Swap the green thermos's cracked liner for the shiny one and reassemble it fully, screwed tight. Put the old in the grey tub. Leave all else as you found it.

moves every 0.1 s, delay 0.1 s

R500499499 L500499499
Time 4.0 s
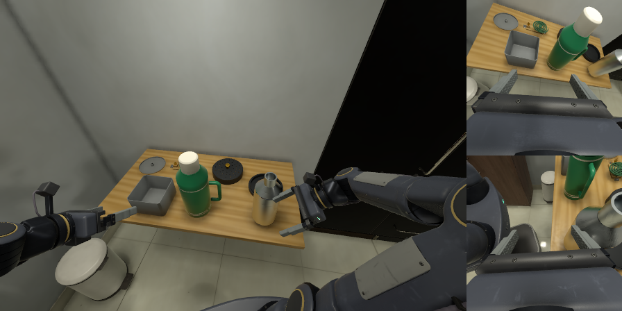C540 R535624327425566500501502600110e570534269 L417607323525563573597479485110e424534214

R500497499 L500497499
R500490499e500491500 L500490499e500491500
R500482499e500482501 L500482500e500482501
R500476500e500477499 L500476500e500478500
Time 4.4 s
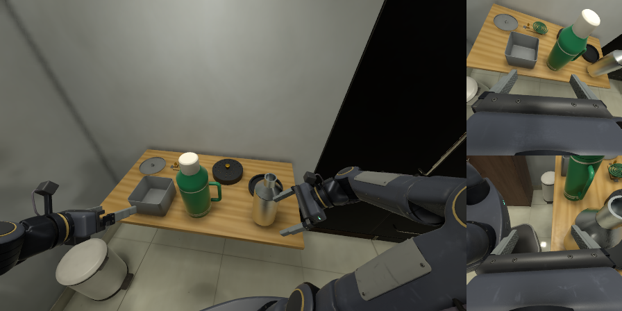C540 R535623327425566500501502600110e570534269 L417607323525563573597479485110e424534214

R500475500e499479498 L500475499e501479498
R500476499e499479498 L500476499e501480498
R500478499e500479499 L500478499e500479500
R500481499e501479502 L500481499e499479501
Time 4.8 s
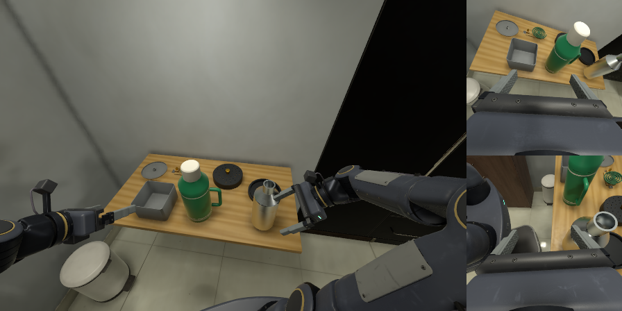C540 R535622327425566500502502600110e570533268 L417606323525563573597479485110e424534213

R500488499e502482505 L500488499e498480503
hold
hold
hold
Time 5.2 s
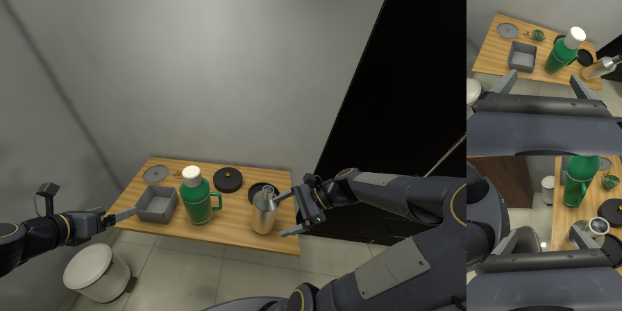C540 R535624327425566500501502600110e570534269 L417608323525563573597479485110e424534214

hold
hold
B500501498
R500499500 B500507490
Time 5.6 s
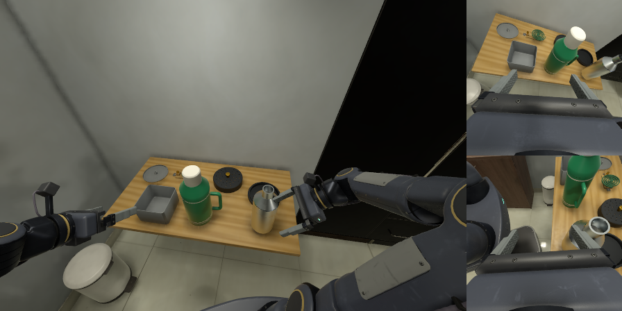C540 R535624327425566500501502600110e570534269 L417607323525563573597479485110e424534214

B499517477
B499527463
B499535451
B500543441
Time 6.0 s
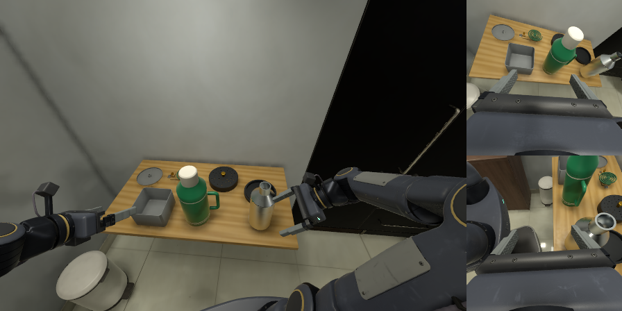C540 R535624327425566500501502600110e570534269 L416607323525563573597479485110e423534214

B500548434
B500552428
B500554424
B501555423
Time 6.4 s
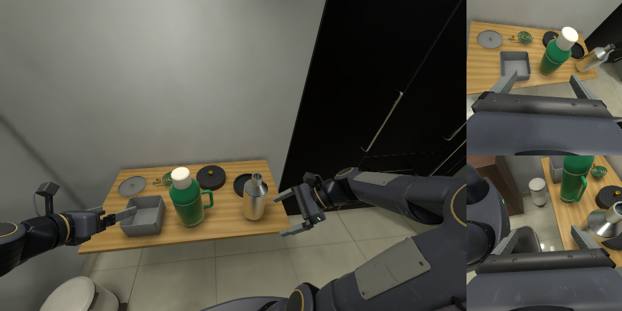C540 R535624327425566500501502600110e570534269 L417607323525563573597479485110e423534214

B501553427
B500550431
B500543441
B500537448
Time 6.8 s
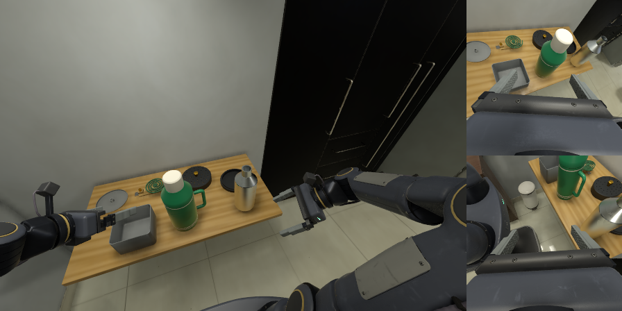C540 R535624327425566500502501600110e571534269 L417607323525563573597479485110e424534215

R501500500 B499529459
B499519472
B499509487
hold
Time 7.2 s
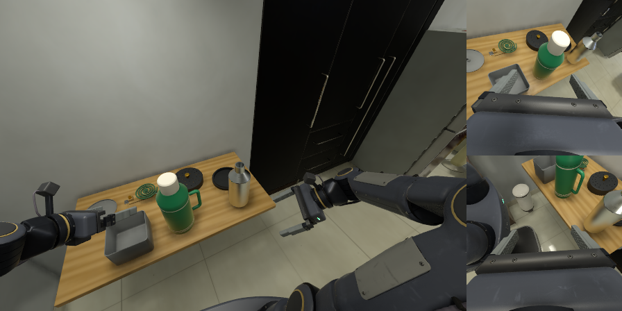C540 R535624327425566500502501600110e571534269 L417608323525563573597479485110e424534215

hold
hold
hold
hold
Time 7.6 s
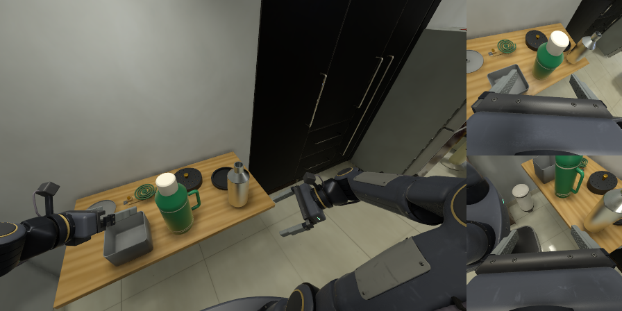C540 R535624327425566500502502600110e570534269 L417607323525563573597479485110e424534214

L501499501501500500500
L503496508503500501500
L507491518506499502500
L511487527509498503500
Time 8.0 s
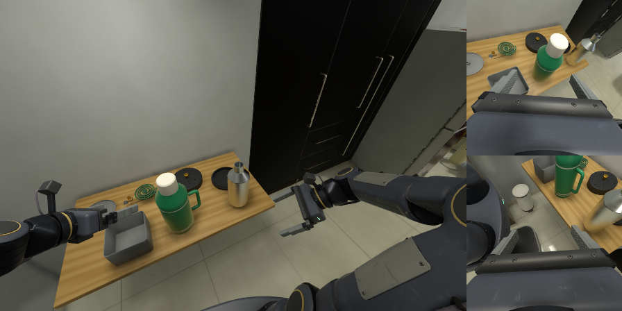C540 R535624327425566500501502600110e570534269 L418606327524560576597481485110e423534216

L515484533511496504500e495498514
L518484536511495505500e494498517
L518487533509493505500e492499519
L520492527506492505500
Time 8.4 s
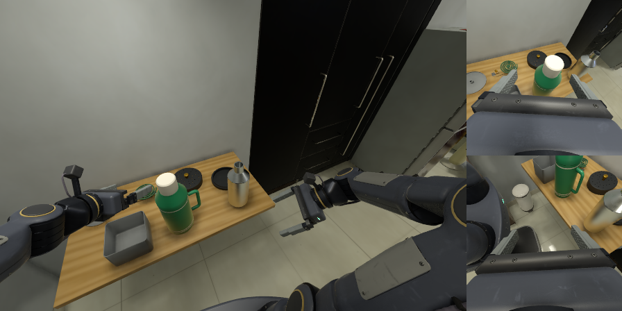C540 R535624327425566500502502600110e570534269 L425600342515550585599489489110e419534223

L521498519502491505500
L522504511498492504500
L519509503495493504500
L517512497493494504500
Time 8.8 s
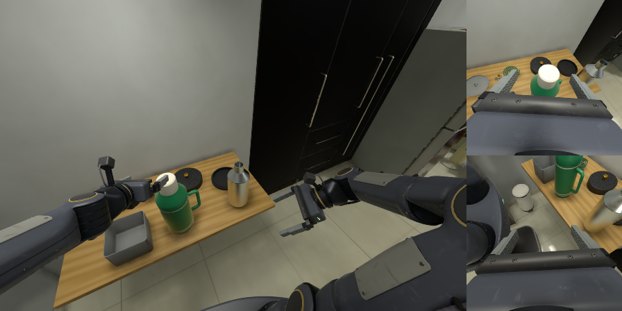C540 R535624327425566500502502600110e570534269 L434602348501552586600496501110e416534231

L514512494493496503500
L510509494495498502500
L505505496497499501500
hold
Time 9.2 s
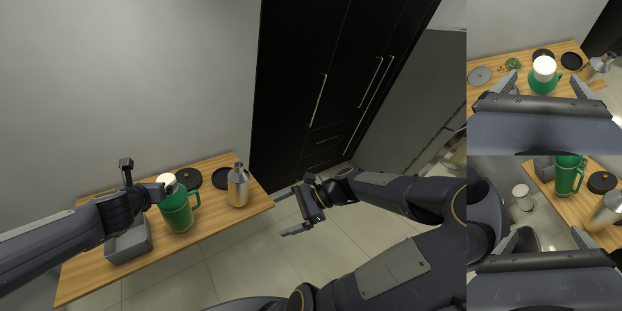C540 R535624327425566500502502600110e570534269 L438606346495558581600500506110e415534235

hold
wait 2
L499498498
hold
hold
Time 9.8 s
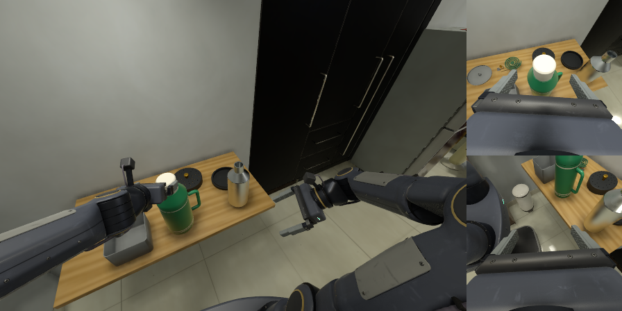C540 R535624327425566500501502600110e570534269 L438605346495558581600500506110e415534234

hold
L500508506500500500488
L499518515
L498527525
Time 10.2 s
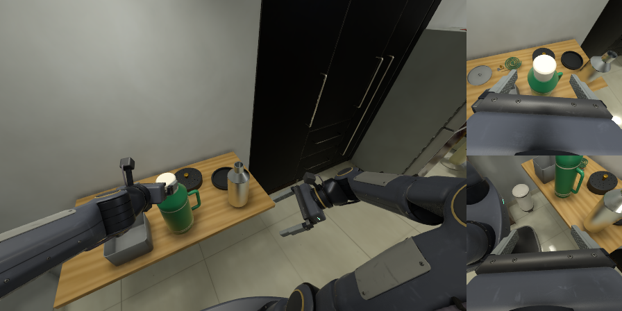C540 R535624327425566500502502600110e570534269 L438608348495558581600500506110e414534240

L498532531
L498529532
L498524530
L498518525
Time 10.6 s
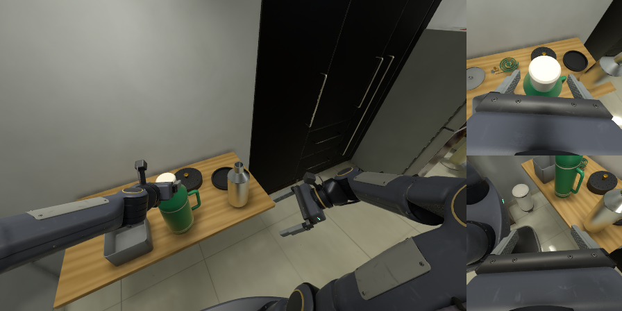C540 R535624327425566500502502600110e570534269 L438621361495559581600500506098e410540261

L499511516
L499505508
hold
L500499499
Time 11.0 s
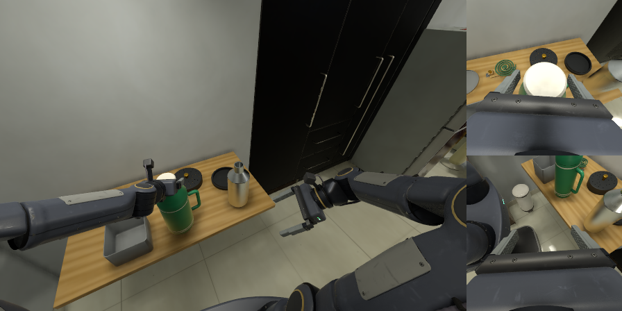C540 R535624327425566500502502600110e570534268 L437625368495558581600500506098e408543266

L500499498500500500467
hold
hold
hold
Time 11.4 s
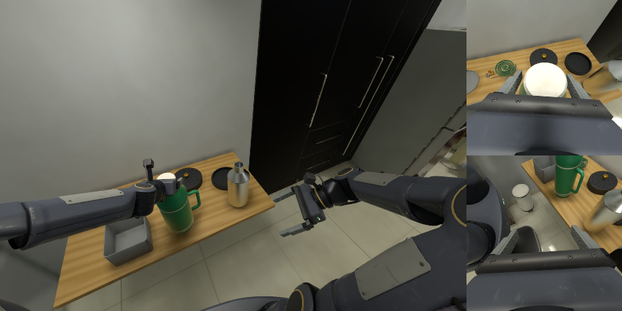C540 R535624327425566500501502600110e570534269 L437625367495559581600500506075e408543266

hold
hold
hold
L500500499500500500494
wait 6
L500487499
L500473499
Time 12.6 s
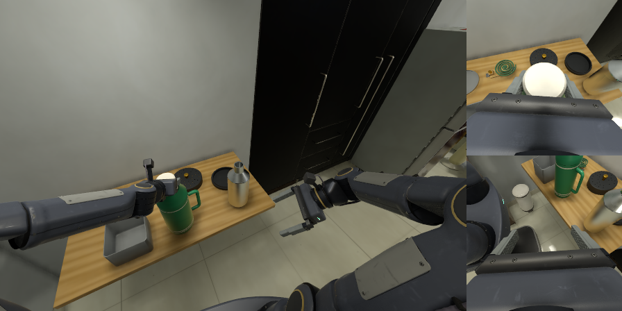C540 R535624327425566500501502600110e570534269 L437624367495559581600500506070e409542265

L499462498
L496460496500499500500
L486470490500497500500
L475484484500496500500
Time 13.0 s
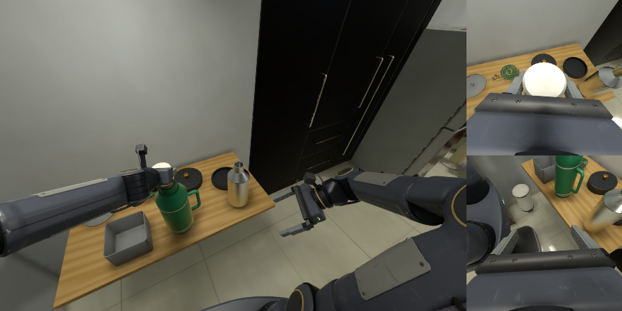C540 R535624327425566500501502600110e570534269 L434609366494559581600500508070e412537254

L464500477500494500500
L457511472500492500500
L456521470500491500500
L458527472500490500500
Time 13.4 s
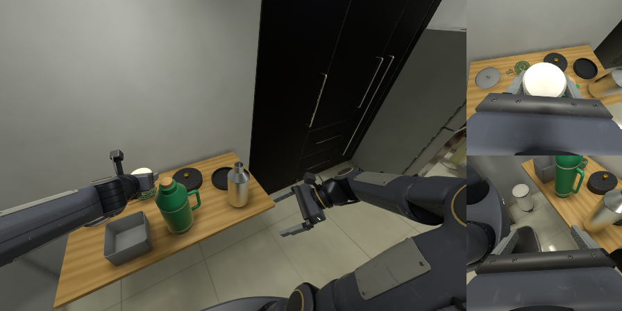C540 R535624327425566500501502600110e570534269 L418613355485559580598500518070e412535244

L460531473500490500500
L460532473500491500500
L460532473500491500500
L460532473500491500500
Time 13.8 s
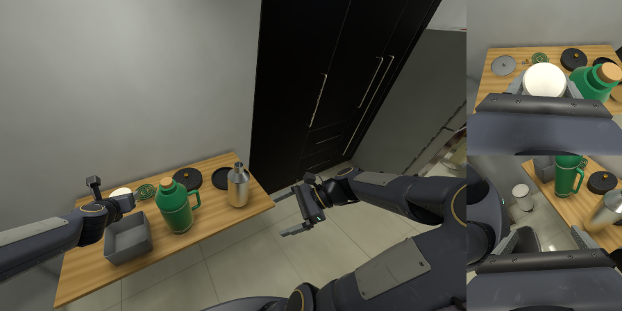C540 R535624327425566500501502600110e570534269 L400626344475559577595500531070e408537244

L461532473500491500500
L461531473500492500500
L460531473500492500500
L461531473500491500500
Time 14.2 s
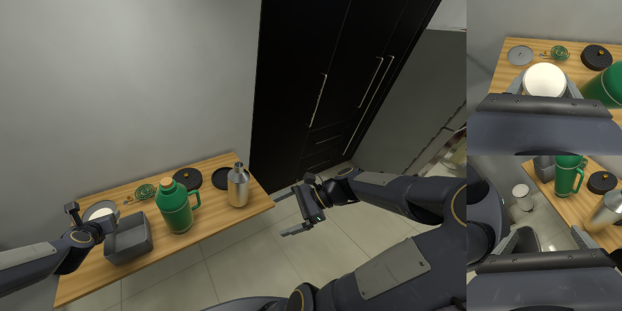C540 R535624327425566500501502600110e570534269 L383640333466559573590500543070e400542245

L460532473500491500500
L462532474500491501500
L462535473500491501500e469526500
L464537474500491500500
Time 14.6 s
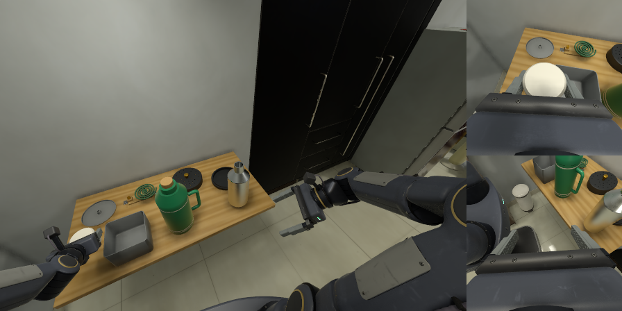C540 R535624327425566500502502600110e570534269 L367655322456559568584500554070e388551246

L465538476500491500500
L468539477500491500500
L471542479500491500500
L476543482499493500500
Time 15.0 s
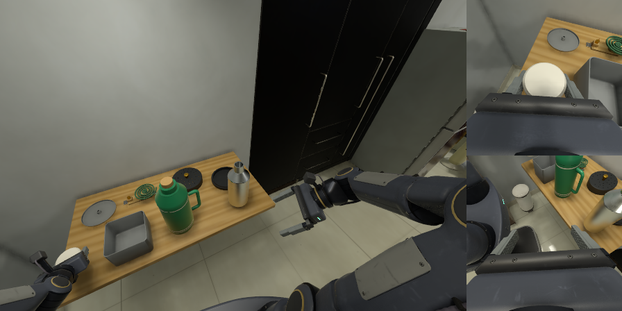C540 R535624327425566500502502600110e570534269 L352672313448559561576500565070e375566247

L485538489499496500500
L493531494500498500500
L499522498
L501514498500499500528
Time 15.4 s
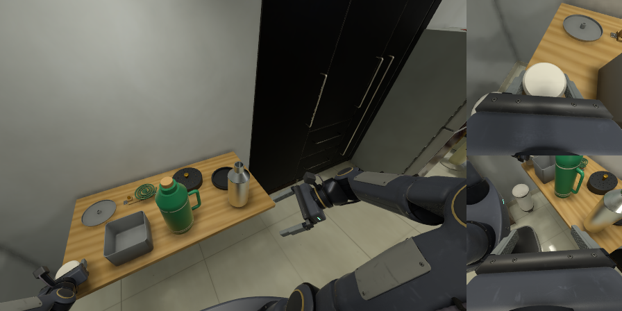C540 R535624327425566500502502600110e570534269 L348686310445559559573500568070e368579248

L501507499
hold
hold
hold
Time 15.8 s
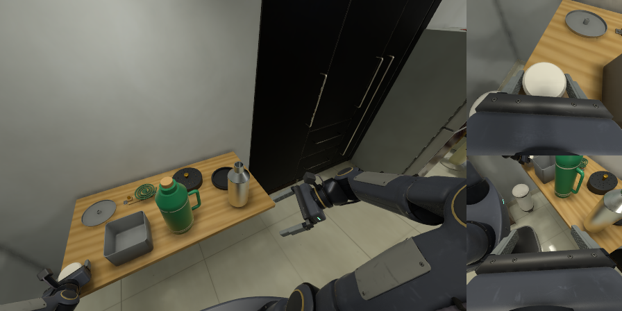C540 R535624327425566500502502600110e570534269 L348688310445559559573500569095e367581248

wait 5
L501499500
hold
hold
L501500499
hold
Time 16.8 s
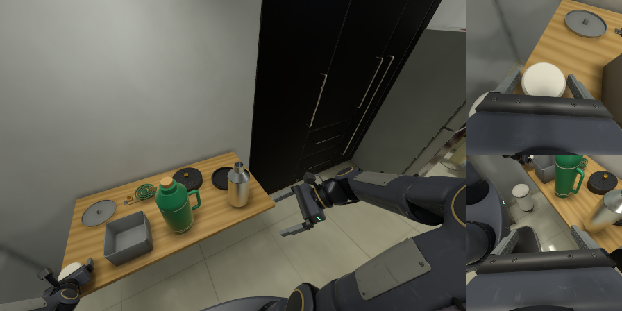C540 R535624327425566500501502600110e570534269 L348688310445559559573500568098e368581249

R499500500500500500460 L502498498
R491504506500501501460 L506491493
R481510513500501501460 L512483488e507483495
R471516521501502501500 L519473486500501501500e512473493
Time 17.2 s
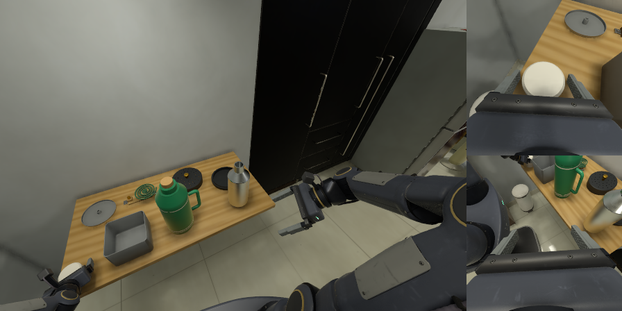C540 R532625329424565501502502600109e572534273 L350686309445560559573500569098e369577247

R464519527501503502460 L524465489500503501472e517466491
R460520529501503503460 L527460499500504500500
R459520530501503502465 L529459509500505500500
R458520530501503502500 L530459514501506500500
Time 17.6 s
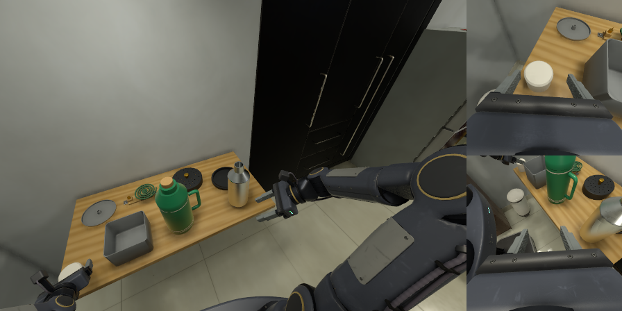C540 R516633341423563503505501600051e574540289 L360671306447559561576500565082e378562245

R458521530501503502500 L532460516501507500500
R459521530501503502500 L533463517500507500500
R458520531501503503500 L535463518500507500500
R458521531501503503500 L538464519500507500500
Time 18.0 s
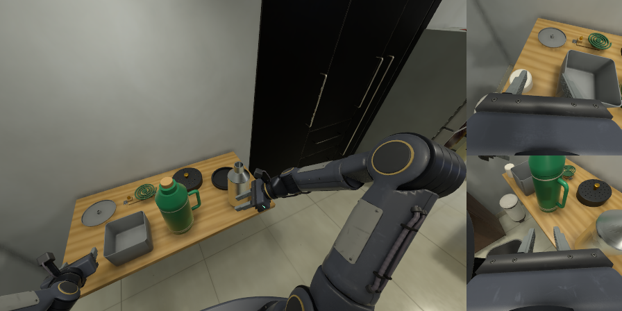C540 R498643354421561506509501600038e571549309 L374655313453559566582500558070e392548243

R458521531502503502500 L538467519500507500500
R459520530502503502500 L538469519501507500500
R460518528501503502500 L538468519501507500500
R469515523501503502500 L538468519500506500500
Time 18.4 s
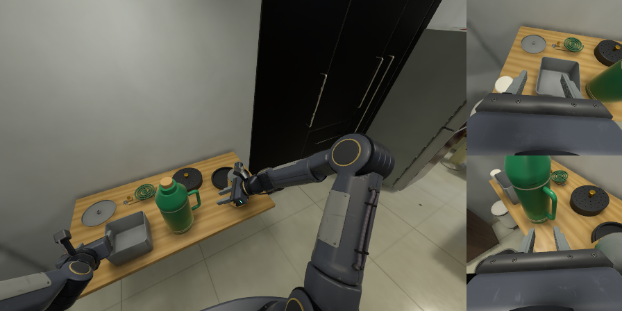C540 R480652367419558510512500599038e564561325 L390641321460559571587500549070e405539239

R478510517 L539468519500506500500
R489506510 L539468519501507500500
L539468519501507500500
L538469519500507499500
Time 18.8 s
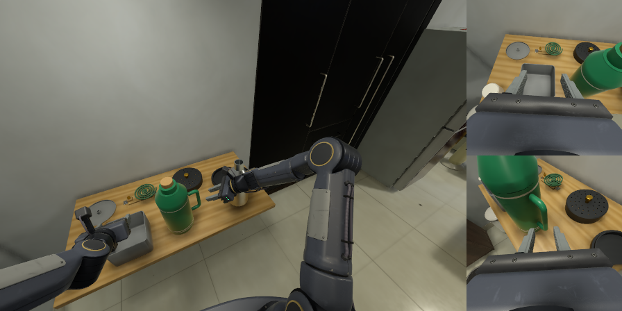C540 R472656373419557512514500599038e560566329 L407627330467558574592501540070e413535234

L538469519500506499500
L539470519500506500500
L542472520500507500500
L543479521500507500500
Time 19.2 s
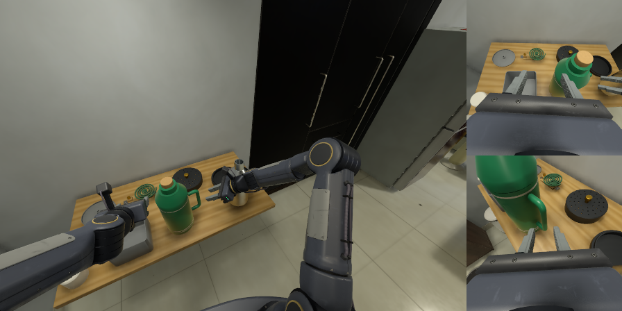C540 R472656373419557512515500599038e560566329 L424614338474558577595500531070e414534235

L541486520500506500500
L533493516501505500500
L523496511501504500500
L512498505
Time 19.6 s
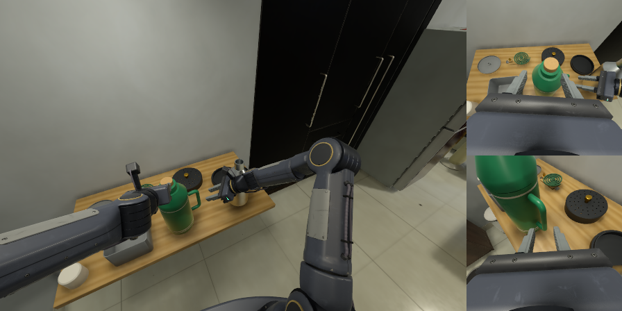C540 R472656373419557512515500599038e560566329 L440609346481558579597500523070e411536245

hold
L500500499
hold
hold
hold
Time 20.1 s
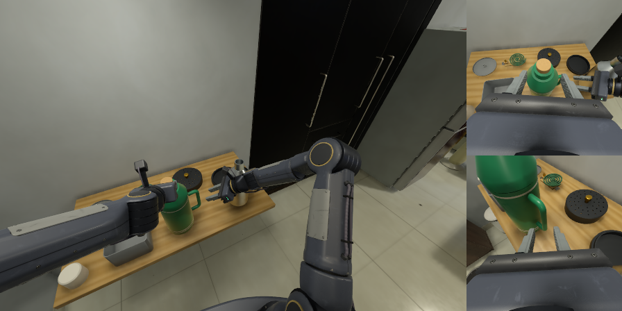C540 R472656373419557512515500599038e560566329 L442609347482558579598500522070e411536246

R501499499
R501498498
hold
R500499499
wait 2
R493504500 L498504506
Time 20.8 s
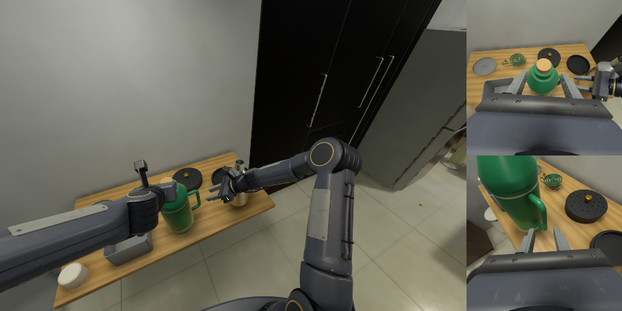C540 R473656373419557512515500599038e561566329 L441609347482558580598500522070e411536246

R485510502 L495510513
R476516503 L493517522
R472518503 L493519526
R472518503 L494519525
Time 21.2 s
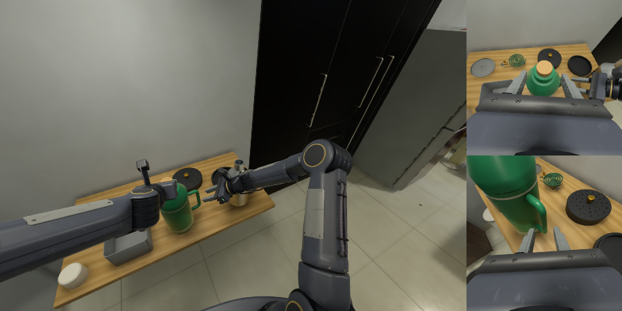C540 R465661374419557512515500599038e555572334 L439614354482558579597500522070e408540257

R476515502 L495515521500500500500
R482511501 L496511515
R489507500 L498507509
R495503499 L499503504
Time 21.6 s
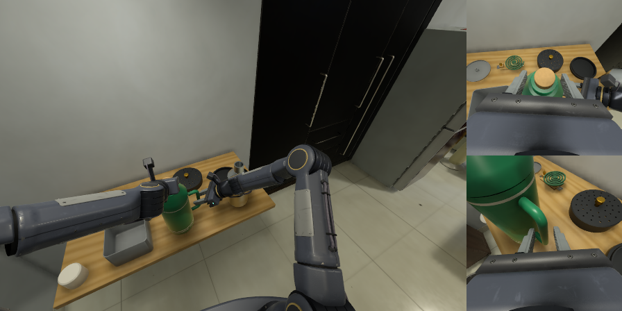C540 R456667375419557512514500599038e550578338 L437621363482558579597500522070e407544265

hold
R500499500
R500499500500500500469 L501499499500500500463
hold
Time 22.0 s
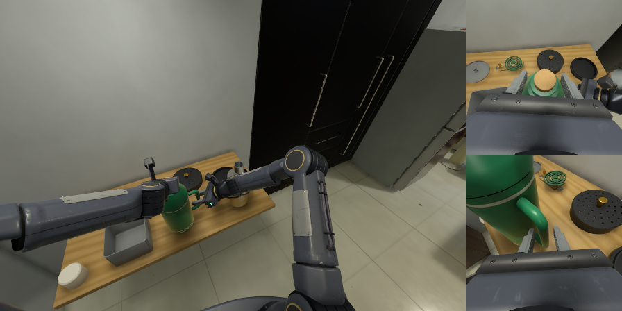C540 R455668376419557512514500599038e549579338 L437621364482558579597500522070e407544266

hold
hold
hold
hold
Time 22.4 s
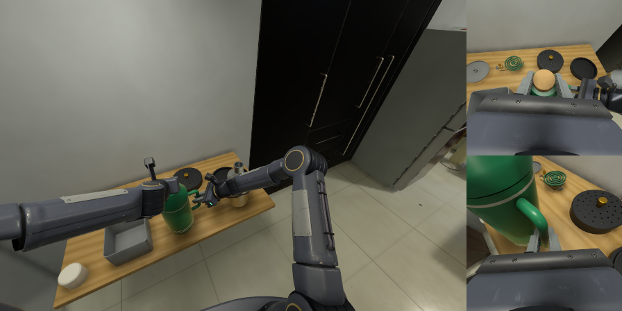C540 R455668376419557512514500599015e549579338 L437621364482558579597500522043e407544266

hold
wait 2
L500491499
L500482499
L500475500
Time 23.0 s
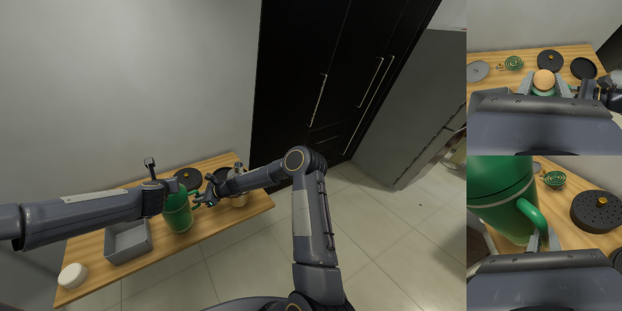C540 R455668376419557512514500599015e550579338 L437620363482559579597500522042e407543264

R501500499500500500500 L501472498
L501476496
L501480494
L502485485500502500500
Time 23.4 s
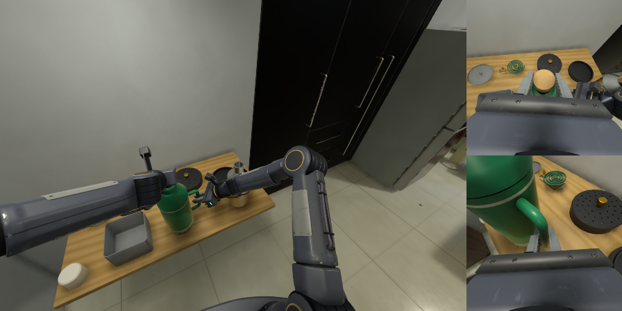C540 R455668376419557512514500599015e549579338 L437609363482558579597500522042e409540257

L504490474500503500500
L508500464500505500500
L513512459500507500500
L517526466499507500500
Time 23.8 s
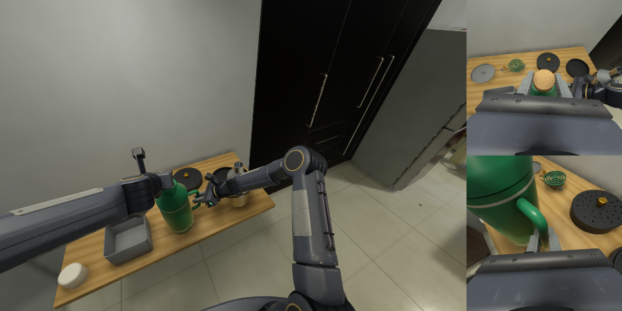C540 R455668376419557512514500599015e549579338 L440607351486558580599500516042e412536244

L520537477499507500500e493505514
R500499499 L522545488499507500500e485512538
L522548494500507500500
L524548497500507500500
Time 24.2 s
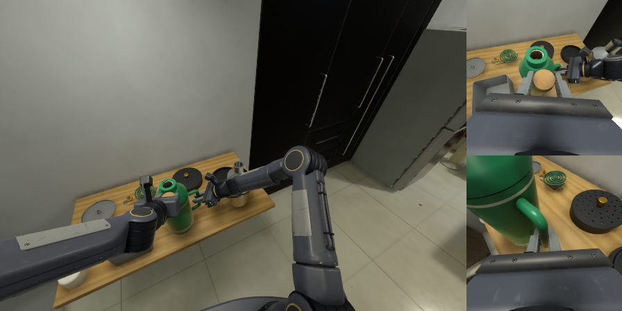C540 R455668376419557512514500599015e549579338 L448624343495559581600501506042e407540257

L524547498500507500500
L524547501500507500500
L523548505500507500500
L521547510500507500500
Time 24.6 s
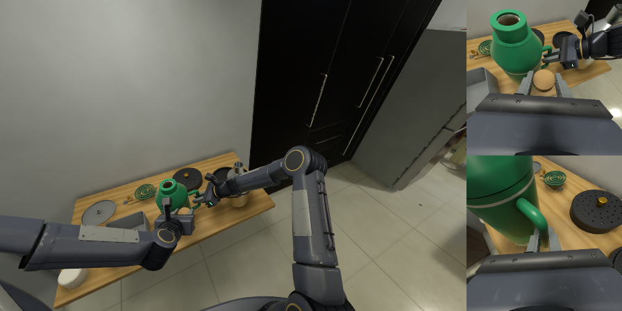C540 R455668376419557512514500599015e549579338 L458644343503559581600501496042e404556283

L521546516500507500500
L519543521500507500500
L517542525500507500500
L514541527500507500500
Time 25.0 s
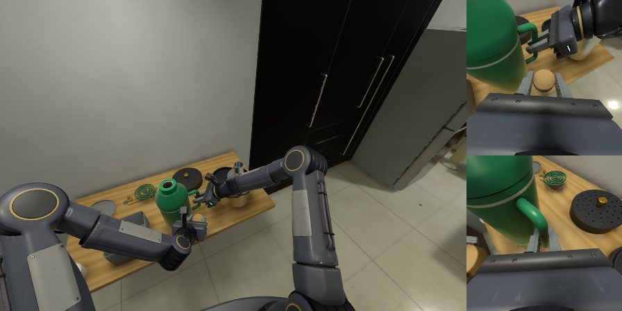C540 R455668376419557512514500599015e549579338 L467664351511559580599500486042e405577301

L511538525500505500500
L507533516500503500500
L503526506
L500519501
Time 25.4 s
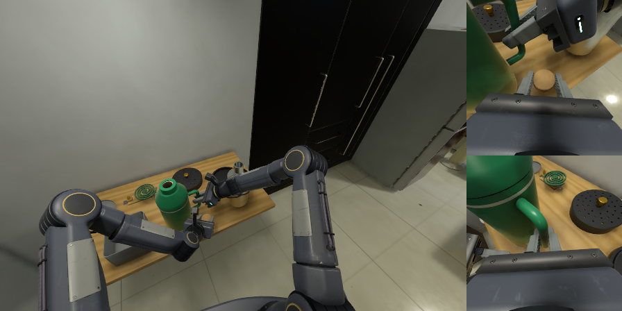C540 R455668376419557512514500599015e549579338 L471680359516559579598500479042e406591308

L499514500500500500527
L500506499
L500501499
L500500499
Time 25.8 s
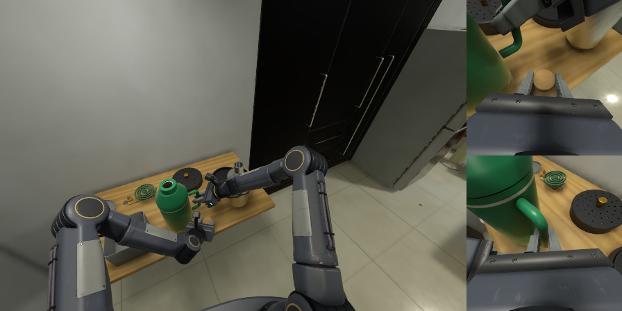C540 R455668376419557512514500599015e549579338 L471685359516559579598501479042e406595309

hold
hold
hold
hold
L498491491
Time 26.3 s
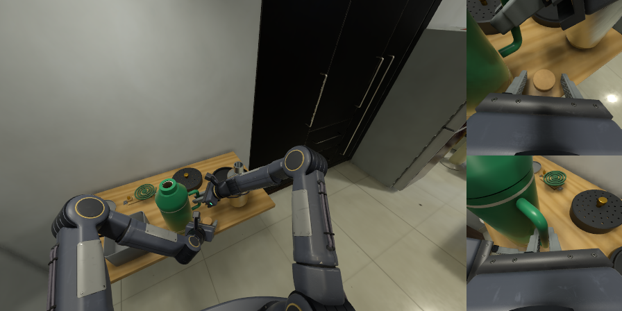C540 R455668376419557512514500599015e549579338 L471685359516559579598500479069e406595309

L496482482501501501500
L493473473500504505500
L491469471500506509500e502457485
L494478480500505507500e509462489
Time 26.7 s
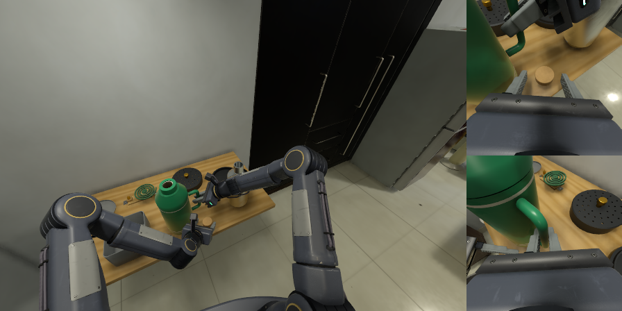C540 R455668376419557512514500599015e549579338 L469677351517560578597505476069e405583304

L498492493e514478497
L499498498500501501518e516483500
L494487490500508510500e516466489
L486471478499518523500
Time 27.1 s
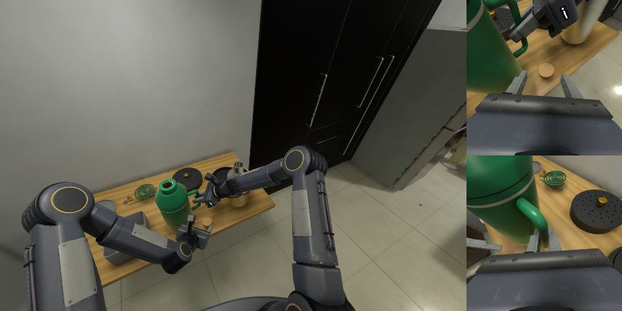C540 R455668376419557512514500599015e549579338 L467673347517561578595511471069e411572301

L481461471499524530500
L480461469498526530500
L480461469498527530500
L480461470498527529500
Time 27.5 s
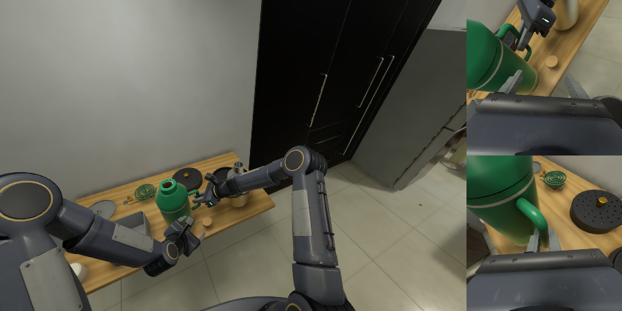C540 R455668376419557512514500599015e549579338 L459657336516569571567546441087e417544276

L484467475498523524500
L487474480498519518500
L490480484498516515500
L490481486499514514500
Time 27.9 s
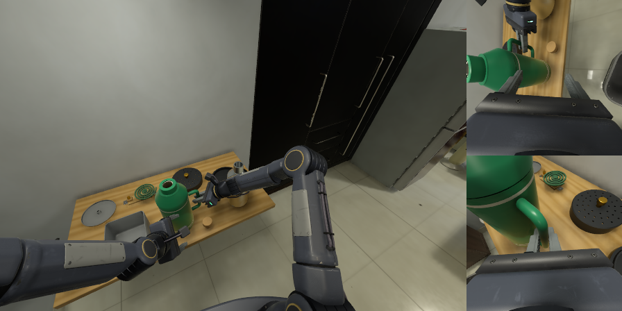C540 R455668376419557512514500599015e549579338 L452644326514575565527560425087e422533251

L493485489499511510500
L496491492499507506500
L497494495500505505500
L497496495499505504500
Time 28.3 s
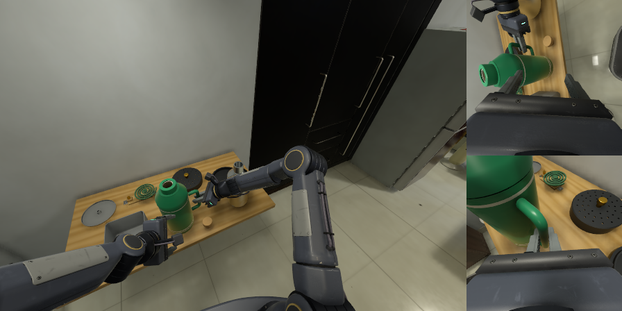C540 R455668376419557512514500599015e549579338 L450639322513577562508561421087e426531240

L497497494498505504500
L498493496500504504500
L498493497501504503500e522496491
L497493496500504503500e525497492
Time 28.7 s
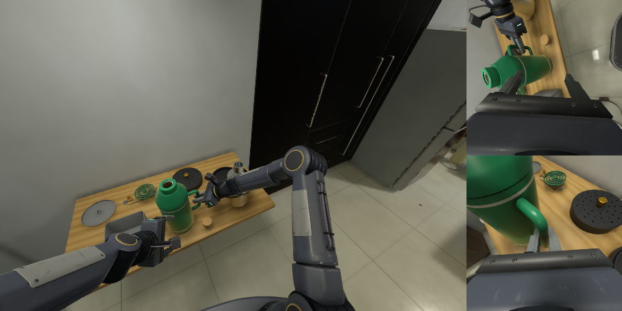C540 R455668376419557512514500599015e549579338 L449637321513579560499561421087e434529236

L497492496501504504500e527498490
L496493495500504504500e523499490
L496493495500504504500
L496493495500504504500
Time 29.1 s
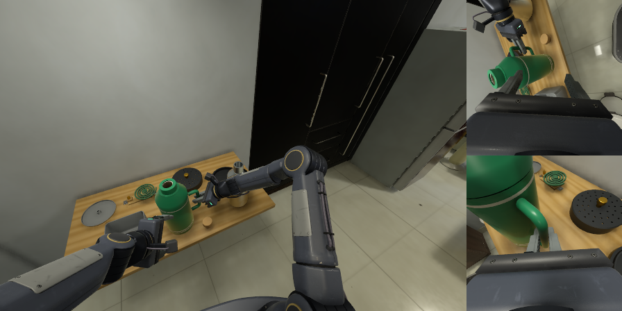C540 R455668376419557512514500599015e549579338 L447634319513579559491561421087e443529232

L497494495500505504500
L497494495499505504500
L494488493499510507500
L489476488499518514500
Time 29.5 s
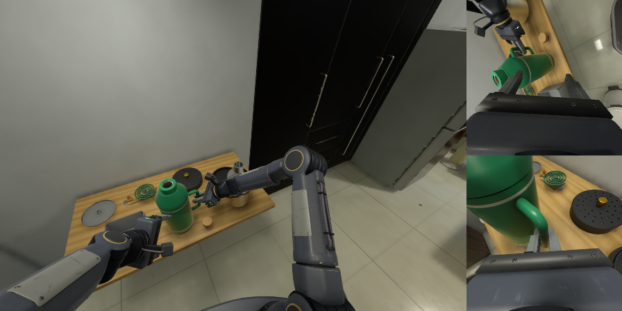C540 R455668376419557512514500599015e549579338 L446631317513581558481559422087e451529227

L484466485498526519500
L480460486497531522500e533508483
L476456489496534523500e532507497
L476453495496537523500e523504508
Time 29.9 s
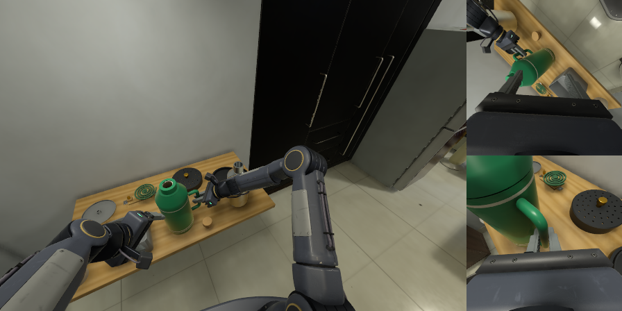C540 R455668376419557512514500599015e549579339 L438616312511585551437546437087e466533220

L477454500496538521500e502499511
L476454506496538520500e487495514
L477456510496539520500e473492514
L480462516495543520500
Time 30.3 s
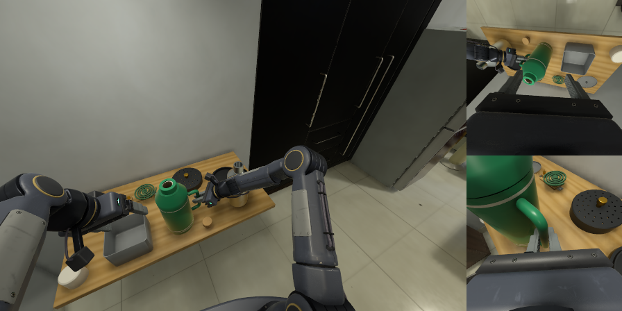C540 R455668376419557512514500599015e549579338 L428596313509591540403517482087e462531224

L485472521495545519500
L491484525495544517500e452494524
L498495526495541514500e467497530
L503505527495539512500e486500536
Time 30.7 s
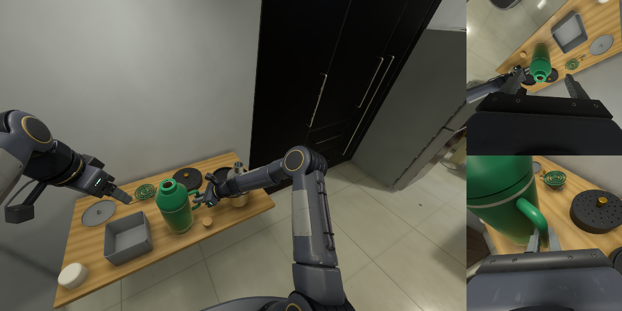C540 R455668376419557512514500599015e549579338 L423587323506596527411493544087e444528234

L509515530496539511500e503502543
L513524532495540510500e513504548
L515530534495540509500e515508551
L516533535495539508500e514512551
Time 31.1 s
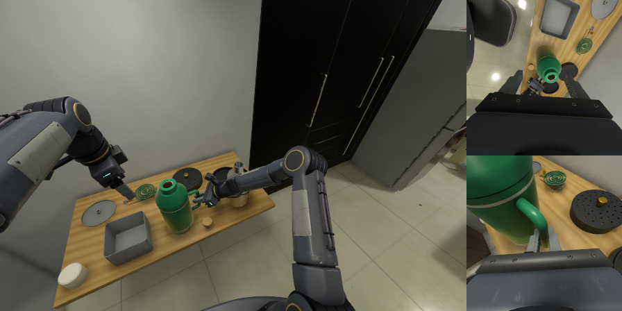C540 R455668376419557512514500599015e549579338 L426594336503599517452487587087e447530253

L517534536495539507500e511516551
L517533535495539505500e508519549
L517533534494539504500e507522549
L516531531494536503500e505524545
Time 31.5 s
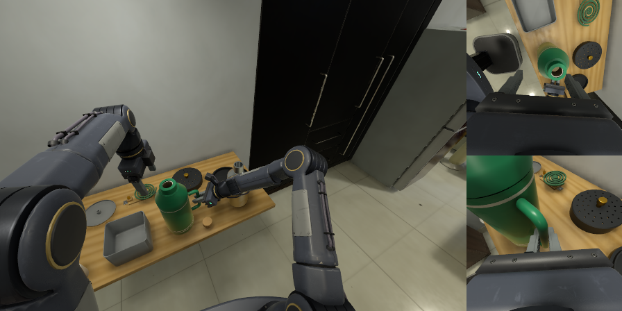C540 R455668376419557512514500599015e549579338 L433608351501600507509493599087e451538274

L513525525496529502500
L508516516498519501500
L504507507499510500500
hold
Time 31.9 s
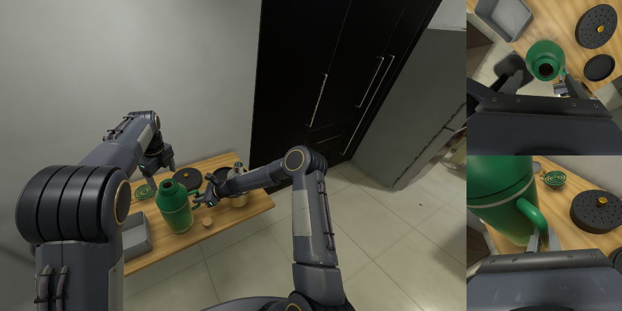C540 R455668376419557512514500599015e549579338 L438618361500600500545500589087e451544285

L500500499
hold
L500501499
L500506499
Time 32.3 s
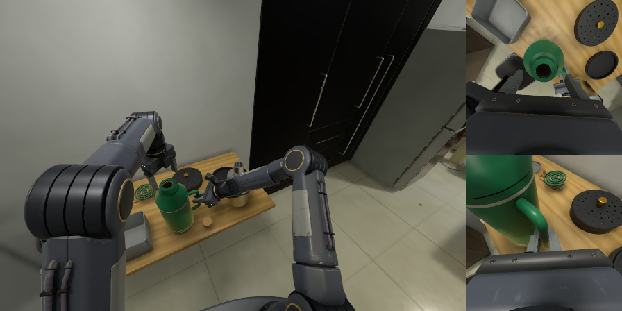C540 R455668376419557512514500599015e549579338 L438618361500600500546500589087e451544285

L500513498
L500520498
L499522498
L499519498
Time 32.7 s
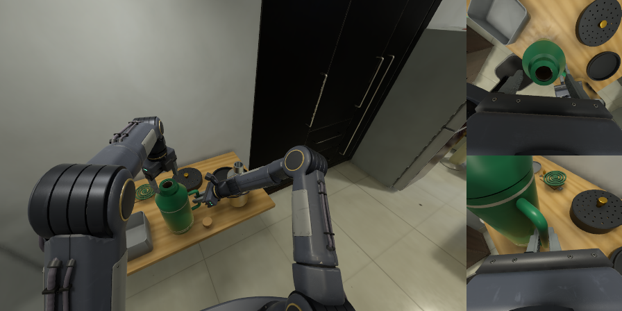C540 R455668376419557512514500599015e549579338 L438625361500600500546500589087e451546286

L500513499
L500507499
hold
hold
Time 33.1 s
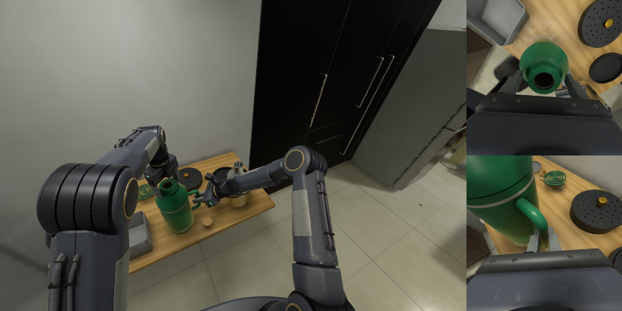C540 R455668376419557512514500599015e549579338 L438630361500600500546500589087e451546287

L500499498500500500463
hold
hold
hold
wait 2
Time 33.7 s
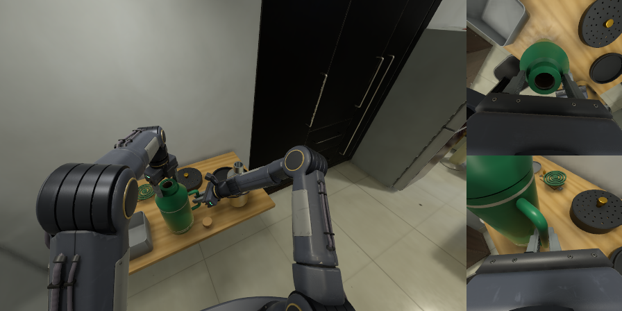C540 R455668376419557512514500599015e549579338 L438630361500600500546500589062e451546287

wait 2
L500500499
L500503499
L500506499501499500500
L500510499500495500500e506504505
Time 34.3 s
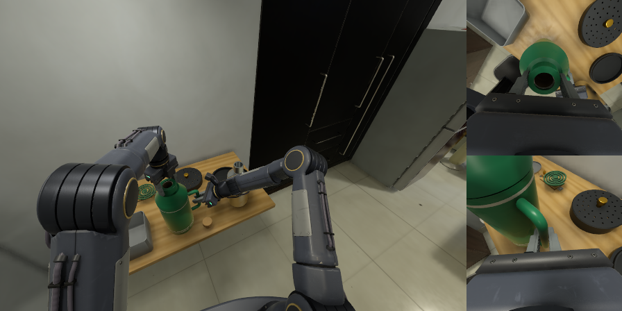C540 R455668376419557512514500599015e549579338 L438630361500600500546500589060e451546287

L500513499500491500500
L500513499500485500500
L500512499500478500500
L500511499500463500500
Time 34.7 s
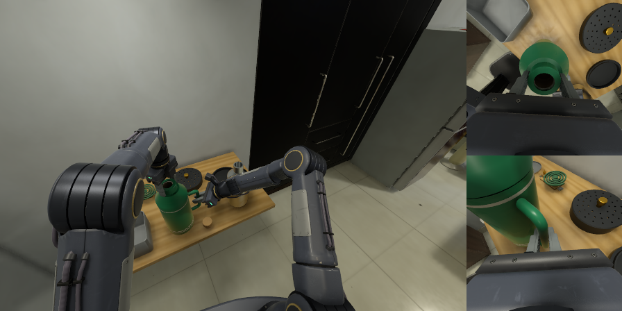C540 R455668376419557512514500599015e549579339 L438630362499600500529500596060e454547289

L500511499500451500500e517508505
L501511499500445500500e521510506
L501511499500443500500e521511507
L501511499501443500500e520511507
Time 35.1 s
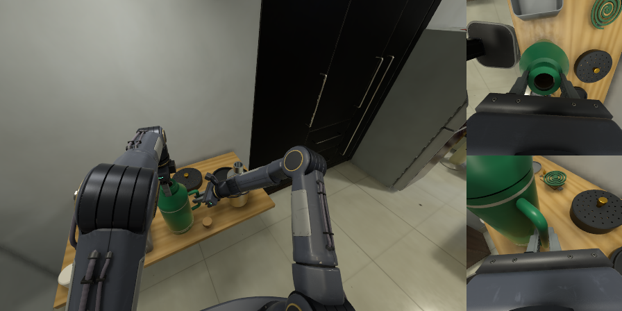C540 R455668376419557512514500599015e549579339 L438630362499600499456500590060e461550290

L501511499501442500500e519512507
L501511500500443500500e518513507
L501511500500442500500e518513508
L501511500500443500500e518514508
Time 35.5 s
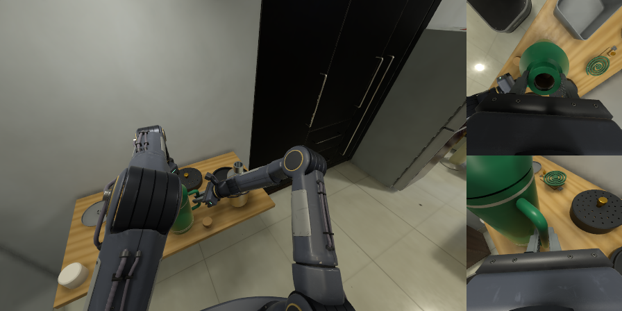C540 R455668376419557512514500599015e549579339 L438630362500600499404500528060e467553292

L501511500500442500500e518515508
L501511500500443500500e516516507
L500511500500443500500e515516507
L500511500500443500500e515517508
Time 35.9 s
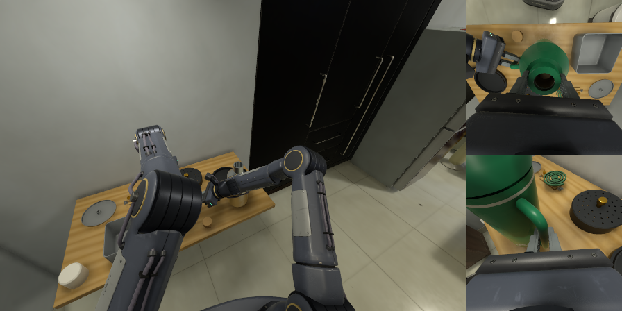C540 R455668376419557512514500599015e549579339 L438630362500600499415500447060e474558294

L500511500500443500500e514517508
L500511500500443500500e513517507
L500511500500442500500e513517507
L500511500500443500500e512517507
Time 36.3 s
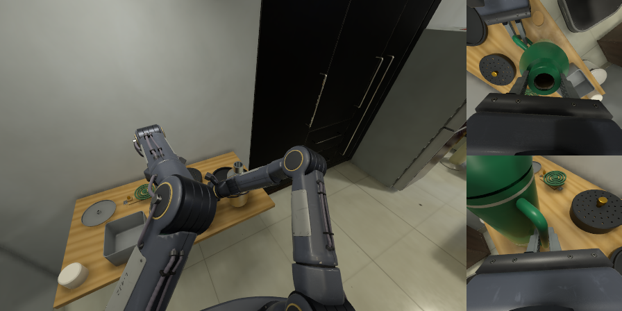C540 R455668376419557512514500599015e549579339 L438630362500600499482500402060e479564296

L499511500500443500500e511517507
L499511500500442500500e510518507
L499511500500442500500e510518507
L499511500500443500500e509517506
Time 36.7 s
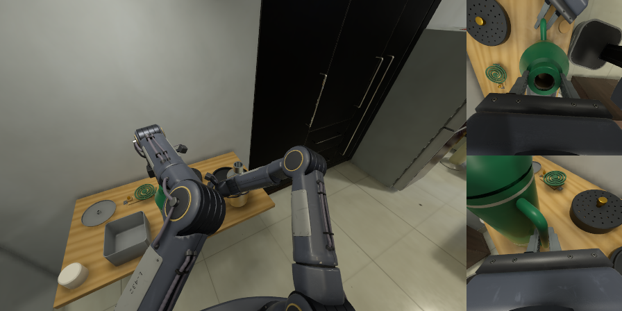C540 R455668376419557512514500599015e548579339 L438629362500600500561500421060e482569298

L499511500500443500500e509517506
L499511499500442500500e508517506
L499511499500443500500e508517506
L499511499500445500500e507517505
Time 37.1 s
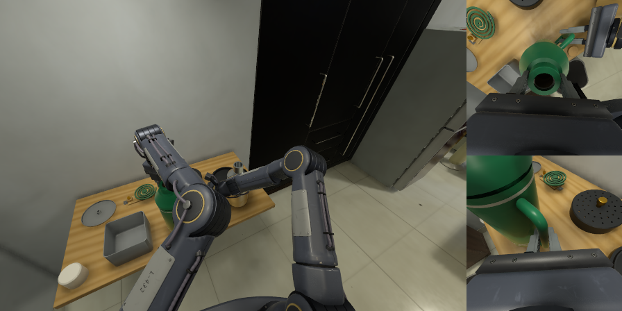C540 R455668376419557512514500599015e549579339 L438630362500600500600500490060e485574299

L500511499500451500500e506515505
L500511499500471500500e504511503
hold
hold
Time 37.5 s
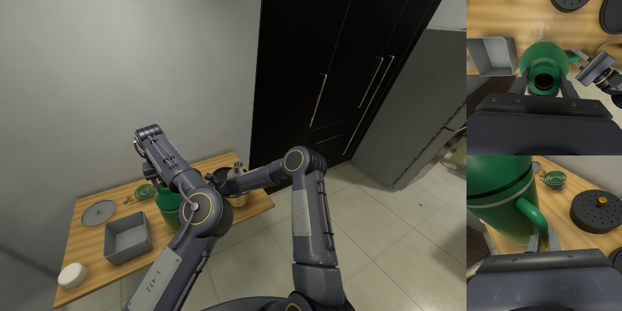C540 R455668376419557512514500599015e549579338 L438629362500600500594500535060e486576300

hold
L500505499
L500499499500499500510
L500498499
hold
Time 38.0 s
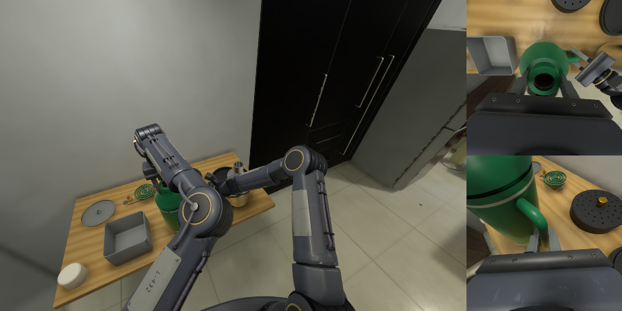C540 R455667376419557511514500599015e549578338 L438629361500600500594500535060e486576299

hold
hold
hold
hold
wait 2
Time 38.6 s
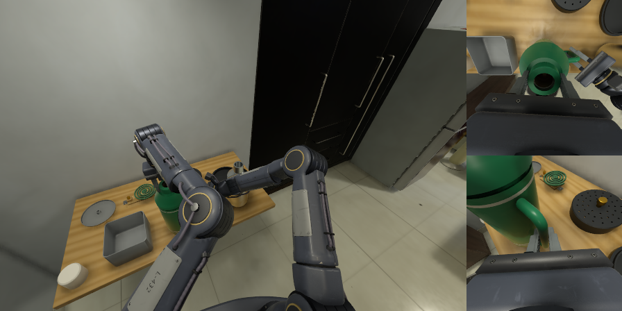C540 R455667375419557512514500599015e549579338 L438629361500600500593500536070e486576299

hold
L499500499500502500500
L499500499500513500500
L499499499500525500500e497496500
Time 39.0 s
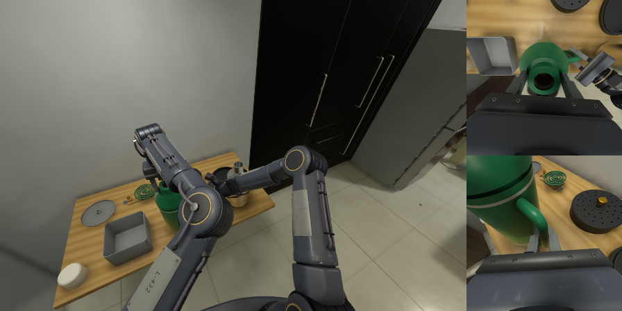C540 R455667376419557512514500599015e549579338 L438629361500600500596500528070e486575299

L500499499500540500500
L500500499500551500500e495491498
L500499498500555500500
L500499498500556500500e493489497
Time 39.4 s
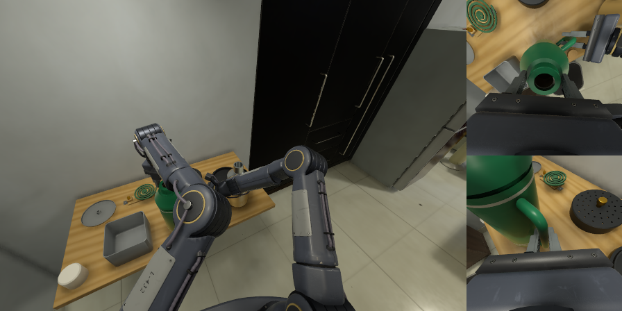C540 R455668376419557512514500599015e549579338 L438629361500600500592500461070e484571297

L500499499500557499500
L499499499500556500500e492490498
L499499499501557500500
L500500499500555500500e491490497
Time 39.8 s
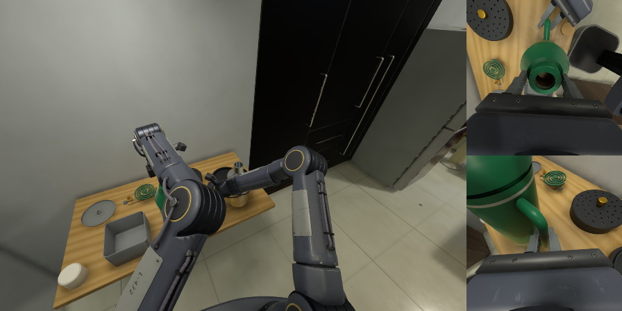C540 R455668376419557512514500599015e549579338 L438629361500600500533500405070e481566296

L500499499500556500500
L500499499500557500500e490490497
L500499498500557500500
L500499498500556500500
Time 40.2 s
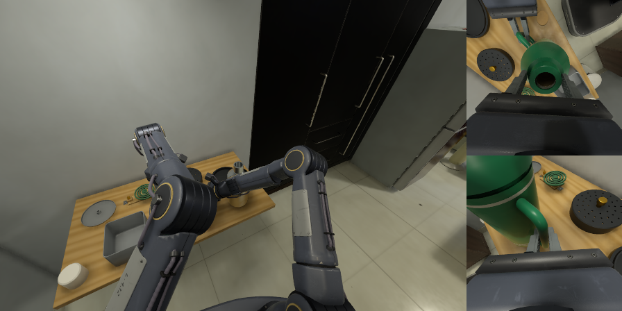C540 R455668376419557512514500599015e549579338 L438629361500600499452500412070e477561294

L500499498500556500500e488490497
L500499498500556500500
L500499499500556500500e487491497
L499498499500554500500
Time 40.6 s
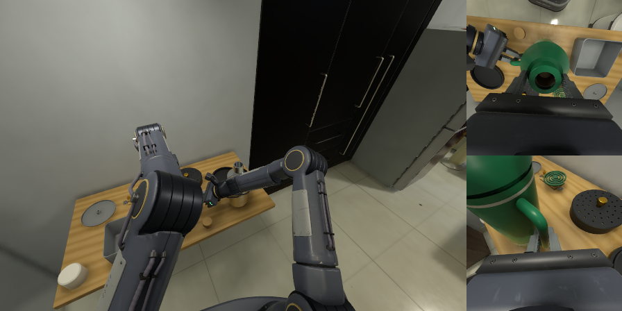C540 R455668376419557512514500599015e549579338 L438628361500600499403500475070e471556291

L499499499500547500500
L500499498500534500500e493496499
L500499498500519500500
hold
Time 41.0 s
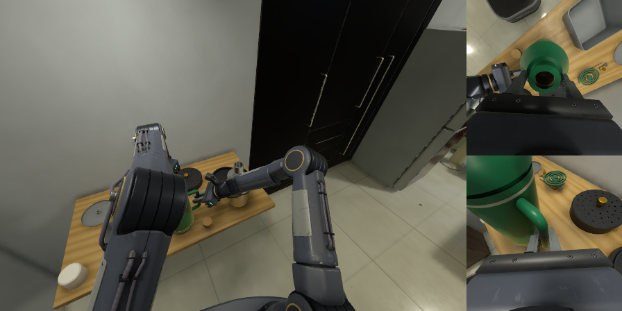C540 R455668376419557512514500599015e549579338 L438628361500600499404500528070e468553290

hold
L499500499501500500481
hold
L500499499
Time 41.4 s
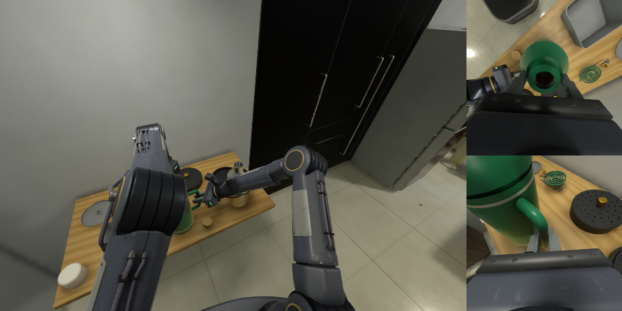C540 R455668376419557512514500599015e549579338 L438628361500600500404500528070e468553290

hold
hold
hold
L500499498500498500500
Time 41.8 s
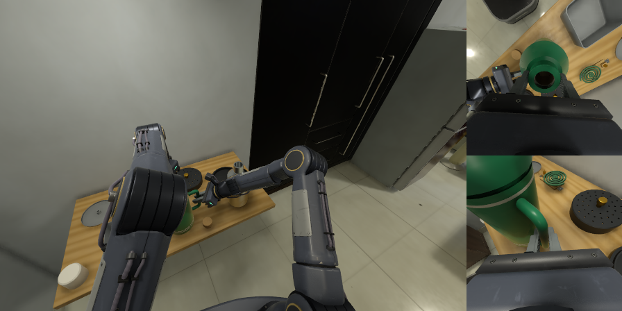C540 R455668376419557512514500599015e549579338 L438628361500600500404500528061e468553290

L500499498500487500500
L500499499500474500500
L500499499500460500500
L500499499500450500500e513513507
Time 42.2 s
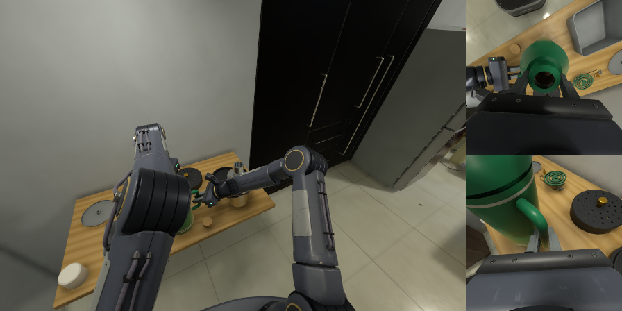C540 R455668376419557511514500599015e549579338 L438628361500600500400500492061e470554291

L501499499500445500500
L501499499500444500500
L500499499500444499500e511514508
L500499499500443499500
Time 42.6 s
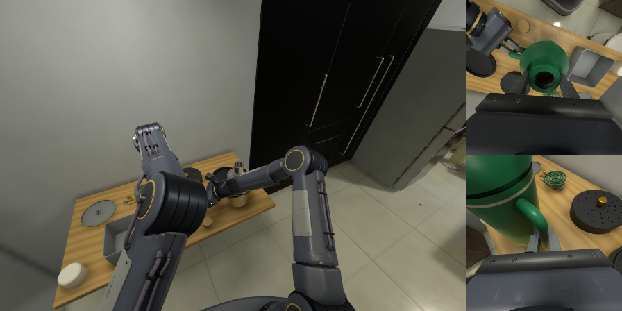C540 R455668376419557512514500599015e549579338 L438628361500600499438499421061e476560293

L501499500500444500500
L501499500500444500500e509514507
L500499499501445500500
L500499499501443500500e509514506
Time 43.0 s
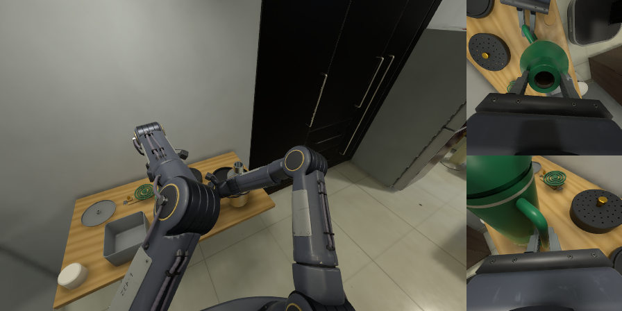C540 R455668376418557512514501599015e549579338 L438628361500600499516499401061e480565295

L500499499501444500500
L500499500501443500500e507514506
L499499499501443500500
L499499499501443500500e506514506
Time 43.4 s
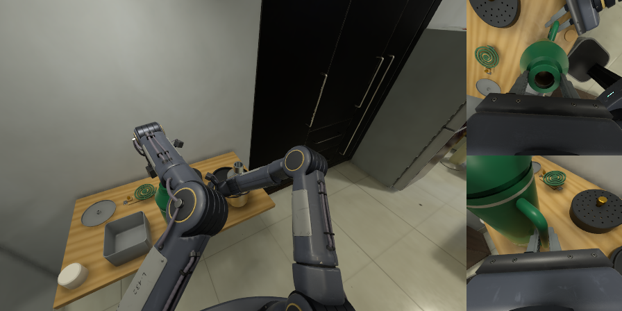C540 R455668376419557512515501599015e549579338 L438628361500600500584500446061e484570297

L499499499501444500500
L500499499500445500500
L499499499500453500500e503511505
L499499499501465500500
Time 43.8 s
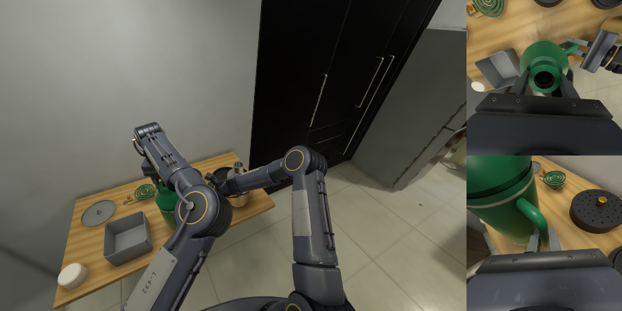C540 R455668376419557512515500599015e549579338 L438628361500600500598500519061e486575299

L499499499501481500500
hold
L499499500500499500500
hold
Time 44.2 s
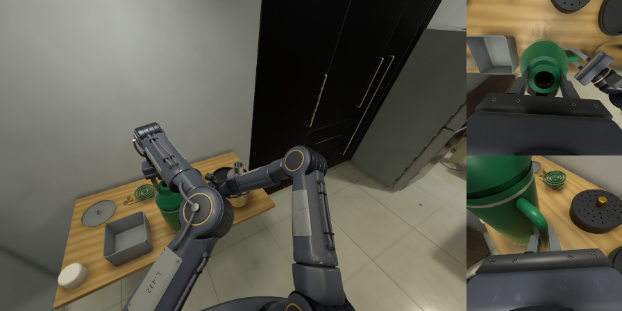C540 R455668376419557512515500599015e549579338 L438628361500600500593500536061e486576299

hold
L499499499501500500510
L499499499501500500509
hold
hold
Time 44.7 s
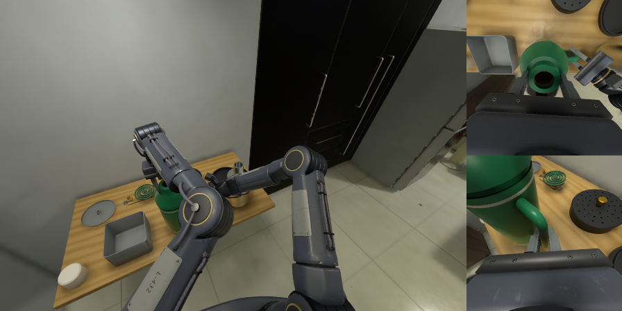C540 R455668376419557512514500599015e549579338 L438628361500600501593500536071e486576299

L499500498500503500500
L499500498500513500500
L499499499500525500500
L499499499500540500500e495495500
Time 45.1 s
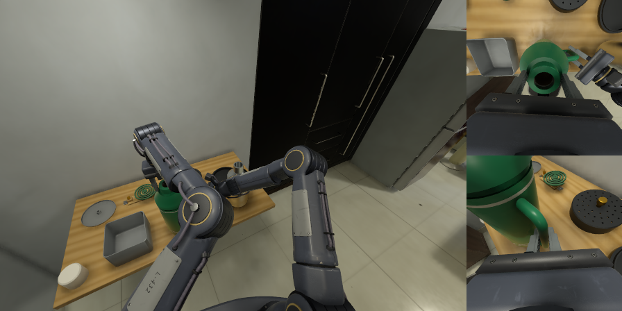C540 R455668376419557512514500599015e549579338 L438628361500600501597500524070e486574298

L500499499500551500500
L500500499500556500500
L500499499500557500500e493489497
L500499499500556500500
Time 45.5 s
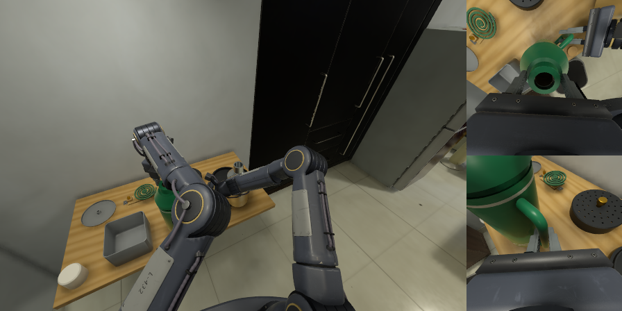C540 R455668376419557512514500599015e549579338 L438628361500600500588500452070e483570297

L500499499500556500500e492490498
L499499499500557500500
L499500499500556500500e491490497
L500499499500556500500
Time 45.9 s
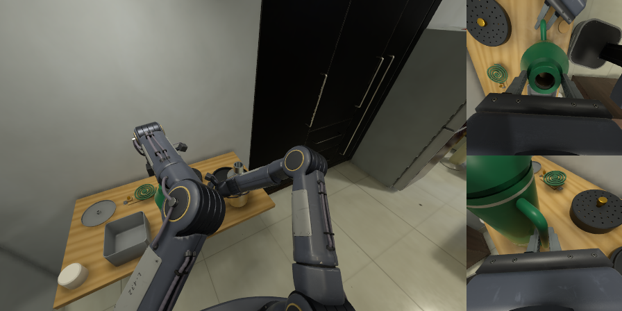C540 R455668376419557512514500599015e549579338 L438628361500600500524500403070e480565295

L501499499500557500500
L500499499500557500500e490489496
L500499498500557500500
L500499498500556500500e489490496
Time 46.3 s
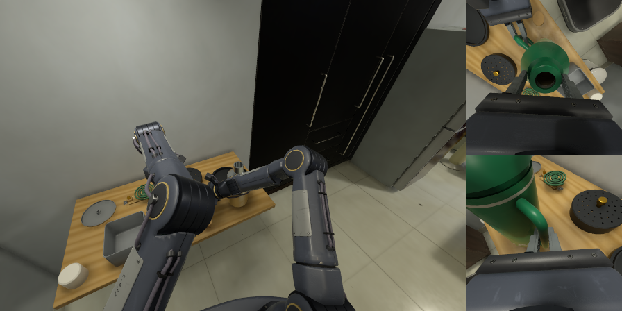C540 R455668376419557512514500599015e549579338 L438628361500600499444499417070e476559293

L500499498500556500500
L500500498500556500500e487491497
L499499499500555500500
L499499499500546500500
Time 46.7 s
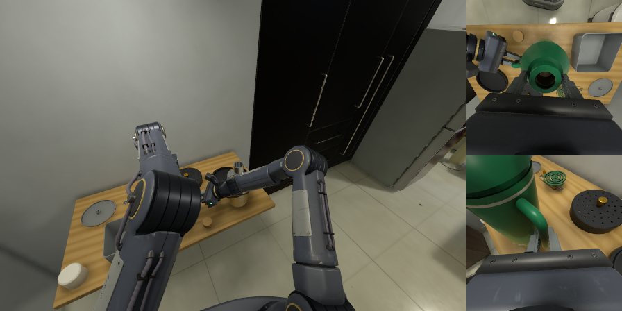C540 R455668376419557512514500599015e549579338 L438628361500600499401500487070e470554291

L500499499501534500500e492495499
L500499498500519500500
hold
L500500499
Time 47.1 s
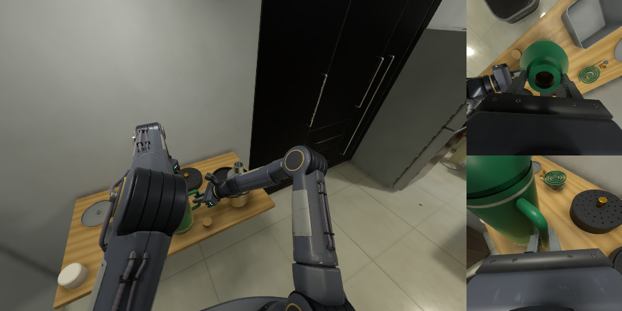C540 R455668376419557512514500599015e549579338 L438627361500600499404500528070e468553290

L500500499500499500481
hold
hold
hold
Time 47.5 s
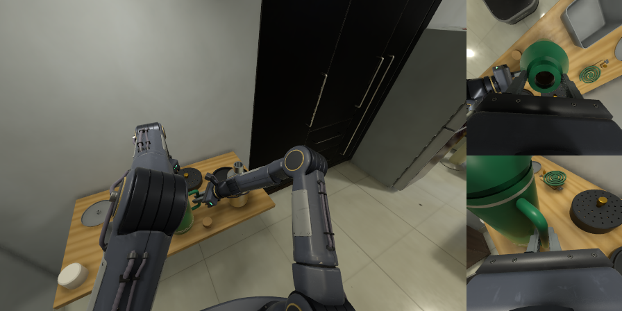C540 R455668376419557512514500599015e549579338 L438627361500600499404500528066e468553290

hold
hold
L500499499501498500500
L500499499500488500500
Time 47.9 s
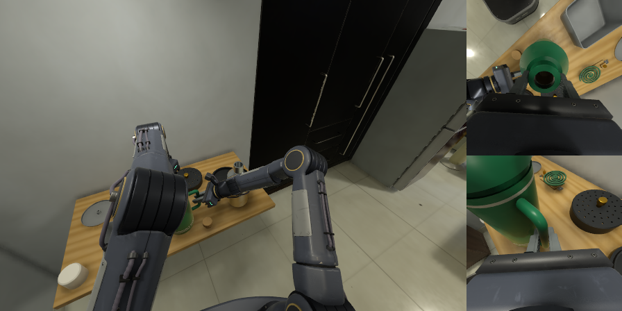C540 R455668376419557512514500599015e549579338 L438627361500600499404500527061e468553290

L500499499500474500500
L500499499501460500500
L500499499500449500500e514512506
L500499499500445500500
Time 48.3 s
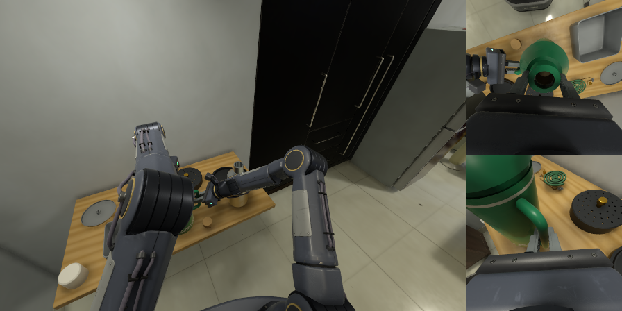C540 R455668376419557512514500599015e549579338 L438627361500600499404500472061e472556292

L501499499500445500500
L500499499500443500500e512514507
L500499499501444500500
L500499499501443500500
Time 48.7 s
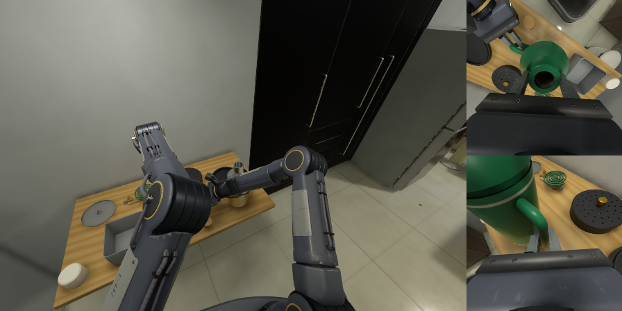C540 R455668376419557512514500599015e549579338 L438627361500600499455499411061e477561294

L500499500500443500500e509515507
L500499500500444500500
L500499499501443500500e509515506
L500499499501443500500
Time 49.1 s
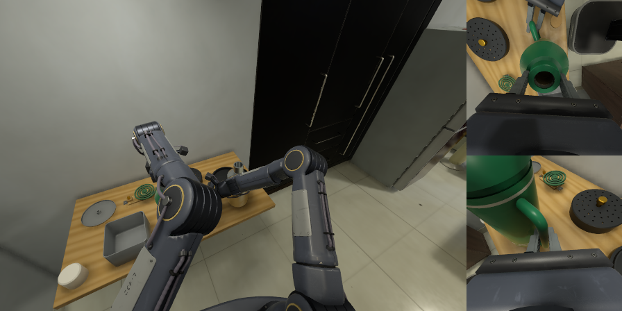C540 R455668376419557512515501599015e549579338 L438627361501600499536499407061e481566296

L500499499501443500500
L500499499501444500500e506513507
L499499499501443500500
L499499500500444500500
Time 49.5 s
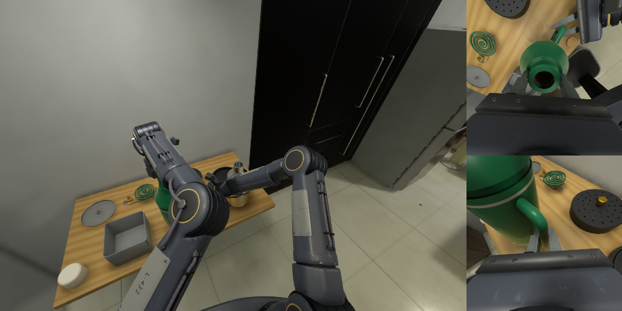C540 R455668376419557512515501599015e549579338 L438627361500600500593500463061e484571297

L499499499500444500500e504513506
L499499499500455500500
L499499499501465500500
L499498499501481500500
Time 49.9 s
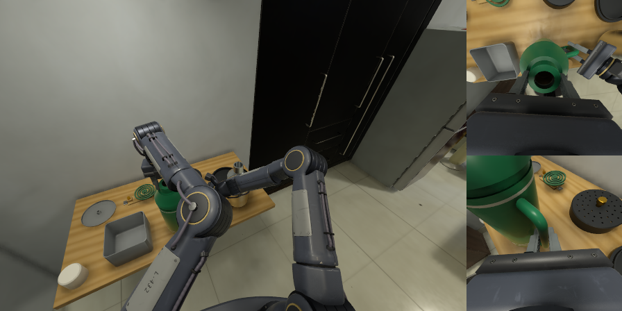C540 R455668376419557512515500599015e549579338 L438627361500600500595500530061e486575299

L499497499
L499497499
hold
hold
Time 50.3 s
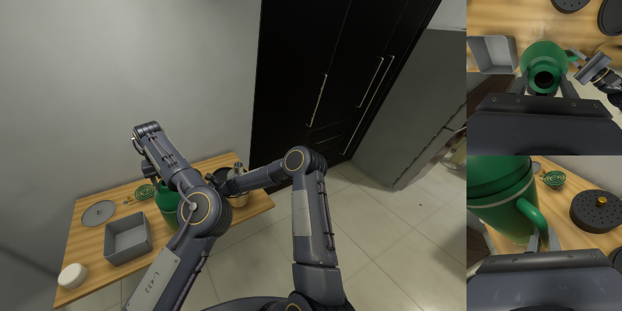C540 R455668376419557512515500599015e549579338 L438626361500600500593500536061e486575299

hold
R500499498500500500522 L499487499
L499474499e493493499
L500460499e489488499
L500454498e485484498
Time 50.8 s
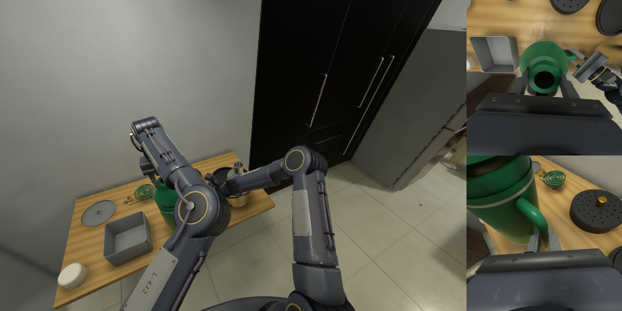C540 R455668375419557512515500599015e549579338 L438619361500600500593500536061e483572298

L496458496500502500500e485483497
L491471492500504500500e487487498
L484484485500508500500e493490496
L476493478500513500500
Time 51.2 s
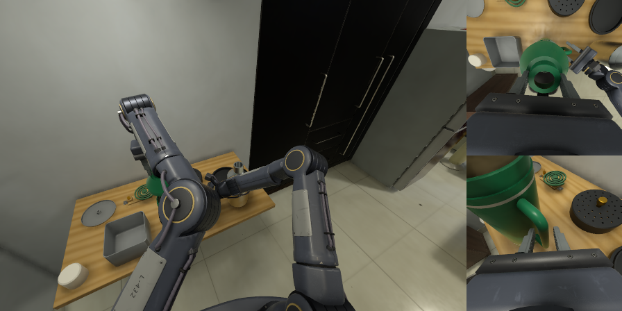C540 R455668375419557512515500599037e549579338 L435604359500600501595500531061e479565296

R503496498500503500500 L471499474500516500500
R508492498500508500500 L468501471500517500500
R513488497500512500500 L466501469500518500500e492488494
R515484496500513500500 L467501469500519500500e490489495
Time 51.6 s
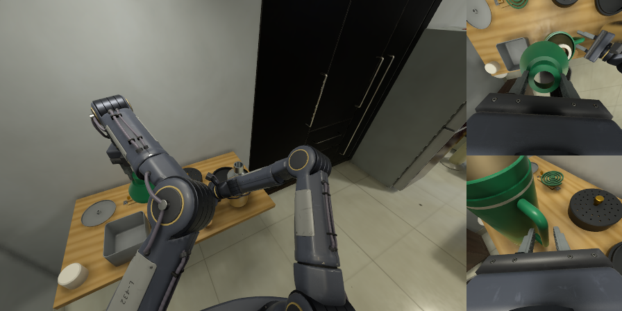C540 R457666375420557518522500597037e557579337 L423604348500600501600499508061e477560293

R517476493500512500500 L466501470500519500500e487488495
R517467488500510500500 L466501470500518500500
R512460482500509500500 L467501469500518500500
R505456477501508500538 L466501469500518500500
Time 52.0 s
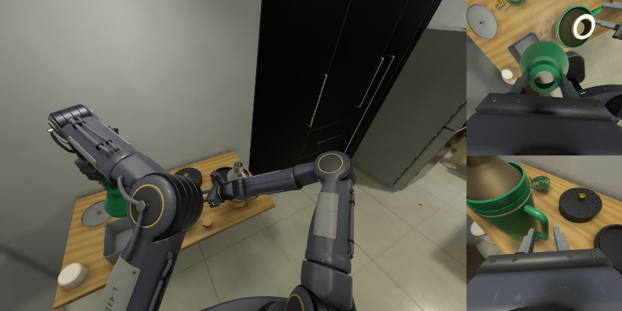C540 R464654372424557531539500592037e575582332 L408604336501600501598499480061e470553290

R494455476501507500500 L466501470500518500500
R485455478500506501500 L466501470500519500500e479487493
R479455479500505501500 L466501470501519501500e478488492
R478456480500505500500 L466501470501518501500e476488491
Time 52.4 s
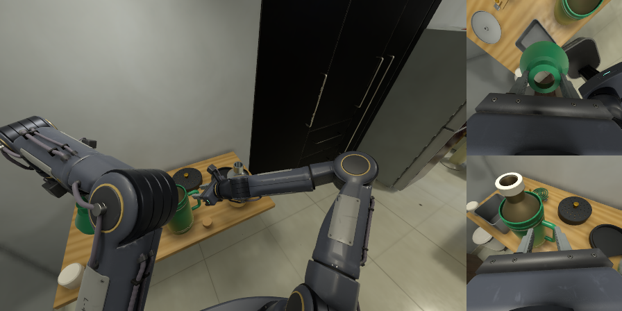C540 R461635363428557539548500588056e576574328 L394605324501600501589499454061e461547286

R477457480500505500500 L466500469500518500500e473488490
R479460481500505500500 L467500469500518500500e472489490
R484468485500504500500 L467501471500518500500
R489476489500503500500 L467501470500519500500
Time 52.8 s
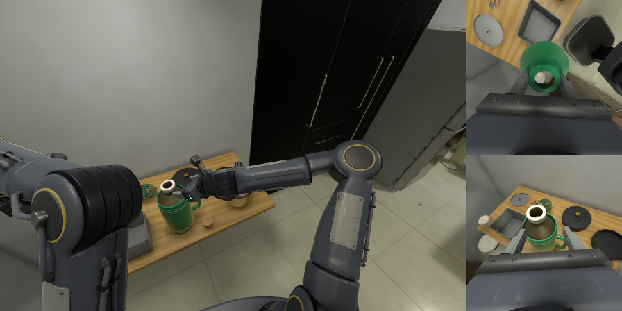C540 R452618355431557545554500584075e568562324 L379605311502600501574499432061e449542281

R495488495 L467500470500519500500
R498496498 L468500470500518501500
L468500471500518501500
R501500499 L470500472500517500500
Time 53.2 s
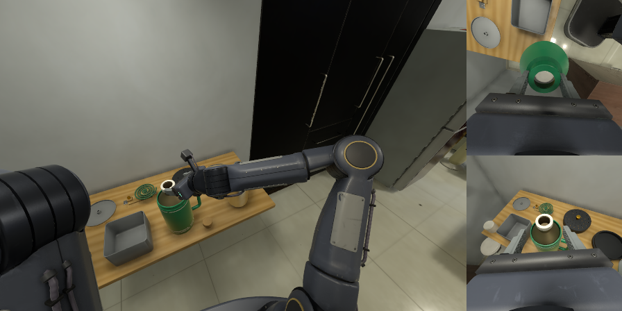C540 R450613353432557546556500583075e566560323 L365606299502600500552499415061e436538275

L476501477500513500500
L484500484501509500500
L492499492
L498499497500501501500
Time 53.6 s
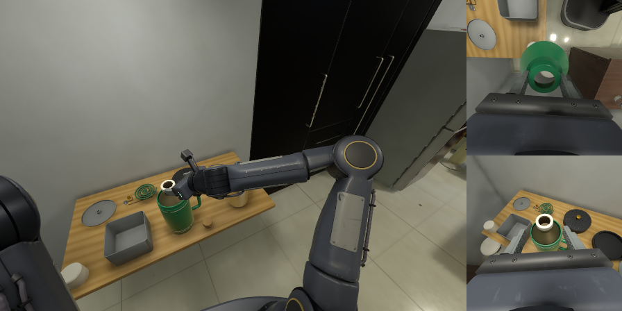C540 R450613353432557546556500583075e566560323 L355607290503600501536500407061e429538271

hold
hold
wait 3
L502499500
hold
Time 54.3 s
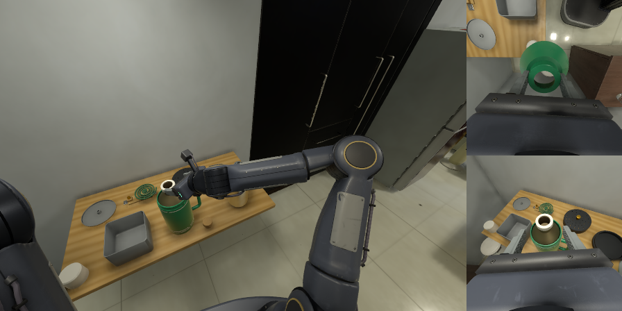C540 R450613353432557546556500583075e566560323 L355607290502600500536500407061e429538271

hold
hold
R495504503
R488510507
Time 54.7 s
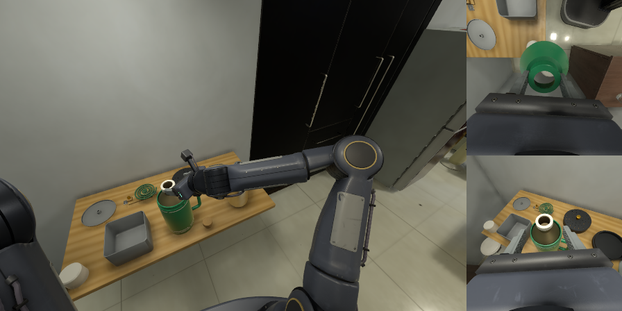C540 R450614353432557546556500583075e565561324 L355607290502600500536500407061e429538271

R481516512
R478519515 L501499499
R478518514
R482515511
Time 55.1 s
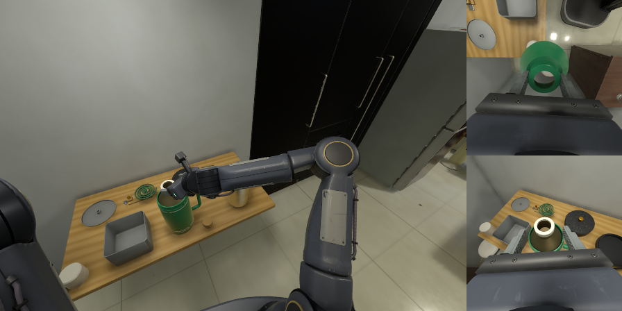C540 R442621359432557546556500583075e556568332 L355607290502600500536500407061e430538271

R486511508
R491507505
R496503502
hold
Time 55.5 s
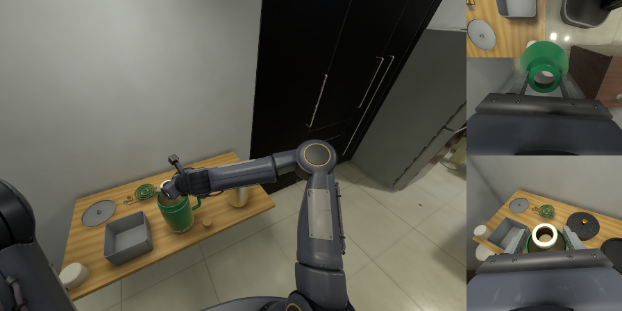C540 R436626362432557546556500583075e552572335 L355607290502600500536500407061e430538271

hold
R501499499501499501471
hold
R501499500500500500500
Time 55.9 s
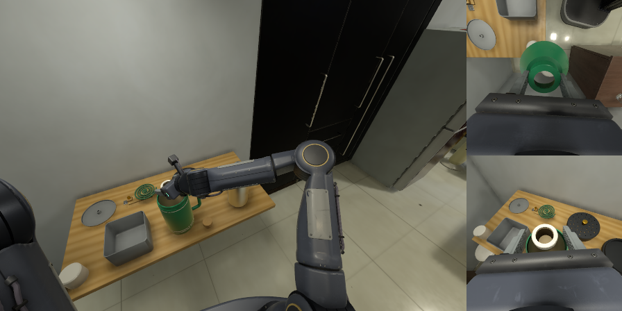C540 R436626363431556546555500583073e552573335 L355607290502600500536500407061e430538271

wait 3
R501499499500500500493
R501500499500500500504
hold
hold
R501499499
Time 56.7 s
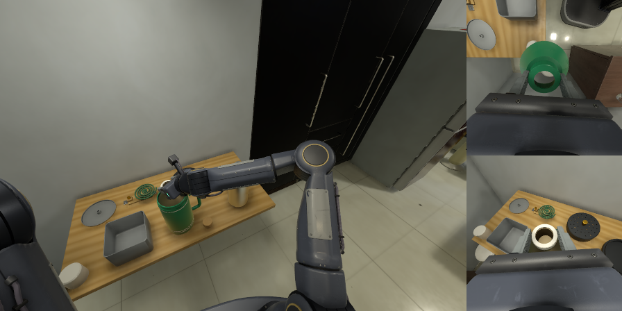C540 R436626363431557546555500583052e552572335 L355607290502600500536500407061e430538271

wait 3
R501488499e501497498
R502478499
R506476500500501500500
R513482501500503500500
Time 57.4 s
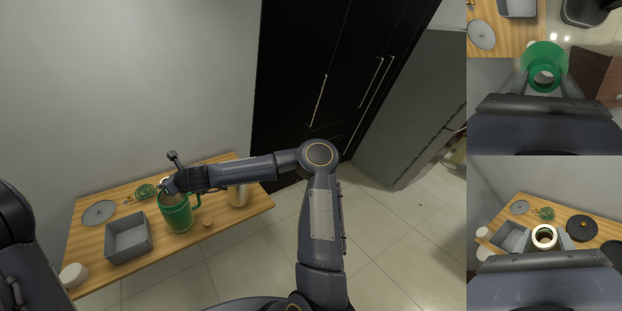C540 R437619363432557546556500583052e553569332 L355607290502600500536500407061e430538271

R525495503500506500500
R534510503500509500500
R541521504500511500500e523503497
R544527505500512500500e524510500
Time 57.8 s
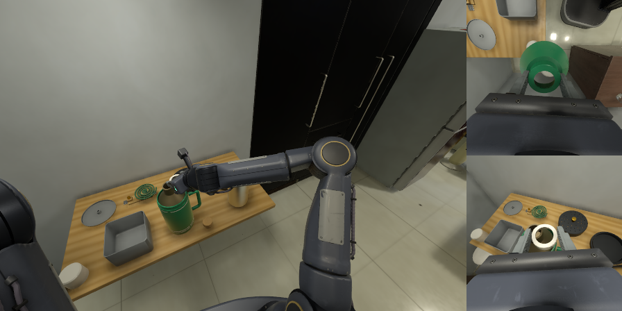C540 R450622364438557554565500576052e562567329 L355607290502600500536500407061e430538271

R544532505500513500500
R540534505500513500500
R537538504500513500500
R534540504500513500500
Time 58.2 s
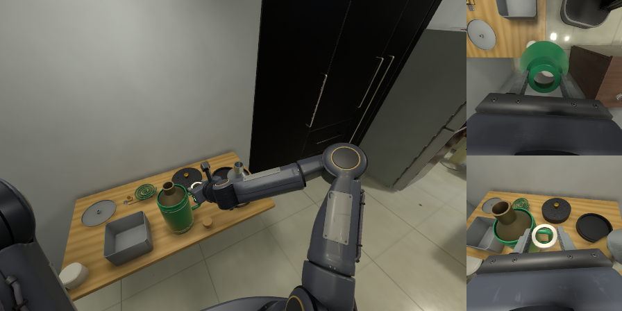C540 R467637367449557565578500562052e570574331 L355607290502600500536500407061e429538271

R531543503500513500500
R529544503500513500500
R527546502500513500500e502542515
R526546502500512500500e503545513
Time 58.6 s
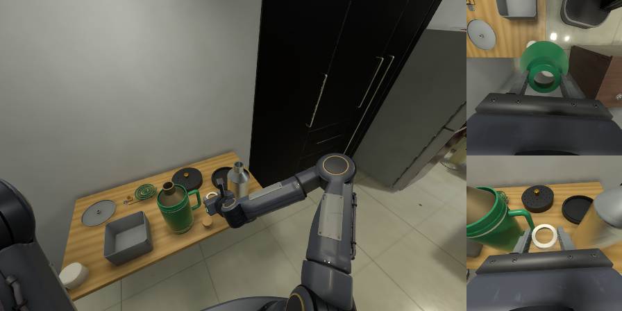C540 R479655368462557573589501546052e572589337 L355607290502600500536500407061e429538271

R527546502500512500500e501543509
R527545503500512499500e501539507
R523544502500511499500 Le500501504
R519543501500509500500
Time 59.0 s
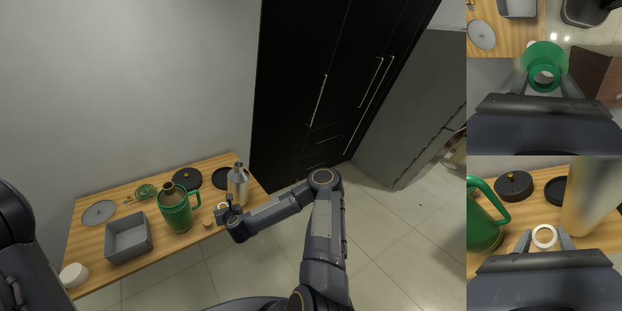C540 R490675369475557578595500530052e572607340 L355607290502600501536500407061e429538271

R512538500500506500500
R505526500
R502519499
R501513499500500500524
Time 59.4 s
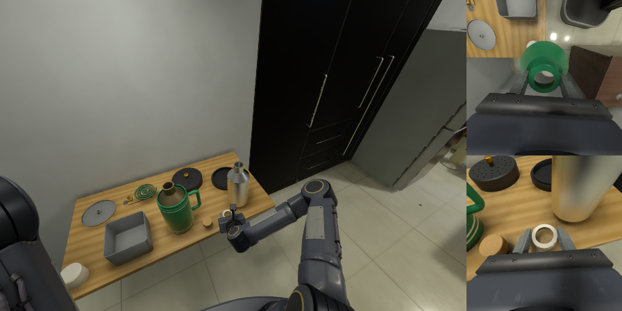C540 R493688370479557580597500525052e572618340 L355607290502600500536500407061e430538272

R500506499
hold
hold
hold
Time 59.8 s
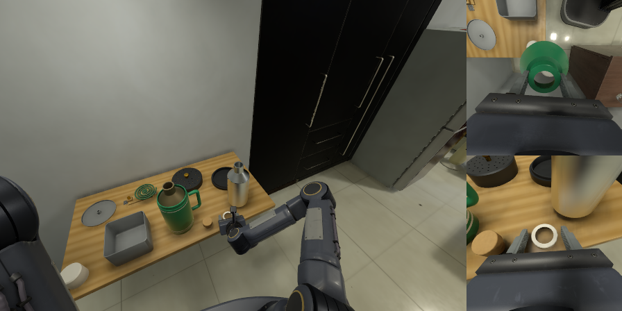C540 R493690370479557580597500525076e572619340 L355607290502600500536500407061e430538272

hold
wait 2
R503492491
R504483482
R502474477500499500500
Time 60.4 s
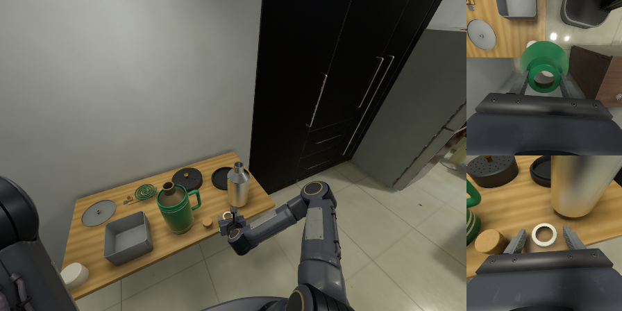C540 R494687366479557580597500525076e572617340 L355607290502600500536500407061e430538272

R496467477500497500496
R485461482500493500500
R474459489501491500500
R468457493501490500500
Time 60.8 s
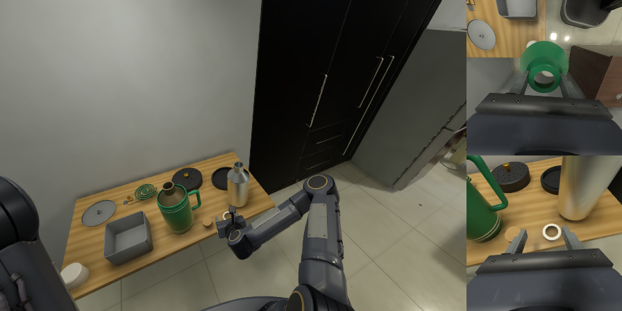C540 R488671359472557578594500533072e570607341 L355607290502600500536500407061e430538272

R467456493500489500500
R468456493500489500500
R468456493500489501500
R467456493500489501500
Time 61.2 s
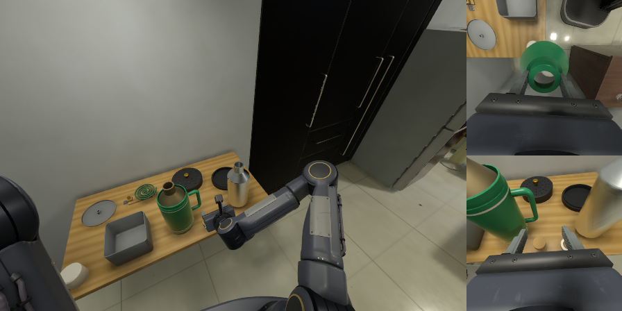C540 R474653356460556572588500548072e565592340 L355607290502600500536500407061e430538272

R468456493501489500500
R468456493501488500500
R468457492500488501500
R468456493500489501500
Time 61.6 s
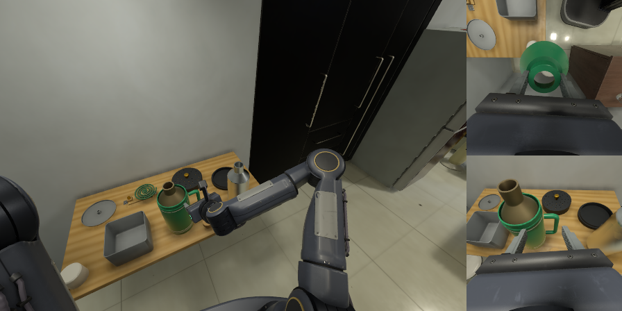C540 R460634354448556565578500562072e562578336 L355607290502600500536500407061e430538272

R470458493500490500500e492481492
R476466494500492500500
R483476495500494501500
R492487497501497501500
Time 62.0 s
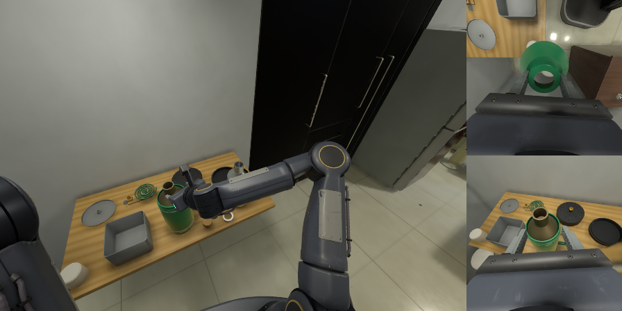C540 R449620351441556558570500571072e559571333 L355606290502600500536500407061e430538272

hold
hold
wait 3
R502500500
hold
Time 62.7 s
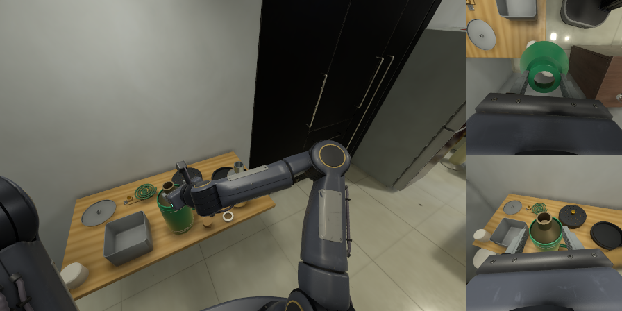C540 R448619351440555558570500572072e559571333 L355606290502600500536500407061e430538272

hold
R501500499
hold
R500500500
R495504504500499500500
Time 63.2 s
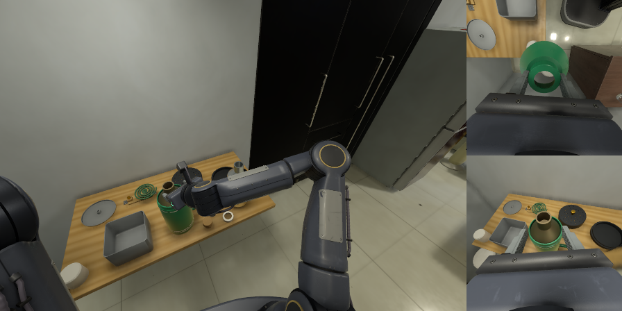C540 R448619352440555558570500572072e559571333 L355606290502600500536500407061e430538272

R490509509
R484514515
R481518518
R481517517500500500500
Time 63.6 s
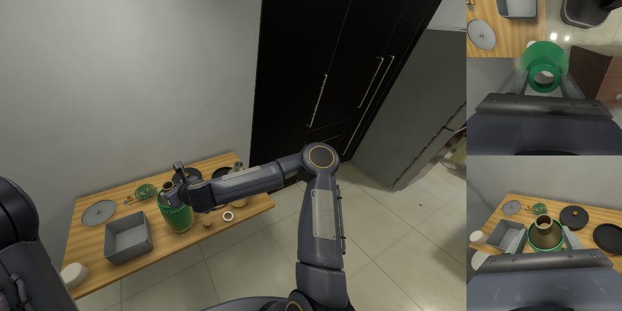C540 R442625358440556557569500572072e553577337 L355606290502600500536500407061e430538272

R484515515
R488511511
R493507507
R497503503
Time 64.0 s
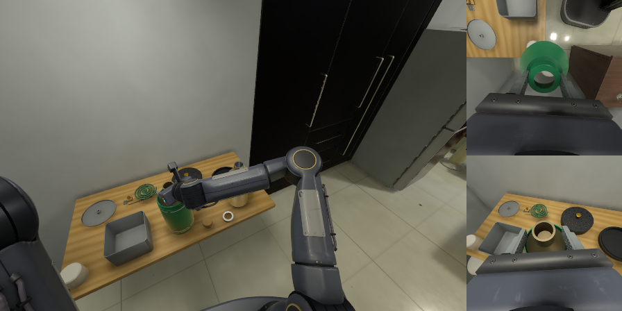C540 R436631363440556557569500572072e548582339 L355607290502600500536500407061e430538272

hold
hold
R501499499500500500466
hold
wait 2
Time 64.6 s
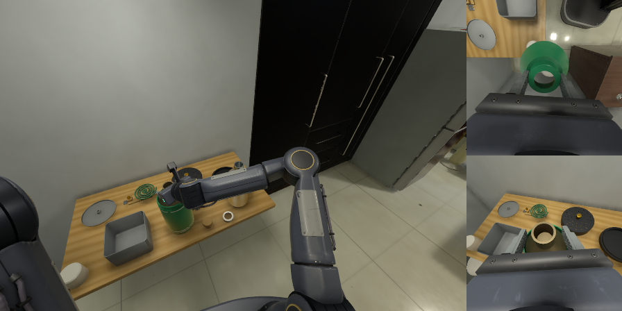C540 R436631363440556557569500572072e547582340 L355607290502600500536500407061e430538272

hold
hold
hold
hold
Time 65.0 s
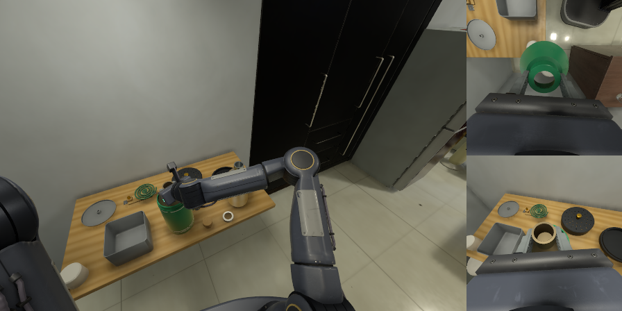C540 R436631363440556557569500572042e547582340 L355607290502600500536500407061e430538272

R501499499500500500495
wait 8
R501498499
hold
hold
R501486499
R501473499e503487495
R501458499e504481491
R501450499e505477489
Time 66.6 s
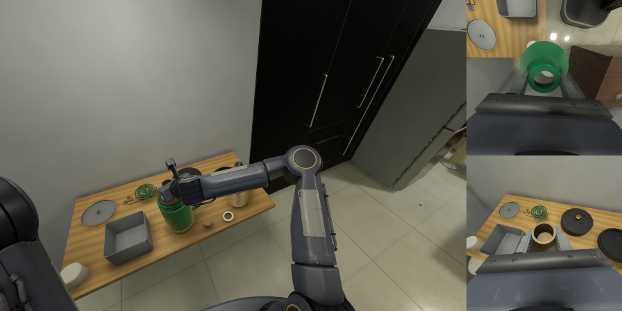C540 R436624363440557557569500572042e548577337 L355607290502600500536500407061e430538271

R501444499e504476487
R501444499
R501446499 L501499499
R500444500
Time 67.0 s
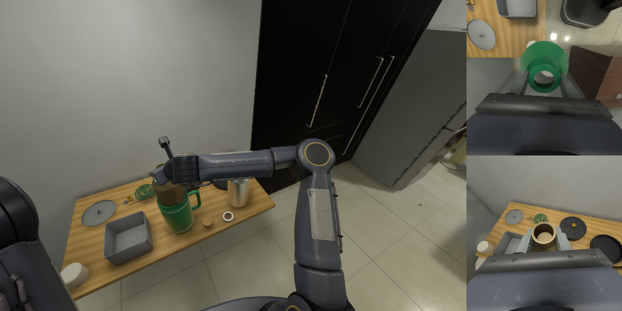C540 R436601363440557557569500572042e549566331 L355607290502600500536500407061e430538272

R501445500e497486491
R500448499
R496459497501499501500
R490470493501497501500
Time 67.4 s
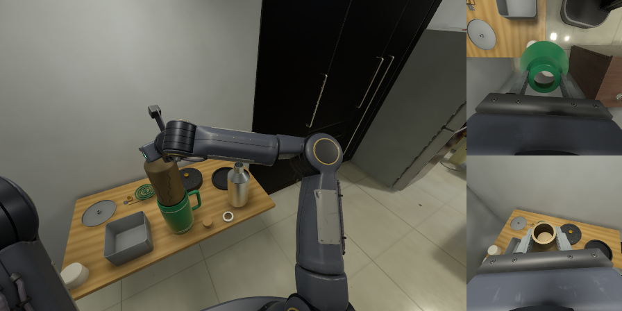C540 R435579363440557557569500573042e547561328 L355607290502600500536500407061e430538272

R478484487500495501500
R466495481500493501500
R458503477501491501500
R454508474501489500500e463513505
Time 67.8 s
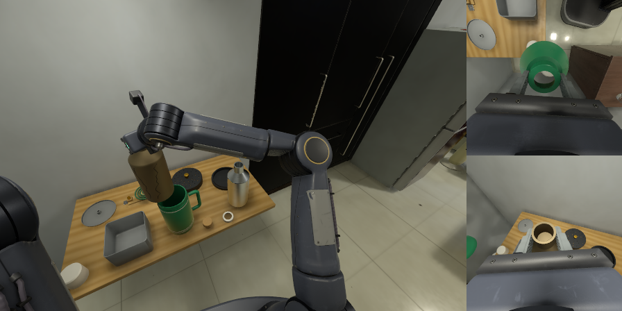C540 R424574357435556551562500578042e536562328 L355607290502600500536500407061e430538272

R456514474500488500500
R457520474500488500500
R462526477500488501500
R464532478500487501500
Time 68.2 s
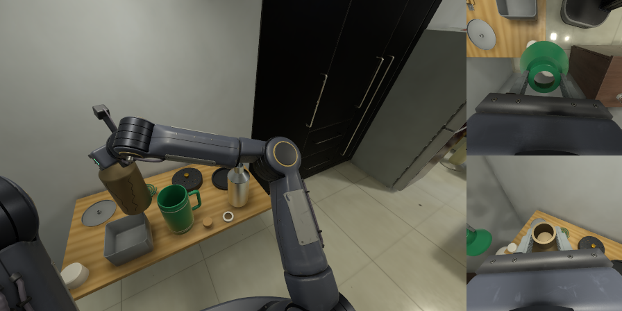C540 R404582347427556540548500588042e522569330 L355607290502600500536500407061e430538272

R470537482500488500500
R476539484500489500500
R484532488500492500500
R491523492500494500500
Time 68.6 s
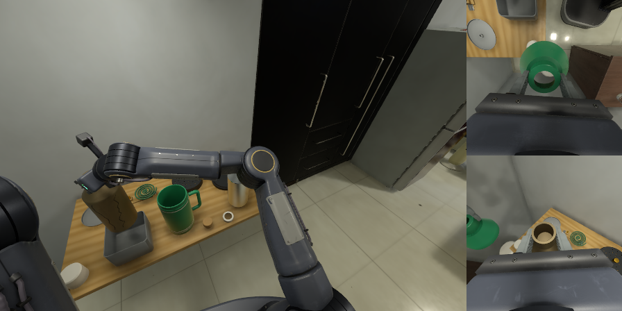C540 R391598340421555527532500595042e514578333 L355607290502600500536500407061e430538272

R497511495
hold
hold
hold
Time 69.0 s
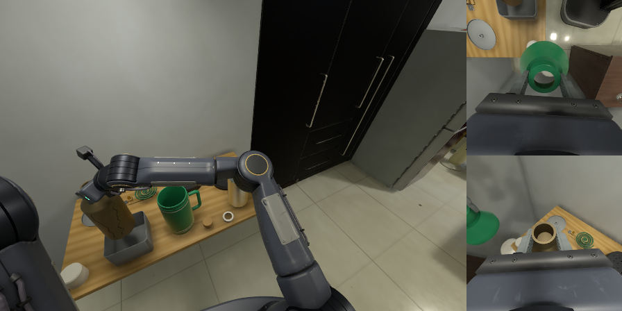C540 R389603338420556524529500596042e513580333 L355607290502600500536500407061e430538272

R502508500
R502519500500500500500e499512505
R502532500
R501537499
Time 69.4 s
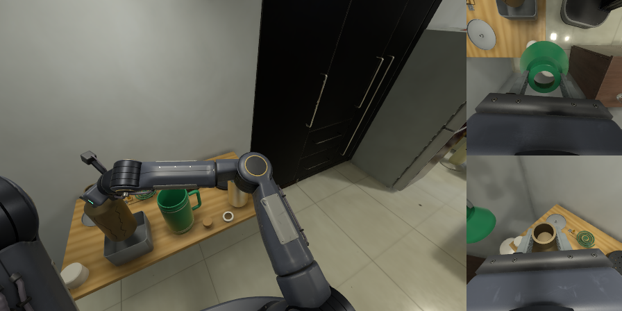C540 R389611339420556524529500596042e513584335 L355607290502600500536500407061e430538272

R502540499
R502538499
R502531499
R502522498
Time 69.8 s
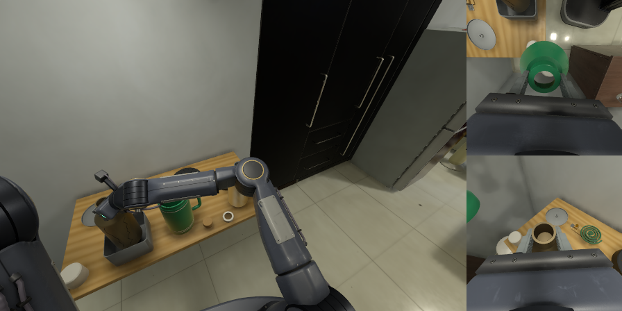C540 R389627339420556524529500596042e513590337 L355607290502600500536500407061e430538272

R502514499
R502511499500500499530
R502506500
hold
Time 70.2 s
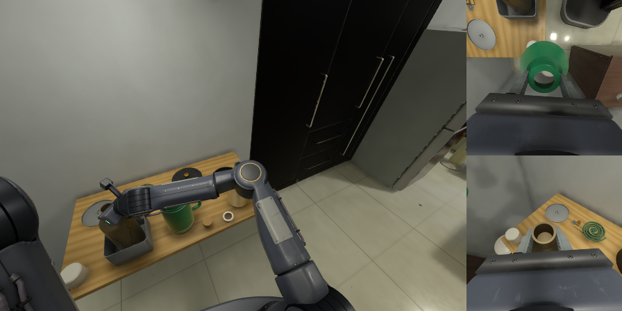C540 R389632339421556524529500596042e513592337 L355607290502600500536500407061e430538272

R502501499
hold
R501499499
hold
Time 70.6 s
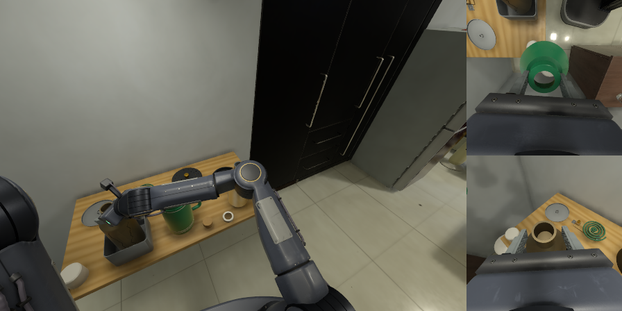C540 R389633339421556524529500596072e513592337 L355607290502600500536500407061e430538272

hold
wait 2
R510491497e508499503
R520483495
R532479497500502500500
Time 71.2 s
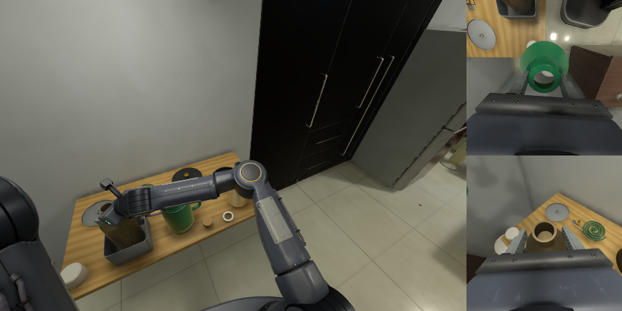C540 R392630338421556524529500596072e517591338 L355607290502600500536500407061e430538272

R540480500500505500500
R547486509500509500500
R551493516500512500500e540488503
R552497520500513500500e541492502
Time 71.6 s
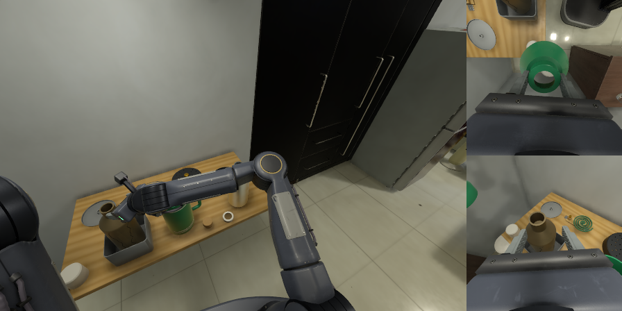C540 R409624340423556531538500593072e532584340 L355607290502600500536500407061e430538272

R553498521500514500500e541492500
R554498522500514500500e541491497
R554498521500514500500e540491495
R555499522500515500500e540491493
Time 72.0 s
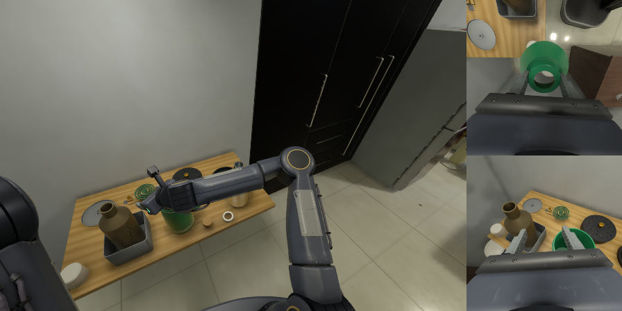C540 R431622349431556546556500583072e550579339 L355607290502600500536500407061e430538272

R554498521500515500500e538490490
R554498521499514499500e538491487
R553498520499514499500e537491485
R553498520500514500500e536491483
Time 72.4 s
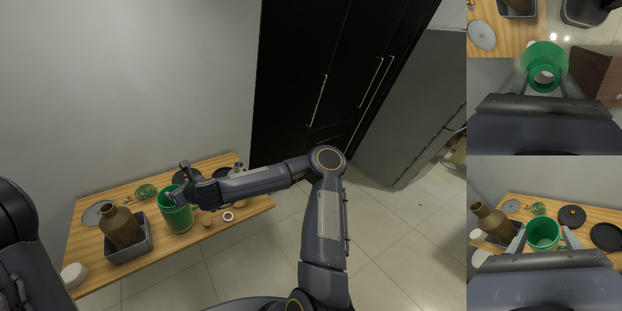C540 R454622358442557559572500570072e566575333 L355607290502600500536500407061e430538272

R555498520500514500500e536491481
R554498520500514500500e534492480
R554498520500514499500e531492478
R554498520500514499500e530492476
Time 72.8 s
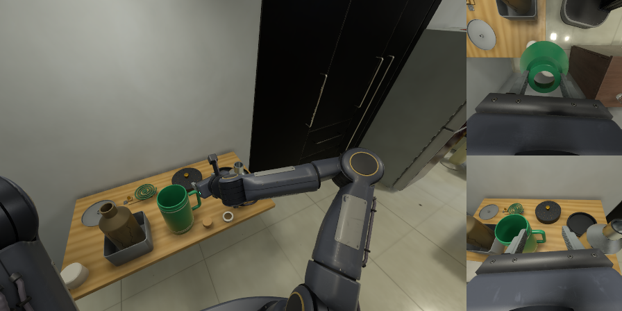C540 R477622367456557570585501553072e581572324 L355607290502600500536500407061e430538272

R554498519500514500500e528493475
R553498519500514500500e525494475
R550498517500513500500e521494477
R541498514500511500500e516495481
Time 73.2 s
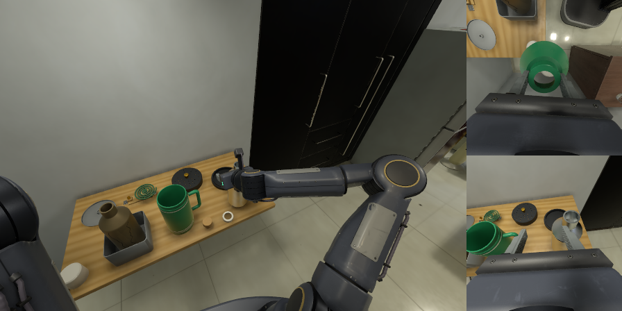C540 R500621375471557577594500535072e593569313 L355606290502600500536500407061e429538272

R529499510500508500500e510497488
R514499505
hold
hold
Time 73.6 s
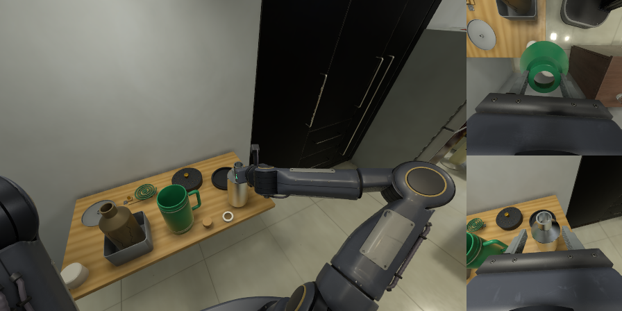C540 R510621379478557579596501526072e595568309 L355607290502600500536500407061e429538272

hold
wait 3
R499500499
hold
R500499499
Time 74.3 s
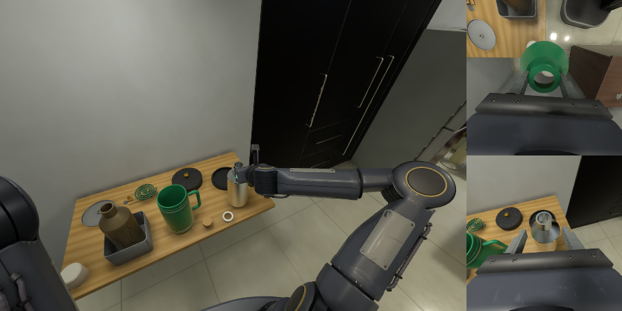C540 R510621379478557579596501526072e595568310 L355607290502600500536500407061e429538272

hold
R500500500
R499504505
R497510513
R494516521501500499500
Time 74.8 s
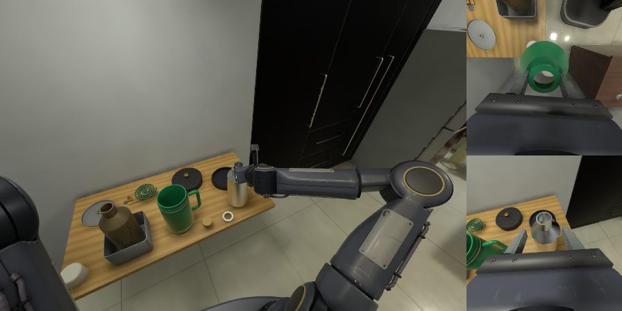C540 R510622381478557579597500526072e594570312 L355607290502600500536500407061e429538272

R493519526
R493518524
R494515521
R496510515
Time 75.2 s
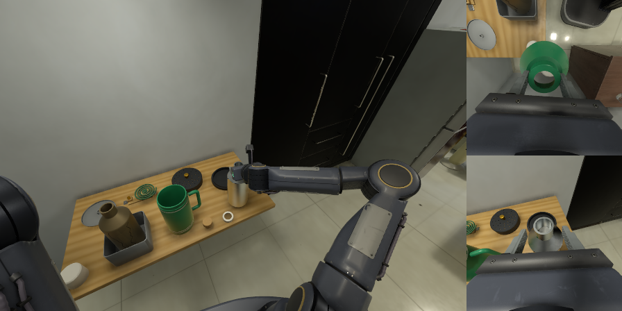C540 R507630391479557580597499526072e591578321 L355607290502600500536500407061e430538272

R498507510e497513509
R499503504
hold
R500499499
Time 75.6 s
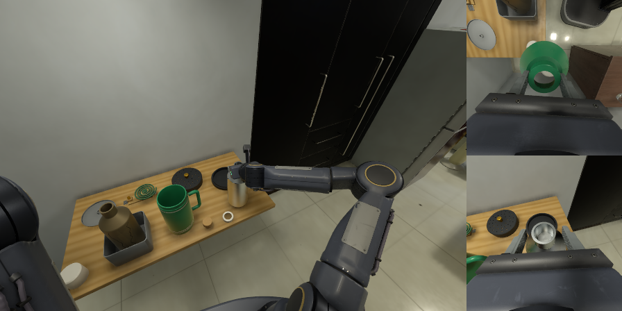C540 R506633395479557580597499526072e590581323 L355607290502600500536500407061e430538272

R500499499500500500466
hold
hold
hold
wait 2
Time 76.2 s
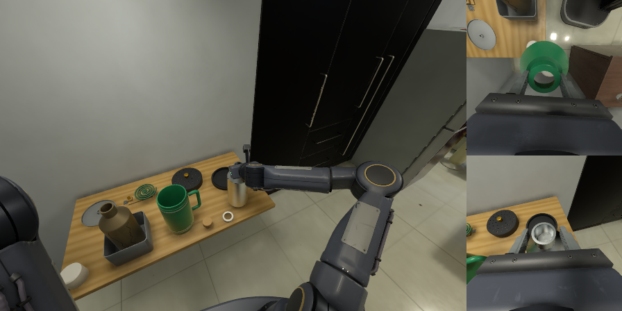C540 R506633395479557580597499526048e590581323 L355607290502600500536500407061e430538272

hold
hold
R500500499500500500494
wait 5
R500489499
R499476499
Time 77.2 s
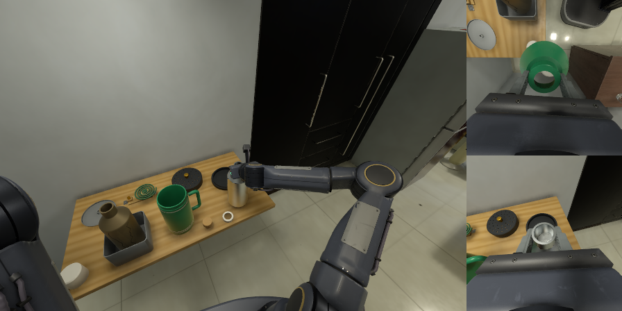C540 R505633395479557579597499526043e590580323 L355607290502600500536500407061e429538272

R495461497501499501500
R490452494501497501500
R483449491501495500500e492477490
R477453488501494500500
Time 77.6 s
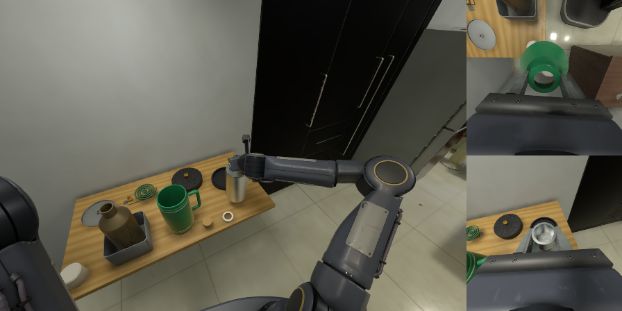C540 R502616394476557579596500529043e587570318 L355607290502600500536500407061e430538272

R474456487501493500500
R472455487501492500500
R472455487501492500500e487489500
R473457487501493501500e487493503
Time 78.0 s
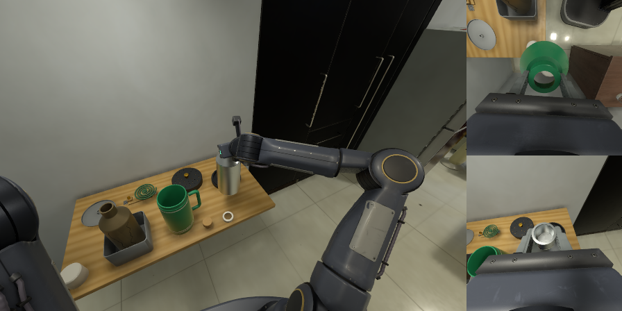C540 R491598389468558575592499539043e582563317 L355607290502600500536500407061e430538272

R471457485501492501500
R469460484501492500500
R466465483502491500500
R461468480502490501500
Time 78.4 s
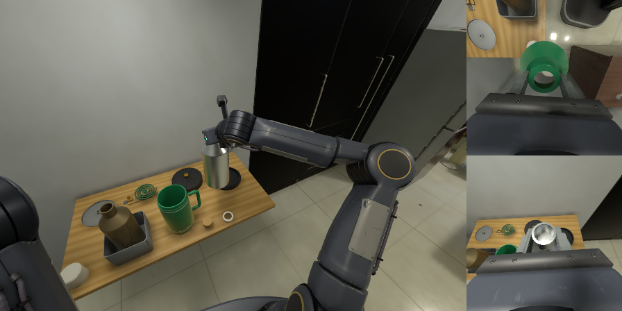C540 R478581383460557571587499549043e574560318 L355607290502600500536500407061e430538272

R457476478501491501500e472499512
R454483477500491500500
R454492477500491500500
R453498476501491501500
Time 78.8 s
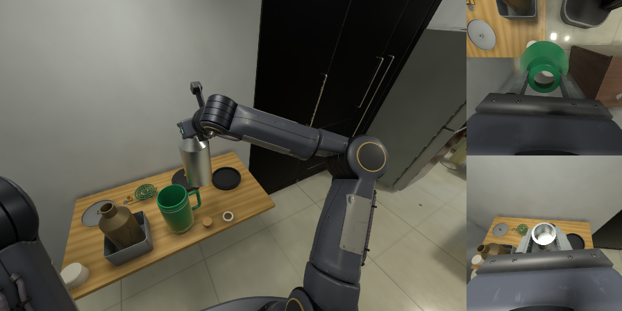C540 R459572374451557566579499561043e561559323 L355607290502600500536500407061e430538272

R455504476501491501500
R459508478500492500500
R468508483500494500500e474507509
R479505488500496500500
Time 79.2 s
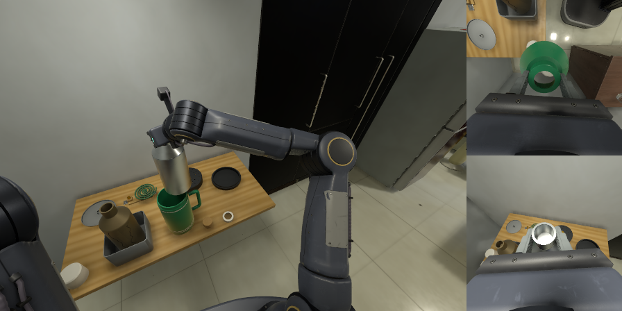C540 R440575365443557559571499570043e549560327 L355607290502600500536500407061e430538272

R491502493
hold
R502498499
hold
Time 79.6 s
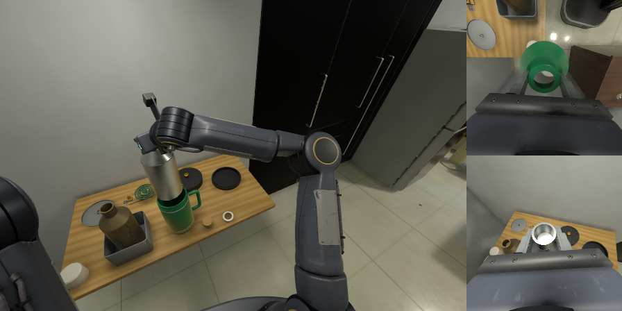C540 R436576363441557558570499572043e547561328 L355607290502600500536500407061e430538272

hold
hold
hold
R503498499
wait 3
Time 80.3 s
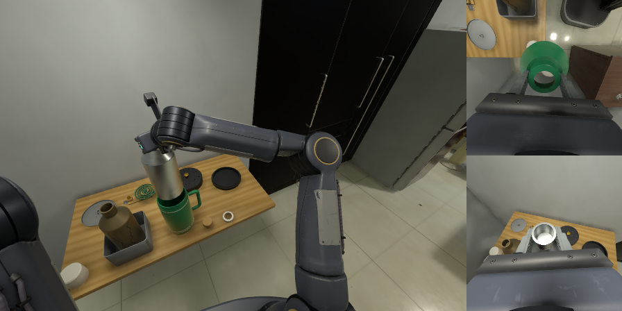C540 R436576363441557558570499572043e547561328 L355607290502600500536500407061e430538272

R501507499
R501516500500500501500
R501522500
R502523499499500500500
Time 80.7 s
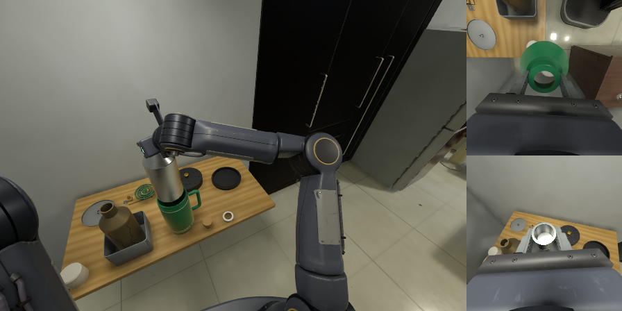C540 R436582364441556558570500572043e548563329 L355607290502600500536500407061e430538272

R502529499
R501535498e502513509
R501540499e501516511
R502543499e500517511
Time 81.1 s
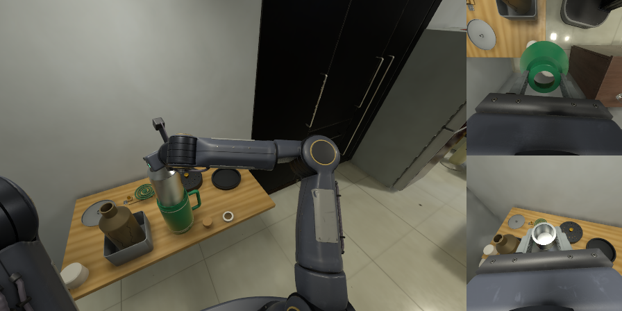C540 R436598364441557558570500572043e549568332 L355607290502600500536500407061e430538272

R502543498
R502544498
R501544499
R501542499
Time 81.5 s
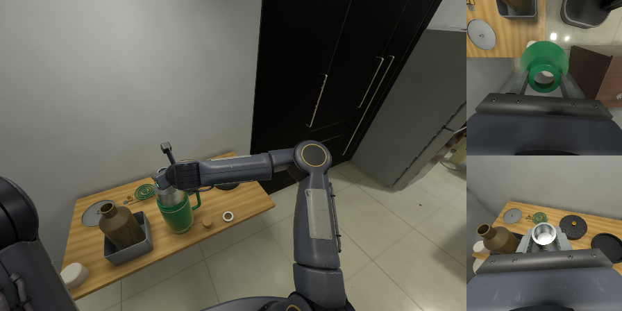C540 R436617364441556558570500572043e548575336 L355607290502600500536500407061e430538272

R502533498e497520509
R502525498
R501516499
R501511499500500500529
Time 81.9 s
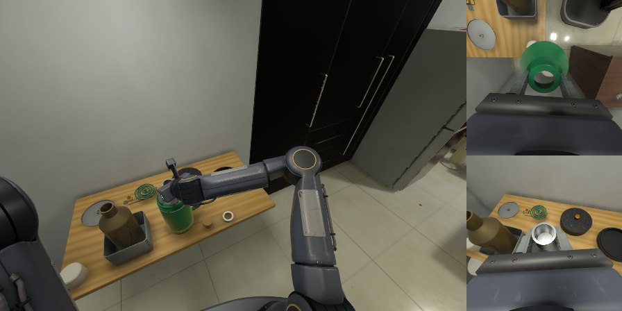C540 R436629363441557557570500572043e547582339 L355606290502600500536500407061e430538271

R501506499
hold
hold
hold
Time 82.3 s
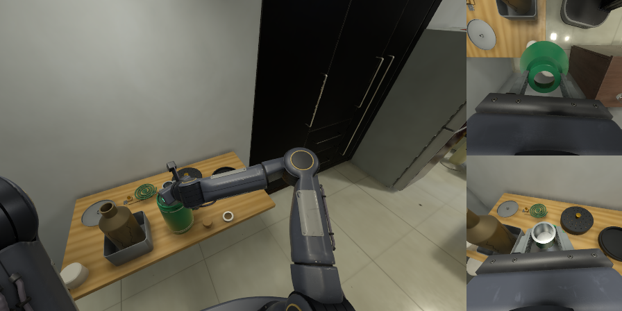C540 R436631364441557557570500572061e547582340 L355606290502600500536500407061e430538272

hold
hold
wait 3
R507492493
R514485488
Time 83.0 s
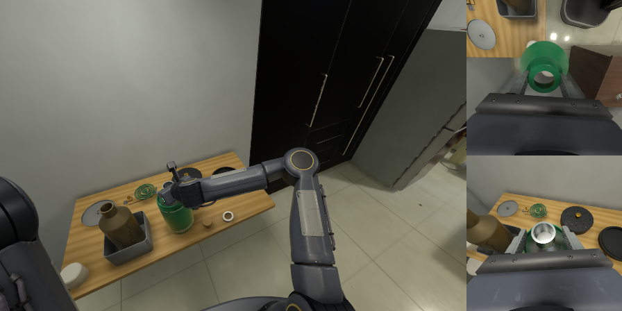C540 R436631363441557557570500572072e548581339 L355606290502600500536500407061e430538272

R521482485
R526486485500501500504
R531499489
R536512494500502500500e529501495
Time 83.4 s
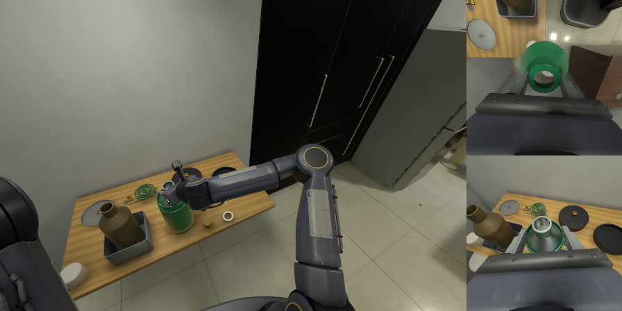C540 R446625357441557558570500571072e557576336 L355606290502600500536500407061e430538272

R540522497500503500500e531510498
R542527498500504500500e532514498
R542531498499504500500e532517497
R540532499499504499500e530519496
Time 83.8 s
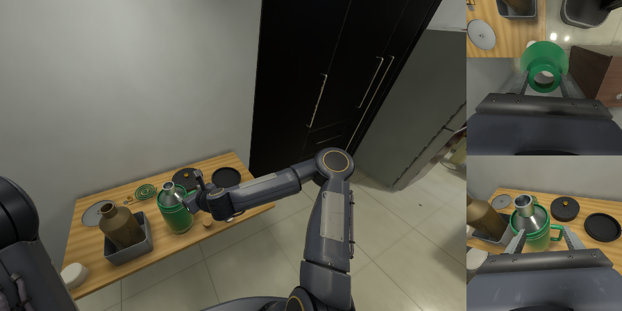C540 R463635356444557560573500568076e571581334 L355607290502600500536500407061e430538272

R539533499500504499500
R539534499500504500500
R538536498500504500500
R535537498500503500500
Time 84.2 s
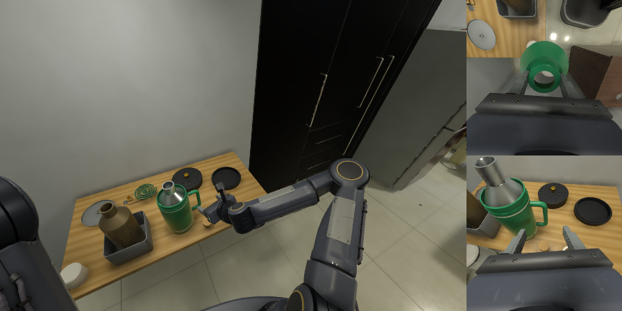C540 R479649356448557563577500564076e584592332 L355606290502600500536500407061e430538272

R533538499500503500500
R533538499500504500500
R532539498500504499500
R530537498500504499500
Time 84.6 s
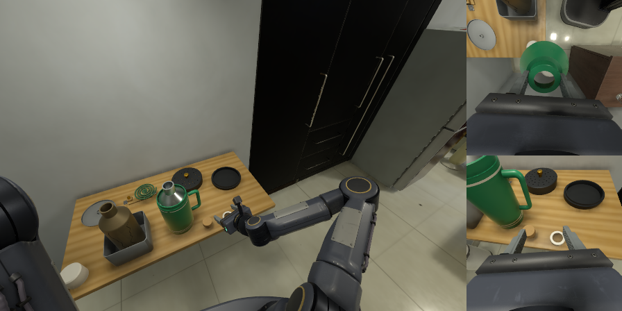C540 R493666355451557566580500560076e596607326 L355606290502600500536500407061e429538272

R524530499
R517521499500502500500
R509510499
hold
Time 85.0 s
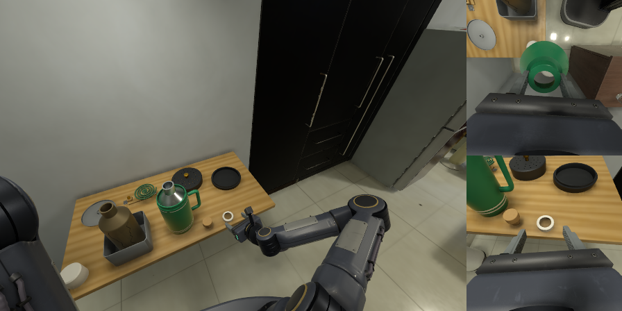C540 R502678355454558568582500557076e602615321 L355606290502600500536500407061e429538272

hold
hold
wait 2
R499499500
hold
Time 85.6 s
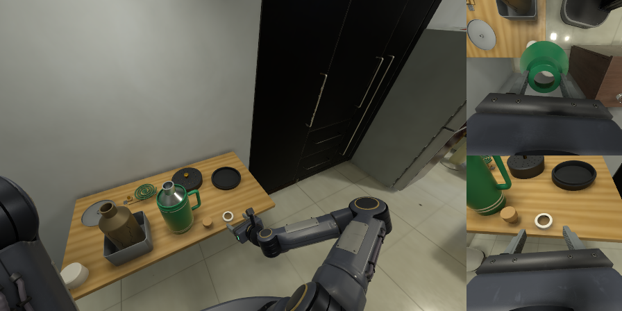C540 R503678355454558568582500557076e602615321 L355606290502600500536500407061e429538272

hold
hold
R496504505
R491510511499500500500
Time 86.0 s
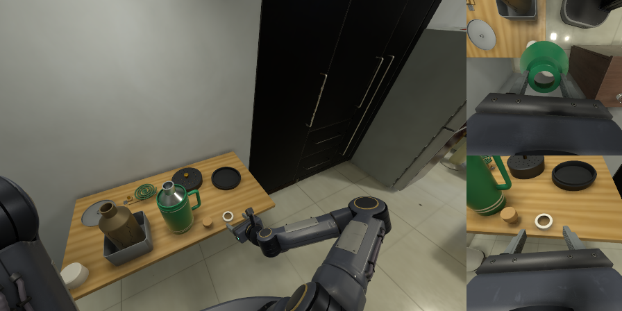C540 R502678355454558568583500557076e601615322 L355606290502600500536500407061e429538272

R486516518
R484519522
R484519521
R487515518
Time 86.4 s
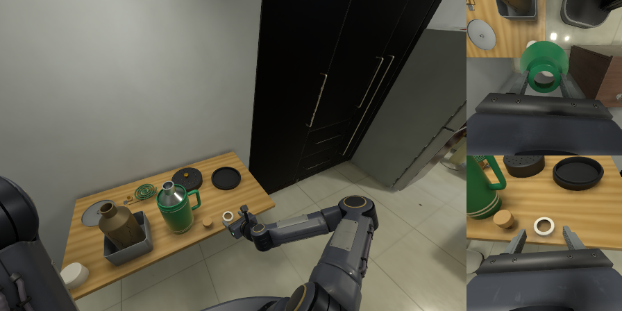C540 R496685364454558567582500557076e594622327 L355606290502600500536500407061e430538272

R491511513
R493508509
R497503504
hold
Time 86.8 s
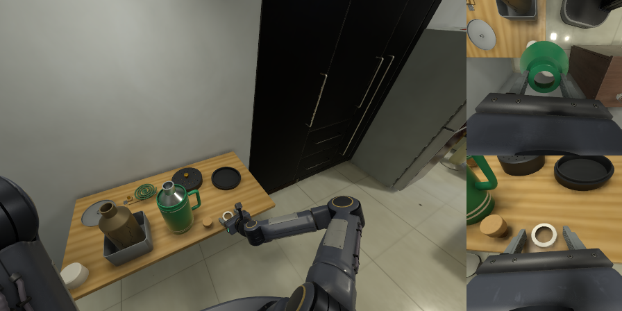C540 R492690369454558567582500557076e591625329 L355606290502600500536500407061e430538272

hold
R501499499500500500471
hold
hold
hold
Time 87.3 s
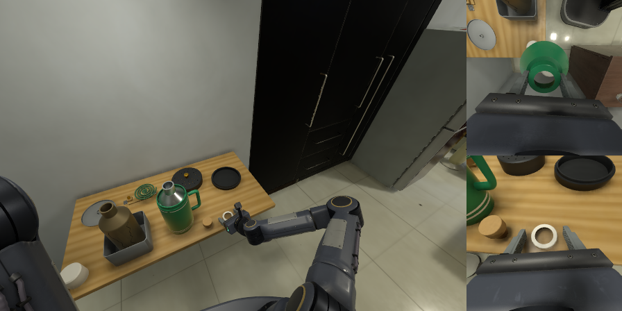C540 R492690369454558567582500557064e591624329 L355606290502600500536500407061e430538272

R500499500
hold
hold
R500499499500500501493
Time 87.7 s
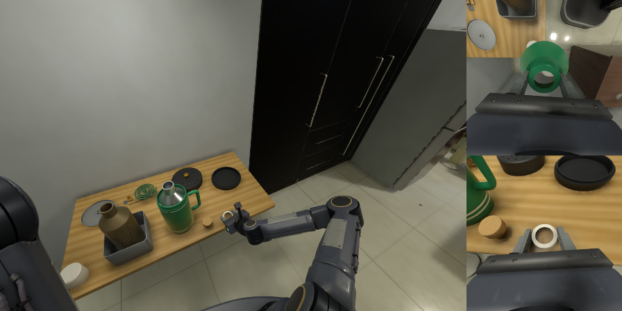C540 R492690370454558567582500557052e591624329 L355606290502600500536500407061e430538272

R500499499500500501504
hold
hold
R500500499
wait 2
R500487499
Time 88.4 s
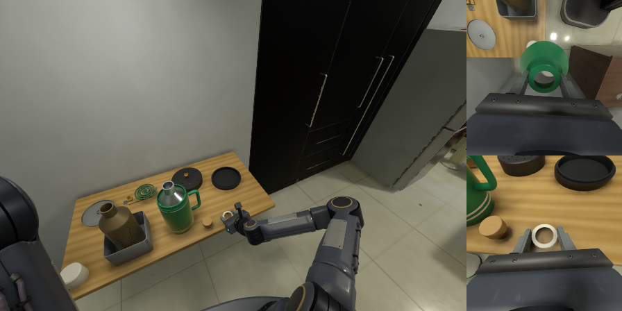C540 R492690370454558567582501557052e591625329 L355606290502600500536500407061e430538272

R499474499
R492461498501499500500
R485452497502498501500
R478449496502497502500
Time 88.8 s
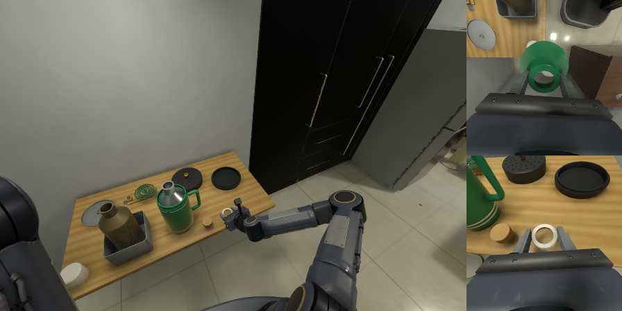C540 R490678369453557567582501557052e589612331 L355606290502600500536500407061e429538272

R473452496502497502500
R469453496503497502500
R468452495503496502500
R470453494503496503500
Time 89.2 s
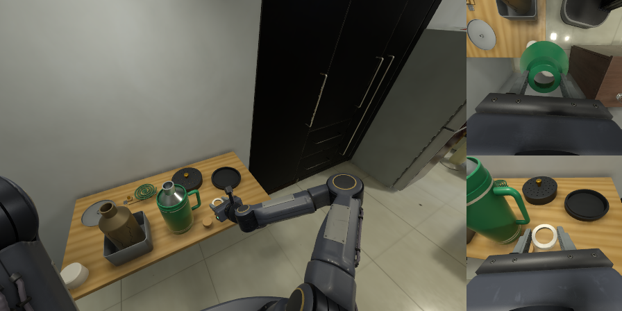C540 R478657368448554567579501561052e581597335 L355606290502600500536500407061e430538272

R470452494503496503500e480471502
R469453495502496503500e480473501
R469453496502496502500e479472499
R470453495503497502500e479474498
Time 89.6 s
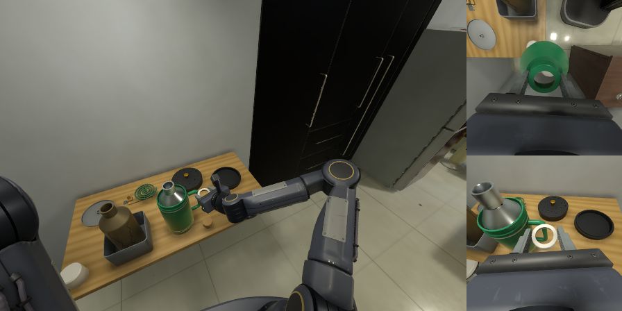C540 R465638366442550565576502566052e572585335 L355607290502600500536500407061e430538272

R470453495503497503500
R467454494503496503500
R465459494503496503500
R464467494503497502500
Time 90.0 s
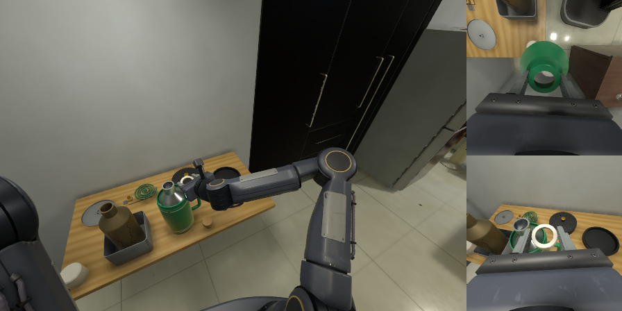C540 R451618364438545564572501569052e563575334 L355606290502600500536500407061e430538272

R465478494502497502500
R474497495501498502500
R484513497501498501500
R494520499501499501500
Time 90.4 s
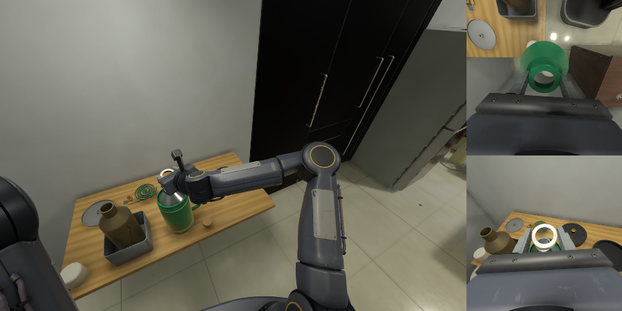C540 R438612362434542563569501572052e553576337 L355606290502600500536500407061e430538272

R499520499
R501513499e498513506
hold
hold
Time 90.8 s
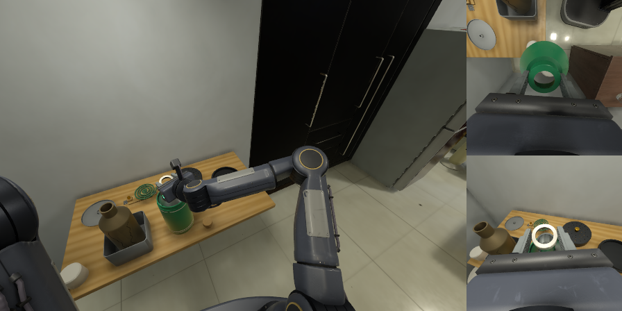C540 R437619362434541563569501572052e551581339 L355607290502600500536500407061e430538272

hold
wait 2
R502499499
hold
hold
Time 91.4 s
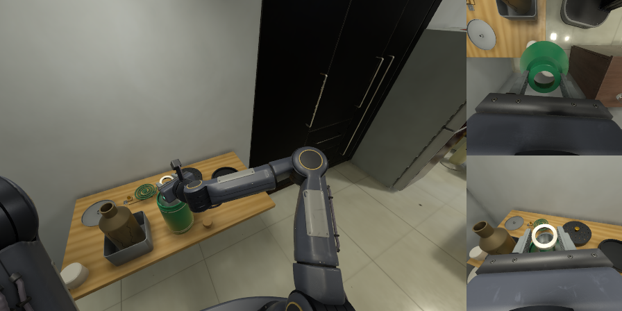C540 R437619362434541563569501572052e552581339 L355607290502600500536500407061e430538272

hold
R501500499
R502503499
R502505499
R502504499
R501503499
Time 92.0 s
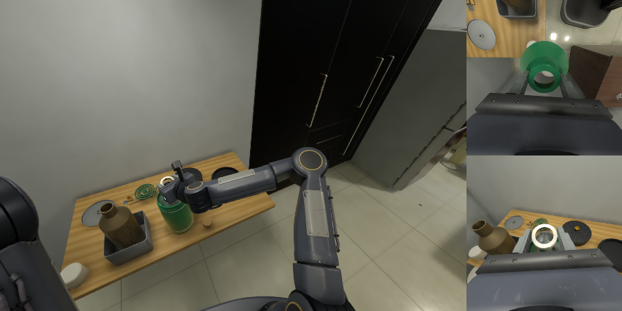C540 R437621362434541563569501572052e552582339 L355607290502600500536500407061e430538272

R500501500500500499500
R498500502
R498501502497500497500
R499503501494500494500
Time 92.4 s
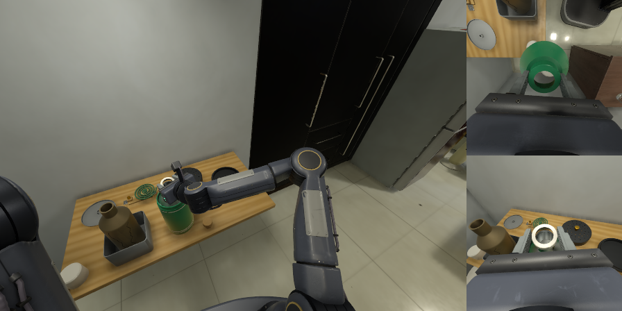C540 R437622363434542562569501572052e551581339 L355607290502600500536500407061e430538272

R499503501492500491500
R499503500491500490500
R500503499493500493500
R502504499496500496500
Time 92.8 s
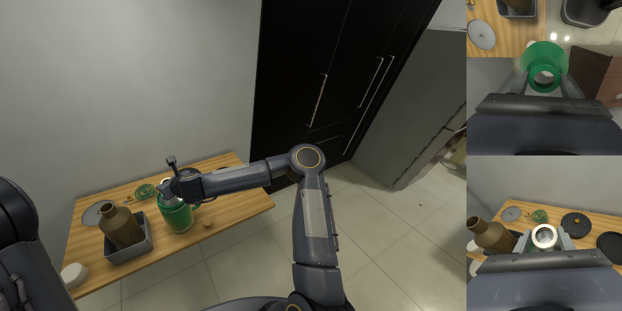C540 R436623363440557556569501572052e548576337 L355607290502600500536500407061e430538272

R502504499
R502504499
hold
hold
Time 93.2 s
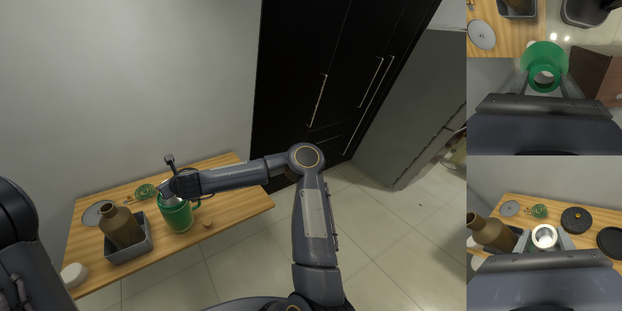C540 R436626363442560555569501572052e547576337 L355607290502600500536500407061e430538272

hold
R501499499500500500524
hold
hold
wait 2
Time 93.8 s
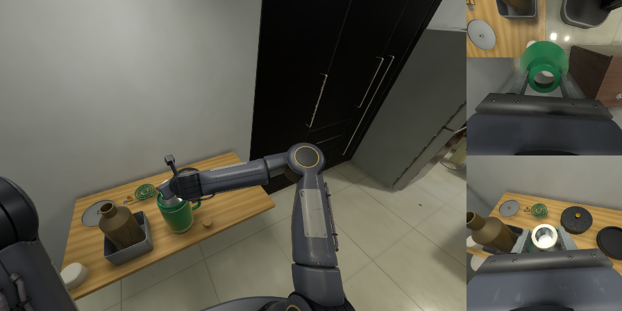C540 R436626363442560555569501572070e547576337 L355607290502600500536500407061e430538272

hold
R504496496 L505498502500499500500
R510487490 L513496509500494500500
R517482487500499501500 L523493518500489500500
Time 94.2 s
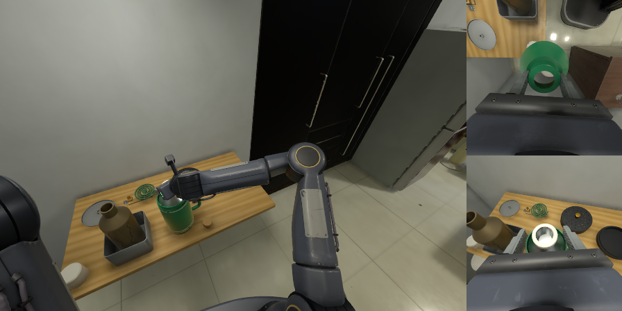C540 R438623361442560555569501572076e549574336 L357606292502600501539500408061e432538272

R522483488500497500500e524490492 L533491526500484500500
R524493495500494500462 L538490530500482500500
R525506505500489501500 L540490533500480500500
R527518514500485501500 L540491533500480500500
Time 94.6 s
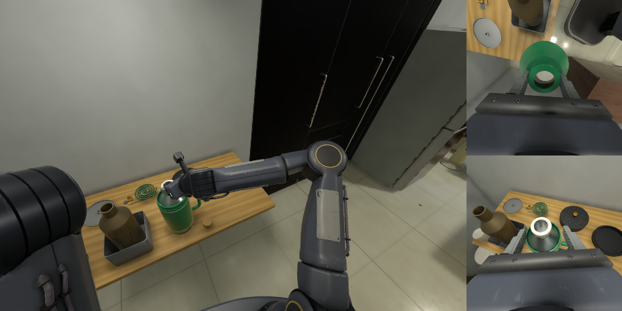C540 R447621360436559549562501578076e562573333 L372603305501600501562500421061e445539278

R529524518501482500500 L540491533500480500500e533513518
R529526517501481500500e538525497 L538493532500480500500
R527527516501482501500e535537501 L537495531500481500500
R524529516501482501500e532559506 L537496530501481499500
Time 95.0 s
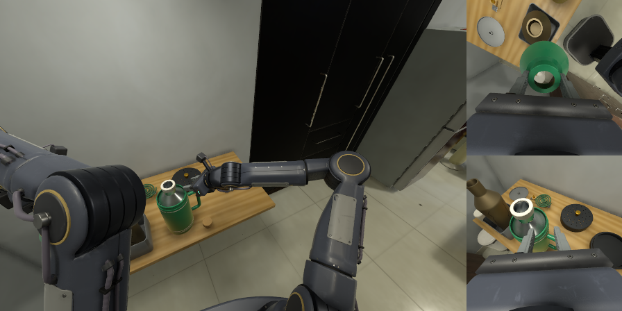C540 R459632367425559531539501592038e578584332 L388600319500600500582500443061e458545284

R523531514501481501500e528577506 L537498531501480499500
R522535512501480501500 L538500532500480500500
R520536510501480500500 L539501533500480500500
R517535508501482500500 L538503532501480500500
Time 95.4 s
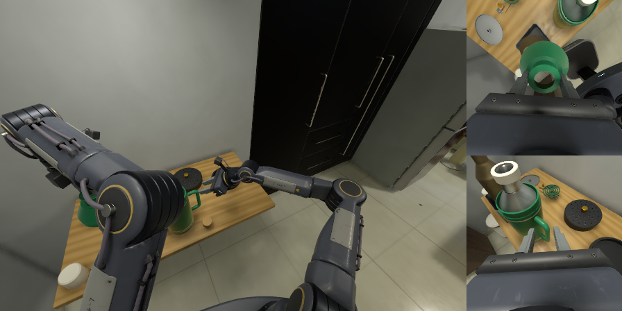C540 R469646373419557510513501599038e586615333 L405600332500600501595500469061e469552288

R513529505501486500500 L538505532501479500500
R508519503501490500500 L538506532500480499500
R503509501 L538507532500480499500e515521513
L538509532501479500500e514522513
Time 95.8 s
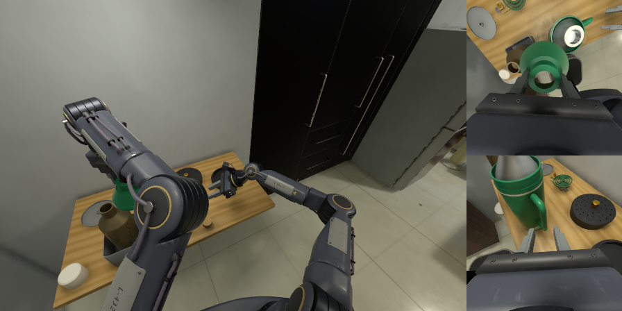C540 R473656375418557498497500600038e585627332 L422603347500600501600500499061e477560293

L536508530501480500500e511520511
L534507528501482499500
L525506522501486499500
L516504514500490500500
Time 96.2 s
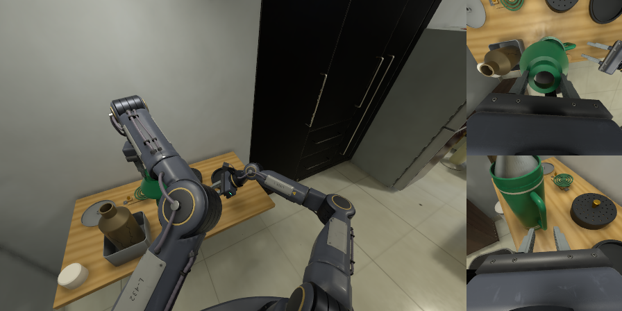C540 R473656375418557498498500600038e585627332 L436606359500600502597500525061e481567296

L508501506500495500500
hold
L499499498
hold
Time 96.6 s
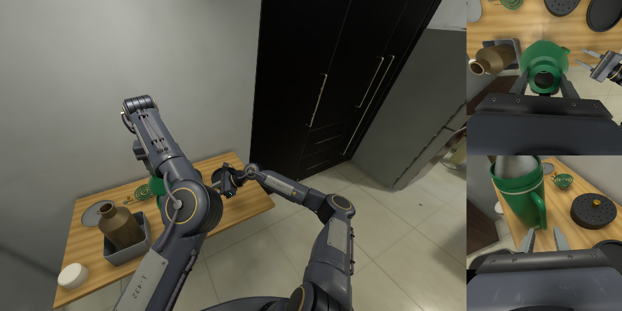C540 R473656375418557498498500600038e585627332 L438607361500600501596500529061e481568297

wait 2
L498499498
R498499499 L497499498
hold
R499500499
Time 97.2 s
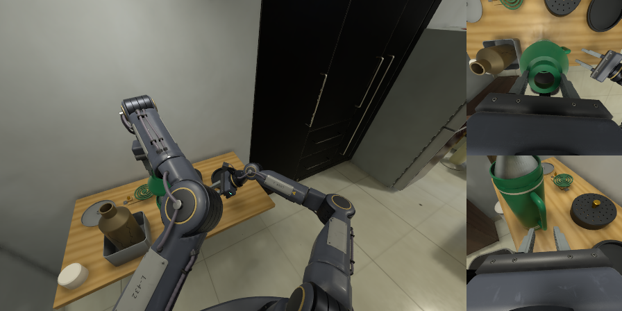C540 R472656375418557498498500600038e585626332 L438607361500600502596500529061e481567297

hold
hold
R494502498 L499506498
R487507498 L499516498
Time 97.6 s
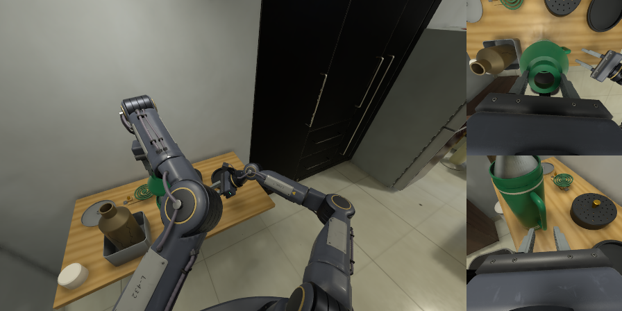C540 R472656375418557498498500600038e585627333 L438608361500600502596500529061e481568297

R478513498 L500526498
R472517498 L500532498e511516504
R471518498 L499529498
R474517498 L499522499
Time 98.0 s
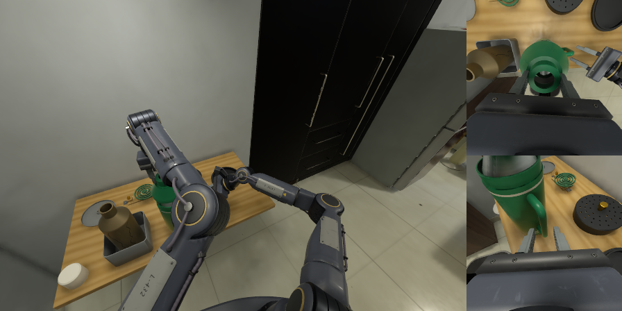C540 R461664375418557498497500600038e576630336 L438620360500600501596500529061e485573298

R481512497 L500511499
R486508498 L499504498
R492504499 L499500498
hold
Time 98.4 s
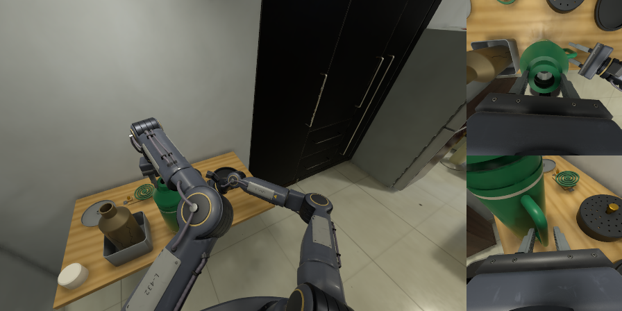C540 R455668375418557498497500600038e571632338 L438623360500600502596500529061e486574298

hold
R500499499500499500469
hold
hold
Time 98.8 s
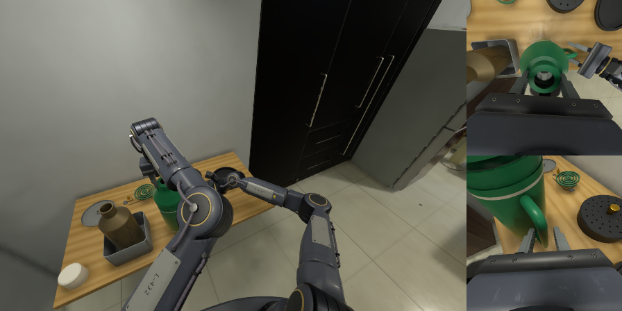C540 R455668375418557497497500600038e571632338 L438623360500600502596500529061e486574298

hold
hold
hold
hold
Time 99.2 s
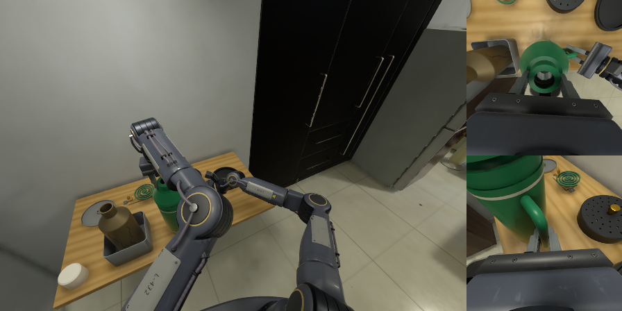C540 R455668375418557497497500600016e571632338 L438623361500600502596500529061e486574298

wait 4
L500501499
L500502500
L500503500
L499503499
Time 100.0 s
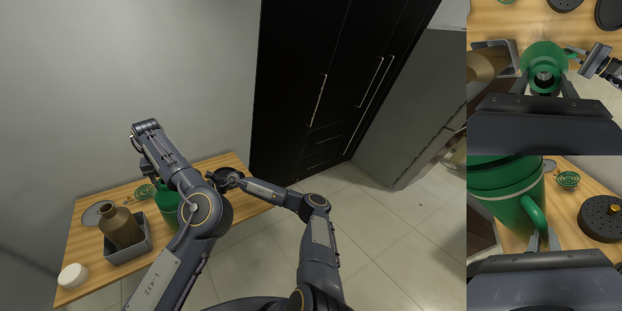C540 R455668375418557497497500600015e571632338 L438624361500600502596500529061e486574298

L499503498
L499502498
L500502498
L500503499501506500500
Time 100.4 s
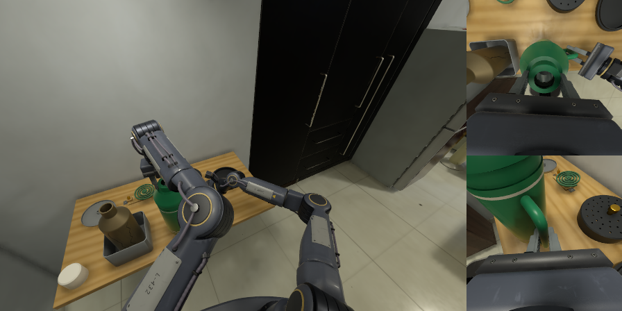C540 R455668375418557497497500600015e571632338 L438625361500600502596500529061e486575298

L499503499500523500500
L499502499500539501500
L499502499500546501500
L499502499500547501500
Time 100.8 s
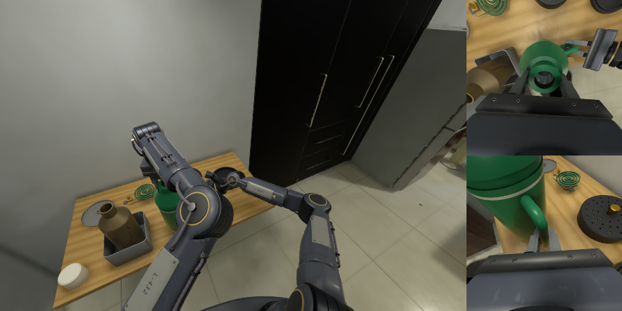C540 R455668375418557497497500600015e571632338 L438627361500600502599500490061e485571297

L498503500500546501500
L498504500500546501500
L498503500501547501500
L499503499501546502500
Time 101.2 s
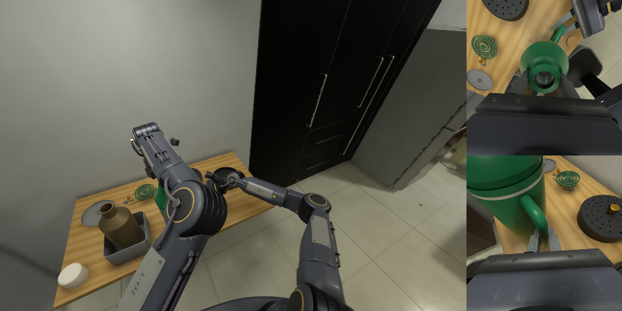C540 R455668375418557497497500600015e571632338 L437627361501600501571500429061e481566296

L499502499501548502500
L499502499501547501500
L499502499501547501500
L500503499501547501500
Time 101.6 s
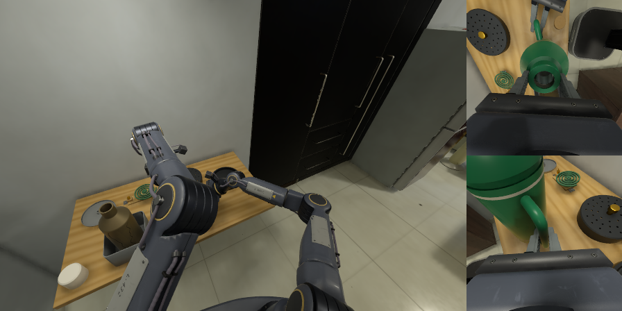C540 R455668375418557497497500600015e571632338 L437627361501600500508500400061e476560294

L501503499501546501500
L501503499501547501500
L502502499501546500500
L502502500501546500500
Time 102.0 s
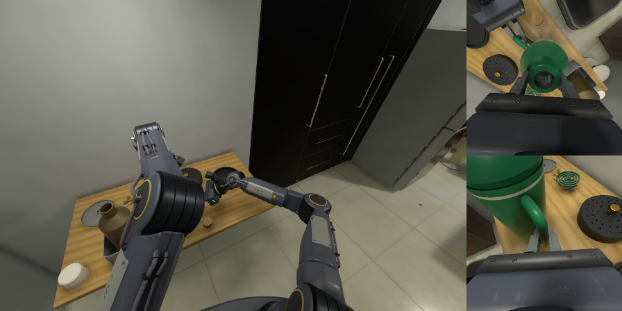C540 R455668375418557497497500600015e571632338 L438627361500600500443500418061e471555291

L502503500501547500500
L501503500501547500500
L501503500500546500500
L500503499500547501500
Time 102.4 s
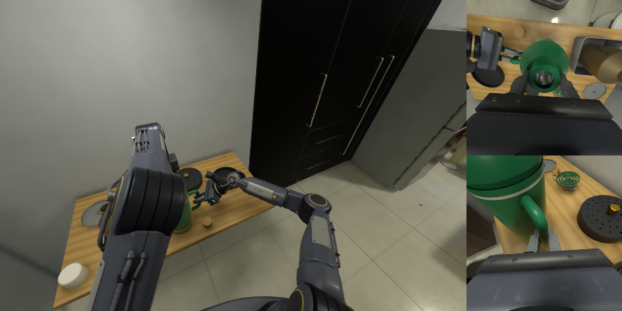C540 R455668375418557497497500600015e571632338 L438628362500600501404500473061e465551290

R499500499501500500500 L500503499501548501500
L500502498500547501500
L500503498500547501500
L500503497501548502500
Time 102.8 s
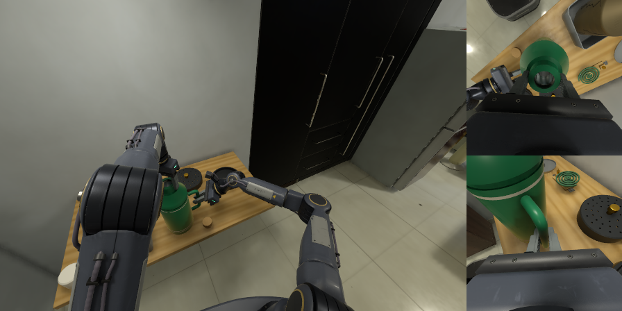C540 R455668375418557497497500600015e571632338 L438628362500600500409500541061e458548288

L500503497501546502500
L500503497501547502500
R499500499 L500503497501547502500
L500502498501547501500
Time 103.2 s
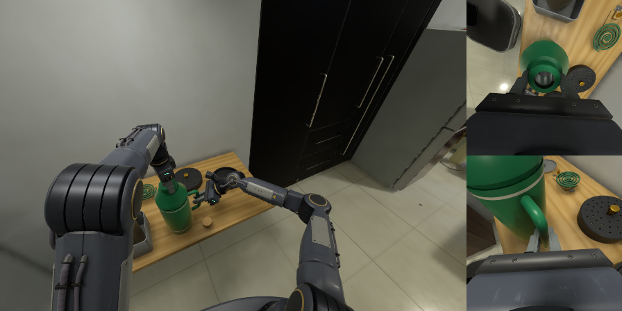C540 R455668375418557497496500600015e571633338 L438628361500600501456499590061e450546286

L501503498501546501500
L500503499501547501500
L501503499501547501500
L500503499501546500500
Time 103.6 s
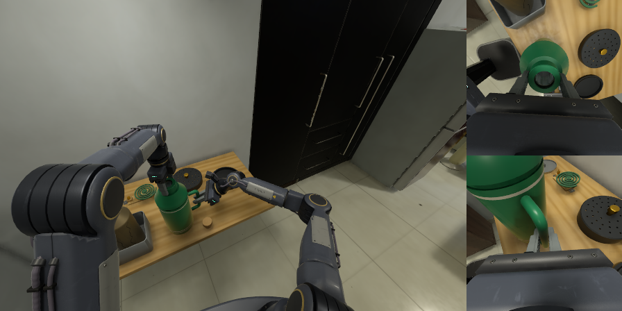C540 R455668375418557497497500600015e571632338 L438628361499600500523500597061e444545286

L500502499501546500500
L499502499501546500500
L499502498501547500500
L500502498501542500500
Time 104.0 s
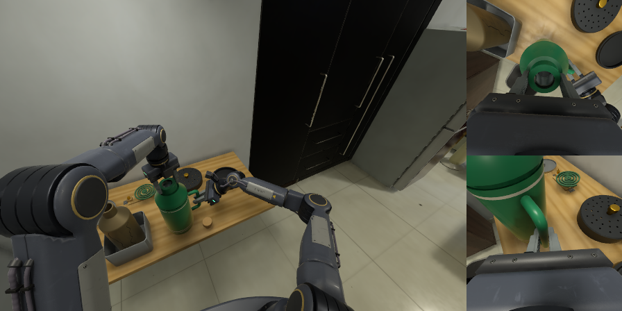C540 R455668375418557497497500600015e571632338 L438628361499600501579500561061e437545285

L500502498501524500500
L500502498501507500500
hold
hold
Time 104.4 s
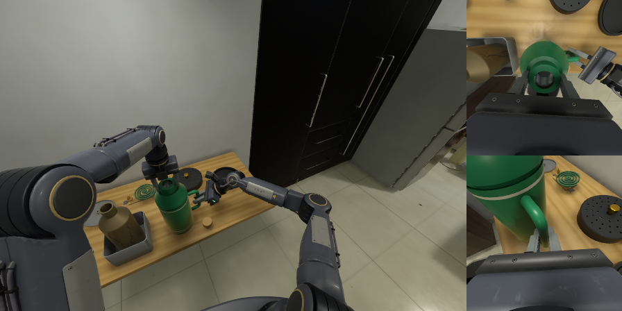C540 R455668375418557497497500600015e571632338 L438628361499600502594500534061e435545285

L500499499500500500500
hold
hold
hold
L500499499500500500510
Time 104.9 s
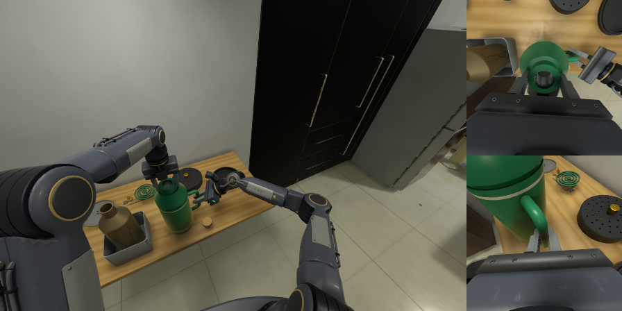C540 R455668375418557497497500600015e571632338 L438628361499600502594500534061e435545285

L500499499500500500509
hold
hold
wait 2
L499500498500497500500
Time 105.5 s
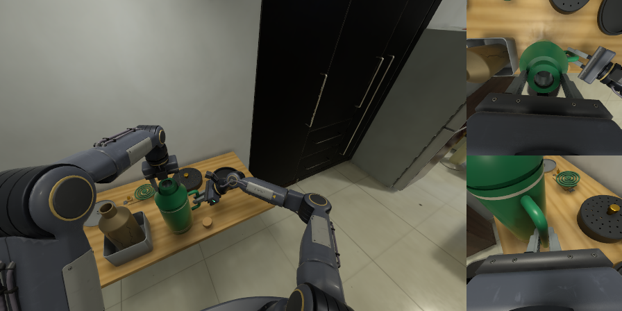C540 R455668375418557497497500600015e571632338 L438628361499600502594500534070e435545285

L500501498500485500500
L501502498500470499500
L501502499501457499500
L500500499501448499500
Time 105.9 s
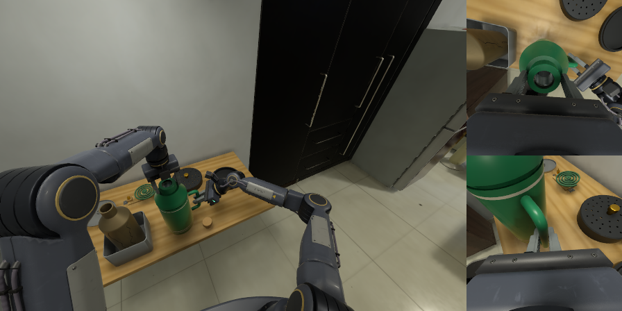C540 R455668375418557497497500600015e571632338 L438629361500600502574499567070e438545285

L500499500500444499500e519501504
L500499500500444499500
L501499500500443499500
L499500499500445499500
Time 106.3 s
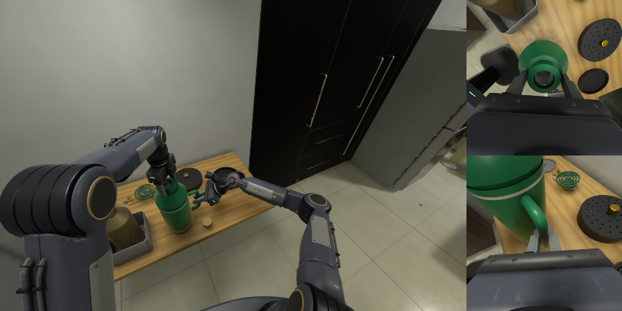C540 R455668375418557497497500600015e571632338 L438629361499600502500498600070e445545286

L499499500500444499500e518505505
L499499500500444499500
L499499500500443499500
L499499499500443499500
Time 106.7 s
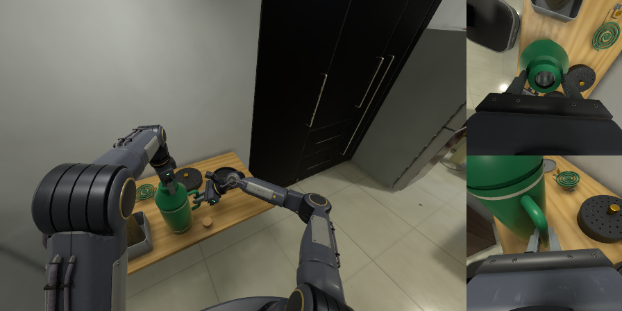C540 R455668375418557497497500600015e571632338 L438628362499600501426499567070e452546287

L499499499500443499500e518507506
L498499499500444499500
L499499499500444499500
L499500499500445499500e517508506
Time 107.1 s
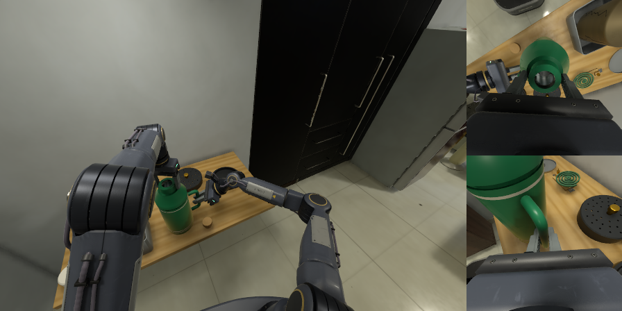C540 R455668375418557497497500600015e571632338 L438628362500600501400500491070e459548288

L499500498500443499500
L498499498500444499500
L498499498500444499500
L499499498500446499500e516511505
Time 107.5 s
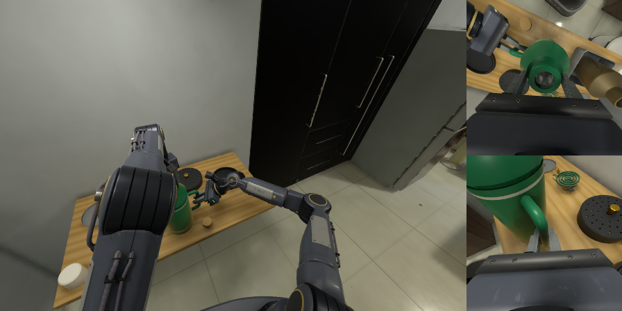C540 R455668375418557498497500600015e571632338 L437628362500600501441501419070e466552290

L499500498500453499500
L499499498500461500500
L499499498500478500500
hold
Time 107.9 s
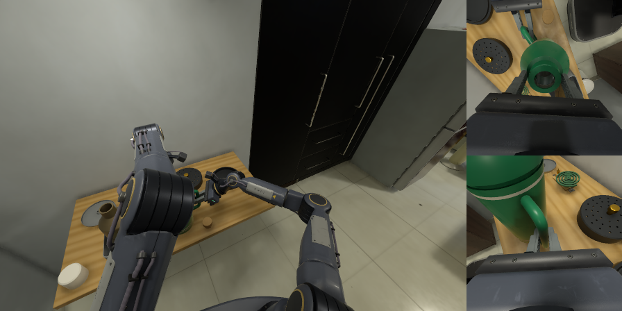C540 R455668375418557498497500600015e571632338 L437628361500600501492501400070e470555291

hold
L500500499501501500481
hold
L500499499500500500500
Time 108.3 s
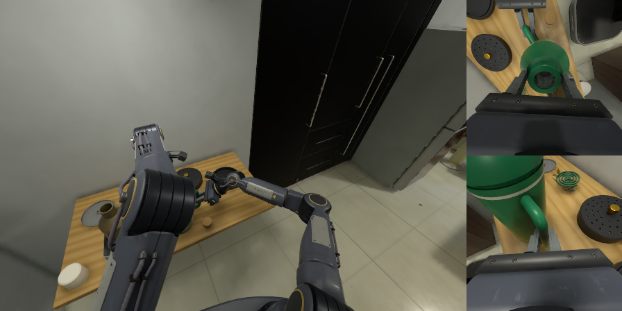C540 R455668375418557498497500600015e571632338 L437628361500600502493502400070e471554291

L499499499
hold
hold
L499499499500503500500
L499499499500519500500
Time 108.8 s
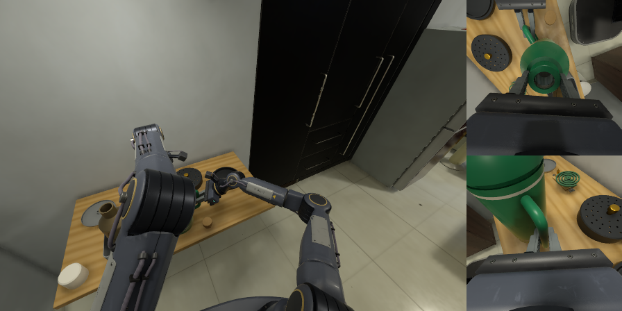C540 R455668375418557498497500600015e571632338 L437628361500600501491501400061e470554291

L499500500500538501500e491496500
L500500500500550501500
L500500500500554501500
L500500500500556501500
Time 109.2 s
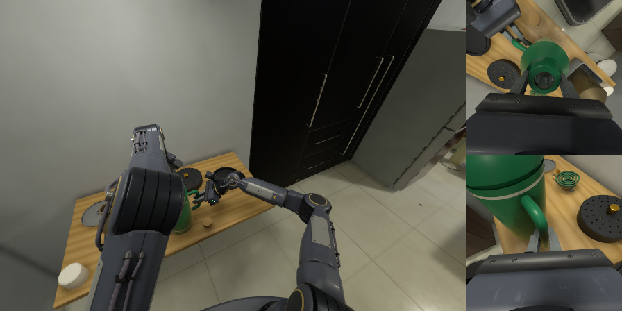C540 R455668375418557498497500600015e571632338 L437628362501600501432501427061e465551290

L500500500500556501500e486495498
L500500500500557502500
L501500499501557502500
L500500499501557502500
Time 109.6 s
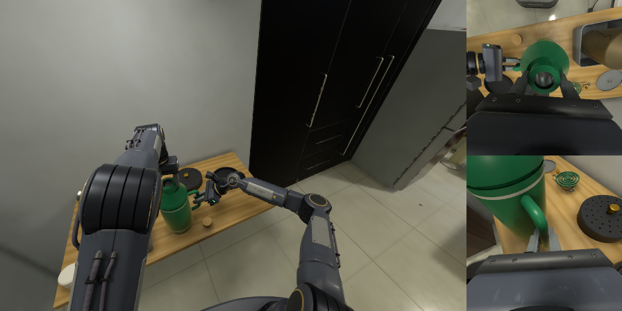C540 R455668375417556498497500600015e571633338 L438628362501600500400501502061e457548288

L500500499501556502500e488496498
L500500499501555502500
L501500499501555502500
L500500499502557502500
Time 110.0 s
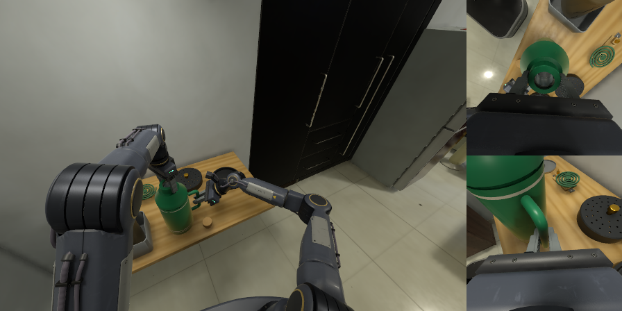C540 R455668375417556498497500600015e572633338 L438629361500600499434501575061e451546288

L500500499502557502500e487497496
L500500499502556502500
L501500499502556501500
L500500499502555501500
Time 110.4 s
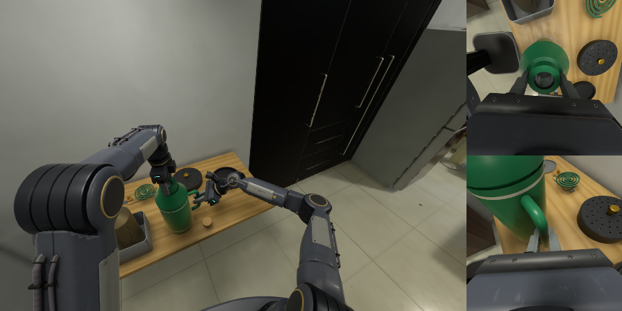C540 R455668375417556498497500600015e572633338 L438629361499600499510501599061e444545287

L500500499502557500500e485498496
L500500499502557500500
L500500498502557500500
L500500498502553499500
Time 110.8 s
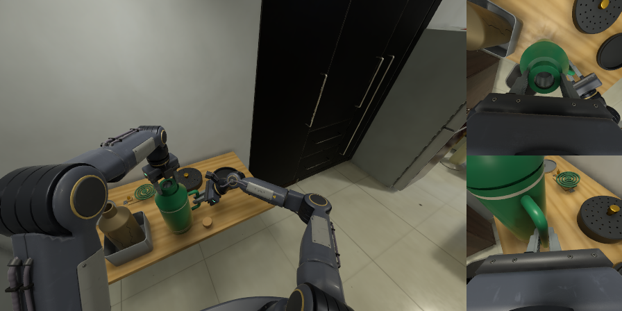C540 R455668375418557498497499600015e572632338 L438629361498600501581501559061e437545286

L500500498501546499500
L500500499501527499500
L501500499501511499500e500500500
hold
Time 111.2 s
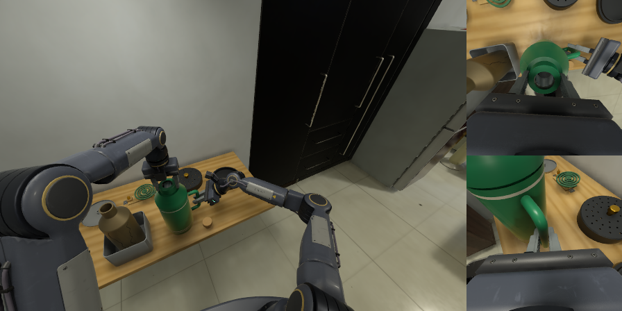C540 R455668375418557498497500600015e572632338 L438629361499600501598501519061e434545285

hold
L501500498501499499510
L501500498501499499509
hold
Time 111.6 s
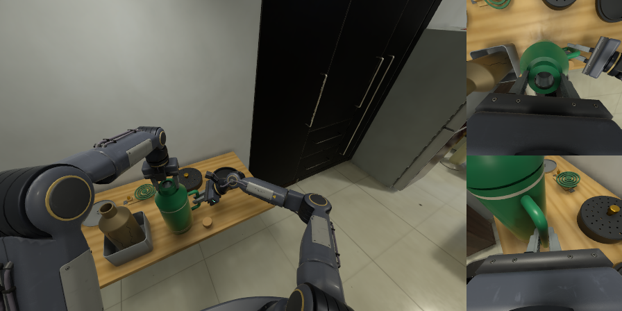C540 R455668375418557497497500600015e571632338 L438629361499600502598501518068e434545285

hold
L499499499500497499500
L499499499500484499500
L499499499500468500500
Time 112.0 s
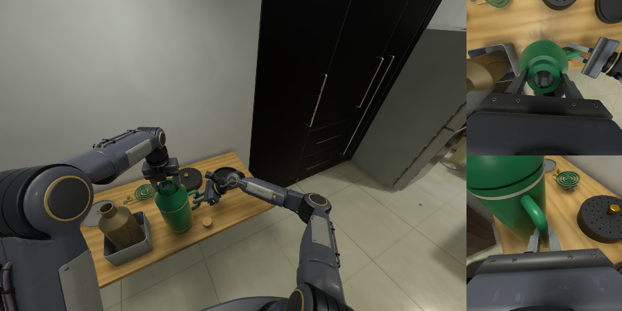C540 R455668375418557498497500600015e571632338 L438629361500600502596500528070e435545285

L500500499500455499500
L500500500500447499500
L500500500500444499500e518501503
L501500499500444499500
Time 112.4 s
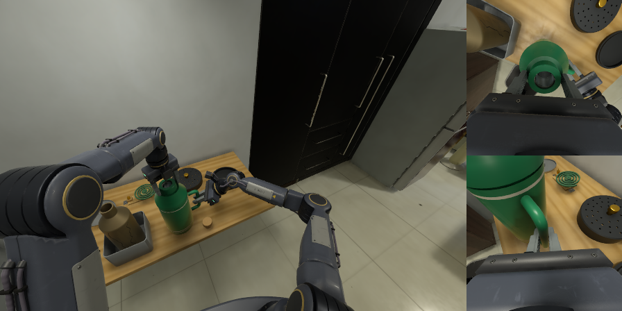C540 R455668375418557498497500600015e571632338 L438629361500600502552499585070e440545285

L500499499500444499500
L500500499500444499500
L499500499500443500500e519503504
L500500499500443500500
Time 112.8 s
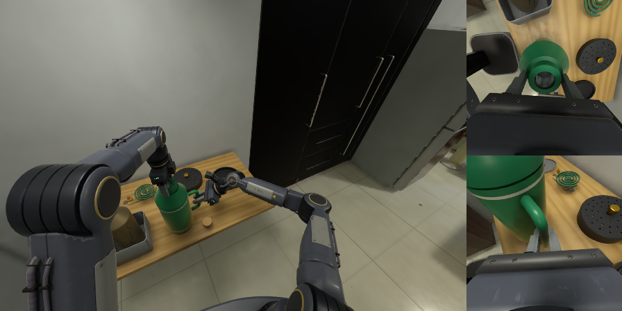C540 R455668375418557498497500600015e571632338 L438629361499600501472499596070e447545286

L500499500500444499500
L499500500500444499500e517506505
L499500499500444499500
L500499499500444499500
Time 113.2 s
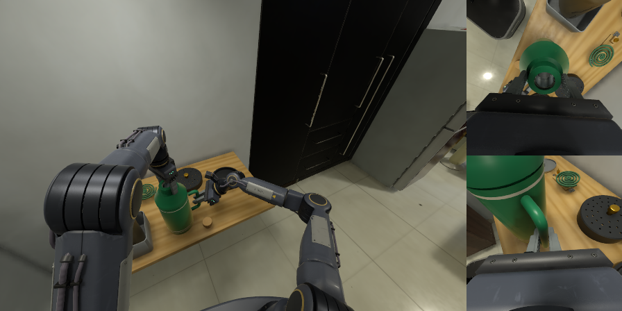C540 R455668375418557498497500600015e571632338 L438630361499600501410499545070e455547287

L499500498500443499500e518507505
L499500499501443499500
L500500499501444499500
L499500498500446499500e516509506
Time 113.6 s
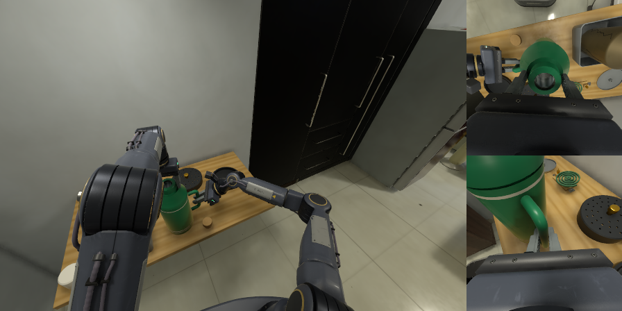C540 R455668375418557498497500600015e571632338 L438630361500600501407501462070e462549289

L499500498500451499500
L499500499500460499481
L500499499500476500500
L500499499500492500500
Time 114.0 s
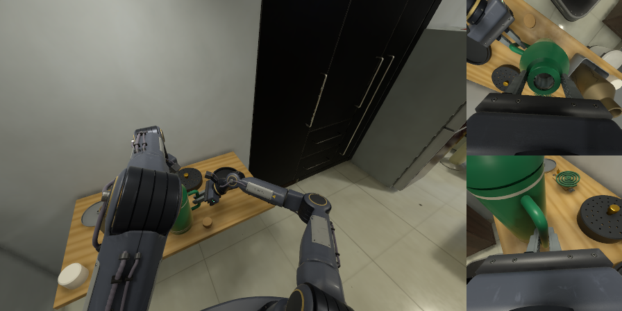C540 R455668375418557498497500600015e571632338 L438630361500600501443501418070e467552290

hold
hold
hold
hold
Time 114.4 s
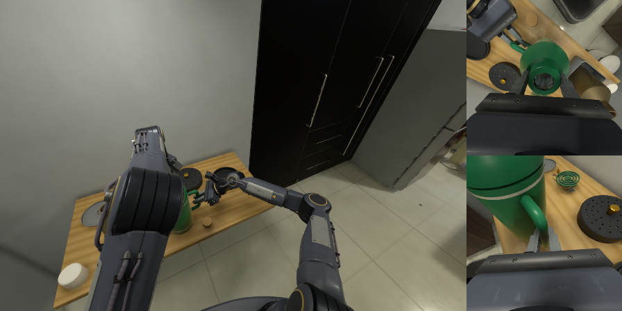C540 R455668375418557498497500600015e571632338 L438630361500600501443501418061e467552290

hold
L500501499500523500500
L500501499500545501500e488496499
L500502499500555501500
L500503499500556501500
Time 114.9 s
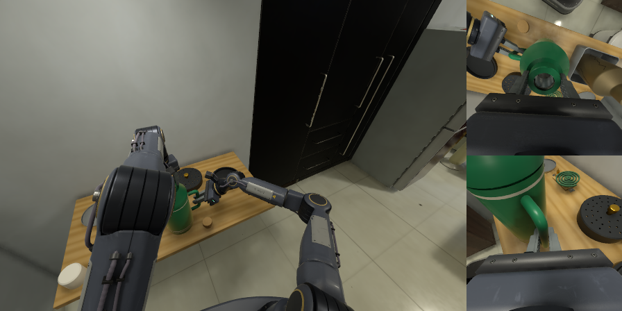C540 R455668375418557498497500600015e571632338 L438630361500600501410501456061e462550289

L500504499500557501500e485495499
L500504499500556502500e487496499
L501505499501556502500e486497499
L500506499501557502500e485497499
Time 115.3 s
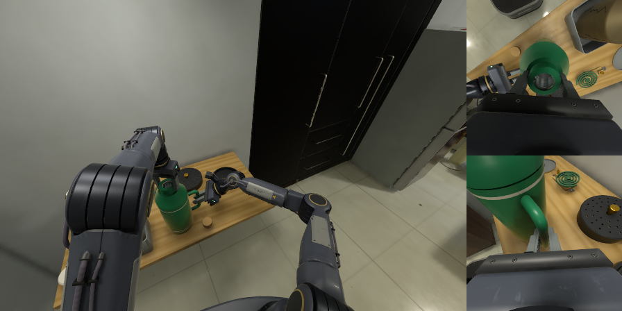C540 R455668375418557498497500600015e571632338 L438630361500600500407500536061e455547288

L500506499501557502500e485497499
L501507499501557502500e485498499
L501507499501557502500e485499499
L501508499501555502500e486499499
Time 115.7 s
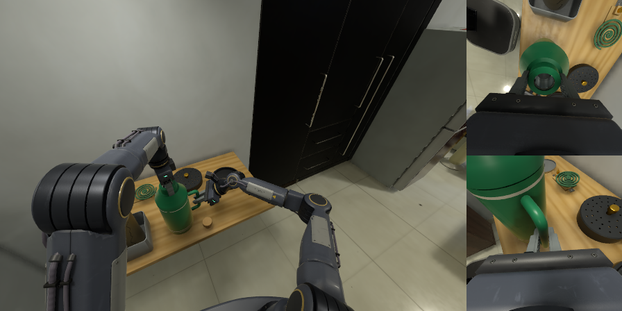C540 R455668375418557498498500600015e572632338 L437630362500600500463500593061e448546287

L502510498501543501500
R499499499500500500500 L499499499500498500500
hold
hold
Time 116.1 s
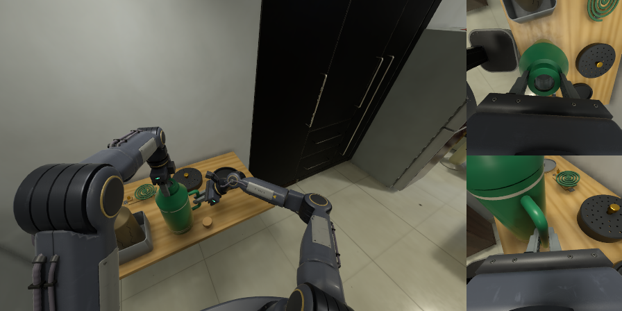C540 R455668375418557497497501600016e571632338 L438630361500600500480500598060e446546287

hold
hold
R500499498 L500503500501498500500
L500506500501499500500
L500509501500502500500
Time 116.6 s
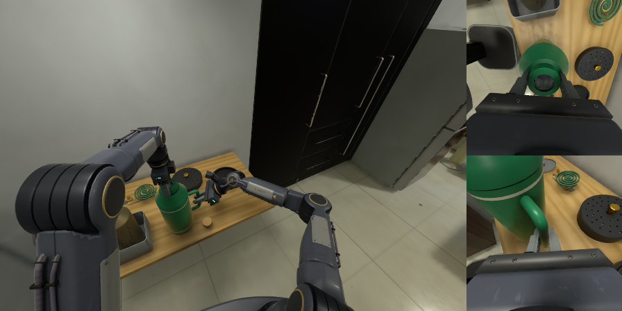C540 R455668375418557498497500600015e572632338 L438630361500600500480500598060e446546287

L499511501500504500500
L500512501500506500500
L500512501500508500500
L501512500500509500500
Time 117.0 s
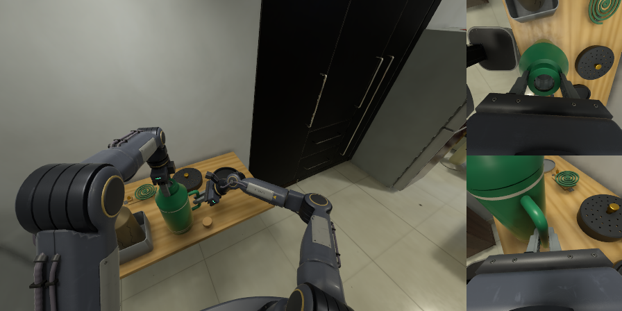C540 R455668375418557499499500600016e572632339 L437630362500600501485499599060e445546288

L501512499499509500500
L501512498499507500500
hold
hold
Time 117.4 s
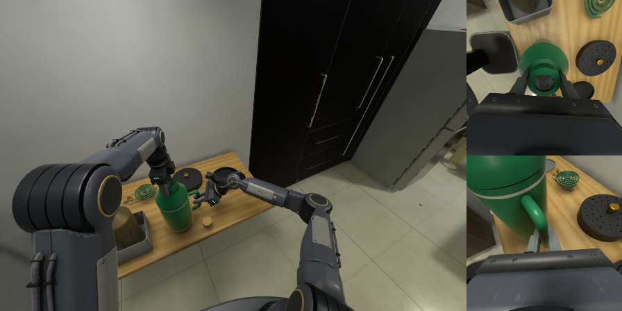C540 R455668375418557499498500600015e572632338 L437630362500600501492499600060e444546288

L502512498499506500500
L502512498499508500500
L502512498499509501500
L502512498499509501500
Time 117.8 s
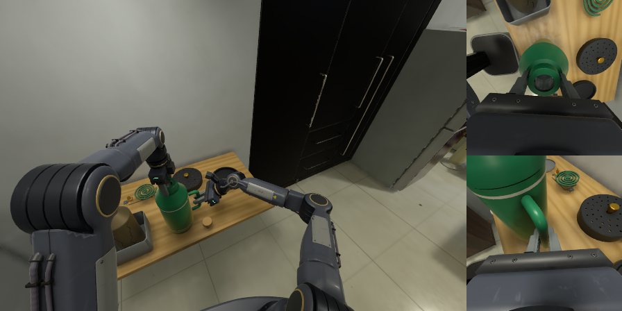C540 R455668375418557499498500600015e572632338 L437630362500600501496499600060e444546288

hold
hold
L502508497499502501500
R498499501 L502505496499499501500
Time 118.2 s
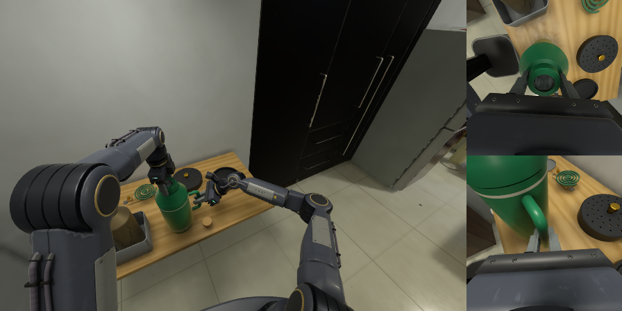C540 R455668375418557498498500600015e572632338 L437630363500600501498499600060e443546288

L502502497499497501500
L502500497499495500527
hold
hold
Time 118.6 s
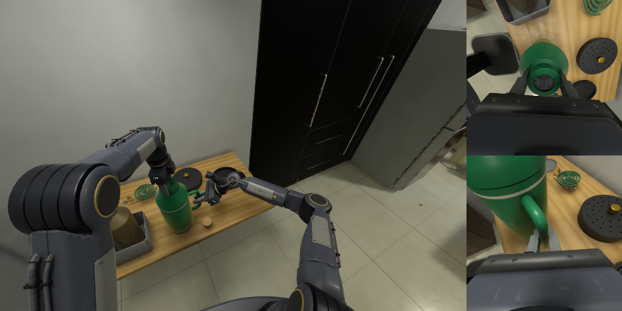C540 R455668374418557497496500600016e572632338 L437630362500600501494499600060e444546287

hold
L500499498
hold
hold
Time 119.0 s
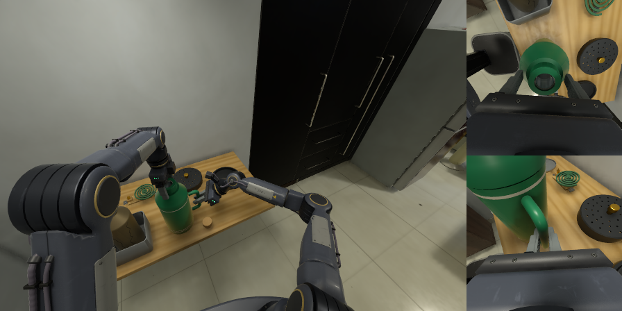C540 R455668374418557498497500600015e572632338 L438630361500600500493500600087e444546287

hold
L500498499
L500489499e504499499
L500478498501500500500
L504476495502504500500
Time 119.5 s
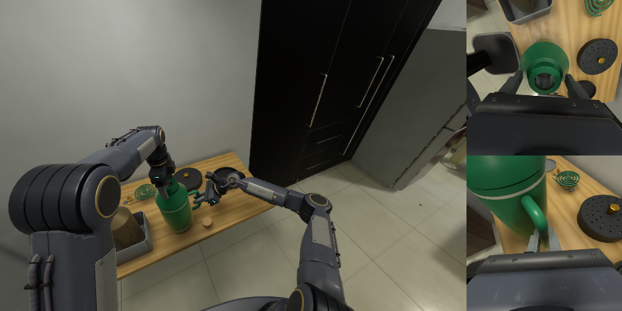C540 R455668374418557498497500600015e572632338 L437627361500600500493500600087e445545285

L509481492505509500482
L519494486509517500500
L527507480514526500500
L532519477518533502500
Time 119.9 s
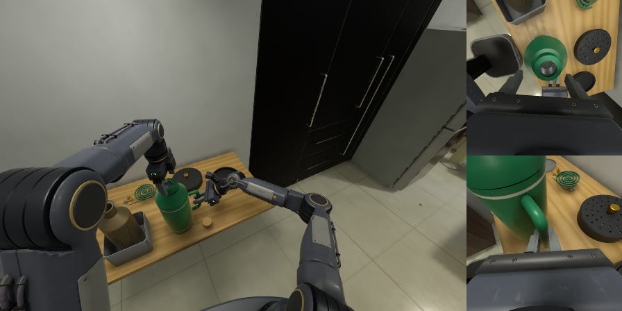C540 R455668374418557498497500600015e572632338 L443622357501599510512490599087e443538274

L532526477520536504500
L531533479522538507500
L527538482523538510500
L521541486523536513500
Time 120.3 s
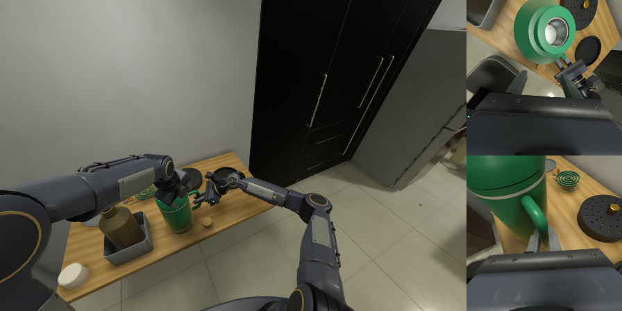C540 R455668375418557498497500600015e572632338 L457634349507592538562466571069e439534264

L518544489523534515500
L515547492523532516500e555516531
L512548495523529517500e573530542
L508544497522525518500e576545547
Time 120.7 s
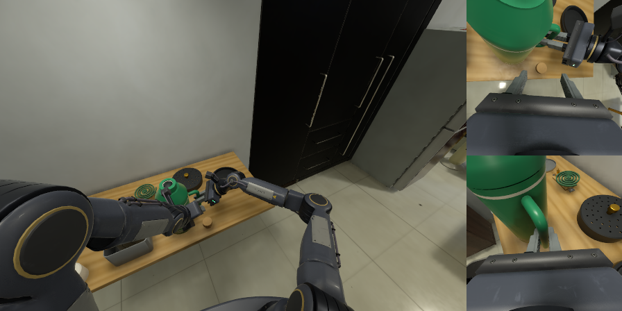C540 R455668375418557498497500600015e572632338 L464654344513578562593469520069e460540276

L507540497522522518500e573559546
L506532497518518516500
L504525498514513512500
L503514498509507507500
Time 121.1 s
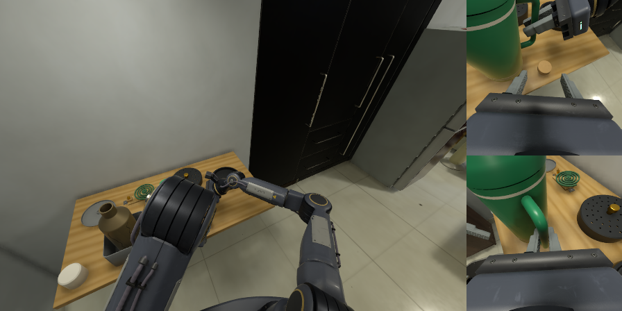C540 R455668374418557498497500600015e571632338 L466670343517562577599493484069e486564290

hold
hold
hold
hold
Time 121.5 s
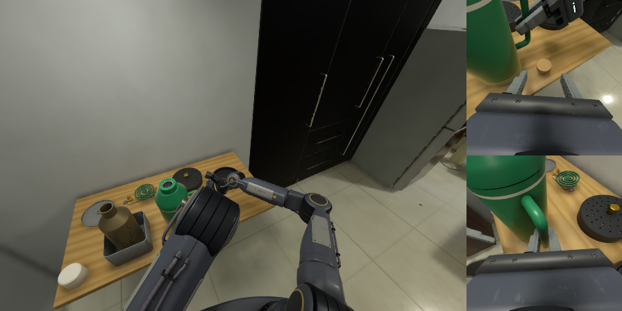C540 R455668375418557498497500600015e572632338 L467673343517558579598498481069e489567291

hold
hold
L500500500
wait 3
L501504505500501501500
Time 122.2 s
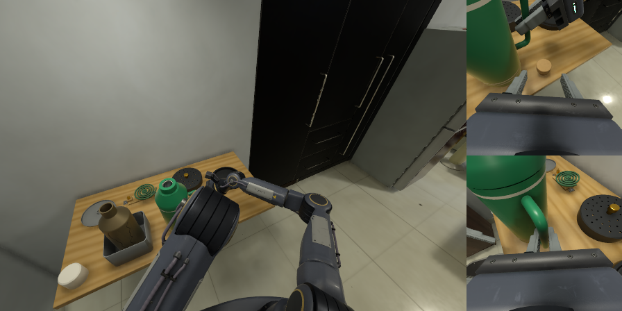C540 R455668375418557498497500600015e572632338 L467673343517558579598497481069e488567291

L502510513
L503516521500501501500
L505519524501501502500
L505518523
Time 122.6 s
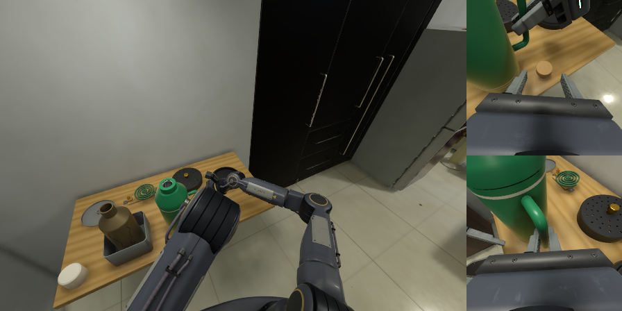C540 R455668375418557498497500600015e572632338 L468678350517559579598499479069e490573295

L504516521
L502511515
L502507510
hold
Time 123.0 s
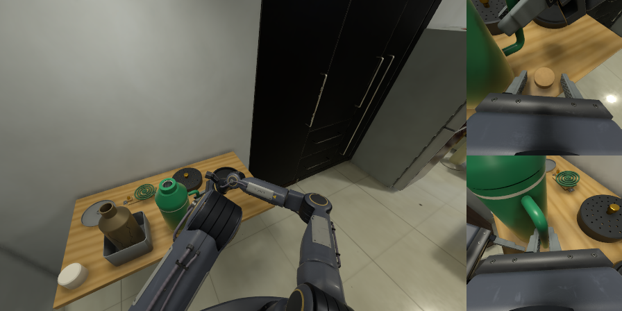C540 R455668374418557498497500600015e572632338 L470684358517558579598500479069e490579298

L500500501
hold
L499499499500500500463
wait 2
L500500499
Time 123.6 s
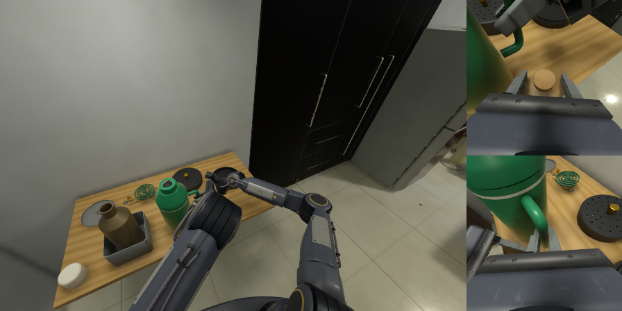C540 R455668375418557498498500600015e572632338 L470685359517559579598500479069e490579298

hold
hold
hold
hold
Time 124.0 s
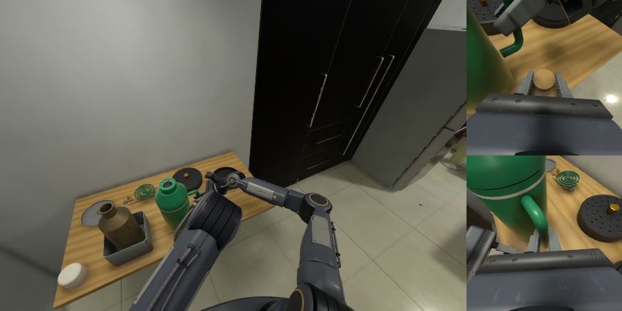C540 R455668375418557498498500600015e572632338 L471685359517559579598500479043e490580298

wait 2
L499487499
L498475497
L496464491500499500500e490464483
L493456483500498500500e488456476
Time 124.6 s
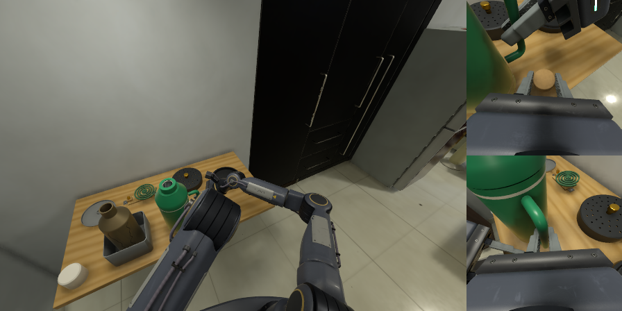C540 R455668374418557498498500600015e572632338 L470676358516558579598500479043e488571294

L489455475500497500500e488455471
L486458471500496500500
L483459472500496500500
L481456476500496500500
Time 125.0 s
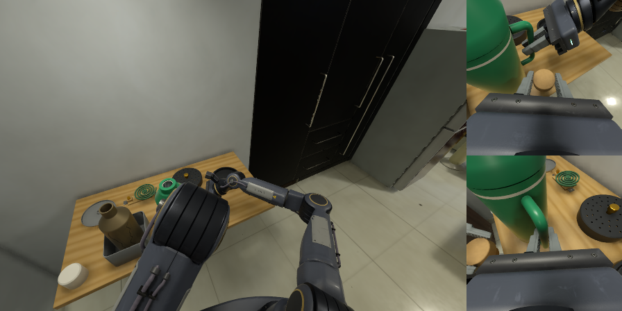C540 R455668375418557498498500600015e572632338 L464658347512559580599500484043e482552280

L479453482500496500500
L479453488500496500500e467462450
L478452494500496500500e466468448
L477452498500496500500e460473448
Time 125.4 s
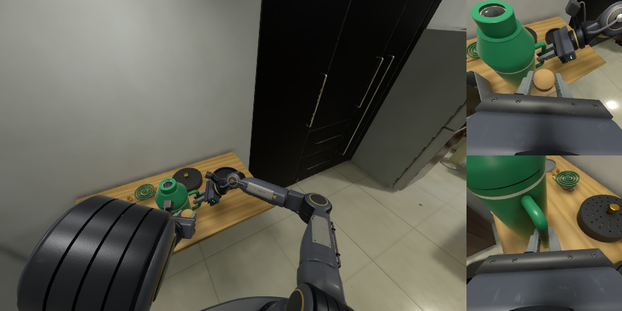C540 R455668375418557498498500600015e572632338 L455638342508559580599500490043e468535259

L478452501500495500500e455479451
L478452502500495500500e456486453
L478452504500496500500e457493459
L478454507501496500500
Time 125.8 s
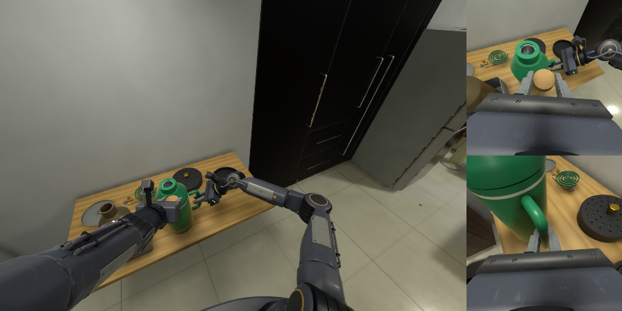C540 R455668375418557498498500600015e572632338 L446617343503559580600500496043e448529239

L479461516500496500500
L483470525500496500500
L488483533500495501500
L492493538501496501500
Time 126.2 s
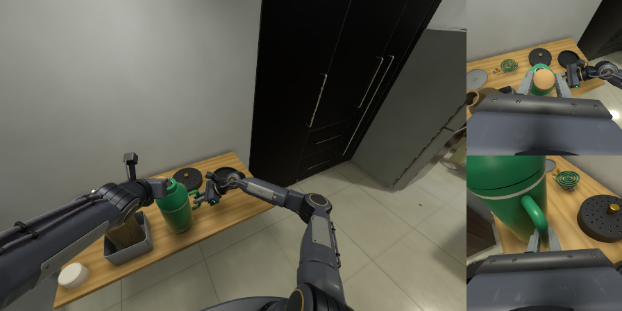C540 R455668375418557498497500600015e572632338 L439604354498559580600500502043e438529239

L496507533500497500500
L498519522
L499524510
L500522502501500500500
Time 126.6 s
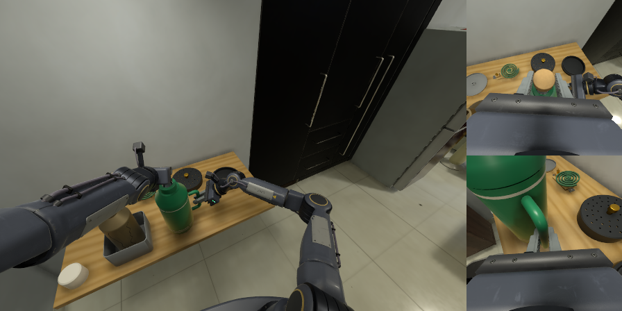C540 R455668375418557498497500600015e572632338 L437611364496560580600500505043e442530253

L500514498
hold
L500500498
hold
hold
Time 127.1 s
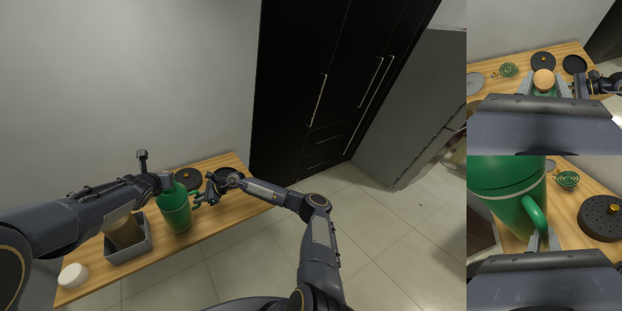C540 R455668375418557498497500600015e572632338 L437615364496559580600500505043e446531255

L500499499
L500501499
L500505499
L500508498
L500508498
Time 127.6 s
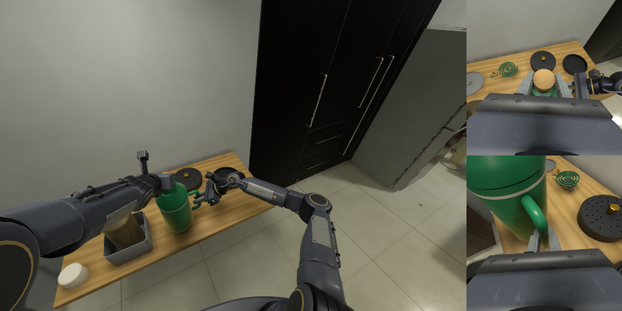C540 R455668375418557498497500600015e572632338 L437617364496559580600500505043e447531257

L500506499
L500503499
hold
hold
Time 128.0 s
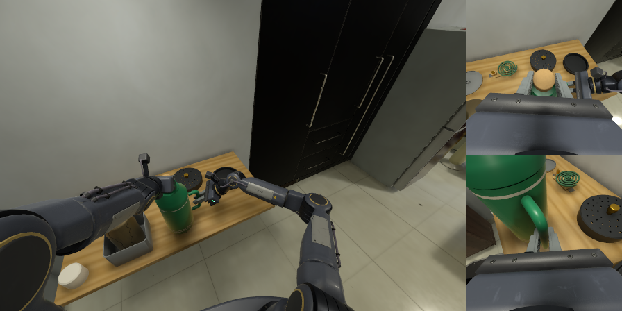C540 R455668375418557498497500600015e572632338 L437618364496559581600500505043e448532258

hold
L500502498
L500504498
L499506499
L499507499
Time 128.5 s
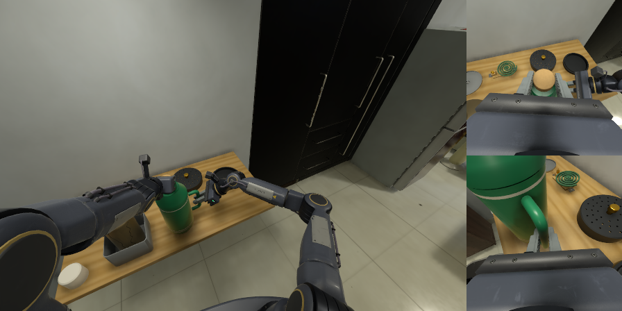C540 R455668375418557498498500600015e572632338 L437619364496559581600500505043e449532259

L499507498
L499508498
L499509499
L499509499
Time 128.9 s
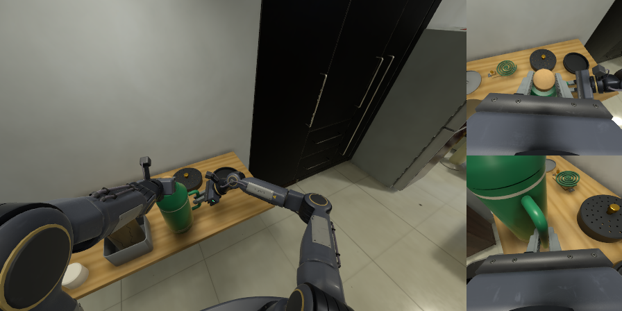C540 R455668375418557498498500600015e572632338 L437621364496558581600500505043e451533261

L499509498
L499512498
L499514498
L499516498
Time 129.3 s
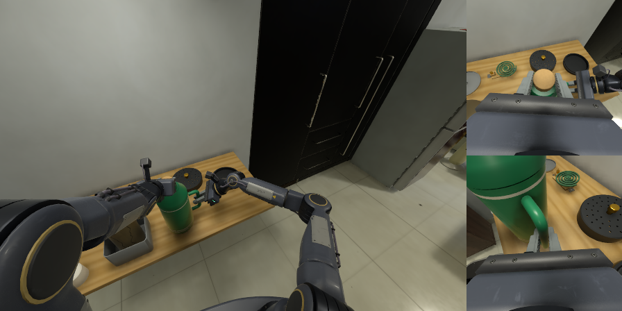C540 R455668375418557498498500600015e571632339 L437622365496557582600500505043e452533263

L499519498
R500500500 L499499500500500500500
hold
hold
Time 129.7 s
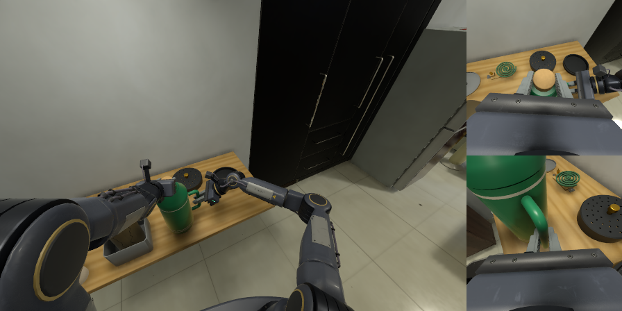C540 R455668375418557498497500600015e571632338 L437622365496556583600500505043e453533262

R500500499 L500499498
hold
hold
L500499499500500500527
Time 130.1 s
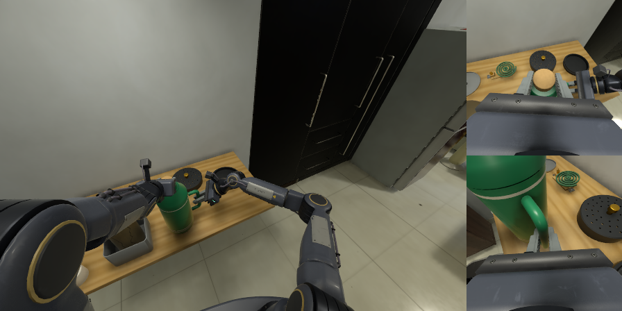C540 R455668375418557498497500600015e572632338 L437622365496556582600500505043e453533262

hold
hold
hold
hold
hold
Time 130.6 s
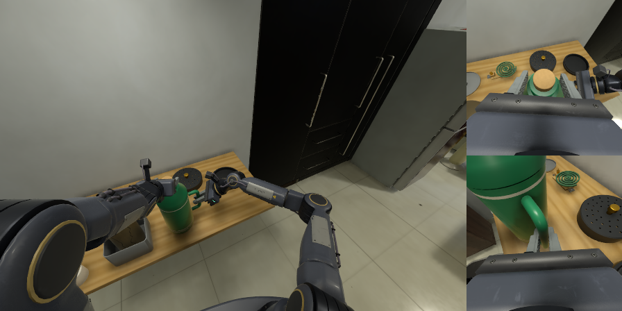C540 R455668375418557498497500600015e572632338 L437622365496556582600500505070e453533262

L500495494
L501487485
L498482476500499500500
L492481470500498500500
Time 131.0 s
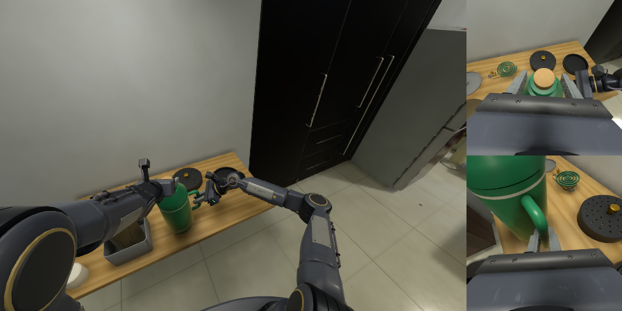C540 R455668375418557498497500600015e572632338 L438618361496556582600500505070e451531254

L482487467500496500528
L469497467500493500500
L460504467499490500500
L455506466499489500500
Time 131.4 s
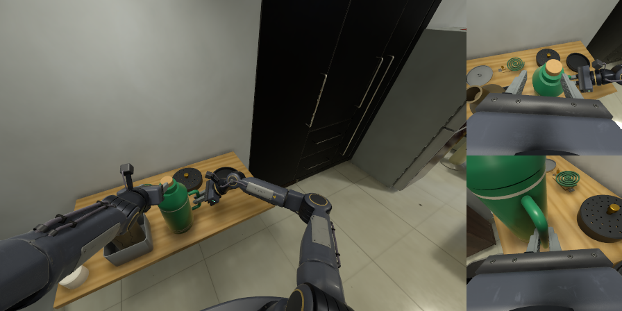C540 R455668375418557498497500600015e572632338 L428615348489557582599500513070e447529242

L455506466500489500500e497499488
L454506466500489500500e499499491
L454506465500489500500e496500492
L455506466500490500500e493500492
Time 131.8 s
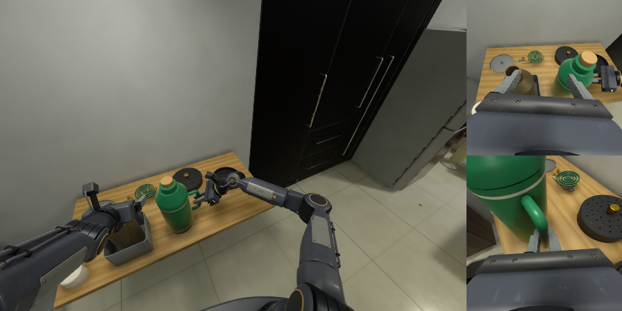C540 R455668375418557498497500600015e572632338 L408618334477557579596500528098e444528236

L454508465499489500500e491500496
L456511466499488500500e493500503
L458516468500488500500e495501516
L460521469500488500500e491502526
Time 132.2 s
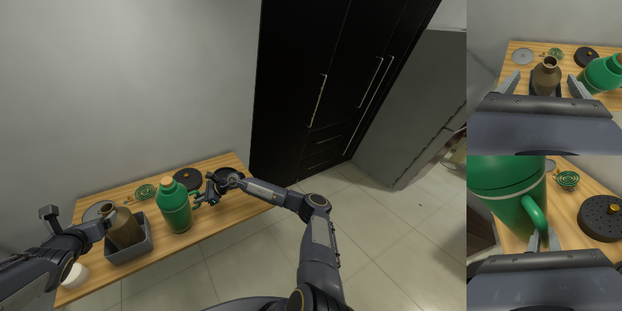C540 R455668375418557498497500600015e572632338 L389622320465558574590500543098e441529238

L465524473500489500500
L473525479500490500500
L478525483499491500500e485507539
L481526484499491501500e493512554
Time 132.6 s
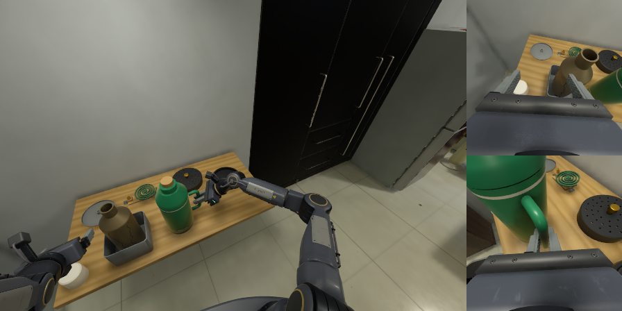C540 R455668375418557498497500600015e572632338 L375632310454558568583499556098e433531251

L482532485500491500500e495523574
L483539486500491500500e488535580
L485545487499490500500e480545576
L486549487499489500500e476554568
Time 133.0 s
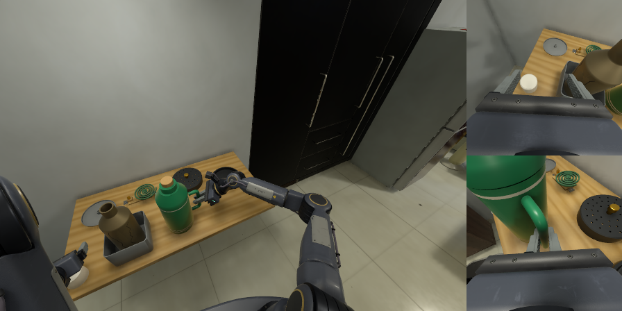C540 R455668375418557498497500600015e572632338 L368647304446558561575500567098e428544282

L487552487500489499500e475561561
L488551488500490499500e477562548
L491542490500492500500e484551533
L493531492500494500500e489538521
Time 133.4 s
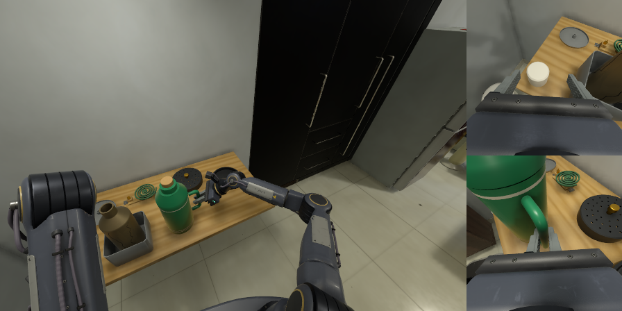C540 R455668375418557498497500600015e572632338 L363669300438559552563500577098e419569303

L496517496500496500500e495520510
L499506498
hold
L501499499
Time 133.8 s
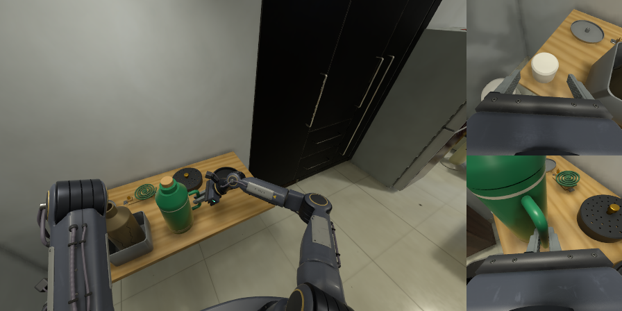C540 R455668375418557498497500600015e572632338 L361676298435559548560500580098e417575306

hold
L496503503
L490508507
L484514511499500500500
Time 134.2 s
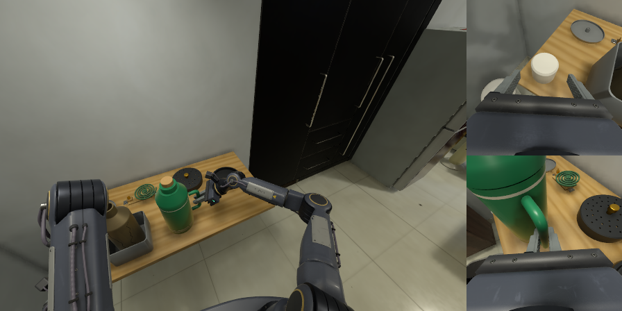C540 R455668375418557498497500600015e572632338 L359678300435559548560500580098e417576307

L479518515
L478520516
L480518514
L485513510
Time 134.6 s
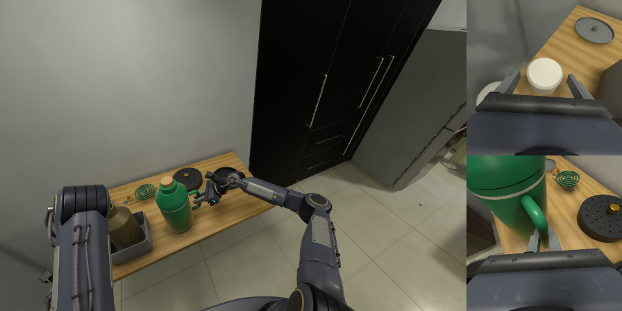C540 R455668375418557498497500600015e572632338 L350686306435559548560500580098e414584309

L490508507
L495504504
hold
hold
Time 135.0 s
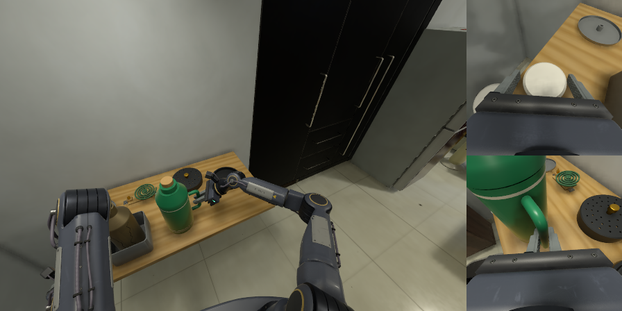C540 R455668375418557498497500600015e572632338 L347688309435559548560500580098e413586309

L500499499500500500467
hold
hold
hold
hold
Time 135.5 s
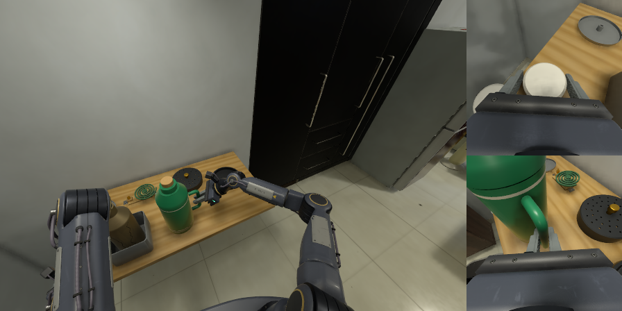C540 R455668375418557498497500600015e572632338 L347688309435559548560500580071e413586309

hold
hold
L500500499500500501494
hold
hold
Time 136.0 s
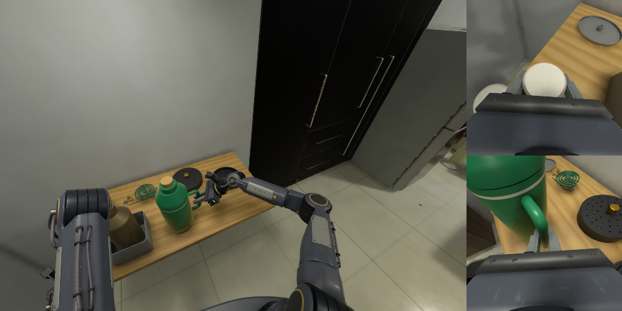C540 R455668375418557498497500600015e572632338 L347688309435559548560501580070e413586309

L501488499
L502475500500501500500e503473490
L504461502501502500500
L507452504501504500500
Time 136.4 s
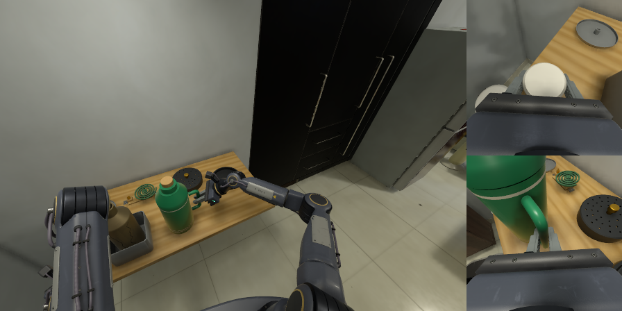C540 R455668375418557498497500600015e572632338 L348682309435559548560501580070e414576306

L512447508501507500500
L515448510501508501500
L516450511502508501500
L517450511502509501500
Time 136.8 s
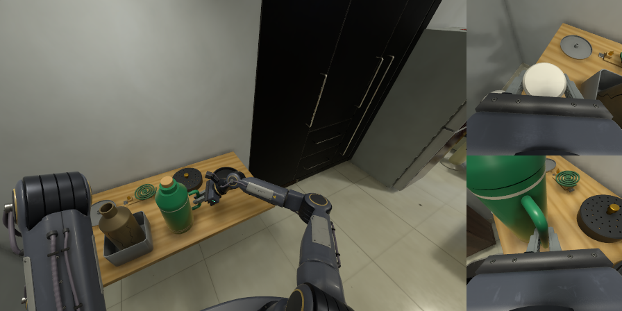C540 R455668375418557498497500600015e572632338 L353660313440558555568500574070e423554292

L517448511502509501500e517452444
L517449511501509501500e515457437
L517450512501509501500
L519450513502509501500
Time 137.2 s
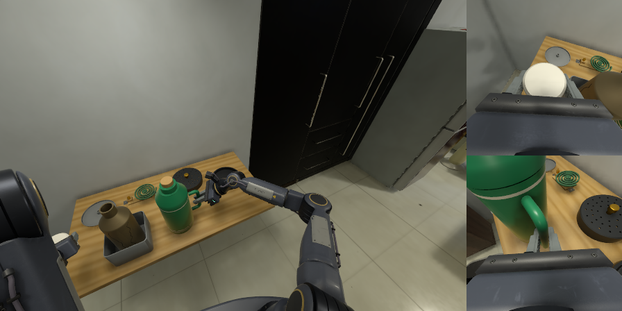C540 R455668375418557498497500600015e572632338 L360638318447556564577500564070e429535266

L520458512502509501500
L521463513502509501500e505489450
L524467516501508500500e511494466
L531467520502509500500e518495475
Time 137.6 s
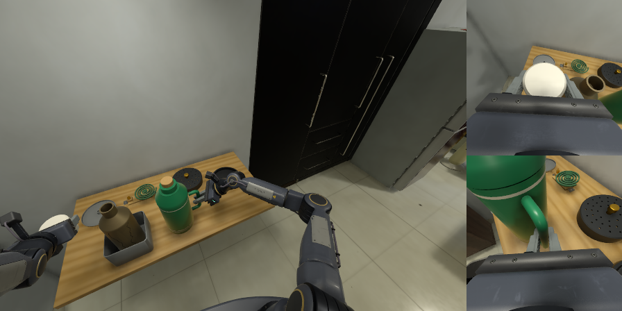C540 R455668375418557498497500600015e572632338 L369621323455554572585499553070e432530244

L537468523502510501500e519497480
L541472526502511502500
L544477528502511501500
L545485528502510501500
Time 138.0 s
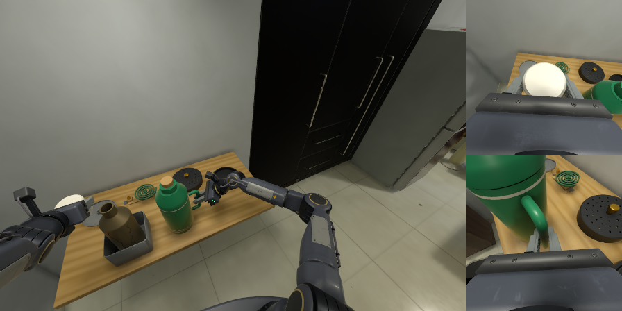C540 R455668375418557498497500600015e572632338 L384609334466552578592500540070e439529236

L547489529502510501500
L547493529502509501500
L547494528502509500500
L547495528501510500500
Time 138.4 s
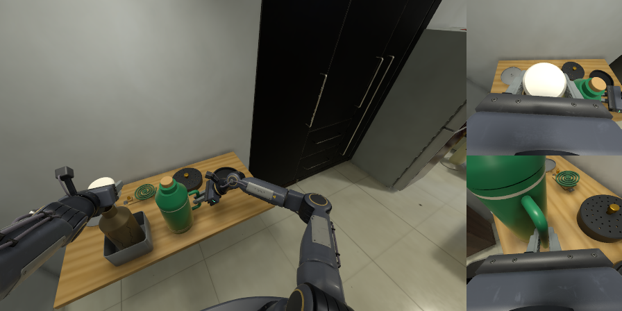C540 R455668375418557498497500600015e572632338 L404605346476549584596500527070e447529241

L547495528501510501500
L546495528502509501500
L545496527502509501500
L540500524501508500500e513504518
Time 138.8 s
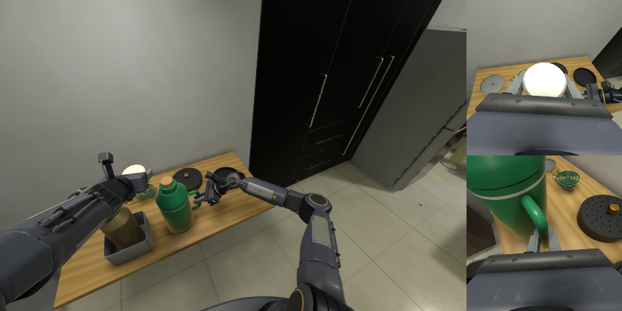C540 R455668375418557498498500600015e572632338 L425603359487547587599501514070e455530248

L533508519501506500500e517506521
L522520513501504500500e527511527
L512528506501503500500e531514530
L504526501e525514526
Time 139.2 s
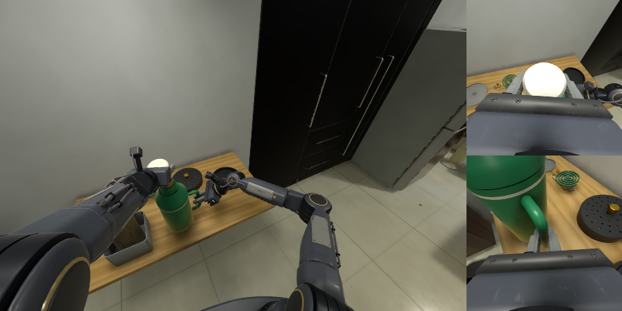C540 R455668375418557498498500600015e572632338 L437609366494546588600501506070e465534258

L500520499e517511519
L499509498e507506509
Le501501503
hold
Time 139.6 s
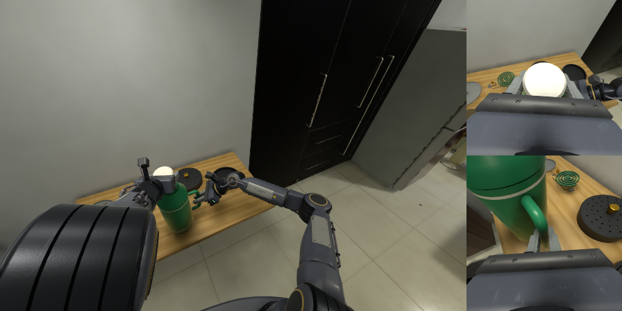C540 R455668375418557498498500600015e572632338 L437616367495546589600501505070e469537263

hold
L500501499
L500503498
L500504498
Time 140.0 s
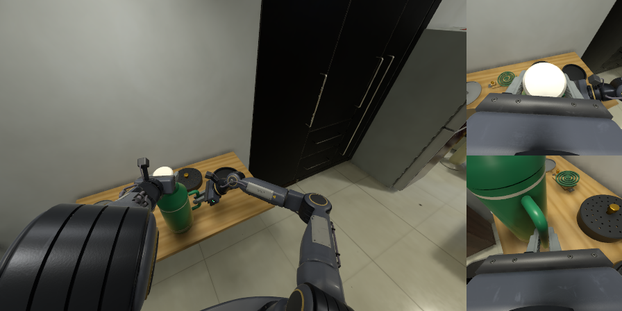C540 R455668375418557498498500600015e572632338 L437616367495546589600501505070e470537264

L499504498
L499503499
L500501500
L500500502
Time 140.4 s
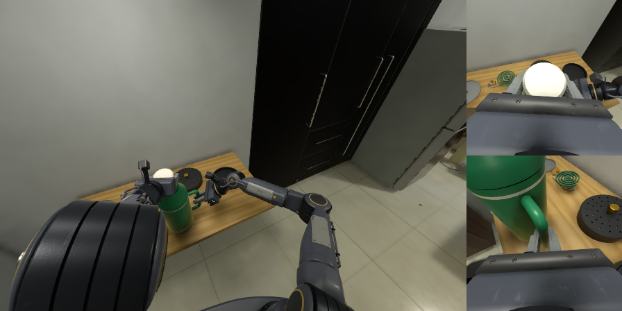C540 R455668375418557498498500600015e572632338 L437618366495546589600501505070e471538265

L500502503497500500500
L500504502493500500500
L499505501491500499500
L499504500491500499500
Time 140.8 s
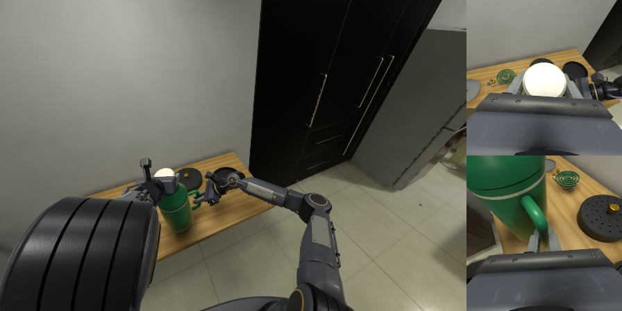C540 R455668375418557498498500600015e572632338 L438619368495552585600501505070e464536265

L499503500493500500500
L500503499496500500500
L500505498
L500506498
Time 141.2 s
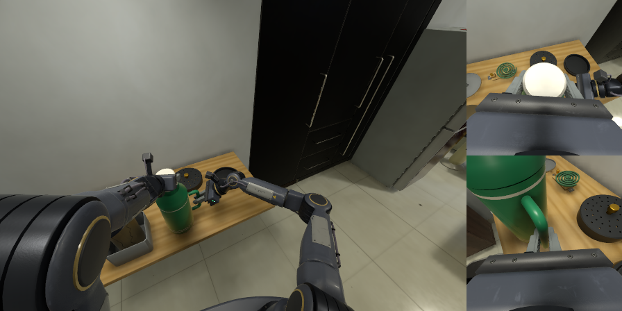C540 R455668375418557498498500600015e572632338 L437621368495559580600501505070e457534265

L500505498
L500505498
L500505498
L500505499
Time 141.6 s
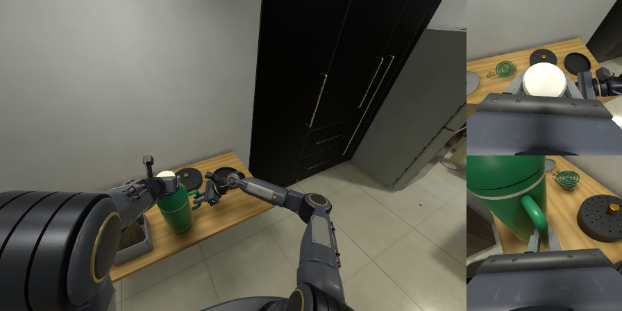C540 R455668375418557498498500600015e572632338 L437624368495559580600501505070e460536267

L500505499
hold
hold
hold
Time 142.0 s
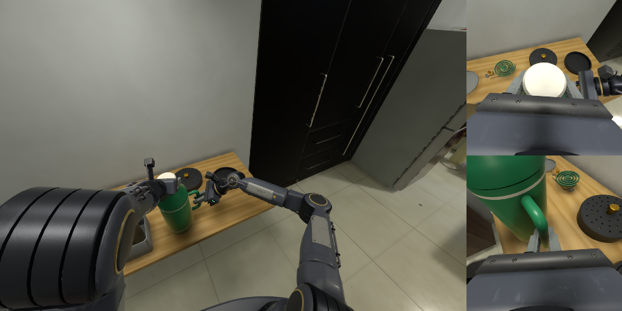C540 R455668375418557498498500600015e572632338 L437626368495559581600501505070e461537268

R500500499500500500522 L499501499500500500528
hold
hold
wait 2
L500499499
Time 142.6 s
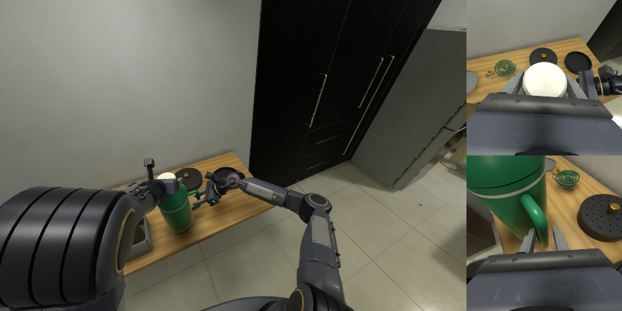C540 R455668375418557498498500600037e572632338 L437626368495559580600501505095e462537268

hold
R505494499 L501494493
R513489500 L501487485
R523482500 L501479475
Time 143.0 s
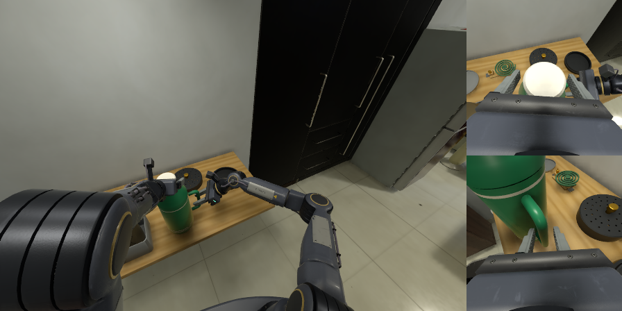C540 R458666375418557498498500600037e574631337 L438624365495559580600501505098e460535264

R531476499 L502474466
R533472499 L503476460
R534468500 L503480456
R533467500 L502486462
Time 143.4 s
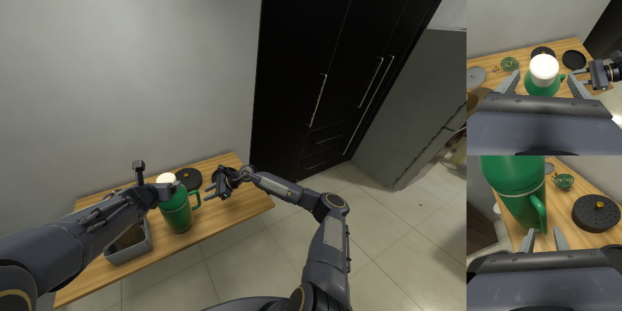C540 R471655375418557498498500600037e585625333 L438614349495559581600501505098e451529242

R531469500 L501491472
R525475500 L500495484
R518482500
R510489500
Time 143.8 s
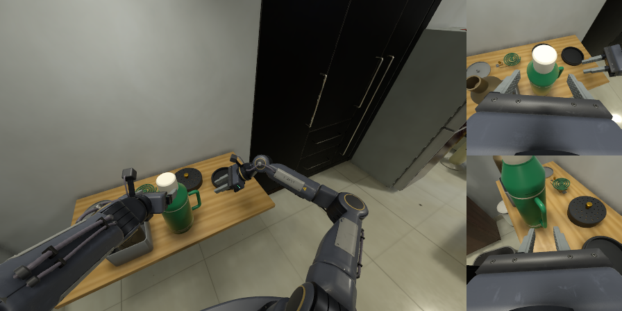C540 R483644376418557498498500600037e592620329 L439611342495559581600501505098e448529233

hold
hold
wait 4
R499500498
hold
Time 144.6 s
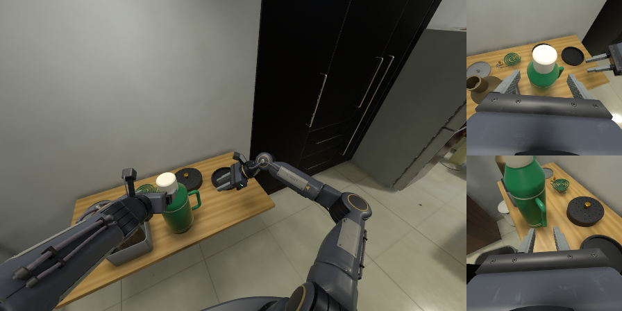C540 R483643376418557498498500600037e592620329 L439611342495559581600501505098e448529233

hold
R500499499
hold
hold
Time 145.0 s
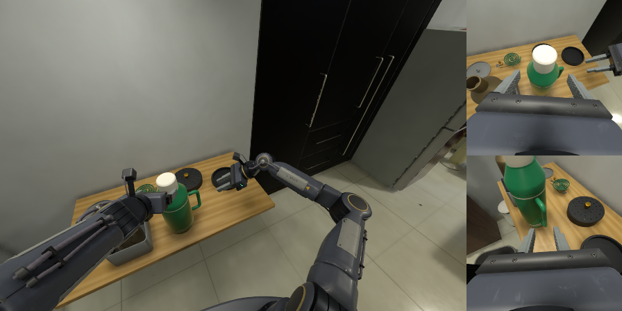C540 R483643375418557498498500600037e593620329 L439611342495559581600501505098e448529233

hold
hold
hold
hold
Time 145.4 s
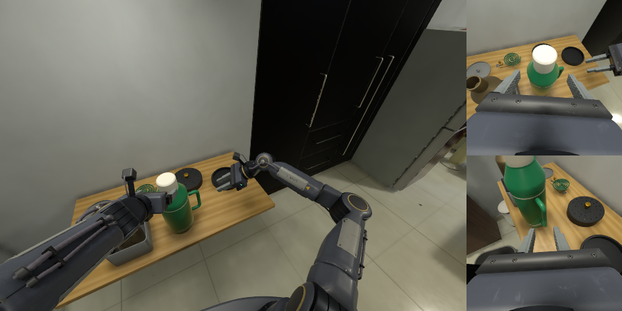C540 R483643375418557498498500600037e593620329 L439611342495559581600501505098e448529233

done
